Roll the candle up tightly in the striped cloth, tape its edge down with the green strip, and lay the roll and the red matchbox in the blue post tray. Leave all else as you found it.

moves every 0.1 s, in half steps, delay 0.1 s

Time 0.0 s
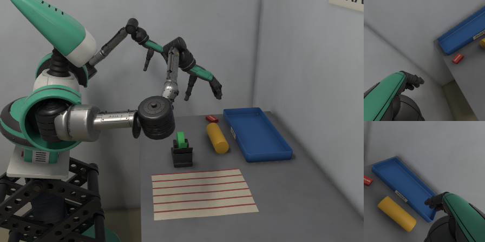C526 R516624554500600500597500525096t515488623i521606624m504606625r487607622l472604602e481605468 L469624646499600500403499474096t515512623i521394624m504394625r488393622l472396602e381628652

hold
R498492499e499506504 L498492499
R496474499e496508513 L496476499501500498500e494476498
R496456499501500498500e490502520 L496456499e492456498
R496444499e485492522 L496442499e495444496
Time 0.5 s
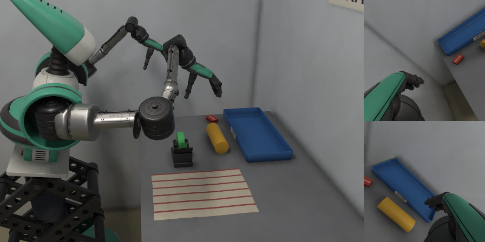C526 R516620554500600500597500525096t515488623i521606624m504606625r487607622l472604602e480606469 L469621646500600500403500474096t515512623i521394624m504394625r488393622l472396602e380626652

R496442499e482484524 L498440499e499444496
R498450499e481478519 L501450498e500450494
R502458501e483476516 L503456499e498454493
R501462503e483478516 L502462501e498456493
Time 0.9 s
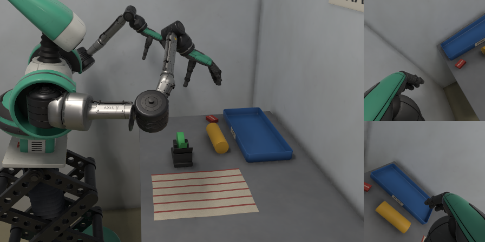C526 R515609553500600500597499525096t515488623i521606624m504606625r487607622l472604602e477603474 L468609646500600500403500474096t515512623i521394624m504394625r488393622l472396602e380615651

R502466501e481484519 L502464501e498460493
R502476501e480490519 L503474499e494462494
R502490501499500502500e482504517 L502488501499500502500e494474494
R502502501e490510512 L502500501
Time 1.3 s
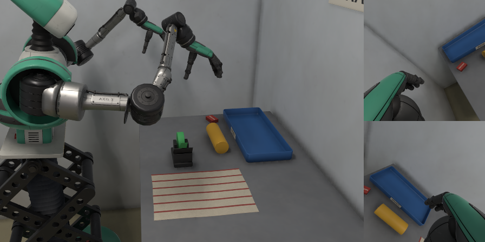C526 R516603554500600500597500525096t515488623i521606624m504606625r487607622l472604602e473599477 L469603646499600500403500474096t515512623i521394624m504394625r488393622l472396602e379606650

Re498510506
R502500501
hold
hold
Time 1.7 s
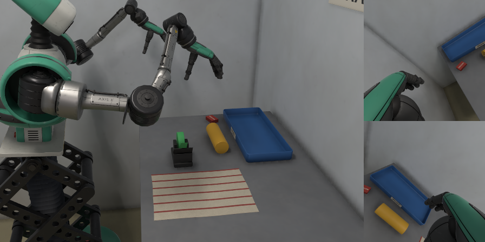C526 R517604554499600500597501525096t515488623i521606624m504606625r487607622l472604602e472601479 L469604646498600500403498474096t515512623i521394624m504394625r488393622l472396602e379605650

B500494498
B500483493
B500469488
B501457484
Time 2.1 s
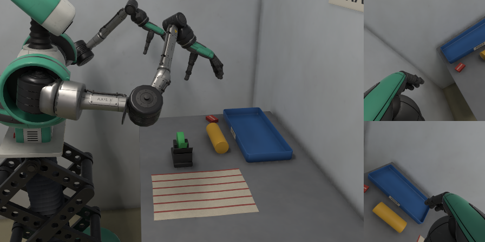C526 R517603550500600499597500524096t515488623i521606624m504606625r487607622l472604602e472600475 L471604643499600499403499475096t515512623i521394624m504394625r488393622l472396602e381605647

B501446480
B500440477
B500436476
B500437476
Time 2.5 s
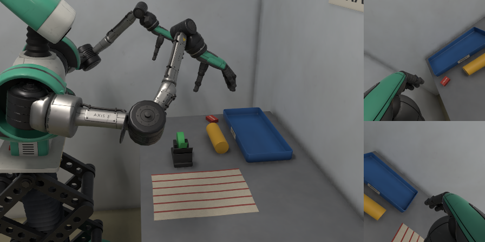C526 R526603513499600500598501517096t515488623i521606624m504606625r487607622l472604602e475600442 L486603609499600500402499482096t515512623i521394624m504394625r488393622l472396602e396605620

B500440477
B500447479
B501455483
B500468488
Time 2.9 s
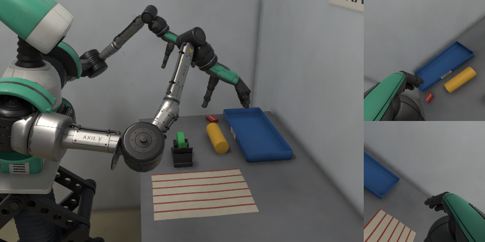C526 R530603485499600500599500512096t515488623i521606624m504606625r487607622l472604602e476600420 L495603583499600501401499487096t515512623i521394624m504394625r488393622l472396602e406605602

B500482493
hold
hold
hold
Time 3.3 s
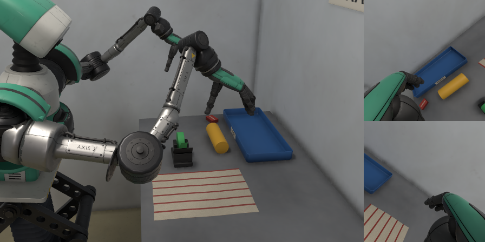C526 R531603477500600500599500510096t515488623i521606624m504606625r487607622l472604602e476600409 L498603575499600501401499489096t515512623i521394624m504394625r488393622l472396602e410605592

hold
hold
hold
hold
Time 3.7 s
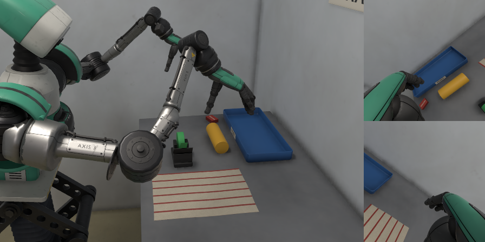C526 R531603477500600500599500510096t515488623i521606624m504606625r487607622l472604602e476600410 L498603575499600500401499489096t515512623i521394624m504394625r488393622l472396602e410605592

hold
hold
hold
R486522474500496500500t500502501i500498501m500497500r500497500l500498501 L517526494t500498501i500502501m500503500r500503500l500502501
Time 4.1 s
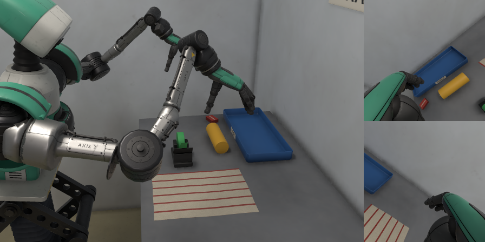C526 R531603477500600500599500510096t515488623i521606624m504606625r487607622l472604602e476600410 L498603576499600500401499489096t515512623i521394624m504394625r488393622l472396602e410605593

R469548449500492500500t500508501i500492501m500492500r500492500l500494503 L536556491t500492501i500508501m500508500r500508500l500506503
R457572427500490500500t500511501i500489501m500488500r500488500l500492504 L553582486t500489501i500511501m500512500r500512500l500508504
R452580416500488500500t500512500i500487500m500488500r500488500 L561590483500500498500t500493500i500506500m500505500r500505500
R447586409500488500500t500512500i500489500m500488500r500488500l500496502 L565598482t500496500i500504500m500505500r500505500
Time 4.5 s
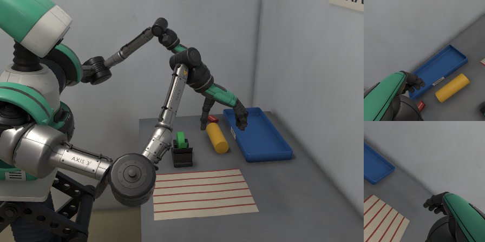C526 R524614467500600500599500516084t515497624i521596626m504597625r488597622l472598606e473608399 L506615574498600500401498489084t515503624i521404626m504403625r488403622l472402606e412609591

R445588409502488502500t500513500i500488500m500488500r500488500l501493503 L565600484t500491501i500505501m500503500r500502500
R445588409500486502500t500514500i500488500m500488500r500488500l501488503 L565600484500498498500t500499500i500502500m500502500r500502500
R447586411500486502500t500505500i500499500m500499500r500495500e404520384 L565600484m500501500l500501501
R448582413500488500500t501518498i500492499m500496499r500495500l500491500 L561596485
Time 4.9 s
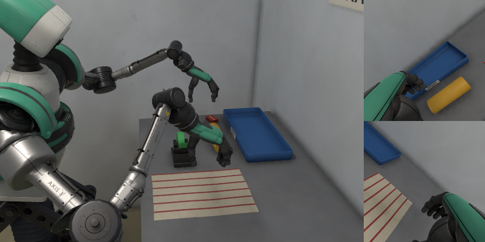C526 R513631449500600500597500525054t515513624i521581625m504582625r488582622l473587609e458620377 L519636571498600500401498488076t515498625i521408626m504406625r488405622l472404606e418618585

R452578418500490500500t500501500i500496500m500496500r500497500l500499500 L557588486501500496500
R457570427500490502500t500501500m500495500l500497500 L550576487
R461560437500492502500t499500500i500498500m500499500r500498500 L544566490
R469548451500492500500t500498500i500501500m500498500l500497500 L540548492
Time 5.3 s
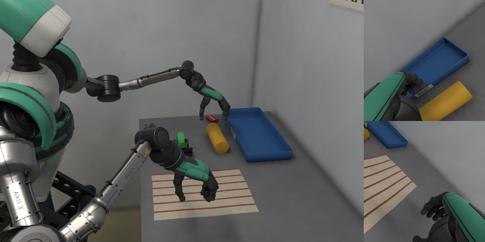C526 R504647433500600500595500532045t515517624i521577625m504579625r488579622l473582609e437618356 L530653568499600500401499489079t515500624i521407625m504406625r488405622l472406608e424624578

R475536462500494500500i500501500 L536534491l500498499
R487520478i500501500 L523516495
hold
hold
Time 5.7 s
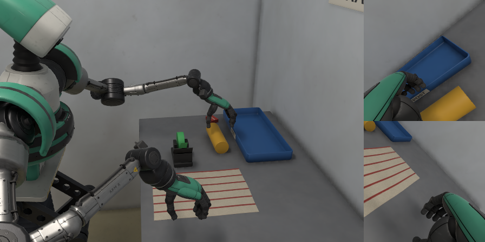C526 R499653426500600500593500536046t515516624i521577625m504577625r488578622l473580609e427610348 L535660567500600500401500488079t515500624i521407625m504406625r488405622l473407608e429626574

L500498500
L498502502
L487518506500496500500
L476538513500494500500
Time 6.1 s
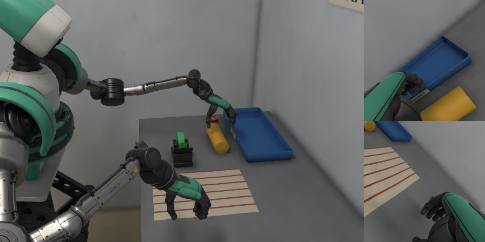C526 R499653427500600500593500535046t515516624i521577625m504577625r488578622l473580609e427610348 L535660567500600500401500488079t515500624i521407625m504406625r488405622l473407608e429626574

L478554511
L489558504
L498552500
L500540498
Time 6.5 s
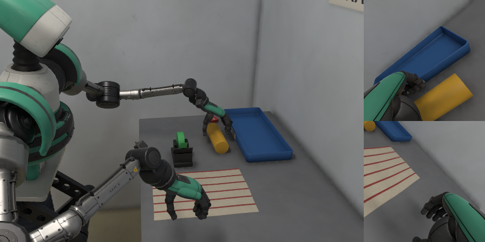C526 R499653427500600500594500535046t515516624i521577625m504577625r488578622l473580609e427610348 L532671568500600500401500486079t515500624i521407625m504406625r488405622l473407608e424629574

L500522500
hold
hold
hold
hold
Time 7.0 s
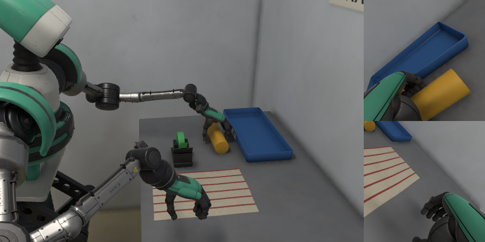C526 R499653427500600500594500535046t515516624i521577625m504577625r488578622l473580609e427610348 L532675568500600500401500486079t515500624i521407625m504406625r488405622l473407608e424631573

Lt500496500i500503500m500503500r500503500l500504501
L500500500t500490500i500508500m500508500r500508500l500509501
Lt500487500i500512500m500512500r500512500l500513501
Lt500487500i500512500m500512500r500512500
Lt500488500i500512500m500512500r500512500l499510500
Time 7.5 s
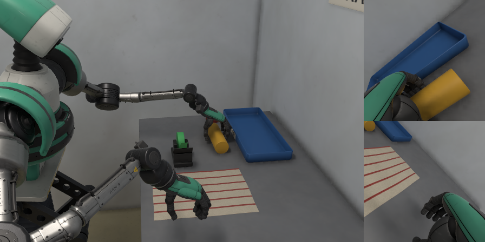C526 R499653427500600500594500535046t515516624i521577625m504577625r488578622l473580609e427610348 L532675568500600500401500486059t515490624i521416625m504416625r488415622l473419609e424631573

Lt500490500i500501500m500512500r500512500l499499500
Lt500496500i500502500m500500499r500501500l500499500
Lt500483498i500506499m500500499r500501500l500499500
Lt501472494i500513498m500503498r500503499
Lt501471494i500514498m500506499r500504499l500501500
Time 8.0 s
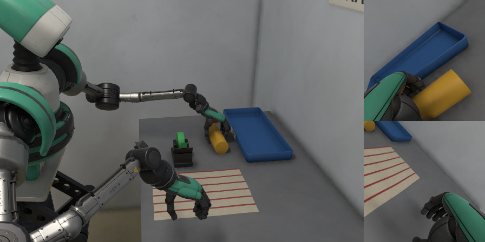C526 R499653427500600500593500535046t515516624i521577625m504577625r488578622l473580609e427610348 L532675568500600500401500486051t516486625i521420625m504420625r487421622l472421609e424631573

Lt502470493i499517497m500510498
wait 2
L500476498
L499448496
L499414496
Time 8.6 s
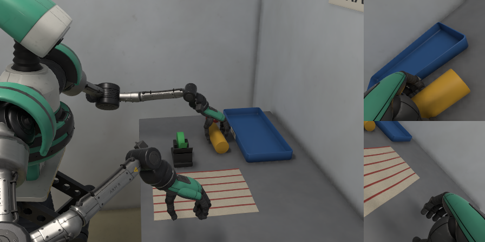C526 R499653427500600500594500535046t515516624i521577625m504577625r488578622l473580609e427610348 L532673568500600500401500486049t516485624i520421625m504421625r487421621l472422609e424631573

L495394493
L495380493t500470493
L495376491
L496376489
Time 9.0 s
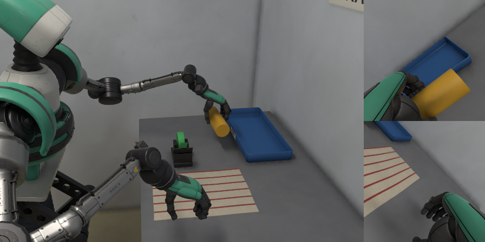C526 R499653427500600500594500535046t515516624i521577625m504577625r488578622l473580609e427610348 L531652567500600500401500486049t516485624i520421625m503421625r487421621l472422609e426626576

L493382479
L483406449e524474502
L472438417500502500500e517488494
L466470394e514506486
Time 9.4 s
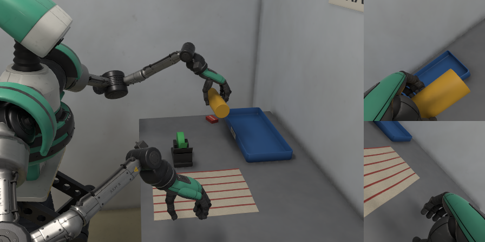C526 R499653427500600500593500535046t515516624i521577625m504577625r488578622l473580609e427610348 L529631560500600500401500486049t516485624i520421625m503421625r487421621l472422609e431620577

L467486386498504500500e515514478
L465498383e518518474
L465496385t499470493
L465496383500504502500
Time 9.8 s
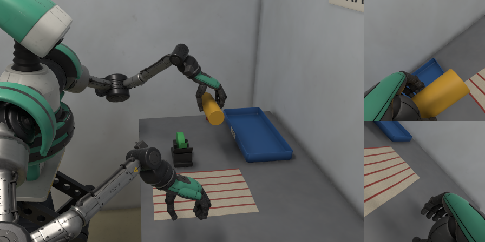C526 R499653427500600500594500535046t515516624i521577625m504577625r488578622l473580609e427610348 L522629537501600500401501488049t516485624i520421625m503421625r487421621l472422609e434622573

L465496383
L465496383500504500500
L465498385
L465500385498504500500
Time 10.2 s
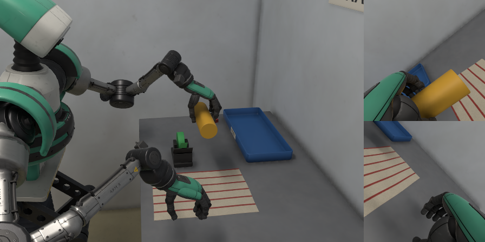C526 R499653427500600500594500535046t515516624i521577625m504577625r488578622l473580609e427610348 L515629513501600500401501490049t515485624i520421625m503421625r487421621l472422609e440625565

L466510390
L471540409500504502500
L480574430500502502500
L487600455e475536492
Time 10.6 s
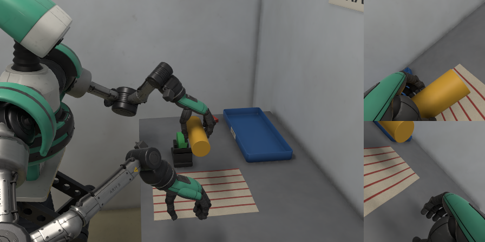C526 R499653426500600500594500535046t515516624i521577625m504577625r488578622l473580609e427610348 L509635493500600500400500492049t515485624i520421625m503421625r487421621l472422609e445628553

L492606472
L495600481
L494590483
L494574485
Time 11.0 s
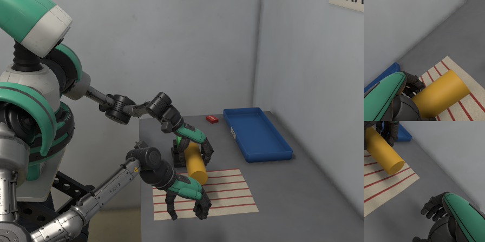C526 R499653427500600500594500535046t515516624i521577625m504577625r488578622l473580609e427610348 L507656487500600500400500492049t515485624i520421625m503421625r487421621l472422609e439635552

L496558489
L499532496
hold
hold
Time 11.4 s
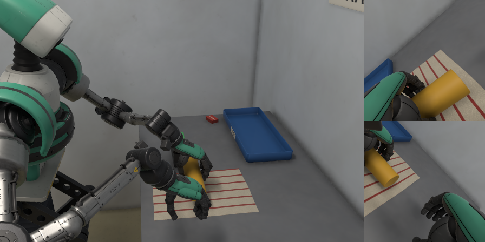C526 R499653427500600500594500535046t515516624i521577625m504577625r488578622l473580609e427610348 L507667485500600500400500492049t515485624i520421625m503421625r487421621l472422609e435639551

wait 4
L500494500
hold
hold
hold
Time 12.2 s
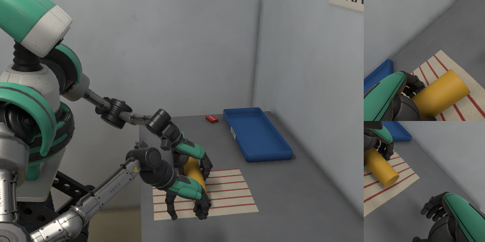C526 R499653426500600500594500535046t515516624i521577625m504577625r488578622l473580609e427610348 L507666485500600500400500492049t515485624i520421625m503421625r487421621l472422609e435639551

L498518498500498500500
L496538497500496498500
L496542497
L500530500
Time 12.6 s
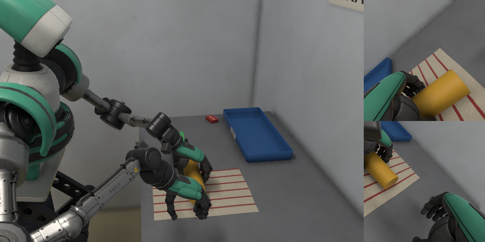C526 R499653426500600500594500535046t515516624i521577625m504577625r488578622l473580609e427610348 L507671484500600500400500491049t515485624i520421625m503421625r487421621l472422609e434641551

L500516500
hold
hold
L500498500498500502500
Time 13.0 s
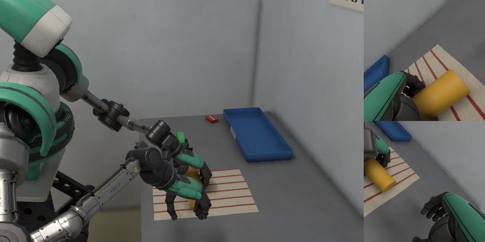C526 R499653427500600500594500535046t515516624i521577625m504577625r488578622l473580609e427610348 L507675484501600500400501490049t515485624i520421625m503421625r487421622l472422609e433642551

L500500500e503496505
hold
hold
hold
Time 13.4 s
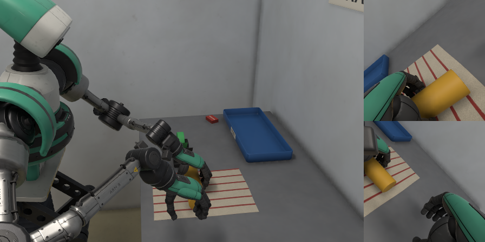C526 R499653426500600500594500535046t515516624i521577625m504577625r488578622l473580609e427610348 L507675484500600499400500490049t515485624i520421625m503421625r487421621l472422609e433641551

L500502500t500485497i500508499m501504499r500502500
Lt501500500i500501500m500501500r500501500
Lt500501500i500499500m500499500r500499500l500499500
Lt500501500i500498500m500498500r500498500l500498500
Lt499501500i500497500m500497500r500497500l500497500
Lt499502500i500497500m500497500r500496500l500496500
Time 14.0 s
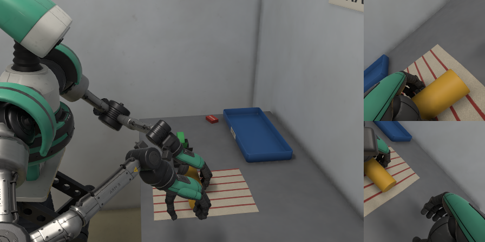C526 R499653426500600500594500535046t515516624i521577625m504577625r488578622l473580609e427610348 L507675484500600499400500490054t515488624i520419625m504419625r487420622l473420609e433641551

Lt500509500i500492500m500492500r500492500l500491500
Lr500492500
Lt500506500l501496500
Lt500501500i501499500l500497499
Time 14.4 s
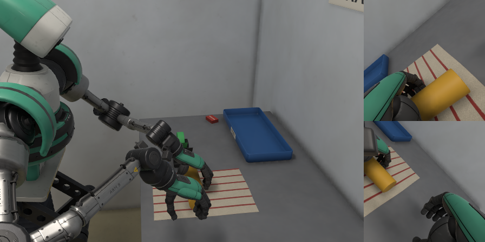C526 R499653426500600500594500535046t515516624i521577625m504577625r488578622l473580609e427610348 L507676484500600499400500490069t515496624i520411625m504412625r487411622l472411609e433641551

L498488500
L498470500
L498448502
L495430503
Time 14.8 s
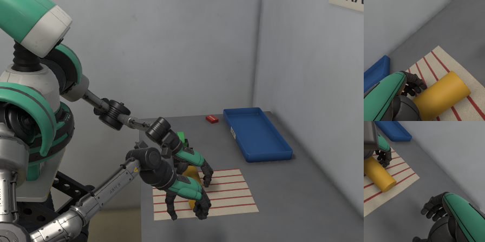C526 R499653427500600500594500535046t515516624i521577625m504577625r488578622l473580609e427610348 L506672484500600499400500490070t515496624i521411625m504411625r487410622l472409608e434641551

L484432514502504500500
L463450531502510500500
L447472545502516500500
L444484550502516500500e458486566
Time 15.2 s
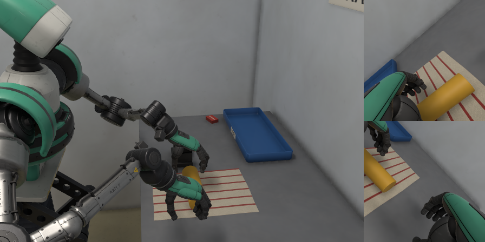C526 R500653426500600500593500535046t515516624i521577625m504577625r488578622l473580609e427610348 L502660488500600500400500495070t515496624i521411625m504411625r487410622l472408608e434639554

L456492538502512502500e468486552
L477496519500506502500
hold
R500500498
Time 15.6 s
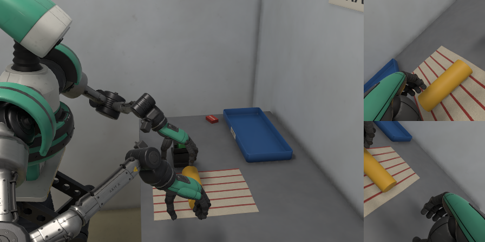C526 R499653427500600500594500535046t515516624i521577625m504577625r488578622l473580609e427610348 L494658495500600500400500502070t515496624i521411625m504411625r487410622l472408608e428636565

hold
L500500500
hold
L500502500
hold
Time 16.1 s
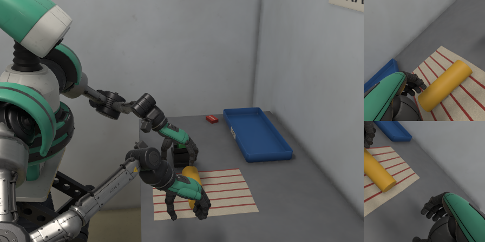C526 R499653426500600500593500535046t515516624i521577625m504577625r488578622l473580609e427610348 L494658495500600500400500502070t515496624i521411625m504411625r487410622l472408608e428636564

hold
hold
R488500526 L483502506t500495500i500506500m500506500r501506500l500507501
R475500555 L468504511t500489500i500512500m500511500r501511500l500512501
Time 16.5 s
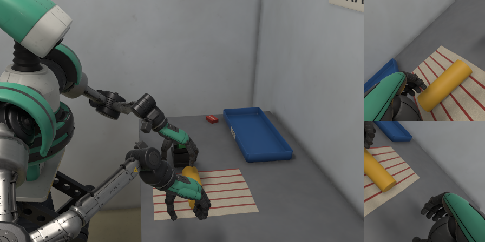C526 R499653426500600500594500535046t515516624i521577625m504577625r488578622l473580609e427610348 L494659495500600500400500502070t515496624i521411625m504411625r487410622l472409608e428637564

R464500577 L455506517t500493500i500506500m500507500r500507500l500505500
R461502585 L453508517t500492500i500503500m500501500r500506500l500503500
R461516583500498500500 L457516514500506500500t500501500i500502500m500502500r500502500
R464534577 L468522509500510500500t500497500i500503500m500504500r500503500l500503500
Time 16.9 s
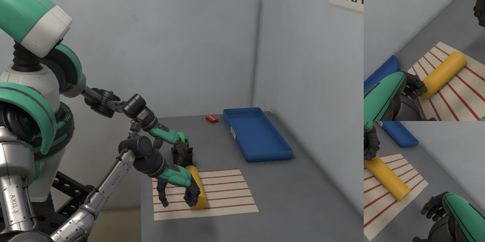C526 R492654442500600500594500535046t515516624i521577625m504577625r488578622l473580609e433621355 L485660498500600500400500502052t515486625i521419625m504419625r488420622l473417609e422636569

R470546562500498500500 L479524507500512500500t501494500i500504500m500503500
R476550549500498500500 L485522506500512500500t501481497i499509499m500504499
R482546536500496500500 L489520504500512500500t500499500i500501500m500501500
R486536528e502516516 L491516503500510500500
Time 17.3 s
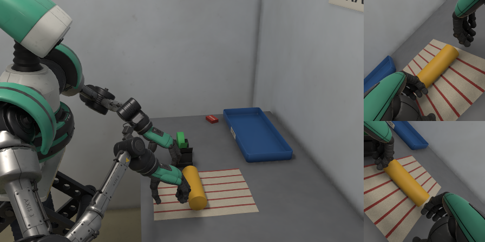C526 R487663454500600500593500537046t515516624i521577625m504577625r488578622l473580609e436632365 L481665499500600500401500511036t516476624i521427625m504423625r487422622l473420609e415635574

R492522515e503506509 L494510501
R497508506500500500500e501502504 Li500498500
hold
hold
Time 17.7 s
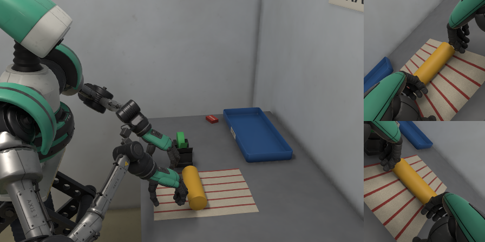C526 R486667457500600500593500538046t515516624i521577625m504577625r488578622l473580609e436634367 L480667500500600500401500514045t515483625i521423625m504423625r487422622l473420609e413634576

R500502500 L500502500
R500514498 L502516502
R499530496 L504530503
R499540494 L504538503
R499540494500502500500 L502538502500502500500
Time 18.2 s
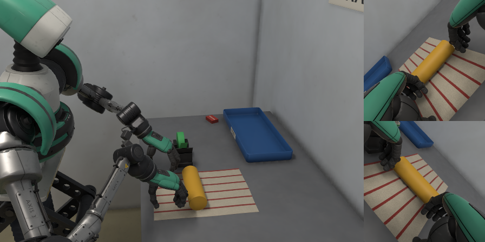C526 R485670456500600500593500538046t515516624i521577625m504577625r488578622l473580609e435634367 L481670500500600500401500514046t515483625i521423625m504423625r487422622l473420609e412635576

R499534496 L502534502
R499526496 L501528504
R500518498 L500518502
R500510500 L500510500
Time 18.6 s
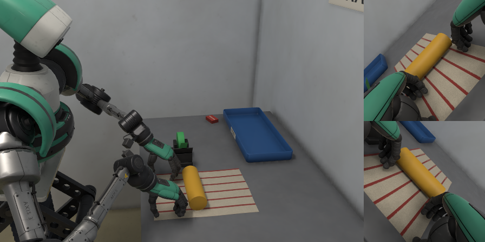C526 R485677455500600500593500537046t515516624i521577625m504577625r488578622l473580609e432635366 L481678501500600500401500515046t515483625i521423625m504423625r487422622l473420609e410636576

R500508500 L500506500
L500506500
R498506500t500501501m500501501 L502506500
R498504500 L502504500
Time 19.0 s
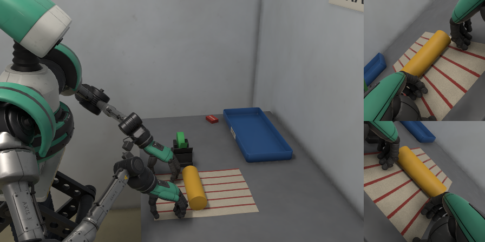C526 R485677456500600500593500537046t515516624i521577625m504576625r488578622l473580609e432636366 L481679501500600500401500515046t515483625i521423625m504423625r487422622l473420609e410636576

hold
Rm500501500 L500504500
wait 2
Rt500506500i500495500m500495500r500495500l500496500 Lt500494500i500505500m500505500r500505500l500505500
hold
Rm500495500r500495500l500496500 Li500505500m500505500r500505500
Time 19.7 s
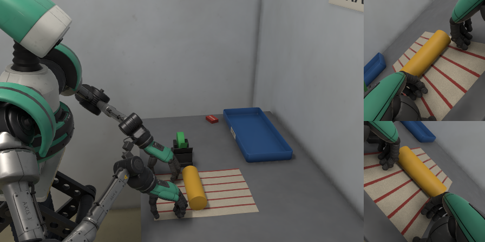C526 R485677456500600500593500537044t515517625i521576625m504577625r488577622l473579609e432636367 L481679500500600500401500515045t515484624i521424625m504424625r487423622l473421609e410636575

Rt501506499i500496500m500495500r500495500l500496500 Lt501495500i500505500m500505500r500505500l500505500
Rt501506499i500496500m500495500r500495500l500496500 Lt501495500i500505500m500505500r500505500
Ri500495500m500495500r500495500l500496500 Li500505500m500505500r500505500l500505500
Rt500504500i500495500m500495500r500495500l500496500 Lt500494500i500505500m500505500r500505500l500505500
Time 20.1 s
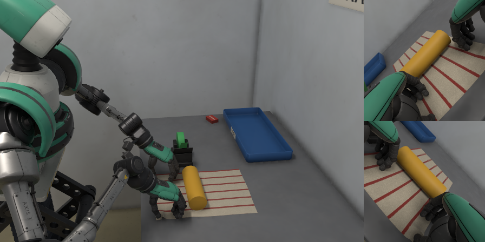C526 R485677456500600500593500537032t515523624i521571625m504571625r488570622l473574609e432636367 L481679500500600500401500515034t515479625i521431625m504430625r488430622l473428609e410636575

Ri500495500m500495500r500495500l500495500 Lt500494500i500505500m500505500r500505500l500505500
Rt500503500i500495500m500495500r500495500l500495500 Lt500494500i500505500m500505500r500505500l500505500
R500506498t500504500i500495500m500495500r500495500l500495500 Lt500493500i500505500m500505500r500505500l500505500
Ri500495500m500495500r500495500l500495500 Lt501493500i500505500m500505500r500505500l500505500
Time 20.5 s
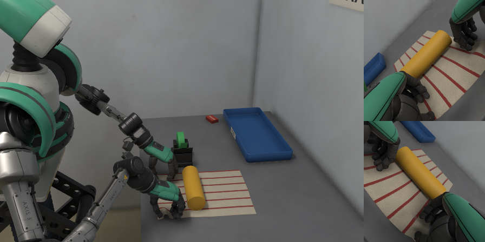C526 R485677456500600500593499537024t515527624i521565625m504566625r488564622l472568609e432636366 L481679500500600500401500515023t514475625i521437625m504437625r488436622l473434609e410636575

Rt500504500i500495500m500495500r500495500l500494500 Lt501493499i500505500m500505500r500505500l500505500
Rt500504500i500494500m500495500r500494500l500494500 Lt501493499i500505500m500505500r500505500l500505500
Rt500504500i500494500m500494500r500494500l500494500 Lt500493500i500505500m500505500r500506500l500505500
Rt500504500i500494500m500494500r500494500l500494500 Lt500495500i500505500m500505500r500506500l500505500
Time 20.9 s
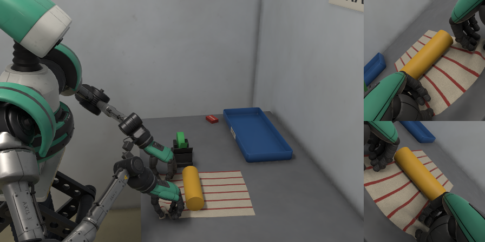C526 R486677456501600501593499537014t515531624i521560626m504561626r488557622l472561610e432636366 L481679500500600500401500515010t515468624i521443626m504443625r487442622l473440609e410636575

Rt500504500i500494499m500494499r500494500l500494500 Lt500495500i500506500m500505500r500506500l500505500
Rt500504500i500493499m500494499r500494500l500494500 Lt500494500i500506500m500506500r500506500l500505500
Rt500504500m500494499l500494500 Lt500494500i500507499m500506500r500505500l500506500
Rt500504500i500495500m500495500 Lt500494500m500505500l500505500
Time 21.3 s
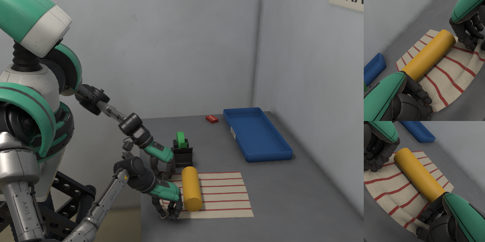C526 R486677456500600501593499537003t515536624i521553625m504554625r488550622l472554610e432636366 L481679500500600500401500515000t515462625i521449626m504449625r487449622l473446609e410636575

Rt500504500i500495499m500496500l501497499 Lt500492499
Rt500505500i500495499m500495500
Rt500503500i500496499m500498500 Lt501490496i499504498m501504498
Rt500509498i499493498m500497499 Lt502484494i499508497m501505497
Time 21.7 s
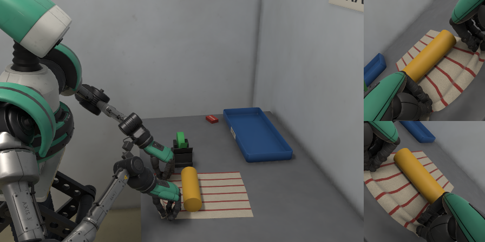C526 R485677456500600501593499537000t515537625i522552626m504550626r488548622l473549609e432636366 L481679500500600500401500515000t515460626i521451625m503452626r487453622l473451609e410636575

Rt501516494i498489496m500495497 Lt502479491i498511495m501507496
Rt502521492i498487495m501494497 L500506502
Li499510496
hold
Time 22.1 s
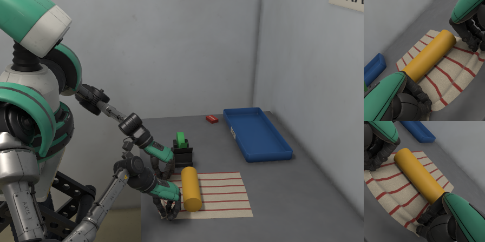C526 R485677456500600500593500537000t515538625i521551626m504550626r488548622l473549609e432636366 L481679500500600500401500515000t514459625i519452625m504452626r487453622l473451609e410636575

hold
hold
hold
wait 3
R502492498508500501500 L504492501510500501500
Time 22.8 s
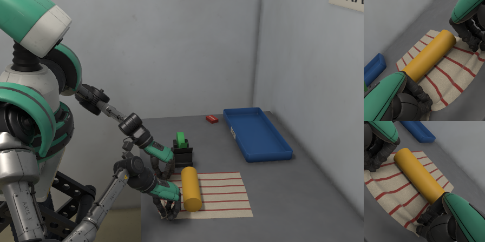C526 R485677456500600500593500537000t515538625i521551626m505550626r488548622l473549609e432636366 L481679500500600500401500515000t514458625i522452625m503452626r487453622l473451609e410636575

R509478497516500502500 L508478499520498503500
R519468497522502503500r500499500 L518468499524498504500
R524468500522500503500 L523468497522500503500m501504498
R526470500522500503500 L527470498522500503500t503482493
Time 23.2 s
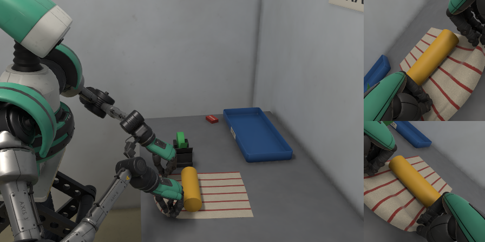C526 R488673456499599511593497536000t515538625i521550626m505550626r488547622l473549609e431633364 L483674501498599512401497514000t514457624i522452625m504454625r487453622l473451609e415638572

R526474502520500503500 L525474498520500503500
R516482500 L516484498t501500500i499498500m500496500r500496500l500496500
L506494499
R500498500 Li499499500
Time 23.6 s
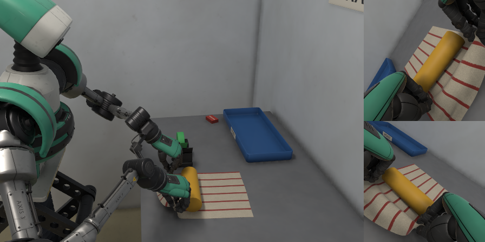C526 R492669456497598522593495536000t515538625i521550626m505550626r488547622l473549609e431630361 L487670501497597523401494514000t514457624i522450626m504452625r487451622l473449609e424638566

Lt501492497i499505498m500500499r500499500
Lt501495499i499503499m500501500
Lt501495499m500501500
Li499503499
Lt501496499
Lt501497499i500502500m500500499
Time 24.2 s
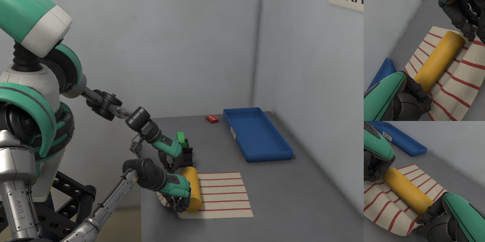C526 R492669456497598522593495536000t515538625i521550626m505550626r488547622l473549609e431630361 L487670501497597522401494514000t514457625i521448626m504450625r487449622l473447609e424638566

Lt501498499
hold
Li500503499m500501500
Lt501497499
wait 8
Li500502499
hold
hold
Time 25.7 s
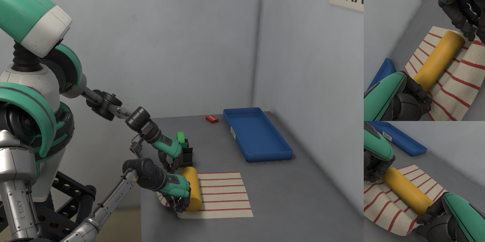C526 R492669456497598522593495536000t515538625i521550626m505550626r488547622l473549609e431630361 L487670501497597522401494514000t514457624i522448626m504450625r487449622l473447609e424638566

hold
hold
hold
Lt500497498
hold
hold
hold
hold
hold
hold
Lt501496499
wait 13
Lt500497499
hold
hold
hold
hold
hold
hold
hold
hold
hold
hold
hold
R492508501494500499500 L492500499494500499500t500499500i500499500m500498500r500498500l499498500
R484514500488500498500 L484498498486500498500t500511501i501489501m500488501r499488501l499492501
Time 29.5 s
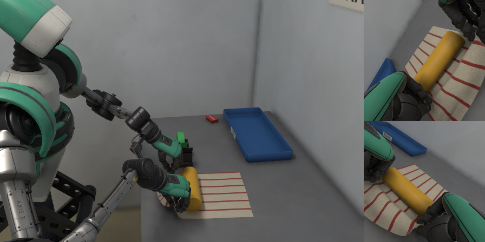C526 R492669456497598522593495536000t515538625i521550626m505550626r488547622l473549609e431630361 L487670501497597522401494514000t514457624i522448626m504450625r487449622l473447609e424638566

R478518501484500498500 L476498496482500497500t500523501i500479501m500474503r500476501l499478501
R477518503484500498500 L477498494482500497500t500526500i500476500m500481500r501481500l499478500
R479520503484500498500 L477500494482502497500i499483499m500486499r501490499l501484499
R482522501482500497500 L479500495482502497500m500493498r500493499l501492499
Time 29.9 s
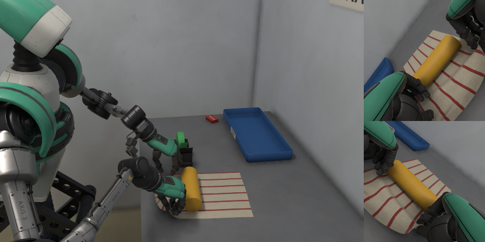C526 R488672456499599512593497536000t515538625i521550626m505550626r488547622l473549609e431633363 L484670499499599512401497514032t514476625i522430627m504429627r487429623l471428611e418638570

R488520502484500498500 L483498495484500498500l501496499
R492516501486500498500 L484498496488500498500t501500500
R496510501 Li499501500
hold
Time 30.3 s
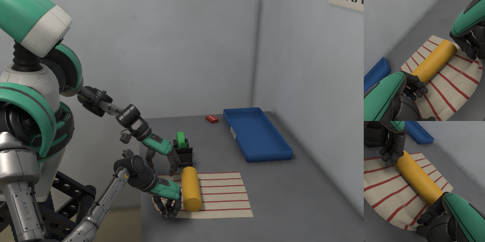C526 R486676456500600502593499536000t515538625i521550626m505550626r488547622l473549609e432636366 L480670498500600501401500515047t514485624i522422626m504423625r487423622l472420609e412637574

hold
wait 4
L500502500
L501514504
L502528510498500502500
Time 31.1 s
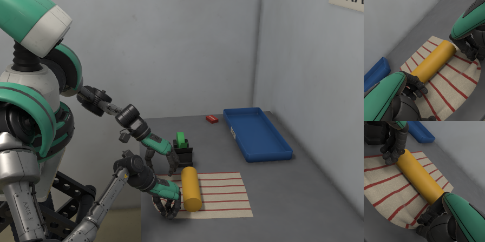C526 R485677456500600500593500536000t515538625i521550626m505550626r488547622l473549609e432636367 L480670498501600501401500515046t515484624i521423626m504423625r487422622l472420609e412637574

L504538513
L506540515
L504536511500498500500
L502530510
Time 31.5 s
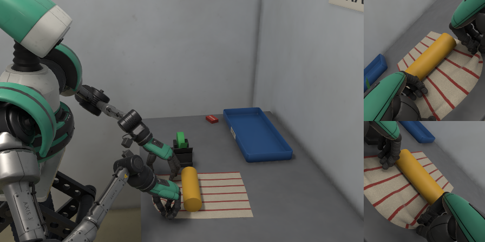C526 R485677456500600500593500536000t515538625i521550626m505550626r488547622l473549609e432636367 L480677500500600500401500515046t515484624i521423626m504423625r487422622l472420609e409636575

L501520504
hold
L501514504
L499510504t500499501i501499500
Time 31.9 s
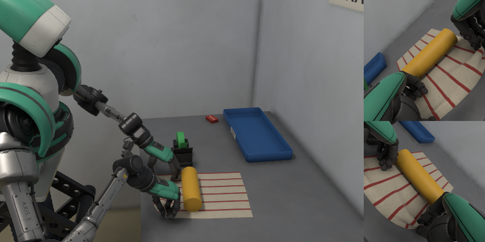C526 R485676456500600501593499536000t515538625i521550626m505550626r488547622l473549609e432636367 L481679501500600500401500514046t515484624i521423625m504423625r487422622l472420609e408637575

L499508504
Lt499498501
Lm500500501
Li500499500
Lt498499500
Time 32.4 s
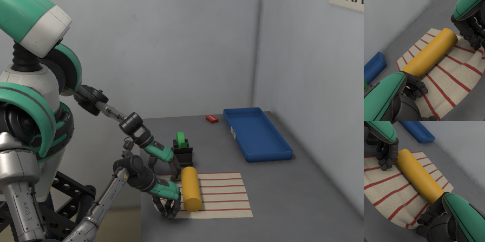C526 R485676456500600501593499536000t515538625i521550626m505550626r488547622l473549609e432636367 L481679501499600500401500514046t516484625i521422625m504423625r487422622l472420609e408637575

Li499500500
Lt498497500i500502500m500502500r500503500l500503500
Lt499494500i500505500m500505500r500505500l500506500
Li500505500r500505500
Li500505500m500505500r500506500l500506500
Lt500494500i500505500m500505500r500506500l500505500
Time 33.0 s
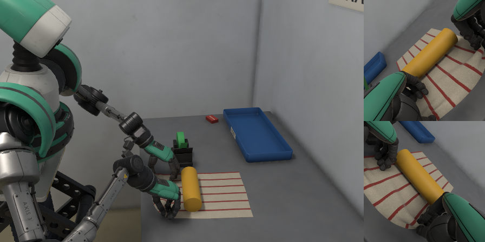C526 R485676456500600501593499536000t515538625i521550626m505550626r488547622l473549609e432636367 L481679501499600500401499514040t515482625i521427625m504427625r487427622l472425609e408637575

Li500505500m500505500r500506500l500505500
Lt500493500i500505500m500505500r500506500l500505500
Lt500492499i500505500m500506500r500506500l500505500
Lt500492499i500505500m500506500r500506500l500505500
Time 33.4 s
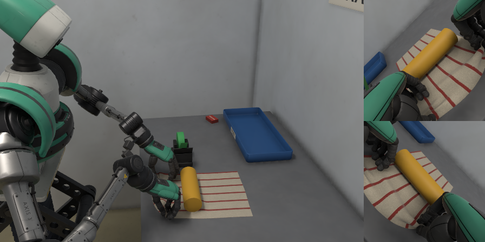C526 R485676456500600501593499536000t515538625i521550626m505550626r488547622l473549609e432636367 L481679501499600500401499514033t515480625i521433625m504431626r487435622l472432609e408637575

Lt500492499i500505500m500506500r500506500l500505500
Li500505500m500506500r500506500l500505500
Lt500495500i500505500m500505500r500506500l500505500
Lt500496500i500505500m500505500r500506500l500505500
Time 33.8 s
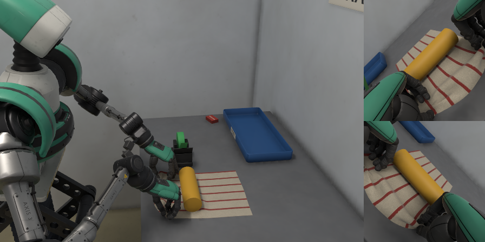C526 R485676456500600501593500536000t515538625i521550626m505550626r488547622l473549609e432636367 L481679501500600500401500514018t515472624i521440626m504438625r487443622l472439609e408637575

Lt500495500i500506500m500505500r500506500l500505500
Lt500495500i500506500m500505500r500506500l500505500
Lt500495500i500506500m500505500r500506499l500505500
Lt500495500i500506500m500505500l500505500
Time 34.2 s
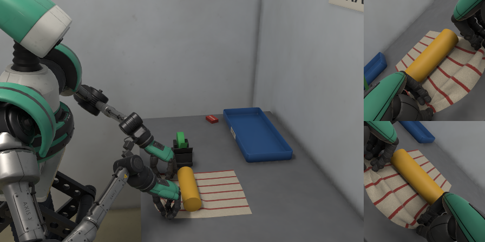C526 R485676456500600501593500536000t515538625i521550626m505550626r488547622l473549609e432636367 L481679501500600500401500514009t515468624i521445626m504443626r487449622l472444609e408636575

Lt500494500i500506499m500505500l500505500
Lt500494500i500506498m500506500l500505500
Lt500493500m500501500l500503500
Lt500494499m500502499
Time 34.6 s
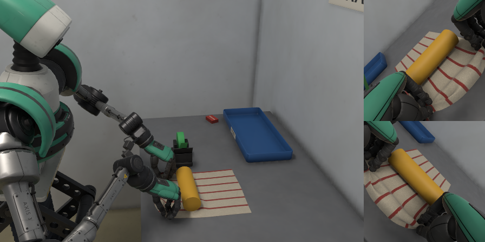C526 R485676456500600501593499536000t515538625i521550626m505550626r488547622l473549609e432636367 L481679501500600500401500514001t515465625i522450625m504448626r487452621l472450609e408636575

Lt501488496i499507497m500503498
Lt502482493i498511496m500505498
Lt502480492i498512495m500505498
hold
L500508502
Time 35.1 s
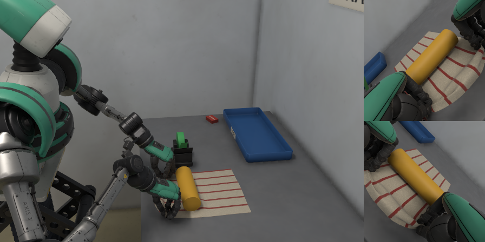C526 R485676456500600501593500536000t515538625i521550626m505550626r488547622l473549609e432636367 L481679501500600500401500514000t514460624i522451625m504449625r487452621l472451609e408637575

hold
hold
hold
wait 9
R506488499502500500500 L504496501504500501500
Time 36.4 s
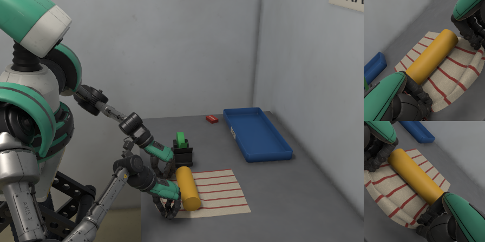C526 R485676456500600501593500536000t515538625i521550626m505550626r488547622l473549609e432636367 L481679501500600500401500514000t514460624i522451625m504449625r487452621l472451609e408637575

R512478500508500501500 L510482500508502501500
R518470499516500502500 L517472496516502502500
R522470499522500503500 L521468495522500503500
R522472499526500504500 L523468493528500502500t504488495
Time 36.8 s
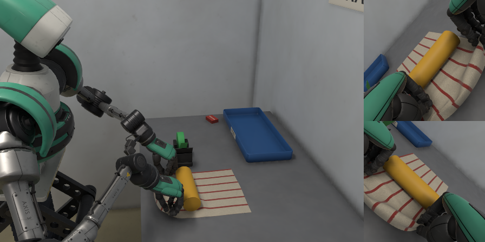C526 R488672456499600508593498536000t515538625i521550626m505550626r488547622l473549609e432634365 L483675501499600507401498515000t513456622i522454624m504450625r487452621l472451609e412637574

R522476499526500504500 L523472495528500502500
R514484500518500503500 L515482496518500503500
R506492499 Li498505497r500497500l500496500
hold
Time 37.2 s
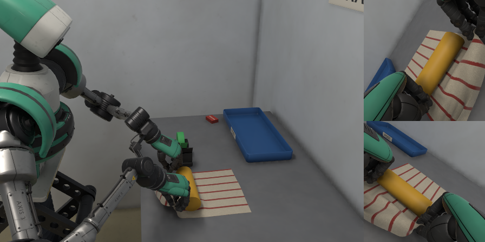C526 R491668457497598522593495536000t515538625i521550626m505550626r488547622l473549609e431631362 L487671501497597522401494514000t512456622i522454624m504449625r487452621l472451609e422639566

Lt504491497i499504498m500503498
Lt503501500i501500500m500501500
Lt503502501i501500501m500501500
Lt502502500m500501500
Lm500500499
hold
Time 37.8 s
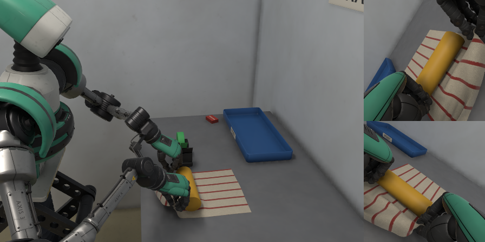C526 R491668457497598522593495536000t515538625i521550626m505550626r488547622l473549609e431631361 L487671501497598522401494514000t513457623i522451625m504449625r487450621l472447609e422639566

hold
Li500499500
hold
Lt502501500
hold
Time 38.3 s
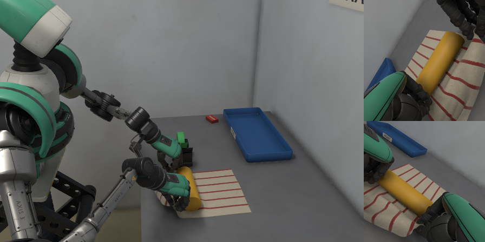C526 R491668457497598522593495536000t515538625i521550626m505550626r488547622l473549609e431631361 L487671501497598522401494514000t513458622i522450625m504449625r487450621l472447609e422639566

hold
Lt501500500i500501500m500501500
hold
hold
hold
Lt501499500
hold
hold
hold
Li499502499
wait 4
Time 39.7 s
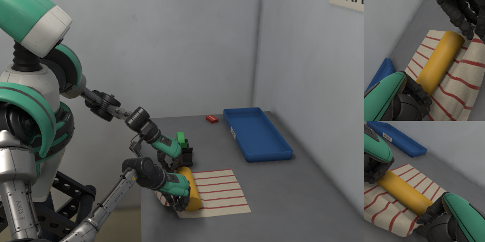C526 R491668457497598522593495536000t515538625i521550626m505550626r488547622l473549609e431631361 L487671501497598522401494514000t513458622i521450625m504450625r487450621l472447609e422639566

hold
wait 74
L490500499496492497500t501500500i501500500m500499500r500498501l500499500
L482502497490486497500t501506501i501493501m500493501r500492501l499493501
L474504496486482496500t501514502i501485501m500487501r500486500l499488500
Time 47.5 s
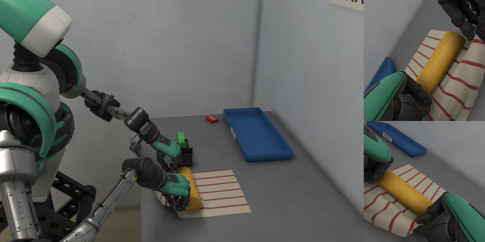C526 R492668457497598522593495536000t515538625i521550626m505550626r488547622l473549609e431631361 L485671501497598519401495510000t514459623i522449626m503448625r487447622l472445610e420640566

L473504494486480496500t501516501i499487499m501484500r500483500l500485500
L473504494486480496500t501511501i499487499m501488500r500488500
L473504494486480496500l501493500
L473504494486480496500
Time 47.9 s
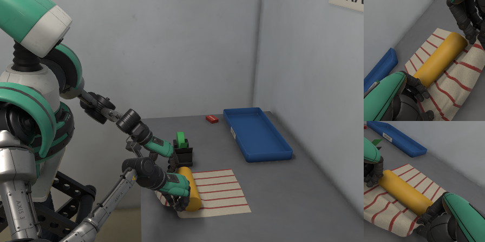C526 R491668457497598522593495536000t515538625i521550626m505550626r488547622l473549609e431631361 L481672499498599510400499498026t515474624i521434625m504433625r487431622l472431610e416641567

L475504494488480496500t500501500
L477502494488482498500
L481502495490486499500
L490500499494492499500
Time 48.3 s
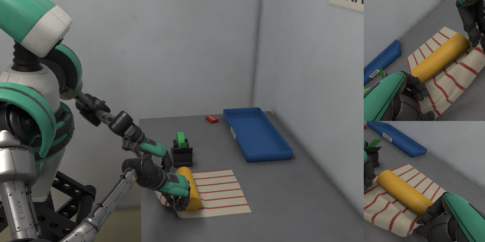C526 R491668457497598522593495536000t515538625i521550626m505550626r488547622l473549609e431631361 L475672498500600501401500484029t515475624i521431625m504431625r487430622l473429610e411644566

L496502499
L500500500e506496503
hold
hold
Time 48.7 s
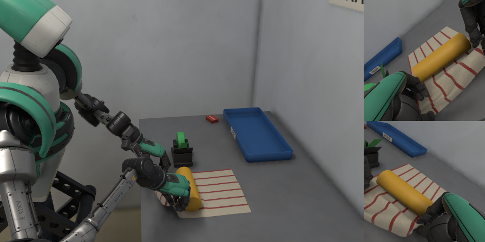C526 R491668457497598522593495536000t515538625i521550626m505550626r488547622l473549609e431631361 L475673498500600500402500482029t515475624i521431625m504431625r487430622l473429610e410644566

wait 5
L500502500
L500514500
L498528500
L498534500
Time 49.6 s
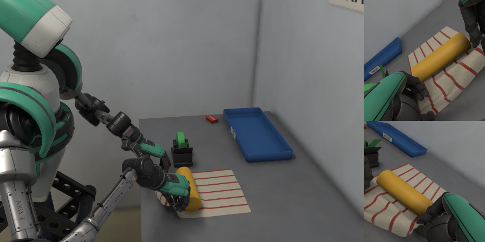C526 R491668457497598522593495536000t515538625i521550626m505550626r488547622l473549609e431631361 L475674498500600500402500482029t515475624i521431625m504431625r487430622l473429610e410644567

L500528500
L500520500
L498510500
L498508500
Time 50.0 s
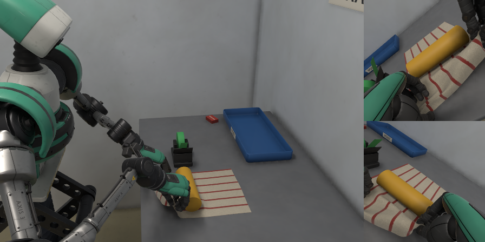C526 R491668457497598522593495536000t515538625i521550626m505550626r488547622l473549609e431631361 L475679498500600500402500482029t515475624i521431625m504432625r487430622l473429610e408644567

Lm499499500
L500506500
hold
Lt501501501m500499501
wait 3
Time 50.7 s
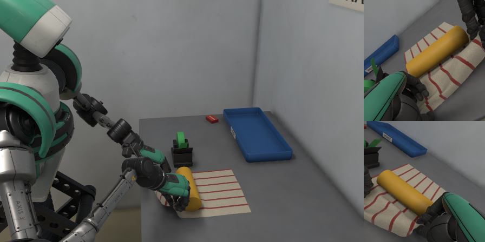C526 R491668457497598522593495536000t515538625i521550626m505550626r488547622l473549609e431631361 L475679498500600500402500482029t515475624i521431625m504431625r487430622l473429610e408644567

Lt502501500
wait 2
Lm500498500
Lm500498501
hold
Lt502501501m500498501
Lt502500501m500500501r500503500l500501500
Lt501496500i500504500m500504500r500506500l500505500
Lt501494500m500505500
Lm500505500r500506500l500505500
Lt501494500i500504500m500505500r500506500l500506500
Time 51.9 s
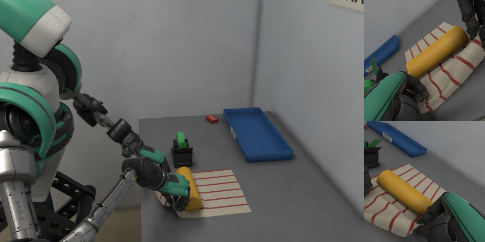C526 R491668457497598522593495536000t515538625i521550626m505550626r488547622l473549609e431631361 L474679497500600500402500482024t514474625i521434625m504435625r487436622l473433610e408644567

Lt501493499i500504500m500505500r500506500l500506500
Lt501492499m500505500r500506500l500506500
Lt501492499i500504500m500506500r500506500l500506500
Lt500494500i500504501m500505500r500506499l500506500
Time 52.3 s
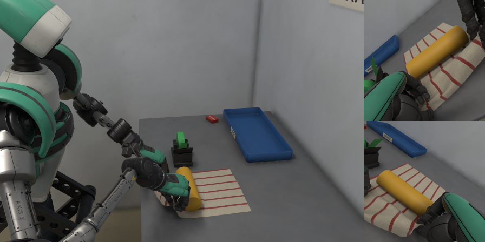C526 R491668457497598522593495536000t515538625i521550626m505550626r488547622l473549609e431631361 L474679497500600500402500482015t515469625i521438625m504441625r487443622l473440610e408644567

Lt500495500i500504500m500505500r500506499l500506500
Lt500494500i500505500m500505500r500506500l500506499
Lt500493500i500506500m500506500r500505500l500506499
Lt500492499m500506500
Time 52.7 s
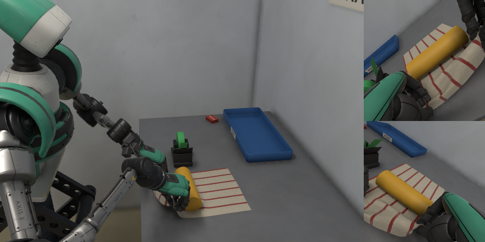C526 R491668457497598522593495536000t515538625i521550626m505550626r488547622l473549609e431631361 L474679497500600500402500482006t515466625i521444626m504446626r487451622l473448609e408644567

L502508502t500491499i500506500m500506500l500502500
Lt500490499i500506499
Li500506499m500501500
Lt500490497m500503499
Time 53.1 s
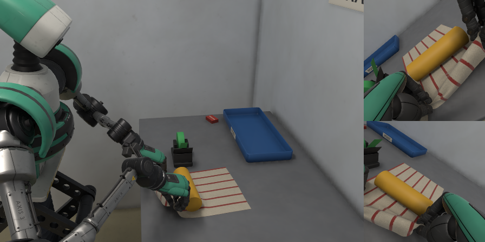C526 R491668457497598522593495536000t515538625i521550626m505550626r488547622l473549609e431631361 L475679497500600500402500482000t515462626i522449626m504451626r487453621l473451609e408644567

Lt501483494i499508497m501505497
Lt502476492i498512495m501507497
Li498512495
L502508502m500507497
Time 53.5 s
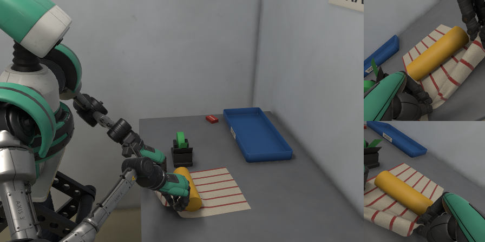C526 R491668457497598522593495536000t515538625i521550626m505550626r488547622l473549609e431631361 L475679497500600500402500482000t515461626i522449626m504451626r487453621l473451609e408644567

hold
L504508503
hold
L504508503
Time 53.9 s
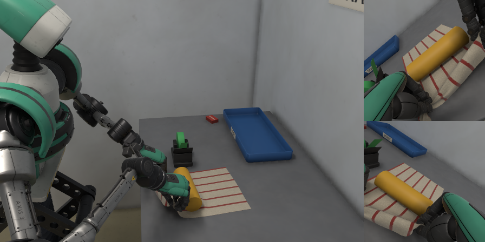C526 R491668456497598522593495536000t515538625i521550626m505550626r488547622l473549609e431631361 L475679497500600500402500482000t515461626i522448626m503451626r487453621l473451609e408644567

hold
L504508503
L504508503
L504508503
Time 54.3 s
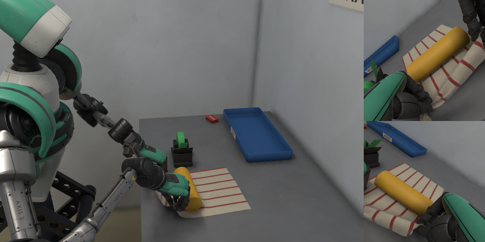C526 R491668457497598522593495536000t515538625i521550626m505550626r488547622l473549609e431631361 L476679497500600500402500482000t515461626i522448626m503452626r487453621l473451609e409644566

hold
hold
L502508502
hold
hold
L502508502
hold
hold
L502508502
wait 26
L504498503t501478492
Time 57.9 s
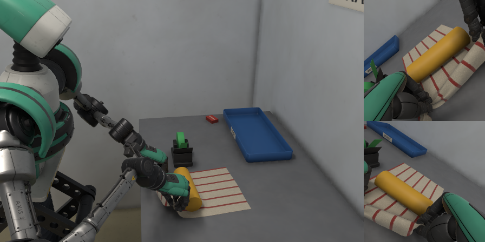C526 R491668457497598522593495536000t515538625i521550626m505550626r488547622l473549609e431631361 L476679498500600500402500482000t515461626i522448626m503452626r487453621l473451609e409644566

L506490503t501479493i498512496
L510480503500502500500t501481493m501506497
L512476504500504500500t501481494i498511496
L514476504500508500500t501482494
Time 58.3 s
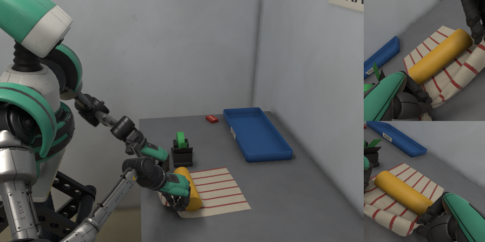C526 R492668457497598522593495536000t515538625i521550626m505550626r488547622l473549609e431631361 L477676498500600500401500483000t515461626i522448626m503451626r487453621l473451609e410644566

L516476504500510500500
L516478504500510500500m501505498
L516480504500510500500t501482494
L510488503
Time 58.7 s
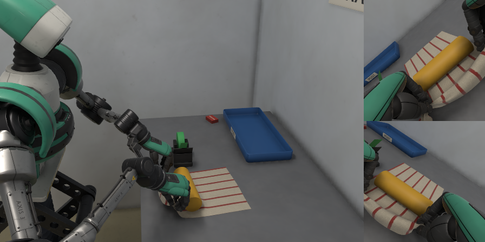C526 R491668457497598522593495536000t515538625i521550626m505550626r488547622l473549609e431631361 L481671499500600500400500490000t515461626i522449626m504452626r487453621l473451609e413642568

L504494501
hold
hold
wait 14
R509490495502496500500 L502498498512508502500
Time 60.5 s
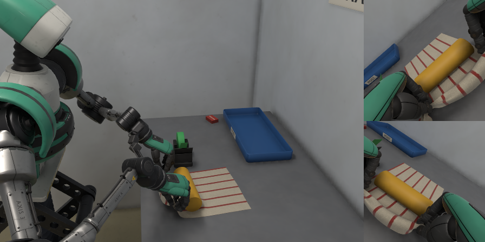C526 R491668457497598522593495536000t515538625i521550626m505550626r488547622l473549609e431631361 L482671499500600500400500491000t515461626i522449626m504452626r487453621l473451609e413642568

R520480489506492503500 L505496497521518505500
R530474490508494503500 L507494493527522508500
R531474497508498501500 L509492493527520508500
R532476503508500501500e518490503 L519484497523516506500
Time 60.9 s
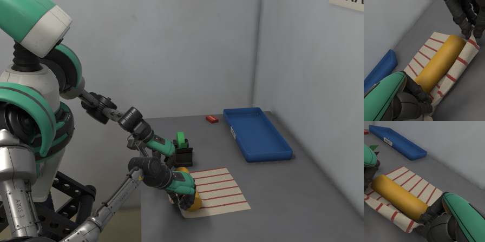C526 R495664455495597525592495539000t515538625i521550626m505550626r488547622l473549609e432628360 L482670499496599514400496503000t515461626i522449626m504452626r487453621l473451609e418641566

R536480503506500501500 L530476503519512505500
R538486506 L542470506516506504500
R540494506 L547472509512502504500
R540500506 L551478510
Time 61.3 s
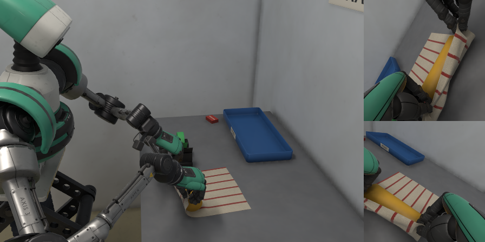C526 R503661457494596528592494539000t515538625i521550626m505550626r488547622l473549609e436628362 L489665500495596527401492509000t515461626i522449626m504452626r487453621l473451609e427639561

R539502508 L553486510e527484494
R539502510494500497500 L553496510e523484495
R539504512488500496500 L555502512498500498500
R537506512484500496500 L554506514488500496500
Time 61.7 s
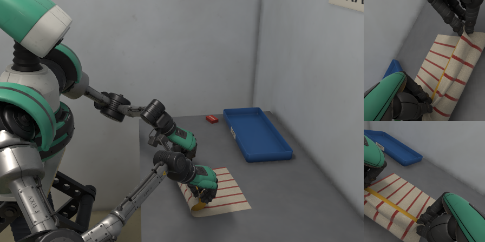C526 R511661458495596526592494539000t515538625i521550626m505550626r488547622l473549609e441629367 L500663502494596529401491509000t515461626i522449626m504452626r487453621l473451609e433636559

R533508509483500495500 L552508514481500495500
R527506508484500496500 L546510515479500495500
R521504507486500498500 L537508512481500495500
R512502504 L521504507488500496500
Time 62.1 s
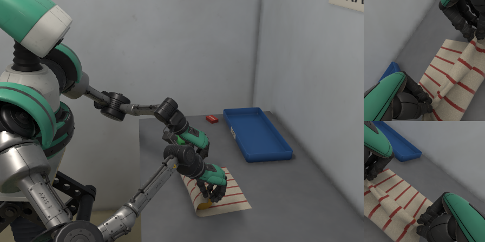C526 R517663460497599515592497540000t515538625i521550626m505550626r488547622l473549609e447630373 L510665504496598517401494509000t515461626i522449626m504452626r487453621l473451609e433636560

L508502503494500497500
R500500500500500498500 L500500500
hold
hold
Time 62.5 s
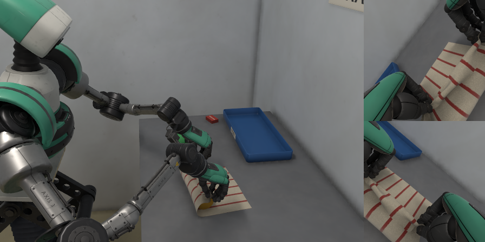C526 R518663460498599513592497540000t515538625i521550626m505550626r488547622l473549609e449630375 L512665505497599513401496509000t515461626i522449626m504452626r487453621l473451609e432636561

hold
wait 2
R510498501 L508496501
R520496503t501514494i499493497m499499498r499505500l498504501 L518494503t500488496i499505498m500500498r500496501l499496501
R525496506t500498499i500509501m499513500r499517501l497514502 L526494504t500504499i500490501m500487500r499485502l497485502
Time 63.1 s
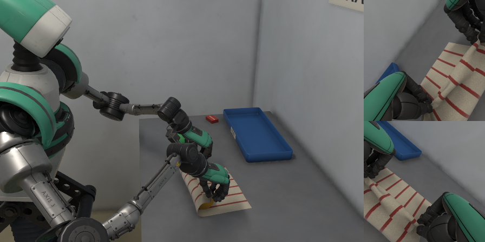C526 R520663460498599513592497540000t515538625i521550626m504550626r487547622l472550609e450630376 L514664505498599513401496509000t515461626i522448626m504452626r487452622l472450609e433636560

R525496506t500482500i500522501m499521500r499527501l499526501 L525496506t500519499i500479501m500477501r498475502l499473501
R525498506496500499500t501478500i500528500m500524500r500525500l501526500 L523496508496500499500t500524499i500475500m501474501r500478500
R525498506492500499500t500480500i500522498m500517500r501515499 L523498508492500497500t500520499i499481499m501484499r502487499
R525498510490500499500t500491499r501507499l502508499 L523500508488500496500m500491499r502491498l502492498
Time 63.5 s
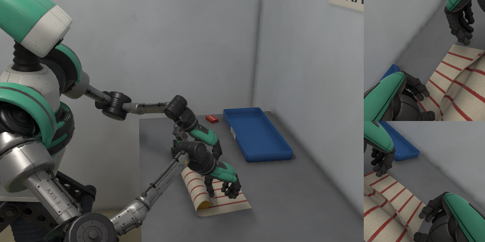C526 R525663461498599511592497540035t515521625i521571626m504572626r487574623l471576610e452630379 L518664506498599512401496510037t515479625i521427627m504428627r486429623l471425611e435635559

R525498508490500499500 L523500508488500498500t500503499i500498499
R525500508488502496500 L523500508488500498500m500498500l501497499
R525500506488502496500 L521496505488500496500
R521494507490500499500i500499500 L519492505492500497500
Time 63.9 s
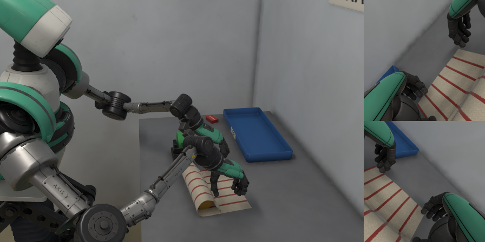C526 R530663462499600504592499540047t515516624i521578625m504577626r487578622l473580610e456629384 L523664507499600503400499510047t515484624i521423625m504422626r488422621l473420609e435635559

R519484505494500499500 L516484504494500499500
R514478504 L512478502
R512476502 L508476501
R508474501 L506476501
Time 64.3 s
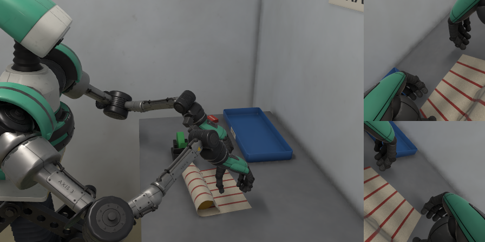C526 R534660463499600500592501540046t515516624i521577625m504577626r487578622l473580610e460627388 L526661508500600500400500510047t515484624i521423625m504422626r488422621l473420609e436634559

R506474499 L504476501500500498500
R496476483 L483482493501500492500
R487482464 L458486485500500484500
R475490440 L431490473497500477500e446520534
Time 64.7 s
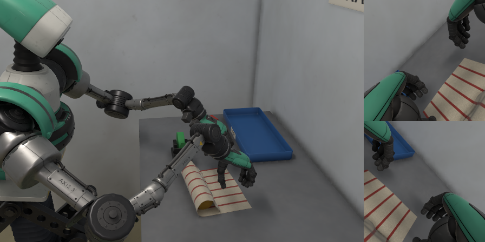C526 R535655461500600500592500540046t515516624i521577625m504577626r487578622l473580610e461625388 L525657507503600500401503510047t515484624i521423625m504422626r488422621l473420609e436633559

R469494424500502500500 L418488465496498471500
R464496416500504500500e457486423 L428496453498492471500
R467496414 L448506442500484474500
R468498418500502500500 L470514433500478476500
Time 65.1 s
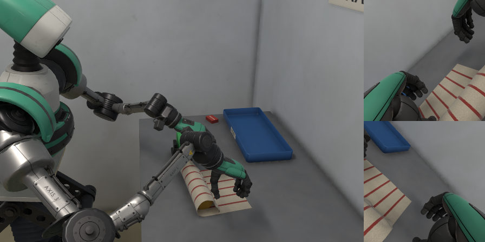C526 R528654446500600500592500538046t515516624i521577625m504577626r487578622l473580610e454624375 L511655499523597499403523506047t515484624i521423625m504422626r488422621l473420609e425638565

R471500427500502502500 L480518430500474476500
R475500440500502502500 L486518433502474476500
R481498451 L487518437501476478500
R488498470 L490514448501480482500
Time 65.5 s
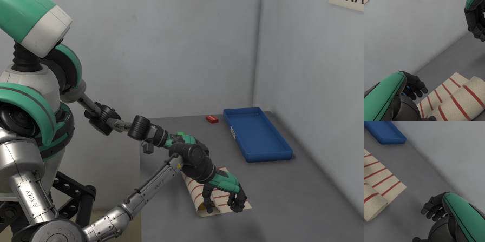C526 R522654432500600500593500537046t515516624i521577625m504577626r487578622l473580610e444620362 L508659485539592505409539490047t515484624i521423625m504422626r488422621l473420609e423647553

L490512458502484486500
L494508475501492492500e506504475
hold
hold
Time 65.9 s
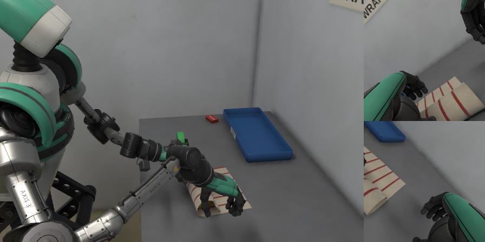C526 R521653429500600500593500537046t515516624i521577625m504577626r487578622l473580610e441618359 L506661478546588510414547482047t515484624i521423625m504422626r488422621l473420609e424651543

hold
L500498500500500500500i500499500
Lt515492501i500489500m500495501r500499500
Lt540473494i502468495m500482502r499487501l498496500
Lt552451478i504447481m500448494r497464497l495485496
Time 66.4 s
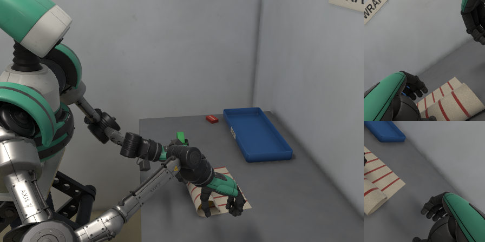C526 R521653430500600500593500537046t515516624i521577625m504577626r487578622l473580610e441618359 L506661478546588510414547482048t518483624i521420626m504421626r488422621l473420609e424650543

Lt538436461i505452477m500441485r496445484l491473490
Lt502434454i503472483m500452480r496453480l490468482
Lt488457469i501490492r498475485l493474482
Lt485480487i501492492m500490491r499490491
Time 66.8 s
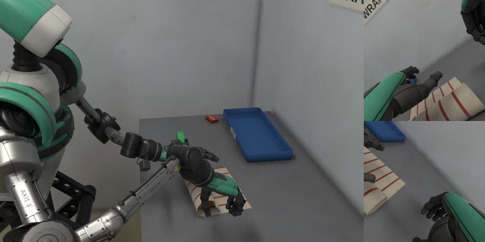C526 R521653430500600500593500537046t515516624i521577625m504577626r487578622l473580610e442618359 L506661478546588510414547482040t573417588i526365605m504360615r484369610l464394600e424650543

Lt491495500m500492492r499493493l498493492
L498504502t495498500l499497496
L489526506
L478550509
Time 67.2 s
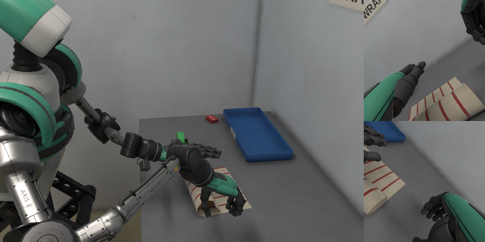C526 R521653430500600500593500537046t515516624i521577625m504577626r487578622l473580610e442618359 L506661478546588510414547482030t556397575i527357597m504347603r482356599l460378586e424650543

L470566512500498500500
L472566512
L478564509
L487556506e484502510
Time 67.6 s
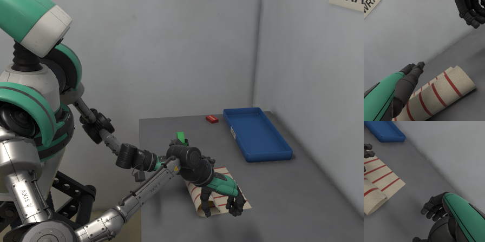C526 R521653430500600500593500537046t515516624i521577625m504577626r487578622l473580610e442618359 L501673480546588510414547482030t555396575i527357597m504346602r482355598l460378585e417652546

L493546503e493500505
L500532500
L500518500
hold
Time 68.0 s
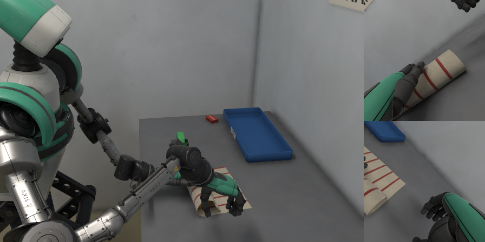C526 R521653430500600500593500537046t515516624i521577625m504577626r487578622l473580610e441618359 L500682481546588510414547482030t555396575i527357597m504346602r482355598l460378585e415653547

hold
hold
L500502500
L500506500
L500510500
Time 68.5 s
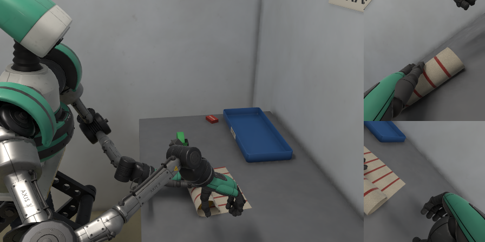C526 R521653430500600500593500537046t515516624i521577625m504577626r487578622l473580610e441618359 L499684481546588510414547482030t555396575i527357597m504346602r482355598l460378585e415653547

L500512500
L498512500t501500500
Ll500501502
Ll500502503
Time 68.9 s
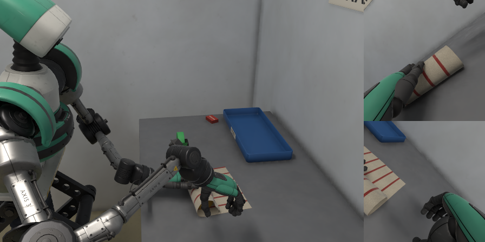C526 R521653430500600500593500537046t515516624i521577625m504577626r487578622l473580610e441618359 L499685481547588510414548482029t555395574i527357597m504346602r482355598l460375582e414653547

Lt502501501l500503504
Ll500504505
Lt502502502
Ll500505506
Lt500501502
L490508499l500505506
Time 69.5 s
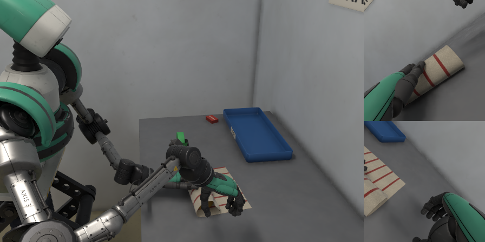C526 R521653430500600500593500537046t515516624i521577625m504577626r487578622l473580610e441618359 L499685481547587511414548482030t557396574i527357597m504346602r482355598l460375583e414653547

L477510494l500505506
L463510492t501501501l500506506
L455510491t501501500
L453512491t499499499l501507508
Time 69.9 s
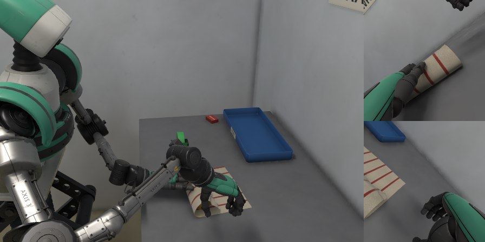C526 R521653430500600500593500537046t515516624i521577625m504577626r487578622l473580610e442618359 L495685480547587511414549483031t557397576i527356596m504346602r482355598l460375582e412653547

L455512491l500507508
L460510494l500507508
L468510495i500502503l500508508
L494510501
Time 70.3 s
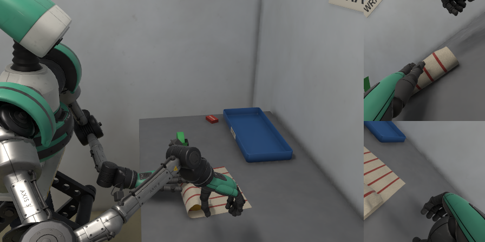C526 R521653429500600500593500537046t515516624i521577625m504577626r487578622l473580610e441618359 L486685478548587511415549483031t556396575i527355595m504346601r482354596l460377585e408655547

L523510508i499503504m500501501r500502503
L545508513r500503503
L553508512i499504504l500504504
L557506513
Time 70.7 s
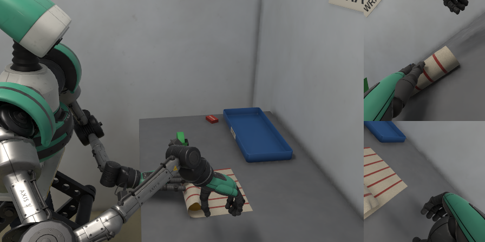C526 R521653430500600500593500537046t515516624i521577625m504577626r487578622l473580610e441618359 L492684480548587512415550482030t556396575i526357597m504347602r482355597l459378585e410654546

L557508513
L555508512r500499499
L554508514i501498498l501506507
L554510514
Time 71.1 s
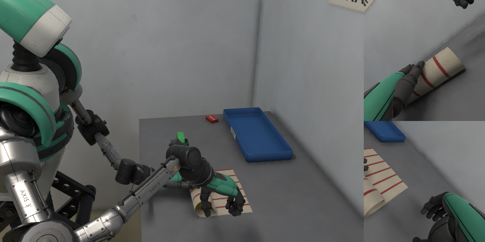C526 R521653430500600500593500537046t515516624i521577625m504577626r487578622l473580610e441618359 L502684481548587511415549482028t556395573i526359599m504347602r482356598l460377585e413654546

L554510514
L554510514t499501503
L556510517l500502502
L556510517t499502504l501500500
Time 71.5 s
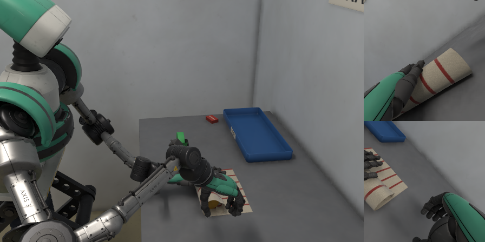C526 R521653429500600500593500537046t515516624i521577625m504577626r487578622l473580610e441618359 L513684483547588510414548482029t557395572i527357597m504347602r482355598l460382590e418652544

L556510517t498502504l500496496
L554510516t499502504l500496495
L554512516t499502504l499496496
L554512514
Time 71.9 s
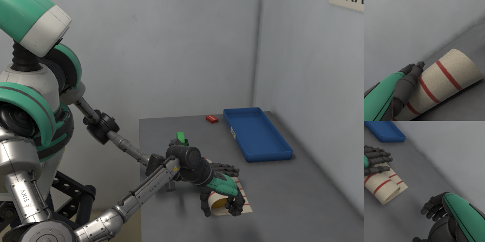C526 R521653430500600500593500537046t515516624i521577625m504577626r487578622l473580610e441618359 L524683486547588509414548481029t556396574i527357597m504347602r482355598l461379587e424651542

L554514514
L550514516l500500499
L542516515l500499498
L527516510
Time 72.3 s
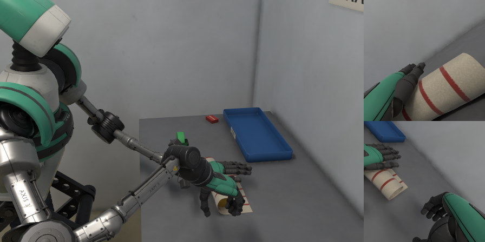C526 R521653429500600500593500537046t515516624i521577625m504577626r487578622l473580610e441618359 L534683488546588509414547481030t555397576i527357597m504347602r482355598l460377586e429648539

Ll500499498
Lt501500500
Lt501500499
hold
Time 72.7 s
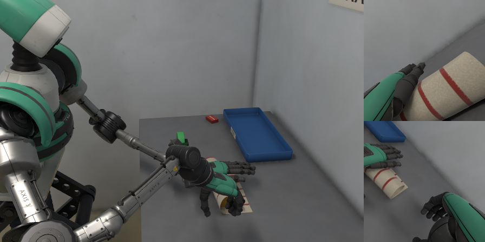C526 R521653430500600500593500537046t515516624i521577625m504577626r487578622l473580610e442618359 L536683488546588509414547481031t555397576i527357597m504347602r482355598l461379588e431647538

Lt500499498
L501514504502500500500l499498498
Ri500501500m500501499r500501500
Rt500494500i500506500m500507499r500506500l500505500 L501496504l499498497
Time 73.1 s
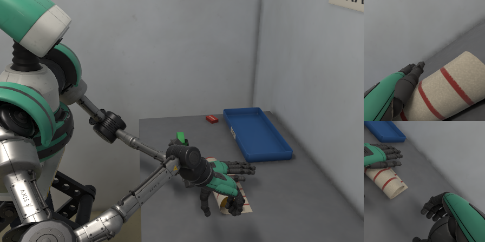C526 R521653430500600500593500537046t515516624i521577625m504577626r487578622l473580610e442618359 L536683489546589509414546481029t555396574i527357597m504347602r482355598l460378587e431647538

Rt500488501i500512500m500512500r500512500l500511499 L499470506l500498498
Rt500484500i500516500m500516500r500516500l500514497 L499434506
Rt500487500i500513500m500512500r500513500l500511497 L497404506l500501500e515484519
L495392505l500501501e521480519
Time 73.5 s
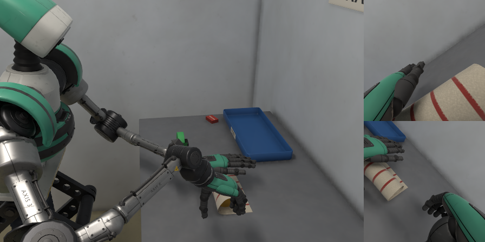C526 R522654430500600500593500537073t515503624i521592626m503591625r487592622l473593608e442618359 L536675490546588509414547481029t555396574i527357597m504347602r482355598l460376584e431647540

L495390505e524480514
L495394509e523480510
L494396515e523478512
R501500522501504496500 L482418538
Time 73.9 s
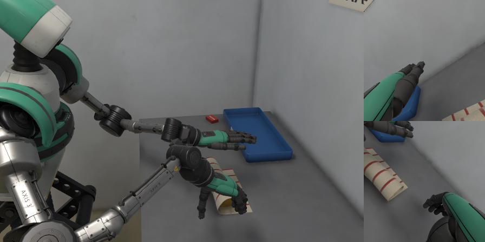C526 R521653430500600500593500537083t515498624i521596625m503595625r487596622l473596607e442618359 L536653491546588510414547481029t555396574i527357597m504347602r482355598l460377585e436643543

R501502559503506490500 L466452566
R502502591504508484500 L456482590
R504502608505508481500 L455496598
R505502616505510479500 L454500600e436488585
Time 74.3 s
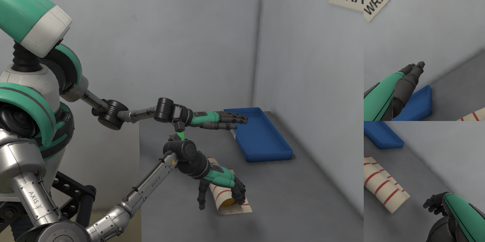C526 R522654442507600502594492533083t515498624i521596625m503595625r487596622l473596607e445623364 L529643505546588510414547481029t555396574i527357597m504347602r482355598l460377585e432641553

R505502616505510479500 L453500598e432478587
R503502616505510479500 L453500596e427470584
R503502614505510479500 L453500596e421462579
R504502610507510479500 L455504594e422454575
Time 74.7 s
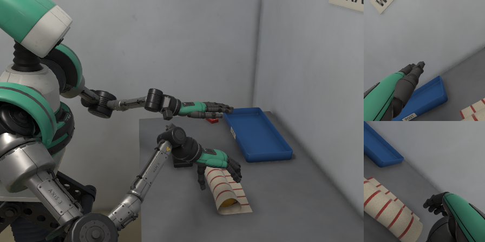C526 R524654466522597505594478525083t515498624i521596625m503595625r487597622l473596607e452632381 L520643525546588509414547481029t555396574i527357597m504347602r482355598l460377585e418638570

R503504600505508481500 L458508589
R504508583504506486500 L465518570
R504512565e510506556 L474528551
R502514541e507500535 L483528530
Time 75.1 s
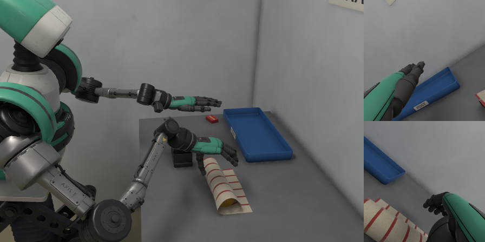C526 R526656486533594507592466519083t515498624i521596625m503595625r487597622l473596607e456637401 L511646542546588509414547481029t555396574i527357597m504347602r482355598l460377585e400626585

R501506518e504498515 L494516513502500500500
hold
hold
R499504496
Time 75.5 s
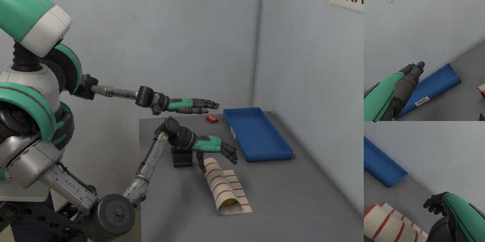C526 R526656489533594507592466519083t515498624i521596625m503595625r487597622l473596607e456637403 L510648544546588510414547482029t555396574i527357597m504347602r482355598l460377585e398625586

R496524487500504498500
R491544478500508498500
R493560483
R497562491
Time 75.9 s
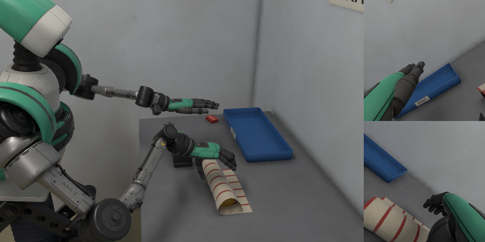C526 R525662486534594506592465516083t515498624i521596625m503595625r487597622l473596607e454639401 L510648544546588510414547482029t555396574i527357597m504347602r482355598l460377585e398625586

R500556498
R500540500
R498522502
R498508500
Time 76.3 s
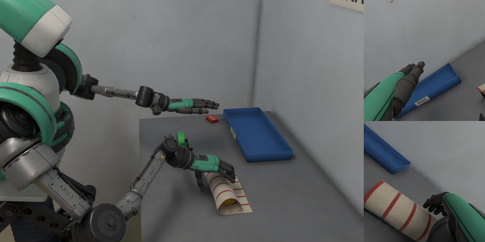C526 R525672486534594506592465516083t515498624i521596625m503595625r487597622l473596607e451642401 L510648544546588510414547482029t555396574i527357597m504347602r482355598l460377585e398625586

hold
hold
Rt500506500i500495500m501494500r500496500l500495502
Rt500512500i500489500m501488500r500490500l500489502
Rt500512500i500488500m500488500r500489500l500488502
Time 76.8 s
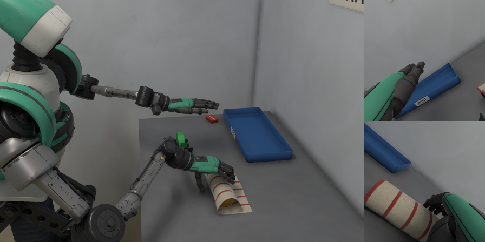C526 R525673486534594506592465516081t515499624i521595625m504594625r487596622l473595607e450642401 L510648544546588510414547482029t555396574i527357597m504347602r482355598l460377585e398625586

Rt500512500i500489500m500488500r500489500l500489500
Rt500511500i500488500m500488500r500489500l500489500
Rt500511500i500488500m500488500r500488500l500495500
Rt500499500i500488500m500501500r500488499l500495500
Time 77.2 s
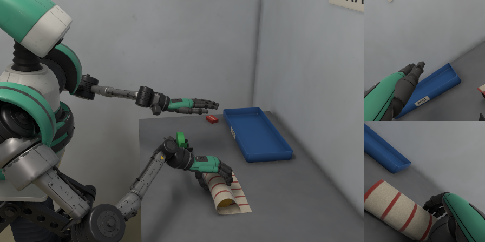C526 R525673486534594506592465516056t515510625i521582626m504581626r487581622l473577609e450642401 L510648544546588510414547482029t555396574i527357597m504347602r482355598l460377585e398625586

Rt500507499i500497499m500499499r500496499l500501500
Rt500517499i499494499m500497499r500497499
Rt501526497i499491498m500494499r501496499
R500502500r501497499
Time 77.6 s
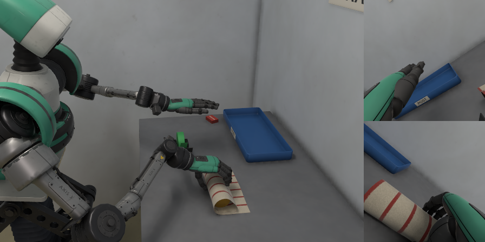C526 R525673486534594506592465516056t516509624i521580625m504580625r487578622l473577609e450642401 L510648544546588510414547482029t555396574i527357597m504347602r482355598l460377585e398625586

Rm500494499
R498502500499500506500l500499500e506494499
R490500497498500514500r500497500e510492500
R483500491496502524500i500488499r500497500e510492501
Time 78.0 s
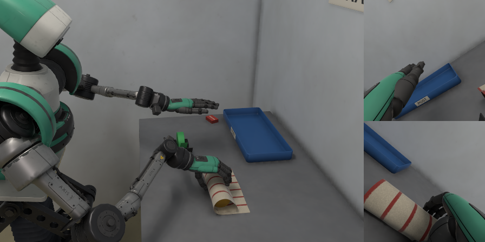C526 R525673486533594506593466516055t516511624i521581625m504581625r488579621l473577609e451642401 L510648544546588510414547482029t555396574i527357597m504347602r482355598l460377585e398625586

R475500490495502532500e510492503
R471502490494500538500
R469502489492500539500r500497500
R470502487492500539500
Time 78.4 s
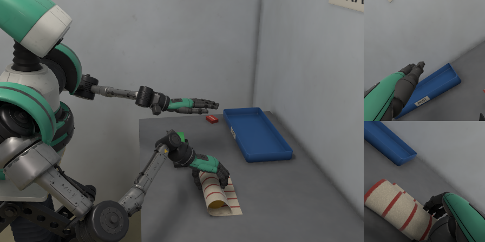C526 R520673484514599503598485516055t516511624i521582625m504581625r487580622l473577609e453640401 L510648544546588510414547482029t555396574i527357597m504347602r482355598l460377585e398625586

R472504488492500539500
R472504488494500538500t500522497
R472502488494500538500
R475502490493500531500
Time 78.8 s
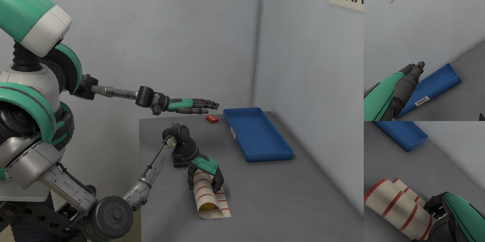C526 R513673481488599498598512516055t516512624i521582625m504581625r487580622l473577609e455638404 L510648544546588510414547482029t555396574i527357597m504347602r482355598l460377585e398625586

R481504493494500525500
R486504496497500518500
hold
hold
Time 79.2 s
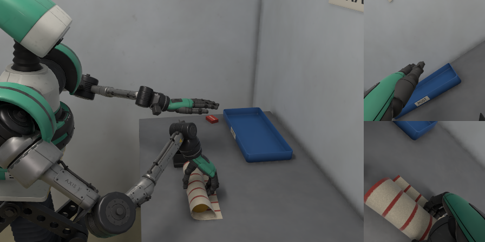C526 R509673480471596496594530516055t516512624i521582625m504581625r487579622l473577609e457637407 L510648544546588510414547482029t555396574i527357597m504347602r482355598l460377585e398625586

hold
hold
R500500500500500500500
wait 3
R500500500
hold
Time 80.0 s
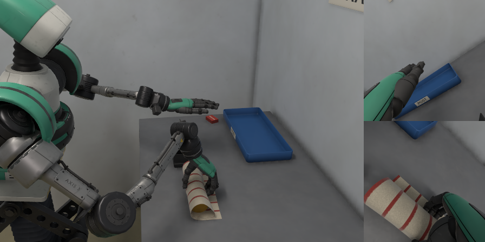C526 R508673480470595496594530516055t516512624i521582625m504581625r487579622l473577609e457637407 L510648544546588510414547482029t555396574i527357597m504347602r482355598l460377585e398625586

hold
Rm501493499
hold
Rt500518498i500490499m500495499r500499500l500502500
R498502500t499506500i500499500m500503500r500506500l500506500
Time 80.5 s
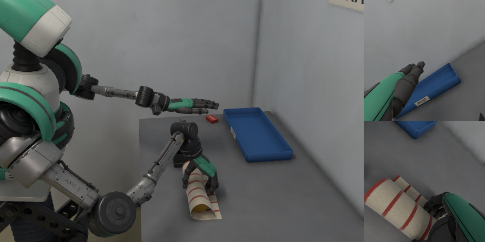C526 R508673480470595496594531516055t516512624i521582625m504581625r487579622l473577609e457637407 L510648544546588510414547482029t555396574i527357597m504347602r482355598l460377585e398625586

R496504497498500502500t499492500i500509500m500511500r500513500l500514499 L500500502
Rt499488500i500512500m500513500r500514500l500514498
Rt499486500i500512500m500511500
Rt500493500i500505500l500504499
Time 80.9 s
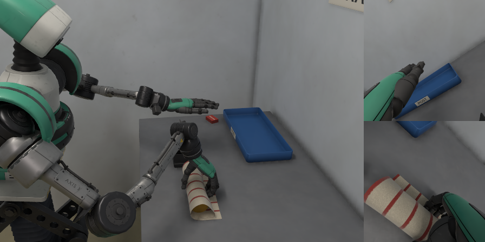C526 R508673479469595495594531515068t515506625i521589626m504589625r487591622l473589608e457637407 L510648544546588510414547482029t555396574i527357597m504347602r482355598l460377585e398625586

Rm500501500
hold
R500484500l500501500
R503460496
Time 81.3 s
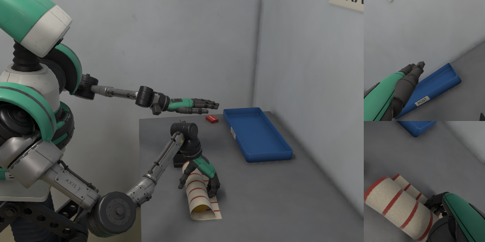C526 R508673479469595495594531515080t515499625i521594626m504594626r487594622l472593607e457637407 L510648544546588510414547482029t555396574i527357597m504347602r482355598l460377585e398625586

R504434488l500502499 L496484487
R505416479500498498500 L492460471
R511426455503496494500l500501500 L484456443500502500500
R520452424504492488500 L478472418500504500500
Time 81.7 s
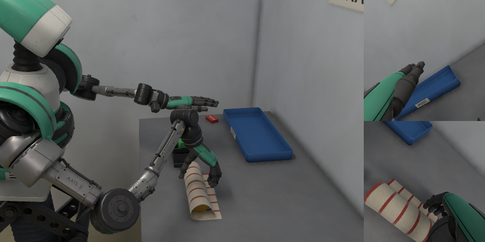C526 R509659477471595495594530516080t515499625i521594626m504594626r487594622l473593608e459635406 L509644541546588510414547482029t555396574i527357597m504347602r482355598l460377585e400626586

R523480402504488484500 L475490401500504500500
R526490395505486483500 L473496395500504500500
R526494395505486481500 L473498395500504500500e543548444
R526494395505488481500 L473498397500506500500e545544440
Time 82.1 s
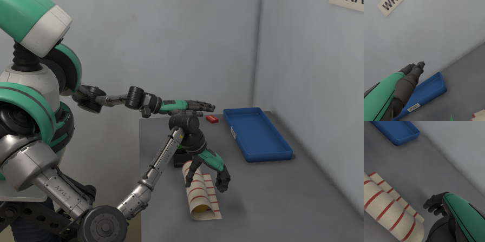C526 R514655457482598496595518525080t515499625i521594626m504594626r487594622l472595607e455634390 L504642520546588508413547484029t555396574i527357597m504347602r482355598l460377585e407635577

R523494400505488483500e453480408 L473498397500506500500e544542434
R522496406504488484500 L473500397e541542427
R521494416504490486500 L473500397500504500500e540534423
R517498430504492488500 L473504397500506502500e536530423
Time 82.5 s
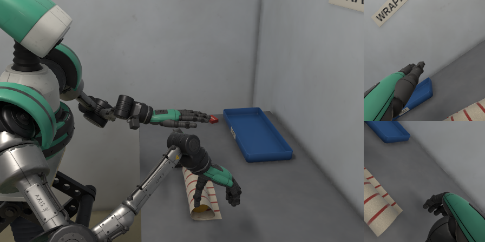C526 R519654437495600498594506534080t515499625i521594626m504594626r487594622l472595607e446630372 L499641499547588507413547487029t555396574i527357597m504347602r482355598l460377585e416644563

R511498453501494492500 L476524407e520526434
R505498479501498496500 L481552424500504500500e499522453
L488580448e479520477
L493596467498502500500e471516494
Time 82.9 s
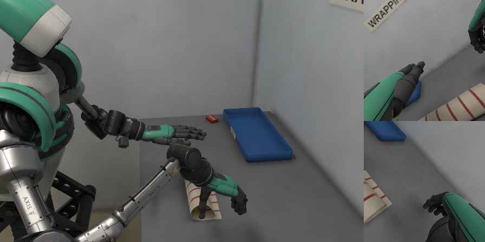C526 R521653429500600499593501537080t515499625i521594626m504594626r487594622l472595607e440627364 L494649481547588506412547490029t555396574i527357597m504347602r482355598l460377585e420649550

L495598479e471510502
L496590485
L496574487
L498562490
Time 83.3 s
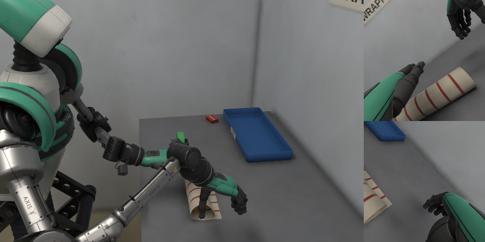C526 R521653429499600499593501537080t515499625i521594626m504594626r487594622l472595607e440627364 L493668477547588505412547490029t555396574i527357597m504347602r482355598l460377585e414652549

L499540492
L500518498
hold
hold
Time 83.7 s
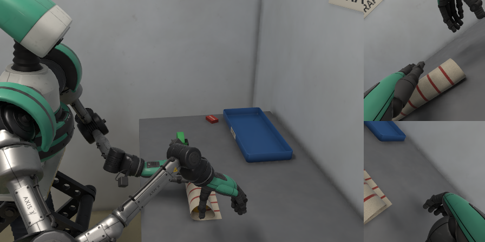C526 R521653429499600499593501537080t515499625i521594626m504594626r487594622l472595607e440627364 L493675476547588505412547490029t555396574i527357597m504347602r482355598l460377585e412653548

L498502500
L488516502
L479530507500502502500
L483538506
L491536503500500500500e495500505
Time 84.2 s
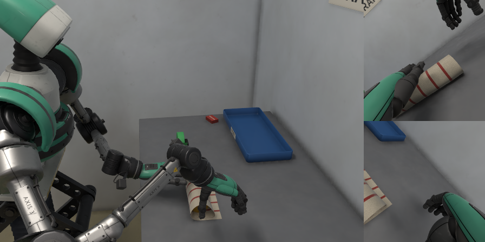C526 R521653429499600499593501537080t515499625i521594626m504594626r487594622l472595607e440627364 L490678477546588505412547490029t555396574i527357597m504347602r482355598l460377585e410653549

L498532500
R500500500 L500522500
L498514500
L498510500
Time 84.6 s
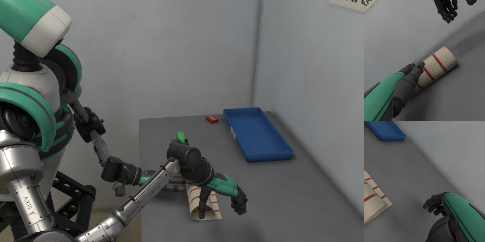C526 R521653429499600499593501537080t515499625i521594626m504594626r487594622l472595607e440627364 L490684477547588505412547490031t555396574i527355596m504346601r482353595l460377585e409653550

Lr500503504
Lm501502502r500504505
Li500503504m501503503
Lr500505506
Li500504504
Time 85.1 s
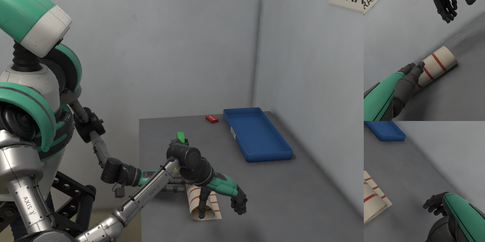C526 R521654429499600499593501537080t515499625i521594626m504594626r487594622l472595607e440627364 L490684477548588505413548490031t555396574i527355595m504345600r482353594l460377585e409653550

L506506501i500504504m501503503r500506507
L522508503i500504504m501503503
L538508504m501503503r501506507
L548506505r501506507
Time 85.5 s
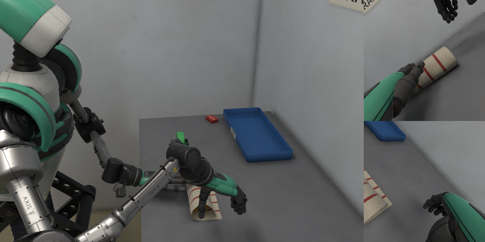C526 R521653429500600499593501537080t515499625i521594626m504594626r487594622l472595607e440627364 L491684477548587505413549490030t555396574i527356596m504347602r482354596l460377585e410653550

L552504506i500504504r501506507
L554504506m500500501
L556506506i500502503m499498499r500505505
L556506506m499498498
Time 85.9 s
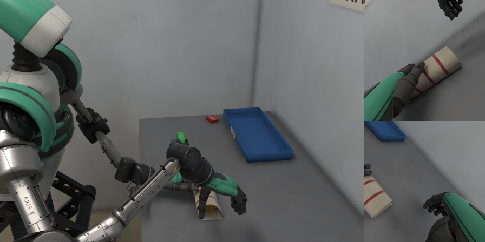C526 R521653429499600499593501537080t515499625i521594626m504594626r487594622l472595607e440627364 L501684478548588506413548490027t555396574i527359599m505349604r483356599l460376584e414653548

L556506504i500499499l500503503
L556506506i500498497r500501501
L556508506r500498498l501502503
L556508506t501502503i500498498r500496496
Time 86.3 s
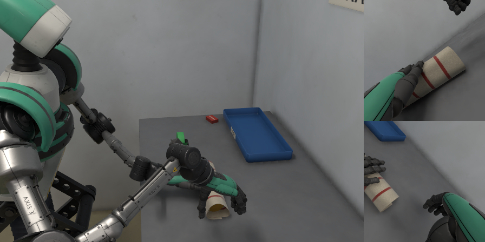C526 R521653429500600499593501537080t515499625i521594626m504594626r487594622l472595607e440627364 L513684479547588505413548490027t555395572i527359599m504347602r483360602l460377585e420652545

L556508506t501502504r500496496l501500500
L556510506l500500499
L556510506t501503505
L553512508t502503504
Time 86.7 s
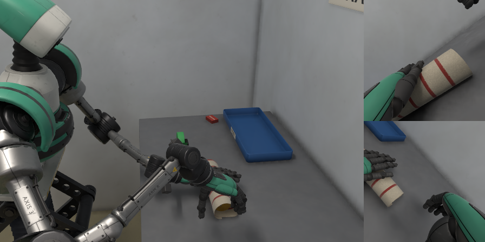C526 R521653429500600499593501537080t515499625i521594626m504594626r487594622l472595607e440627364 L524684480547588504413548490028t555395572i527356597m504347602r482355598l461378586e425650542

L555512508t502503504
L556512506504502503500t502503504
L556514506t500503504
L556514506
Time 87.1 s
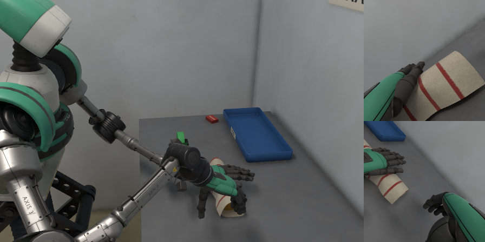C526 R521653430500600499593501537080t515499625i521594626m504594626r487594622l472595607e440627364 L535683482547588504412547490029t555396575i527356597m504347602r482355598l460378585e431647538

L552514506t503502501
L545514507
L534516505t503500499
L518514503t502500499
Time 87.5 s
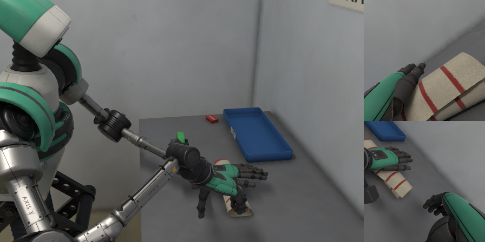C526 R521653430500600499593501537080t515499625i521594626m504594626r487594622l472595607e440627364 L545683483546589503412546490031t556398577i527356597m504347602r482355598l460378585e437644534

Lt501499498
hold
hold
L504512503t499499499
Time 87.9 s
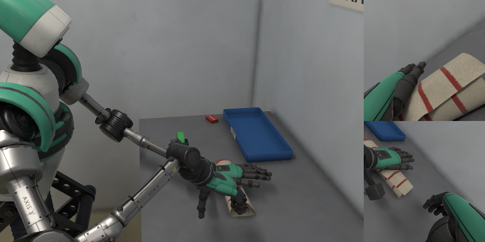C526 R521653429500600499593501537080t515499625i521594626m504594626r487594622l472595607e440627364 L547683483546589504412546490030t557397575i527356597m504347602r482355598l460378585e438643533

L512512504
L516512504t501500499
hold
Lt500501500
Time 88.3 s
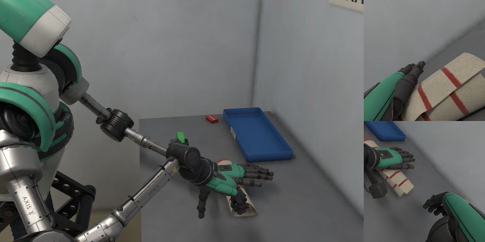C526 R521653429500600499593501537080t515499625i521594626m504594626r487594622l472595607e440627364 L549683483546589504412546490030t557396574i527356597m504347602r482355598l460378585e439643532

L502512500
Lt500500501
hold
L500512500
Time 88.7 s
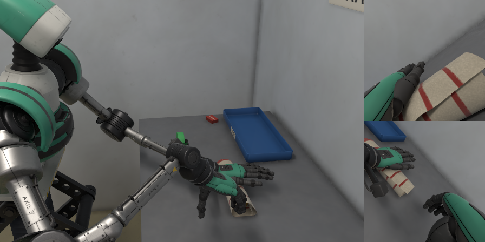C526 R521653430500600499593501537080t515499625i521594626m504594626r487594622l472595607e440627364 L549683483546589503412546490030t556396574i527356597m504347602r482355598l460378585e439642532

L502500500500500500500t499500500
L502490500502500500500
L500472500502498498500
L494448499502500500500
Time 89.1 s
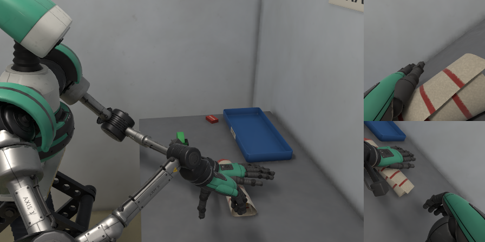C526 R521654429499600499593501537080t515499625i521594626m504594626r487594622l472595607e440627364 L550682483545589504411545491030t555396574i527356597m504347602r482355598l460378585e440642532

L486428502503504509500
L477422503501508518500
L469426503502510529500
L463432503501512533500e524470526
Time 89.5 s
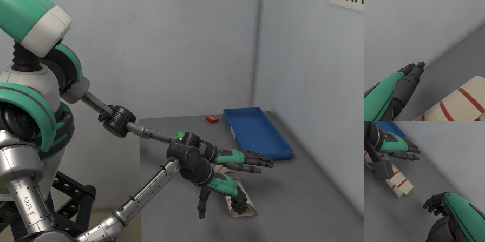C526 R521653429499600499593501537080t515499625i521594626m504594626r487594622l472595607e440627364 L546668483538592503408538494030t556396574i527356597m504347602r482355598l460378585e441641536

L462434500501514535500
L464436501501514535500
L464438501501514533500
L468444499501512531500
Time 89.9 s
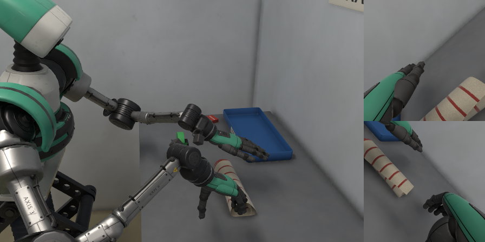C526 R521653429499600499593501537080t515499625i521594626m504594626r487594622l472595607e440627364 L538655484516599502401516502030t556396574i527357597m504347602r482355598l460377585e445635540

L472452500500512526500
L482468499499508518500
L492484501
hold
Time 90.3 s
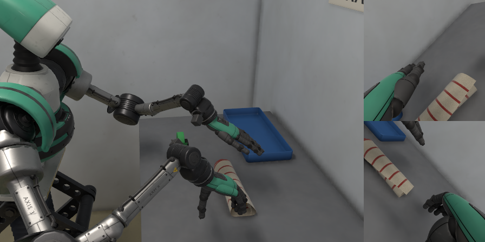C526 R521653429499600499593501537080t515499625i521594626m504594626r487594622l472595607e440627364 L533647483501600501400501509030t556396574i527357597m504347602r482355598l460377585e449630539

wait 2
Lt504502502i500502503m500500501
L498500500t520521513i499511511m501507507r500511510l500502503
Lt520550532i498523520m501521517r503555523l503525517
Lt496578545i497530522m502538521r506594499l512566512
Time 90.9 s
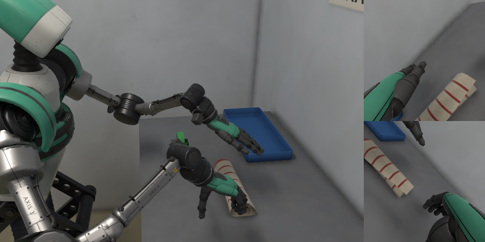C526 R521653429499600499593501537080t515499625i521594626m504594626r487594622l472595607e440627364 L532647483501600501400501509032t562401577i527359601m504348604r483357600l460378585e450630539

Lt452591538i498521514m501538515r507588459l517578481
Lt445566521i499517509r505549448l513555458
Lt457541503m500511502
Ll504502487
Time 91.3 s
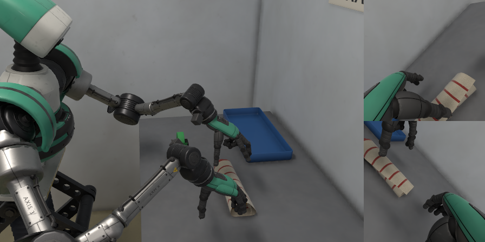C526 R521653429499600499593501537080t515499625i521594626m504594626r487594622l472595607e440627364 L532647483501600501400501509090t536495626i524389622m506390625r490459577l475460576e450630539

Lt491504498i500504501m501502500r500500496l501500496
L493482505502502502500t496494500i500509501m501507500l501500498
L480454513501504504500t498487501i500514501m500512500
L467446519504520511500t499486500i500514500m500512500
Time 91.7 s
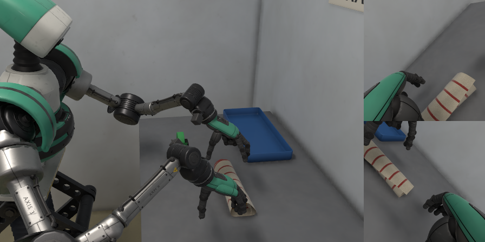C526 R521654429499600499593501537080t515499625i521594626m504594626r487594622l472595607e440627364 L531645484500600501400500510092t515505624i524400625m507397625r490460566l479461560e450629540

L460466522509544522500t500488500i500512500m500512500
L460484522514562530500t500489500i500512500m500512500
L460492524515568533500t500487500i500513500m500512500
L458492522515568533500t500486500i500512500m500512500
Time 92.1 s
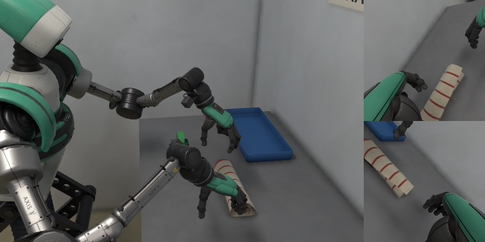C526 R521653430499600499593501537080t515499625i521594626m504594626r487594622l472595607e440627364 L524639488489599508407487534064t515492624i524415625m506411625r490460566l479461560e452625543

L456492522518568531500t500489500i500511500m500512500
L452492521522570528500t500497500i500505500m500511500e518456513
L446490522527570522500t500498500i500504500m500505500e516442529
L446492524530566517500t500501500i500501500m500501500e512434538
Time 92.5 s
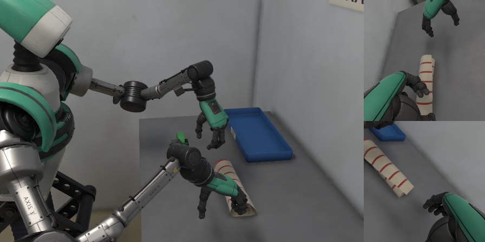C526 R521654429499600499593501537080t515499625i521594626m504594626r487594622l472595607e440627364 L514636494477592532443461572036t515479624i524429625m506428625r490460566l479461560e456615547

L446492524528562514500t500495499i500504500m500501499r500500499l500500498e511434536
L452494523526554514500t500498500i500501500m500502500r499500500l500500499e508438529
L459496518522546513500t500497500i500501500m500502500e505444523
L472498512515530510500t500494499i500502499m500504499r500500498l500499499e504460513
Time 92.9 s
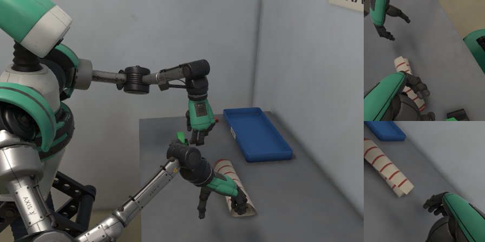C526 R521654429499600499593501537080t515499625i521594626m504594626r487594622l472595607e440627364 L505634499486583554475444579031t515476624i524432625m506429625r490460565l479461559e457605552

L485500506505514505500t499500500i500499500m500501500r500500501l500500501e501482508
Lt500502500
hold
Lm500499500
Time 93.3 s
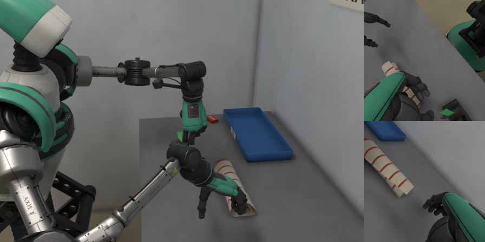C526 R521654429499600499593501537080t515499625i521594626m504594626r487594622l472595607e440627364 L501634501491579561489438578029t515475624i524431625m506431625r490460566l478461559e457600554

L499510508
L499526522e490494523
L499536532e485494532
L499538534e483502530
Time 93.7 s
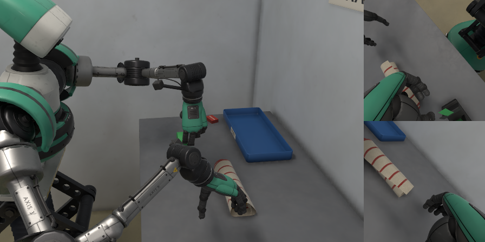C526 R521654429499600499593501537080t515499625i521594626m504594626r487594622l472595607e440627364 L501636503491579561489438578031t515477624i524430625m506430625r490460566l478461560e457600556

L497534530
L498528524
L498516514
L499508506
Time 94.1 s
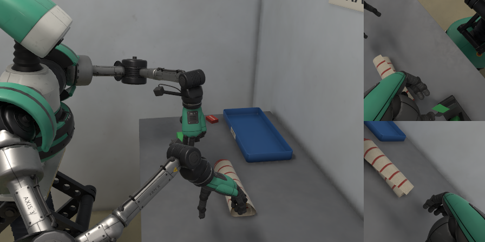C526 R521653430499600499593501537080t515499625i521594626m504594626r487594622l472595607e440627364 L501643509491579561489439578031t515477624i524430625m506430625r490460566l478461560e453601561

hold
L500500500
hold
L497506504
L496516512
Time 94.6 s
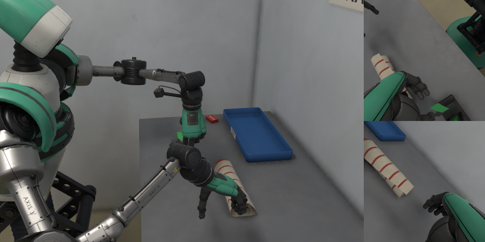C526 R521654429499600499593501537080t515499625i521594626m504594626r487594622l472595607e440627364 L501644510491579561489439578031t515477624i524430625m506430625r490460566l478461560e453602562

L495524517
L497526522
L497524518
L496520516
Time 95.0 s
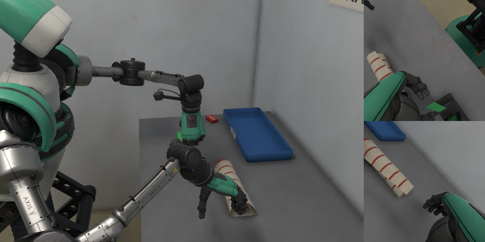C526 R521654429499600499593501537080t515499625i521594626m504594626r487594622l472595607e440627364 L500649513491579561489439578031t515477624i524430625m506430625r490460566l478461560e451604564

L497512510
hold
hold
hold
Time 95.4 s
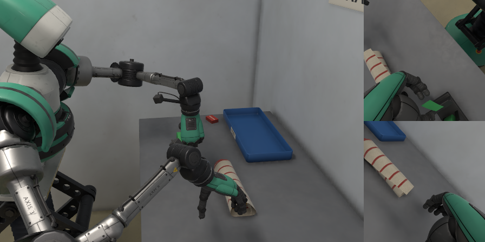C526 R521654429499600499593501537080t515499625i521594626m504594626r487594622l472595607e440627364 L500651515491579561489439578031t515477624i524430625m506430625r490460566l478461560e450605566

Lt500495500i500505500m500505500
hold
Li500505500
L500500500t500496500i500505500m500505500
Lt500497500i500505500
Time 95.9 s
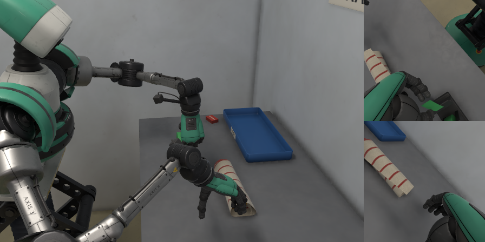C526 R521654429499600499593501537080t515499625i521594626m504594626r487594622l472595607e440627364 L500651515491579561489439578022t515472624i524436625m506435625r490460566l478461560e450605566

Lt500497500i500505500m500505500
Lt500497500i500505500m500505500
Lt500496500i500505500m500505500
Lt500496500i500505500m500505500
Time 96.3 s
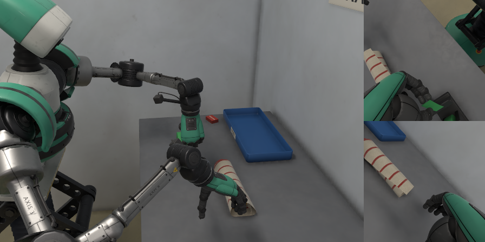C526 R521654429499600499593501537080t515499625i521594626m504594626r487594622l472595607e440627364 L500652515491579561489439578012t515468624i524442626m506441625r490460566l478461560e450605566

Lt500496500i500505500m500505500
Lt499496500i500506500m500505500
Lt499496500m500505500
Lt500496500i500506499m500505500
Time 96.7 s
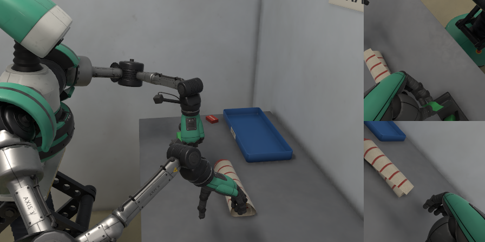C526 R521654429499600499593501537080t515499625i521594626m504594626r487594622l472595607e440627364 L500652515491579561489439578001t515463624i524448626m506447625r490460566l478461560e450605566

Lt500496500m500505500
Lt500495500m500505500
Lt500494500
Lt500493499
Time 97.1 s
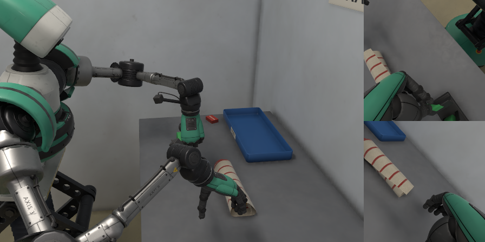C526 R521654429499600499593501537080t515499625i521594626m504594626r487594622l472595607e440627364 L500652515491579561489439578000t515462625i525451625m507451627r490460566l478461560e450605566

Li499503499m499504498r500500499
Lt501491496i498505498m499506496r500500497l501499498
hold
Lt501491497m499506497r500500497l501500497
Lr500500497l500500498
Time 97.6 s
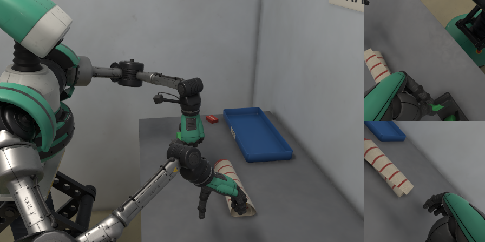C526 R521654429499600499593501537080t515499625i521594626m504594626r487594622l472595607e440627364 L500652515491579561489439578000t515461625i524452625m507451626r490460564l479460558e450605566

Ll500500498
L500500502r500499497l500500498
Ll501499498
hold
L497494504r500499499l500499498
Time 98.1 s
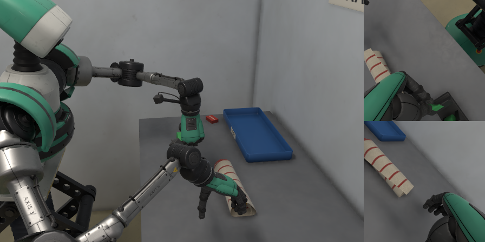C526 R521654429499600499593501537080t515499625i521594626m504594626r487594622l472595607e440627364 L500652515491579561489439578000t515461625i524452625m506451626r490459560l479460555e449605566

L496488512r500499499
L498480514
L498476512
L499472504502502500500
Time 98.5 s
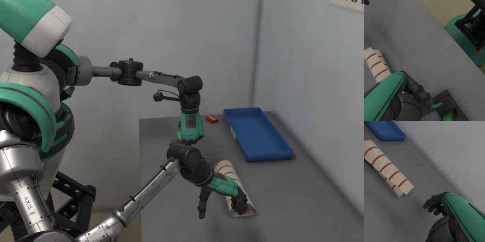C526 R521654430499600499593501537080t515499625i521594626m504594626r487594622l472595607e440627364 L500650517491579561489439578000t515461625i525451625m506451627r490458559l478459553e449604567

L501470496
L502472488
L500474486
L500476486
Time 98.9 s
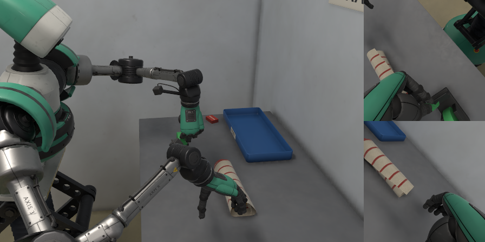C526 R521653429499600499593501537080t515499625i521594626m504594626r487594622l472595607e440627364 L500644517491578561489438578000t515461625i524452625m506452626r490458559l478459553e450602567

L502476488
L501482490
hold
hold
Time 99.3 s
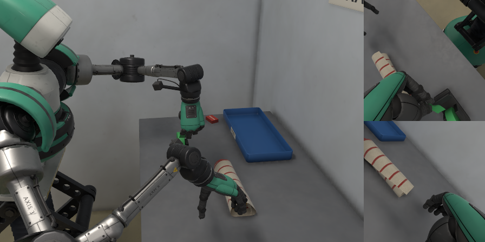C526 R521654429499600499593501537080t515499625i521594626m504594626r487594622l472595607e440627364 L500640514491578561489438578000t515461625i524452625m506452626r490458559l478459553e451600565

hold
hold
L500498500
hold
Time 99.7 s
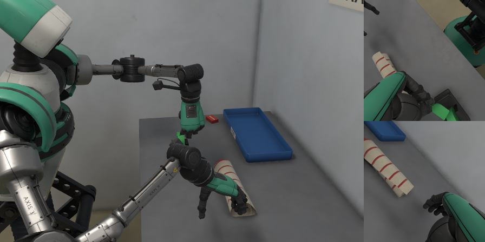C526 R521654430499600499593501537080t515499625i521594626m504594626r487594622l472595607e440627364 L500640514491578561489438578000t515461625i524452625m506452626r490458559l478459553e452600565

hold
hold
hold
hold
L500472498498496500500
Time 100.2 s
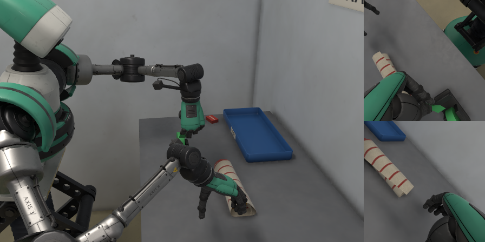C526 R521654429499600499593501537080t515499625i521594626m504594626r487594622l472595607e440627364 L500640514491578561489438578000t515461625i524452625m506452626r490458559l478459553e452600565

L503448494494490497500l501500501e504464503
L515456482489474492500t501492498m500504498e506460501
L525484469483458489500e504480499
L530504460479448491500i498504499r500500501
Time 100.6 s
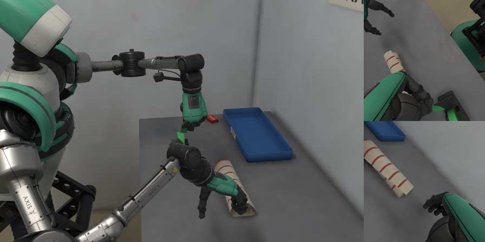C526 R521653429500600499593501537080t515499625i521594626m504594626r487594622l472595607e440627364 L502633511487582556477443579000t515461625i525452625m507451627r490458559l479459554e452595565

L530504460479446489500
L530506460479446489500
L528504462478446487500
L528506462478446487500
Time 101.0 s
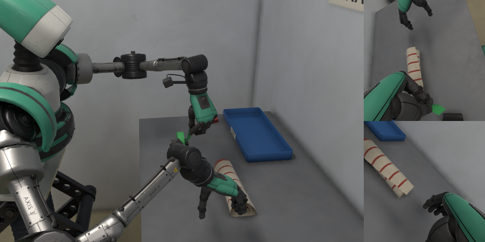C526 R521654430499600499593501537080t515499625i521594626m504594626r487594622l472595607e440627364 L508634502475590536445456571000t515461626i524452625m507452626r490458560l479459554e453597563

L528504462480446485500
L526504459485446481500
L524506459491446478500
L525506457493446477500
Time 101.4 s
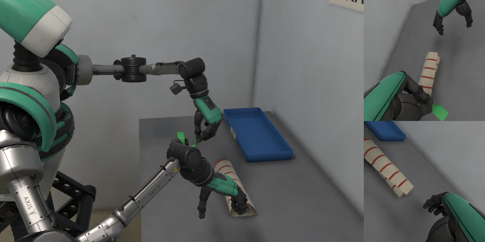C526 R521654430499600499593501537080t515499625i521594626m504594626r487594622l472595607e440627364 L514635494476596515417472548000t515461626i524452625m507452626r490458560l479459554e453600562

L525506457493446477500
L525506457493446477500
L523508457493446477500
L522514459493446477500l500501501
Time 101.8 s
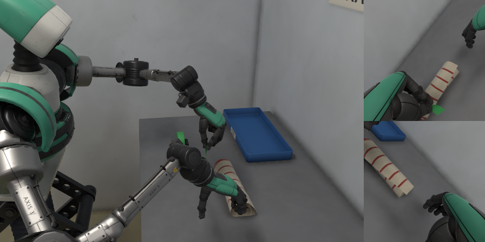C526 R521654429499600499593501537080t515499625i521594626m504594626r487594622l472595607e440627364 L519637485488599504402488514000t515461626i524452625m507452626r490458560l479459554e455602558

L520526463493450479500
L514548476496468485500
L508568489
L502568498
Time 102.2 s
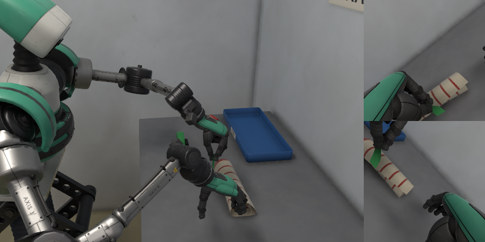C526 R521654429499600499593501537080t515499625i521594626m504594626r487594622l472595607e440627364 L523644478500600500401500486000t516461626i524452625m507452626r490458560l479460555e458606550

L500554500
L500528498
hold
hold
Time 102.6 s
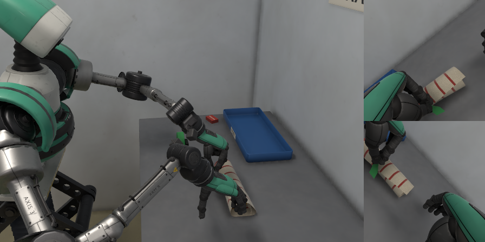C526 R521654430499600499593501537080t515499625i521594626m504594626r487594622l472595607e440627364 L524654478500600500401500486000t516461626i524452625m507452626r490458560l479460555e457611549

hold
hold
L496506501501500492500
L494514499501502482500
L492520499501504478500
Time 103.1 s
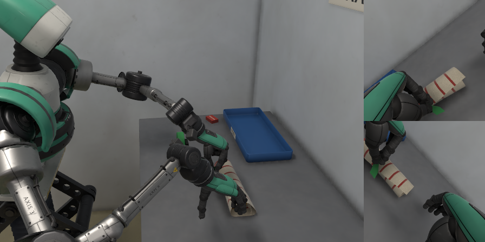C526 R521654429499600499593501537080t515499625i521594626m504594626r487594622l472595607e440627364 L524654478502600500401502486000t516461626i524452625m507452626r490458560l479460555e457611549

L494520499504502476500e490508513
L496518499504502476500
L496518499501502478500
L494520499501504478500
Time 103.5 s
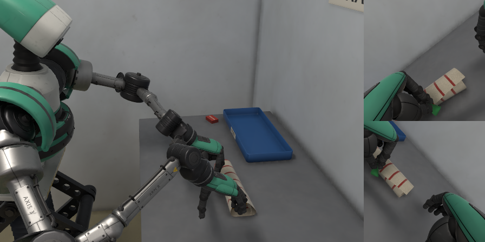C526 R521653429499600499593501537080t515499625i521594626m504594626r487594622l472595607e440627364 L523658478518598502402519488000t515461626i524452625m507453626r490458560l479460555e454613552

L494520499504502476500
L498518500504502476500
L504518499501502478500
L512514502501502480500
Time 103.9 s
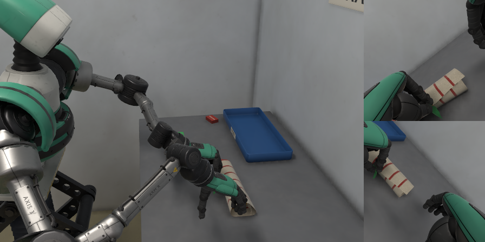C526 R521654430499600499593501537080t515499625i521594626m504594626r487594622l472595607e440627364 L523662478534594503406534491000t515461626i524452625m507453626r490458560l479460555e452617553

L518510503501500482500
L520506503502500486500
L520502501502500486500
L522498501500500484500
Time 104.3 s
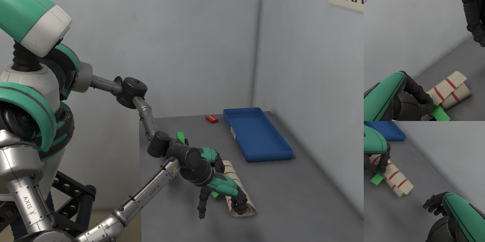C526 R521654430499600499593501537080t515499625i521594626m504594626r487594622l472595607e440627364 L527664478545589504411546492000t515462626i524452625m507453626r490458560l479460555e451619553

L520498501501500482500e503500494
L516498504501500480500t500492497
L512498504501500482500
hold
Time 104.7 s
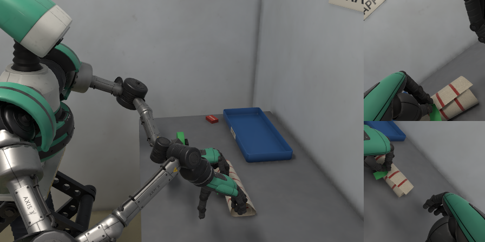C526 R521654429499600499593501537080t515499625i521594626m504594626r487594622l472595607e440627364 L531663479557582505419558493000t515462625i524452625m507453626r490458560l479460555e451620552

L502500500501500496500
hold
L500500500
hold
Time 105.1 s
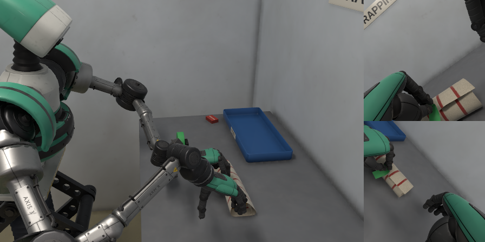C526 R521654429499600499593501537080t515499625i521594626m504594626r487594622l472595607e440627364 L532663479560580505420560493000t515462625i524453625m507453626r490458560l479460555e451620551

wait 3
L502500498
L509502495500502498500
L511506494500504498500
L507508497
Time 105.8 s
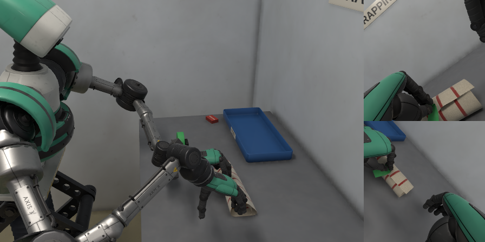C526 R521654429499600499593501537080t515499625i521594626m504594626r487594622l472595607e440627364 L533664478560580505421561494000t515462625i523453625m507453626r490458560l479460555e451621551

L502506498
L502506500
L502508500
hold
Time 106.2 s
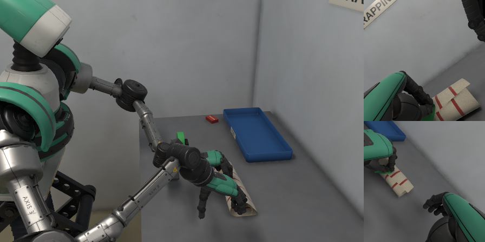C526 R521653429500600499593501537080t515499625i521594626m504594626r487594622l472595607e440627364 L534665478561579504421561494000t515462625i524453625m507454625r490458560l479460555e451621550

hold
hold
hold
hold
hold
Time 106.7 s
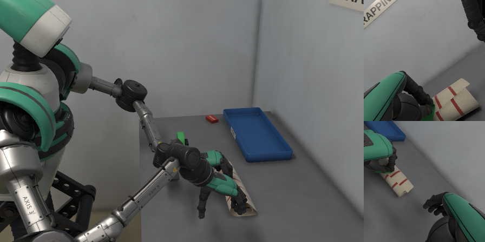C526 R521653429499600499593501537080t515499625i521594626m504594626r487594622l472595607e440627364 L534665478561579504421561494000t515462625i524453625m507454625r490458560l479460555e451621550

hold
L504504501
L506502501t500495498i500499500m500498499r500501501
L506500501t500503499i501490501m500489500r500501503l500500502
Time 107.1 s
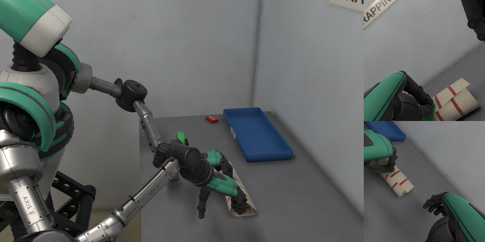C526 R521653429499600499593501537080t515499625i521594626m504594626r487594622l472595607e440627364 L534665478561579504421561494000t515462625i524453625m507453625r490458560l479460555e451621550

L506498501t500510499i501483501m500481500r500501505l500500503
L508496501t500512500i500481500m500481501r500501505
L508494501t500510500r500500502
L506494501r500500501l500500502
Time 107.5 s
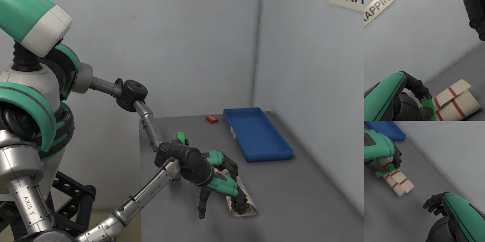C526 R521654429499600499593501537080t515499625i521594626m504594626r487594622l472595607e440627364 L535665478560580504421561494017t515469624i524439626m507437625r490460565l478460558e452621550

L506494501m500499500
L506494501i499500500
Li500501500
L502496500t500499500l501501500
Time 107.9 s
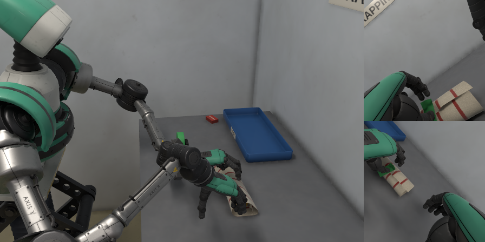C526 R521653429499600499593501537080t515499625i521594626m504594626r487594622l472595607e440627364 L537664478560580504421561494028t515475624i523432625m507432625r490460566l478460559e452620550

hold
hold
hold
L498492500t500499500
L498484500502500502500
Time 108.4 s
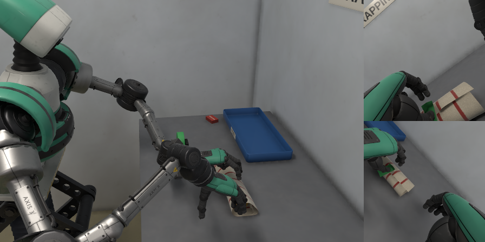C526 R521654429499600499593501537080t515499625i521594626m504594626r487594622l472595607e440627364 L537663478560580504421561494027t515474624i524433625m507432625r490460566l479461559e452620550

L508482501500498512500
L518486503499498522500
L524492504498496526500
L524494504498496526500
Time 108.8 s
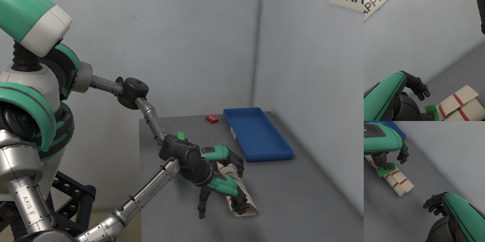C526 R521653429499600499593501537080t515499625i521594626m504594626r487594622l472595607e440627364 L538661478554584505416554493026t515473624i524433625m507432625r490460566l479461559e453618550

L524496504498498526500e516478486
L522500503496498524500e516480486
L518506503498498516500
L512512502499500510500
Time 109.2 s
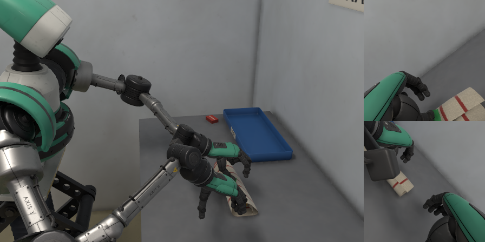C526 R521654429499600499593501537080t515499625i521594626m504594626r487594622l472595607e440627364 L543660479538592504408538491026t515473624i524433625m507432625r490460566l479461559e456614547

L506508501
hold
hold
hold
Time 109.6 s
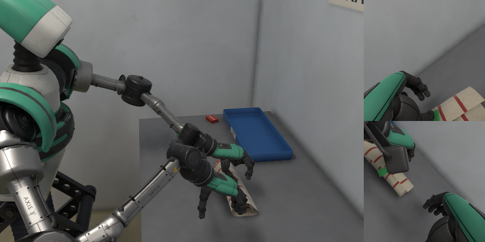C526 R521653429499600499593501537080t515499625i521594626m504594626r487594622l472595607e440627364 L544662479534594503407534490026t515473624i524433625m507432625r490460566l479461559e457614546

L500502500
L500504500
L500506500
L500506500
L496506499t500501500
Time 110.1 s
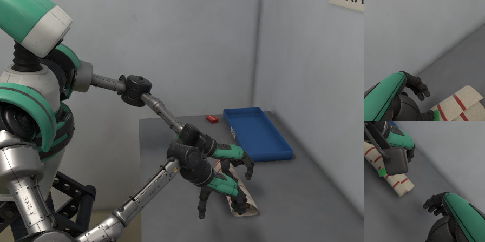C526 R521653429499600499593501537080t515499625i521594626m504594626r487594622l472595607e440627364 L544663479534594503407534490026t515473624i524433625m507432625r490460566l479461559e457614546

L492506499
L490506500
L488506500t500503501
L486506500t500504501
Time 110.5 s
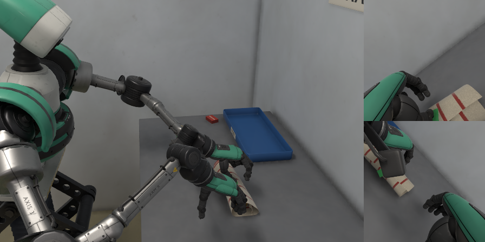C526 R521653429499600499593501537080t515499625i521594626m504594626r487594622l472595607e440627364 L543663479534594503407534490024t515471624i524433625m507432625r490460566l479461559e456615546

L486506498t500505501
L490508499t500506501
L494508499t500507502
Lt500508502
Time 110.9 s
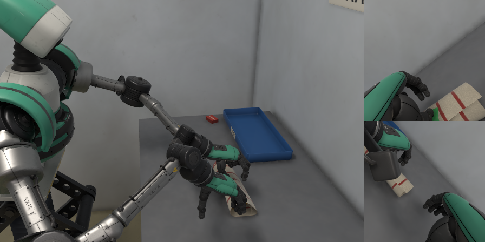C526 R521653429499600499593501537080t515499625i521594626m504594626r487594622l472595607e440627364 L541663479534594503407535490023t515470623i524433625m507432625r490460566l479461559e456615547

Lt500509502
Lt500510502
Rt500494500i500506500m500506500r500506500l500505498 L498504502
L498496502t500511501
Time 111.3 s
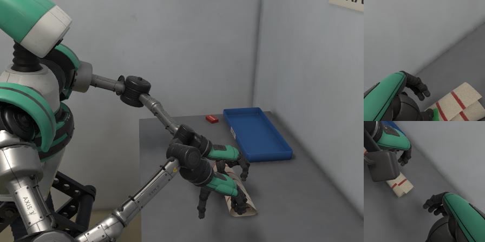C526 R521653429499600499593501537080t515499625i521594626m504594626r487594622l472595607e440627364 L540663479534594503407535490023t515471624i524433625m507432625r490460566l479461559e456615547

R500498500 L500488502
L502476500
R500496500 L496470512500498500500t499501500
L487468532500498502500t500495500
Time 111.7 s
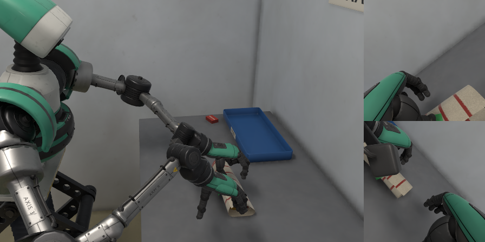C526 R521653429499600499593501537092t515493625i521600626m504600626r487600622l473599605e440627364 L540661479534594503406534490033t515481625i524433625m507432625r490460566l479461559e456615547

L477474555499494504500t500493499e484482550
R500498502 L473480573499492508500e477482559
R497500495500504502500 L469486582498490512500e470484562
R491502482499510504500 L467488586498488512500e466486564
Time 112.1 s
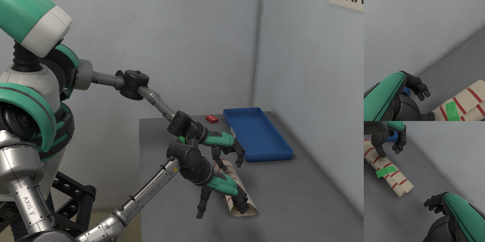C526 R521653430499600499593501537092t515493625i521600626m504600626r487600622l473599605e440627364 L536655489532595504406532487028t515475624i524433625m507432625r490460566l479461559e453612556

R484506469499518508500 L467486584496486512500e465484559
R479508462499524510500 L467486584496486512500
R478508460499526510500 L469486584496488512500
R480508461497524510500 L467488586498488512500
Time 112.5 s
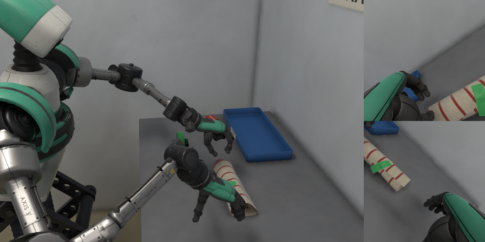C526 R518654423494600499597506524092t515493625i521600626m504600626r487600622l473599605e437626361 L529652508523597504406523476027t515474624i524433625m507432625r490460566l479461559e443608572

R483510467497520510500 L467486586498488512500
R486516474499514508500 L469486584498488514500e454474548
R491516482499508504500 L469486584496488512500e453472545
L469484584496488512500
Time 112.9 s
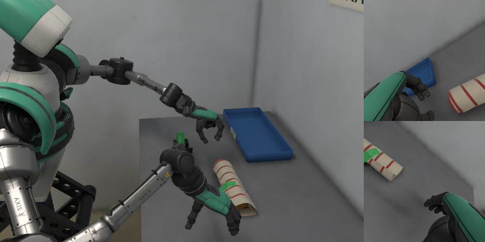C526 R514656418489599499599512512092t515493625i521600626m504600626r487600622l473599605e435625359 L523650523515599504406516469027t515474624i524433625m507432625r490460566l479461559e436605579

L467486586498488512500
R500498500 L469486584498488512500
L469488582498488512500
L470488578496488512500
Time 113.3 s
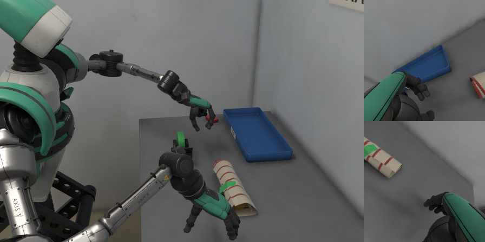C526 R514657416488599499599512510092t515493625i521600626m504600626r487600622l473599605e434625359 L516647541508600503408508461027t515474624i524433625m507432625r490460566l479461559e426601587

L473488569497490510500
L479490558499492508500
L486494538499494506500
L493498519
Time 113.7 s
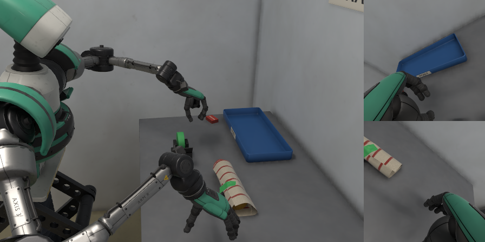C526 R514657416488599499599512510092t515493625i521600626m504600626r487600622l473599605e434625358 L510645555501600500411501454027t515474624i524433625m507432625r490460566l479461559e417597592

hold
hold
hold
B503506500
B508516500
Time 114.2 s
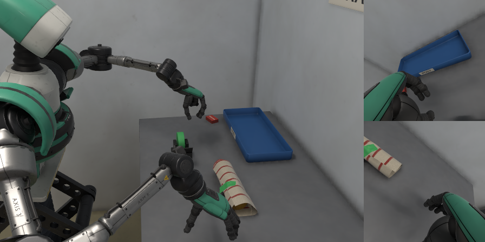C526 R514657416488599499599512510092t515493625i521600626m504600626r487600622l473599605e434625358 L509645557500600500412500453027t515474624i524433625m507432625r490460566l479461559e416597593

B514528500
B520538501
L503504509 B525548501
B528554501
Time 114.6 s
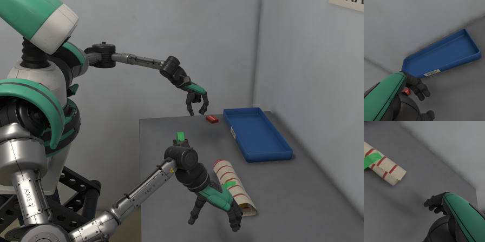C526 R518657426488599499599512511092t515493625i521600626m504600626r487600622l473599605e438625369 L513644567500600501412500453027t515474624i524433625m507432625r490460566l479461559e420597603

B529558501
B531560501
B531560501
B529556501
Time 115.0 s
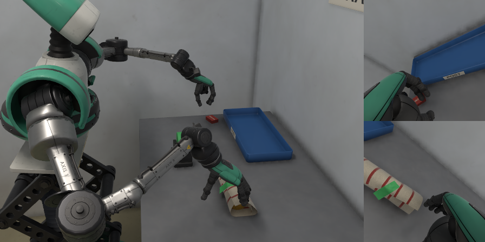C526 R527657451488599499599512511092t515493625i521600626m504600626r487600622l473599605e447625393 L522644592500600500412500453027t515474624i524433625m507432625r490460566l479461559e429597627

B525550501
B521542500
B516532500
B510520500
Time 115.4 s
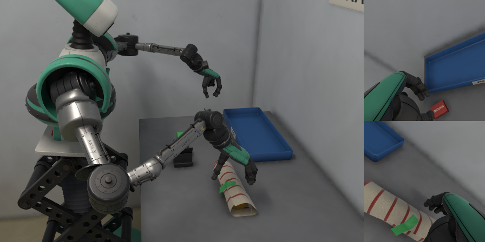C526 R536657474488599498599512511092t515493625i521600626m504600626r487600622l473599605e456625415 L530645615499600500412499453027t515474624i524433625m507432625r490460566l479461559e436597649

hold
hold
hold
hold
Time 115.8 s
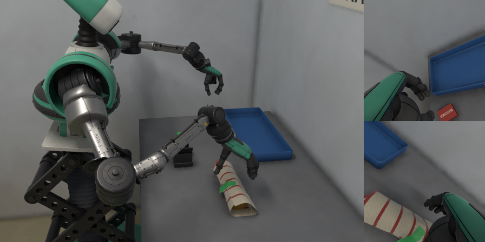C526 R538657479488599499599512511092t515493625i521600626m504600626r487600622l473599605e458625421 L532645620499600500412500453027t515474624i524433625m507432625r490460566l479461559e438597654

hold
hold
hold
hold
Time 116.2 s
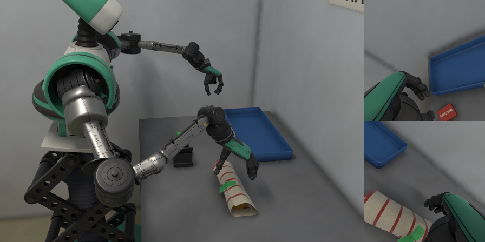C526 R538657479488599499599512511092t515493625i521600626m504600626r487600622l473599605e458625421 L532645620499600500412500453027t515474624i524433625m507432625r490460566l479461559e438597654

Li500499500
Lt500505501i500493501m500498500r500500502
Lt500517502i499481502m499487502r499501515l501502506
Lt500529501i498469501m499477503r498490540l500498528
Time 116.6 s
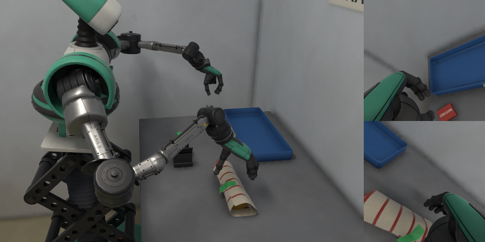C526 R538657479488599499599512511092t515493625i521600626m504600626r487600622l473599605e458625420 L532644619500600500412500453028t515475624i524431626m507432625r490460566l479461559e438597654

Lt500532498i497470498m498472501r496456553l496472547
Lt500523497i498481496m498474498r498432538l492438537
Lr499450516l491439515
Lm499491498r501477500l497466497
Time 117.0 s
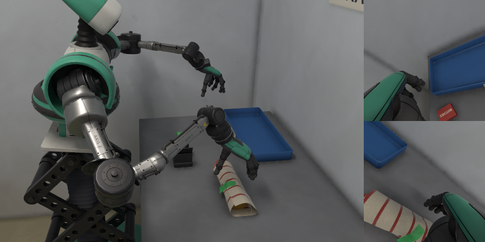C526 R538657479488599499599512511092t515493625i521600626m504600626r487600622l473599605e458625420 L532644619500600500412500453096t515510624i521398625m504399627r487410624l474420610e438597654

Lm500497499r500491498l500488494
Lr500493499l501494497
hold
hold
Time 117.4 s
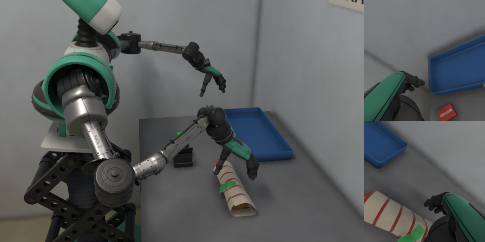C526 R538657479488599499599512511092t515493625i521600626m504600626r487600622l473599605e458625420 L532644620500600500412500453096t515512623i521399626m504394625r487395622l472398603e438597654

hold
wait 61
R503502505498500514500r500499500l499500500 L500518502t500490501i500503500m500506500r500506500l500504502
R508506511496498528500t500506501i500497501m500499500 L499536504t500484501i500508500m500511500r500511500l500508504
R513506518496498538500t500501500i500498500 L499550504t500485501i500508499m500512500r500511500
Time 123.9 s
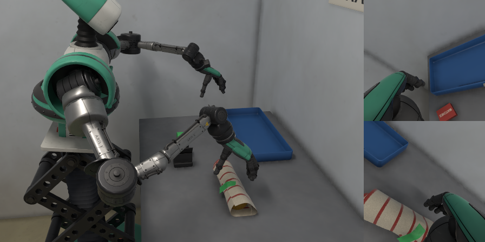C526 R538658479482598498598518511092t515494625i521600626m504600626r487600622l472598605e459625421 L532647620500600500412500453093t515507624i521402627m504397625r487397622l472398604e438597654

R513508518496498540500t500503501 L501550504t500487500m500512500r500511500l500505502
R511508518494498540500t500510502i500495501m500497500l500502499 L501552504t500494500i500506499m500512500r500512500l501506503
R508512515494498538500t500501500i500501500m500499500 L499550504i500501500m500501500r500507500l501507503
R504530511496498526500t500507501i500497501m500498500 L500544502t500493500i500504500m499500500r500506500l500508502
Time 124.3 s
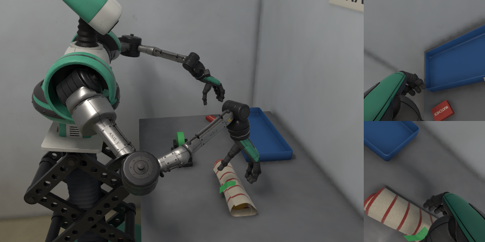C526 R539660483456589495589545511081t515501626i521596626m504598626r487599622l472598606e472627432 L532657621499600500412500453066t515492624i521411625m504412625r487412622l472406607e438600654

R503548505498498514500t500511500i500494501m500497500 L499538504t500498500m500502500r500502500
R500552502t500516501i500491501m500496500 L500530502498500498500i500505500m500505500r500503500l500504500
R500542500t500490498i500504499m500502500 L498524502t500501500i500504500m500505500l500501500
R500524500i500508498 Lt500497500i500502500m500499500
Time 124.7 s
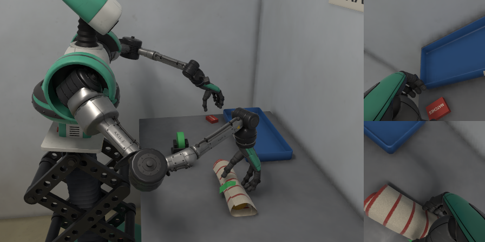C526 R539669484447584493584554511067t515511627i521591627m504595626r487599622l472598606e475629438 L532665621500600500412500453060t515490624i521415625m504415625r487416622l472414609e438602654

R500508500 Lt500495500i500502500m500499500
L500500500t500501500i500501500m500502500
Lm500503500
hold
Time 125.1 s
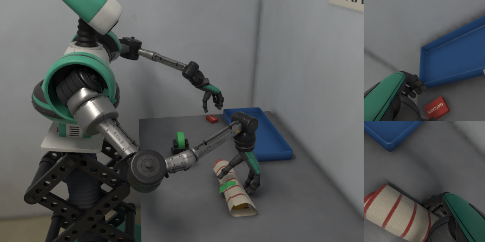C526 R539670484447585493584553511088t515495625i521599625m504599626r487599622l472598606e475629438 L532666621500600500412500453057t515487624i521417625m504415625r487416622l472414609e438603654

R500494500500500498500t500502500i500497500m500498500r500498500l500497501
R498468500502500486500t500504500i500495500m500495500r500496500l500496502
R496442497504502472500i500495500 L500498500
R490434488507502457500t500503500i500497500m500496500r500496500
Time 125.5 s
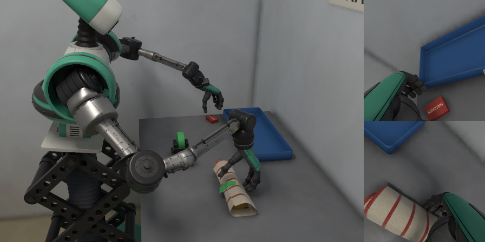C526 R540666484453588494587548512082t515498625i521595625m504595625r487597622l473594608e474629437 L532666621500600500412500453058t515490624i521417625m504416625r487416622l472414609e438603654

R485442477506502446500t500499500i500499500m500500499r500495500l500499500
R481466465508500438500t500505501i500497501m500499500r500498500l499500500
R482486459508500436500t500501500i500499500m500499500l500501500
R480498458509500443500t500502500i500498500
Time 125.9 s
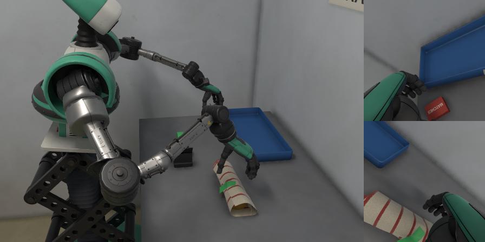C526 R538657479490599498599510512077t515501625i521592626m504594625r487592622l472593608e461626423 L532666621500600500412500453058t515490624i521417625m504416625r487416622l472414609e438603654

R482500461508502447500t500508500i500495500m500497500e408418427
R485502465505502452500t500518500i500491500m500494500e428408440
R486506473505500456500t500497500i500502500m501500500e443426461
R487510478506498460500t500493499m500502500e442472481
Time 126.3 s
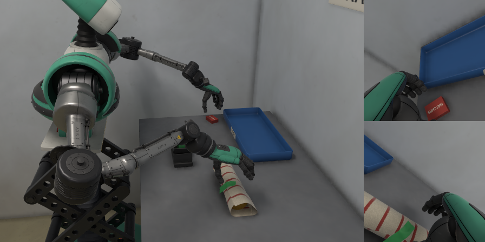C526 R536657472527596503596473512060t515512625i521585626m504589625r487593622l473593608e441611408 L532666621500600500412500453058t515490624i521417625m504416625r487416622l472414609e438602653

R487518480505498466500e434520498
R491540482503500478500e447550514
R496556487e467554519
R501556496e485546518
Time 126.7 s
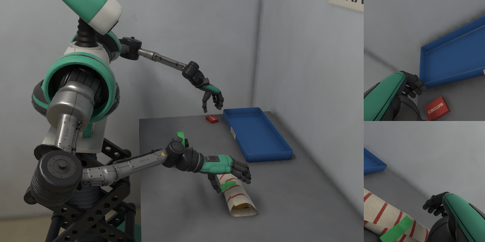C526 R535662469545589506588454512075t515502624i521592626m504592625r487593622l473593608e430612406 L532666621500600500412500453058t515490624i521417625m504416625r487416622l472414609e438603654

R500542498e492534515
R500520500e495518507
R498508500e497506504
hold
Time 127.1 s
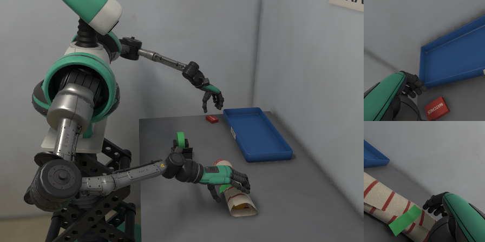C526 R535669469546589506588454512075t515502624i521592626m504592625r487593622l473593608e427619409 L532666621500600500412500453058t515490624i521417625m504416625r487416622l472414609e438603654

hold
Rt500504500i500498500m500496500r500497500l500496501
R502500498t500510500i500492500m500490500r500492500l500490501
Rt500512500i500490500m500488500r500489500l500487501
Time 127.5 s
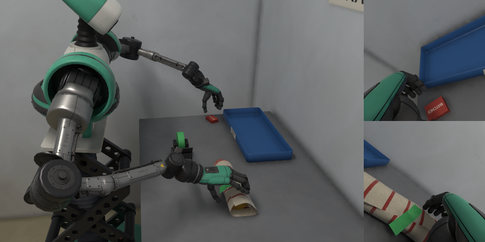C526 R535669469546589506588454511068t515505624i521589626m504588625r487590622l473588610e427619409 L532666621500600500412500453058t515490624i521417625m504416625r487416622l472414609e438602653

Rt500512500i500490500m500488500r500489500
R500502500t500511500i500490500m500488500r500488500l499491499
Rt500510500i500489500m500488500r500488500l499496500
R500506500500500500500t500499500i500499500m500499500r500495500
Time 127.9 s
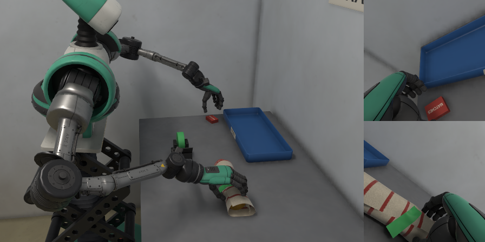C526 R535669468546589506588454511047t515517625i521580626m504579626r487577622l473576609e428619409 L532666621500600500412500453058t515490624i521417625m504416625r487416622l472414609e438602653

Rt500505499i500496499m500497499r500496499l500499500
Rt500512498i500493499m500495499r500496499l500498500
R498508500500502500500t500513498i500492499m500494499
R496506499501500494500r501498499
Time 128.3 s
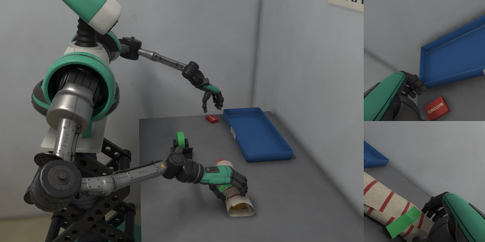C526 R535669469547588506587453511047t515516624i521579626m504578626r487576622l472574609e427620410 L532666621500600500412500453058t515490624i521417625m504416625r487416622l472414609e438602653

R494506499502500488500
R492506499502500484500
R492506499503502482500r500499500
R492504499503500482500l500499500
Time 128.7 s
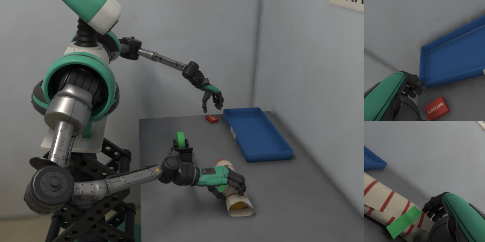C526 R535668468555584507583445511044t515519624i521578626m504577626r488575621l472573609e422624413 L532666621500600500412500453058t515490624i521417625m504416625r487416622l472414609e438602653

R492504499503500482500t501510499i500493499m500494499e451544539
R492504499503500482500t501510499i500492499r500499500e450546547
R492506499503500482500m500494499r500499500l500498500e446550558
R492506499503500480500t501508498i500493499l500497500e446552572
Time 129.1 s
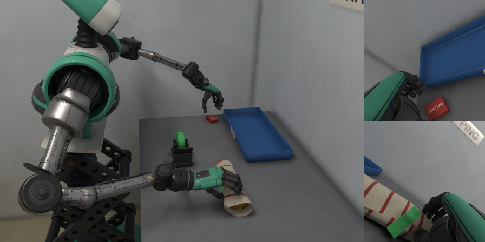C526 R533668468565576508575435510034t515525624i521574625m504575625r488574621l472573609e412633420 L532666621500600500412500453058t515490624i521417625m504416625r487416622l472414609e438603654

R492506499503500480500i500494499m500495499r500499500e446554585
R492504499503500482500t501506499m500495500r500499500l500497500e447556603
R492506501502500484500i500495500e454552612
R494506501t500505500r500499500
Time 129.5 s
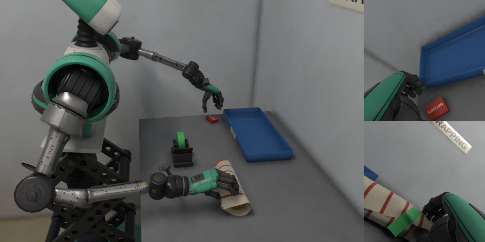C526 R532668468574566509566425509026t516529623i521571625m504571625r488573621l472569609e401643437 L532666621500600500412500453058t515490624i521417625m504416625r487416622l472414609e438603654

R498506502501500496500t500505499i500495499m500496499l501498500
Rt500503500i500495499m500495499l500497500
Rt500501500i500496499
Rt500499501i500497500m501496500
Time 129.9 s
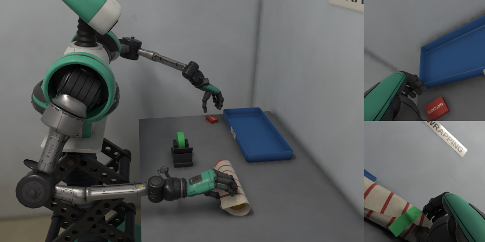C526 R532668468577564510563423509025t515530623i521570625m503570626r488573621l472566609e398648447 L532666621500600500412500453058t515490624i521417625m504416625r487416622l472414609e438602653

Rt500498500
Rt500498500
Rm500496499l501499500
hold
Rt500499501i500498500m500497499
R500500500500500500500
hold
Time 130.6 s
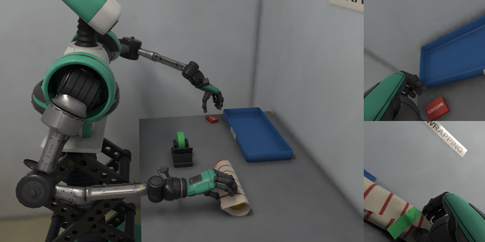C526 R532668468577563510563423508027t515527624i520569625m504570626r488573621l473565609e398648447 L532666621500600500412500453058t515490624i521417625m504416625r487416622l472414609e438603653

hold
Rm500497500l500499500
hold
R500500500
Rt500501500
Ri500498500
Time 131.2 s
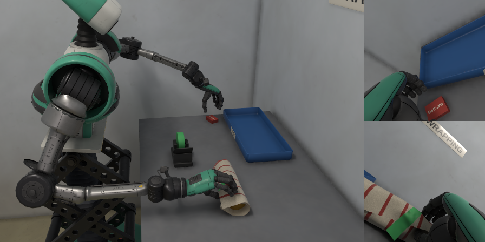C526 R532668468577563510563423508027t515526625i520568625m504568626r488573621l473564609e397648447 L532666621500600500412500453058t515490624i521417625m504416625r487416622l472414609e438602654

Rl500499500
Rt500500499i501500500m500499500r500502500l499501500
Rt500489502i501511502m500510501r500510501l498512501
Rt500474501i500525501m500520501r500520501l498523500
Rt500469500i500529499m500526500r500522500l501529497
Ri500521498m500520499r500518499l499524495
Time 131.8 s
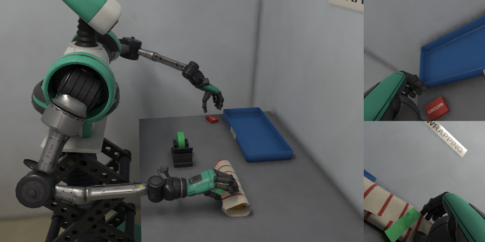C526 R532668468577564510563423508047t515516626i521579628m504577627r488582623l471575610e397648447 L532666621500600500412500453058t515490624i521417625m504416625r487416622l472414609e438603654

Rm500514498l501514495
Rt500494499l501506497
Rt500494498
Rt500493498
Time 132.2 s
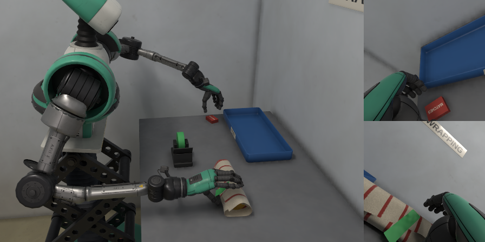C526 R532668468577563510563423508087t515498626i521600626m504599626r488600622l472597606e398648447 L532666621500600500412500453058t515490624i521417625m504416625r487416622l472414609e438602654

R500508500
R500510500500500502500t500492498
hold
R500510500t501490498
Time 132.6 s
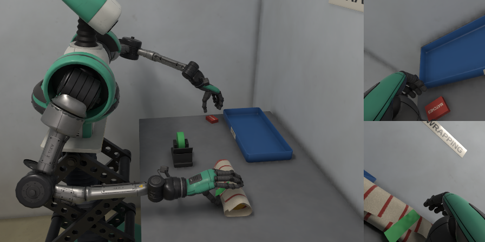C526 R531668468576564510563423509087t515498625i521600626m504600625r488600622l473597606e398647446 L532666621500600500412500453058t515490624i521417625m504416625r487416622l472414609e438602653

R498510498t501489497
R498512498t501487497
Rt501485496
R500508498499502504500t501484496
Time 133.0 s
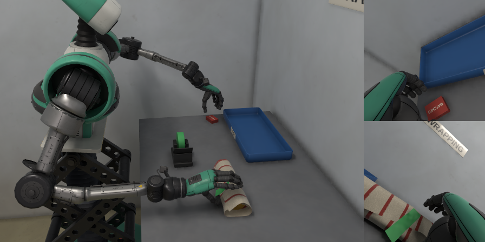C526 R531668468576564510564423509085t515500626i521600626m504600625r488600622l473597606e397647446 L532666621500600500412500453058t515490624i521417625m504416625r487416622l472414609e438603653

R501504496498500512500t501482495
R501496496499500522500t501481495e546432374
R501492496497500532500t501481495
R500490498496500538500
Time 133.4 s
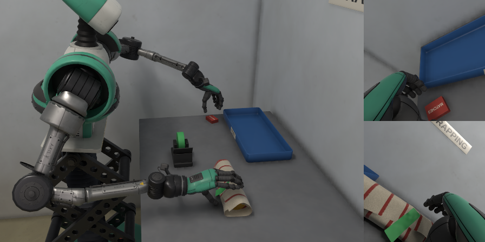C526 R531668468571570509569428509091t516494624i521600626m504600625r488600622l473597606e402640432 L532666622500600500412500453058t515490624i521417625m504416625r487416622l472414609e438603654

R502484502494498540500t500493497
R506478513494498538500t499507502
R514472527494500538500t499511504
R519468533494500538500t499511504e609434477
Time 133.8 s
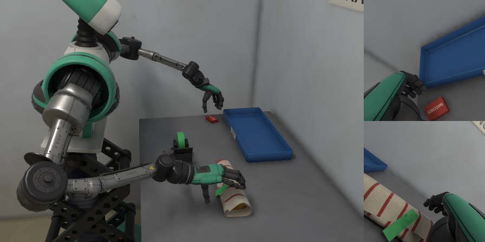C526 R531666469550586508585449511096t516482621i521600626m504600625r488600622l473597606e422618409 L532666621500600500412500453058t515490624i521417625m504416625r487416622l472414609e438602653

R521466534494500538500e587472498
R519470535494500536500
R516480543498498526500
R513492547500498514500
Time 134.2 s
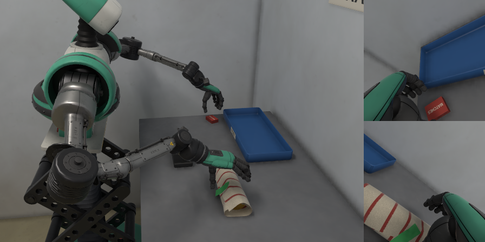C526 R534661475526596503596473512092t515493625i521600626m504600625r488600622l473597606e440612408 L532666621500600500412500453058t515490624i521417625m504416625r487416622l472414609e438602654

R507500532
hold
hold
hold
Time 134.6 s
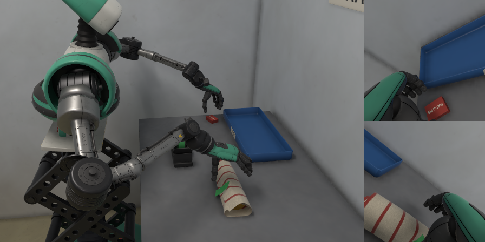C526 R535660481520598503597480513092t515493625i521600626m504600625r488600622l473597606e445620412 L532666621500600500412500453058t515490624i521417625m504416625r487416622l472414609e438603653

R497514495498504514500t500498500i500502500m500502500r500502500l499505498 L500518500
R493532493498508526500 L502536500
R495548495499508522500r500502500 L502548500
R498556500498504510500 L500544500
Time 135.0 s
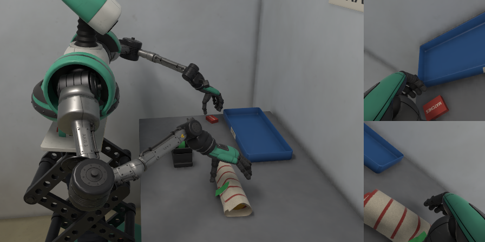C526 R534663480512599502599488510095t515492624i521602625m504602625r488602622l473599605e447622414 L532669621500600500412500453058t515490624i521417625m504416625r487416622l472414609e438604653

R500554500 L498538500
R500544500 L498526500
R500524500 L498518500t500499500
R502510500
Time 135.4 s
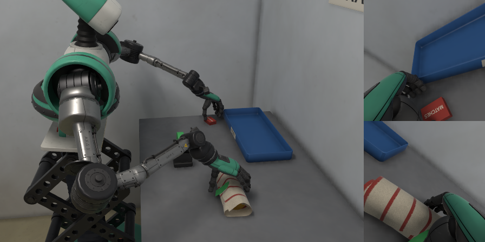C526 R534673480507600501599493509096t515491624i521602625m504602625r488602622l472600604e446626416 L532676621500600500412500453059t515491624i521417625m504416625r487416622l472414609e439606652

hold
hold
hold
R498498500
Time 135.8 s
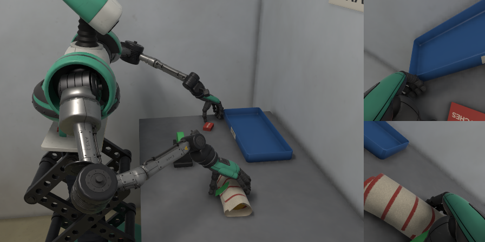C526 R534675480507600501599493509096t515491624i521602625m504602625r488603622l472600604e446626416 L532678622500600500412500453058t515490624i521417625m504416625r487416622l472414609e439607652

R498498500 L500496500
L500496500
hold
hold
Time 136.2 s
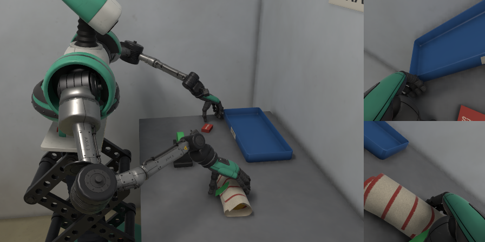C526 R534675480507600501599492509096t515491624i521602625m504602625r488603622l472600604e446626416 L532677621500600500412500453058t515490624i521417625m504416625r487416622l472414609e439607652

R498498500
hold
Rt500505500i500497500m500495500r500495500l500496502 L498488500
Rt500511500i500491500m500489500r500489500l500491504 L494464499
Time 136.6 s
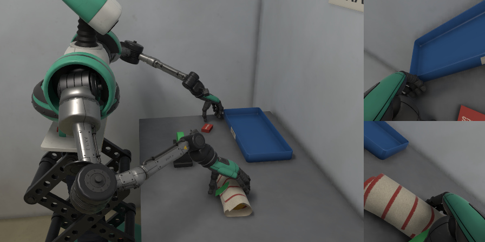C526 R534674480507600501599492509095t515492624i521602625m504602625r488602622l472600604e446626416 L532677621500600500412500453058t515490624i521417625m504416625r487416622l472414609e439607652

Rt500512500i500489500m500488500r500488500l500490504 L489450490500510500500
R498500500t500511500i500490500m500488500r500488500l500489503 L484456471500530500500
Rt500512500i500489500m500488500r500488500l500488501 L481474454502550500500
Rt500513500i500489500m500488500r500488500l500491500 L482486447502560500500
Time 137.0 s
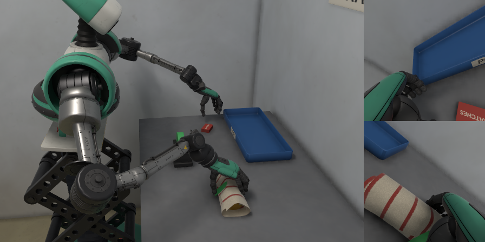C526 R534674480508600501599492509068t515505624i521589626m504588625r488588622l473586610e446626416 L530669618500600500406500465058t515490624i521417625m504416625r487416622l472414609e436604654

R498500500t500511500i500490500m500488500r500488500 L484496445500562502500
Rt500510500i500489500m500488500r500488500l500493499 L485498443498562502500
Rt500498500i500489500r500495500l500497500 L485498443500562500500
Ri500495499m500499499 L485498443500562500500e506490501
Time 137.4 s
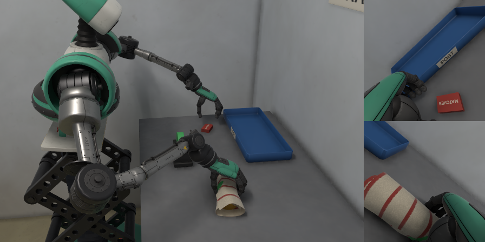C526 R534674480508600501599492509054t516510625i521580626m504578626r487576622l473576609e446626416 L526668606500600500400499508058t515490624i521417625m504417625r487416622l472414609e434602655

Rt500513499i500496499m500497498r500498499 L487510453500552500500
Rt501526497i499491498m500495498r500497499l500499500 L492532472498532500500
Rt502534494i499486498m500492498r500496499 L494550487498516500500
L499548496
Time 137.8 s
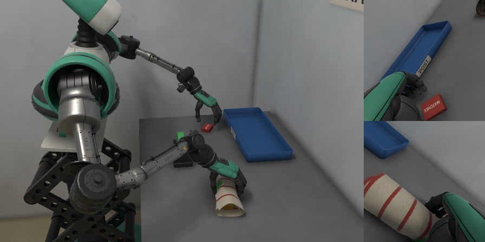C526 R533675480507600501599493509053t516509624i521578625m504577625r487575622l473576610e446626416 L524672598500600500407500538058t515490624i521417625m504417625r487416622l472414609e435601655

Rt501532494i500484497m501490498r500496499l500498500 L500532498
Rt501532494m501489498 L500516500
L498504500
hold
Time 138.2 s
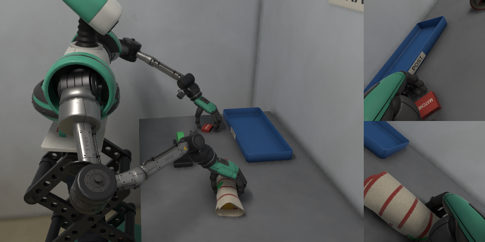C526 R533675480507600501599493509051t517512624i521579626m504577626r487575621l473575610e446626416 L524678598500600500408500539058t515490624i521417625m504417625r487416622l472414609e436604654

Ri500483497l500498500
Rt500532493
hold
R500496502 L500502502
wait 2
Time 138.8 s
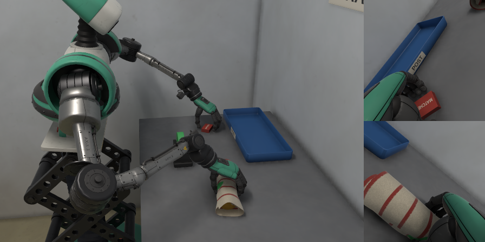C526 R533675480507600501599493509051t517512624i521579626m504577626r487575621l473574610e446626416 L524678598500600500408500539058t515490624i521417625m504417625r487416622l472414609e436604654

R500496500m501488497
Rl500498500
Rt500532493
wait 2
Lt500494500i500506500m500506500r500506500l500506500
Lt500489500i500511500m500511500r500511500l500512500
Lt500488500i500512500m500512500r500512500l500512500
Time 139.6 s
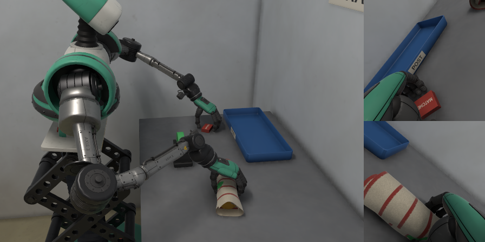C526 R534675480507600501599493509051t517512624i521579626m504577626r487575621l473574610e446626416 L524678598500600500408500539056t515489624i521418625m504418625r487417622l472415609e436604654

Lt500489500i500512500m500512500r500512500l500512500
Lt500491500i500512500m500512500r500513500l500512500
Lt500499500i500504500m500506500r500506500l500505500
Lt501490498i500503499m500500499r500502499
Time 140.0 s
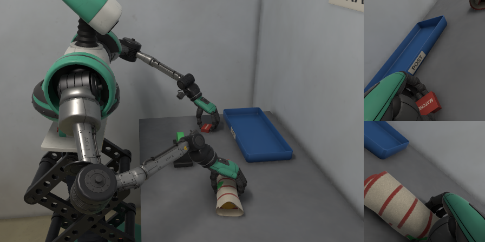C526 R534675480507600501599493509051t517512624i521579626m504577626r487575621l473574610e446626416 L524678598500600500408500539033t515479625i521431626m504431626r487432622l472432609e436604654

Lt501477493i500507497m500500498r500499499
Lt502469490i500511496m501503497r500501499
Lt501473491i500513496m501506497r501504499
Lt501473492i500518495m501510497l500503500
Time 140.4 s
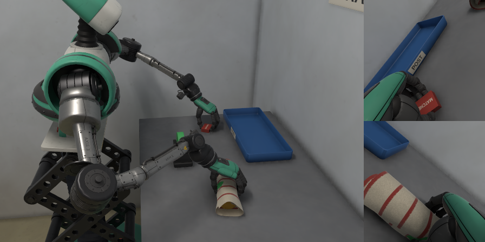C526 R534675480507600501599493509051t518512624i521579626m504577626r487575621l473574610e446626416 L524678598500600500408500539031t516476624i521430626m504430625r487431622l472433609e436604654

Lt500474492
R501484504 L500488500i499518495
R503462509 L502468500
R509436518 L506442503
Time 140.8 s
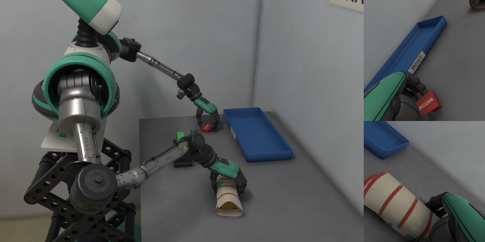C526 R534674480507600501599493509051t518512624i521579626m504577626r487575621l473574610e446626416 L524678598500600500408500539030t516476624i521431625m505431625r488432622l472436609e436604654

R515414531 L511420506
R524418554 L528414515500496500500
R536446581500496498500 L555430523500490502500
R545476600 L580456533500484502500
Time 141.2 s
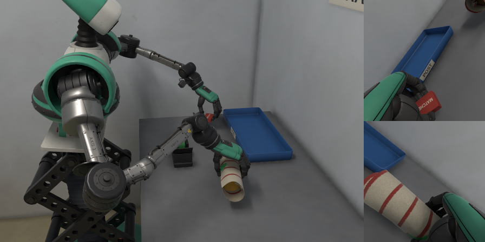C526 R537660486508600501599492509051t518512624i521579626m504577626r487575621l473574610e453628420 L527663599500600500408500538030t516476624i521431625m505431625r488432622l472436609e436600655

R550490607501496496500e573534590 L595478537500480500500
R550496607501496496500e567522589 L599494540500478500500
R548496607501496494500m500488497 L601498540500478498500
R546496606503496494500 L595500537502480498500e567506462
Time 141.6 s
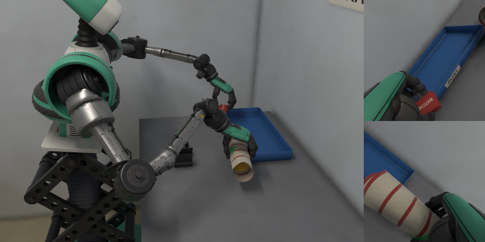C526 R547657507509600501599491511051t518512624i521579626m504577626r487575621l473574610e468635438 L545658606499600499403499526030t516476624i521431625m505431625r488432622l472436609e447601650

R548496607503496494500 L588504534502482498500e561504461
R548496605501496496500 L573516528500486498500e550506463
R548496607501496496500 L551532520
R548496605501496494500 L530532513
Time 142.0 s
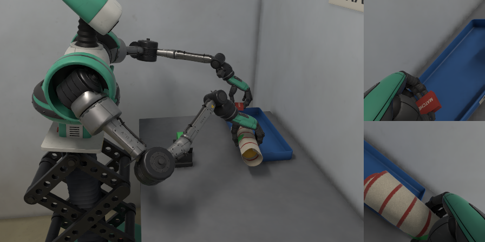C526 R557657529511599502598488514051t518512624i521579626m503577626r487575621l473574610e479636458 L563659613499600499401499514030t516476624i521431625m505431625r488432622l472436609e459603642

R546496606503496494500 L511518506
R545496600503496494500 L502504502t499472491
R542498594 L498500502502500498500
R538504581501498496500
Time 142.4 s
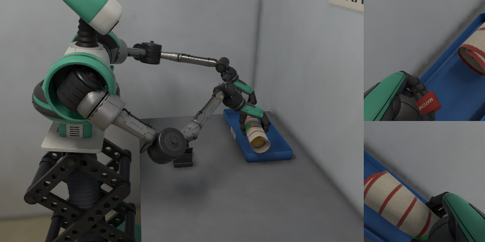C526 R567657550514599502598486517051t518512624i521579626m503577626r487575621l473573610e486631478 L567663615499600499401500513030t516476624i521431625m505431625r488432622l472436609e462605639

R530512567r501497500e517456561
R519512544e515462535
R511504518e508480513
Re500496500
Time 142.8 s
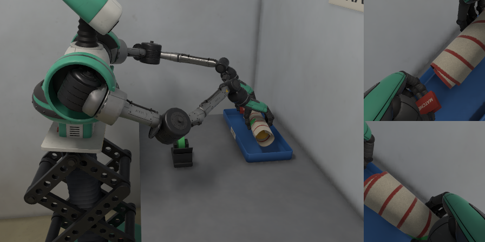C526 R574660564515599502597485518051t518512624i521579626m503577626r487575621l473573610e490622492 L567663615500600500401500513030t515476624i521431625m504431625r488432622l472436609e462605639

hold
hold
hold
hold
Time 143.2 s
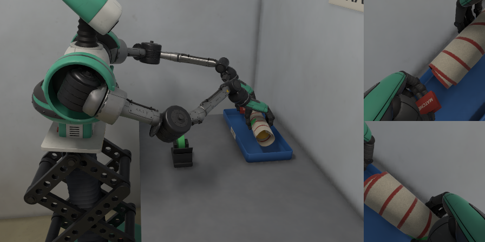C526 R575660565515599503597485518051t518512624i521579626m503577626r488575622l473573610e490622492 L567663615500600500401500513030t515476624i521431625m504431625r488432622l472436609e462605639

R498498498
R498498498
hold
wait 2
R500518502e500498498 L502518498
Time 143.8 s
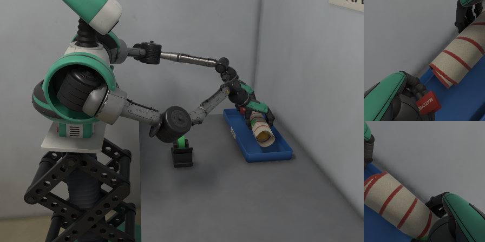C526 R575660564515599503597485518051t518512624i521579626m503577626r488575622l473573610e490622492 L567663615500600500401500513030t515476624i521431625m504431625r488432622l472436609e462605639

R500538502e502496498 L505538497
R502552498e501496496 L502552498
R502546498502500498500e502496498 L500548500
R500540500e500498500 L498542500
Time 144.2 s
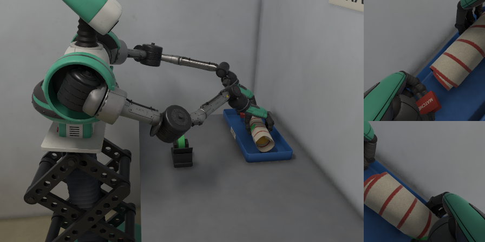C526 R575667565515599503597485518051t518512624i521579626m503577626r488575622l473573610e490622492 L568670615500600500401500513030t515476624i521431625m504431625r488432622l472436609e463607637

R496528501e502500502 L498530500
R496514499e502500502 L498516500
Rr500496499e504498499
hold
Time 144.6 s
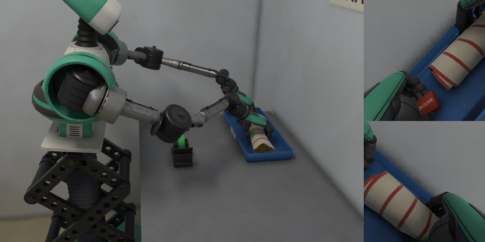C526 R575674565516599503597484518051t518512624i521579626m503577626r488575622l473574610e490621492 L567677615500600500401500513030t515476624i521431625m504431625r488432622l472436609e463609636

hold
R500496500 L500498500
hold
R500498500t499529495i500485498m501490498r500498500l499500500 Lt499486497i500508498m500504499r500503499
Rt498514499i500495499m501500499r500505500l500507501 Lt499500500i500501500m500501500r500501500
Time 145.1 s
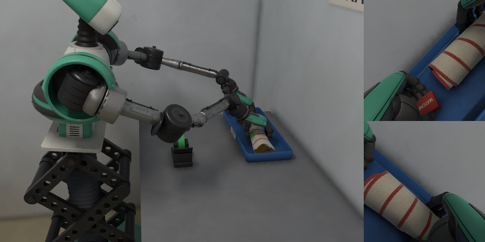C526 R575674565516599503597484518051t518512624i521579626m503577626r487575621l473574610e490621492 L568677615500600500401500513030t515476624i521431625m504431625r488432622l472436609e463609636

Rt497497500i500507500m500510499r500513500l500515500 Lt500501500i500499500m500499500r500499500l500499500
Rt498491500i500511500m500513499r500515500l501516498 Lt500501500i500498500m500498500r500498500l500498500
Rt498488500i500511500m500512500 Lt500501500i500497500m500497500r500497500l500497500
Rt499491500i500506500m500506500l500504498 Lt500502500i500497500m500497500r500497500l500496500
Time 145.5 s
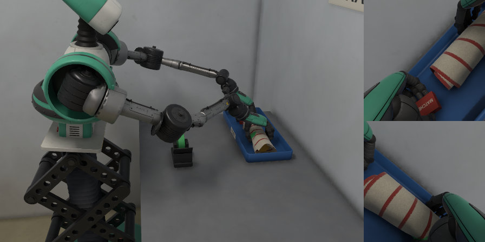C526 R575674565516599504597484518065t515507624i521588626m504588625r487589622l473589609e490621492 L568677615500600500401500513035t515479624i521429625m504429625r488430622l472434609e463609636

Rt500497500m500501500 Lt500507500i500492500m500492500r500490500l500488500
Ri500499500 L500498500t500509500i500491500m500490500r500489500l500483500
Rt500501500 Lt500507500
Rt500501500
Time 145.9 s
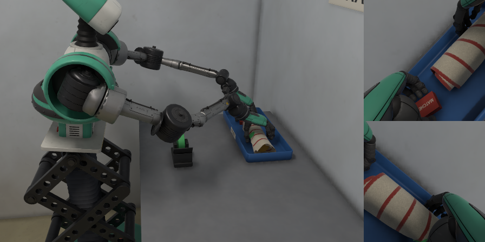C526 R575674565516599504597484518074t515502624i521591626m504591625r487591622l473589609e491621492 L568677615500600500401500513048t515485625i521422626m504422626r488422622l472423610e463609636

hold
hold
R500498500e504492499
R500496500e507488497
Re507490497 L500496498
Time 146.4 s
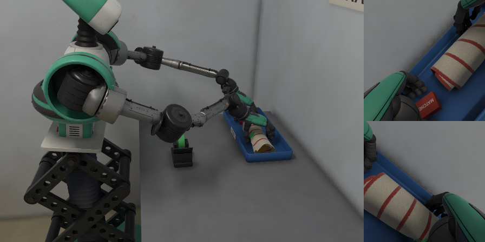C526 R575674565516599504597484518073t515502624i521591626m504591625r487591622l473589609e491621492 L568676615500600500401500513055t515488624i521419625m504418625r488418622l472416609e463609636

R498498500 L498496498498502500500
hold
R500496500 L500498502500500500500
R500484498 L500486500
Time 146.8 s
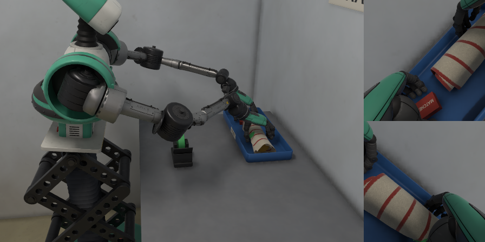C526 R575674565516599504597484518073t515502624i521591626m504591625r487591622l473589609e492619491 L567676615500600500401500514055t515488624i521419625m504418625r488418622l472416609e463609636

R498464498 L498464502
R496440497 L496436501
R492418499 L494414501
R481408491 L483404503
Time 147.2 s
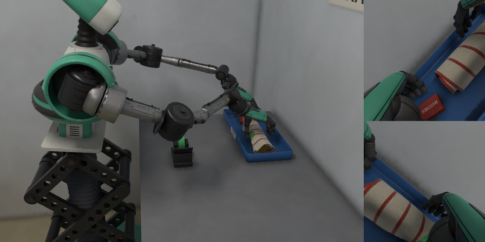C526 R575667564516599504597484517073t515503624i521591626m504591625r487591622l473589609e493618489 L567670615500600500401500514055t515488624i521419625m504418625r488418622l472416609e462607638

R466408483e515480456 L468404509
R446424471e511490441 L445418516
R427448462e502508434 L422442522
R414466454e491526432 L405464527
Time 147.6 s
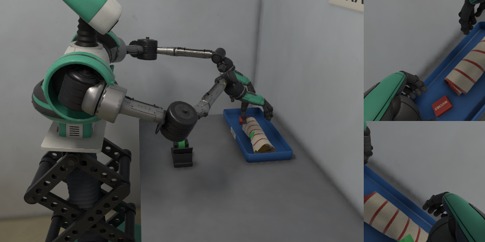C526 R568649561516599504597483517073t515503624i521591626m504591625r487591622l473589609e495615480 L561651616501600500401501514055t515488624i521419625m504418625r488418622l472416609e456600644

R410474451 L398476529
R414478454 L403484527
R422482457 L411488524
R435486463 L424490522
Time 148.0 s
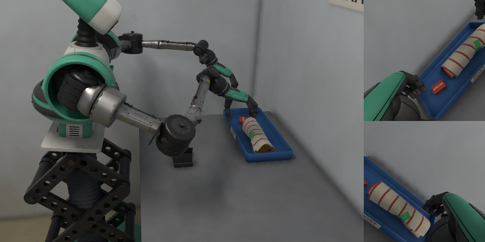C526 R551643552517598504597483517073t515503624i521591626m504591625r487591622l473589609e493619467 L542645622501600500401501513055t515488624i521419625m504418625r488418622l472416609e438596654

R446488471 L438490519
R462494482 L458496512
R483498491 L479498505
hold
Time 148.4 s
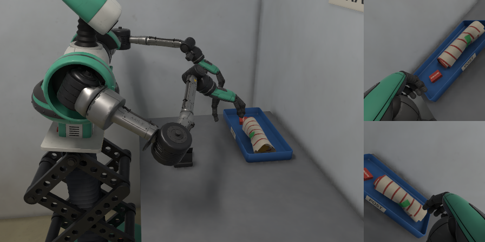C526 R540640546517599504597483517073t515503624i521591626m504591625r487591622l473589609e490621460 L529643626501600500401501513055t515488624i521419625m504418625r488418622l472416609e426592658

hold
R500500500
hold
hold
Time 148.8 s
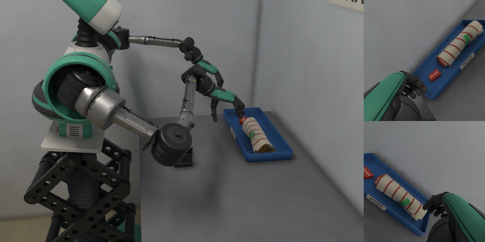C526 R539640546516599503597484517073t515503624i521591626m504591625r487591622l473589609e490621459 L529643626500600500401500514055t515488624i521419625m504418625r488418622l472416609e425592658

R498498500
hold
hold
hold
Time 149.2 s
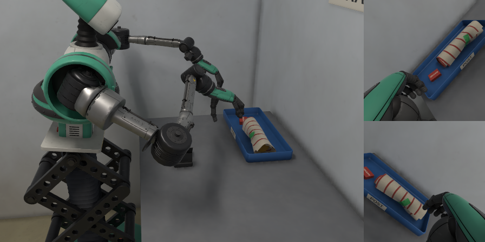C526 R539640546516599503597484518073t515503624i521591626m504591625r487591622l473589609e490621459 L528643626500600500401500514055t515488624i521419625m504418625r488418622l472416609e425592658

hold
hold
hold
hold
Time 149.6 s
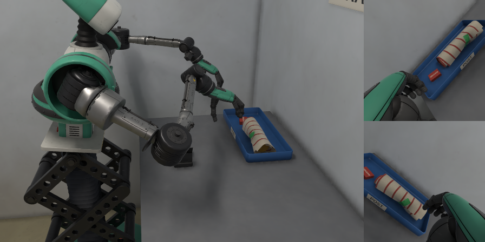C526 R539640546516599503597484518073t515503624i521591626m504591625r487591622l473589609e490621459 L528643626500600500401500514055t515488624i521419625m504418625r488418622l472416609e425592658

done
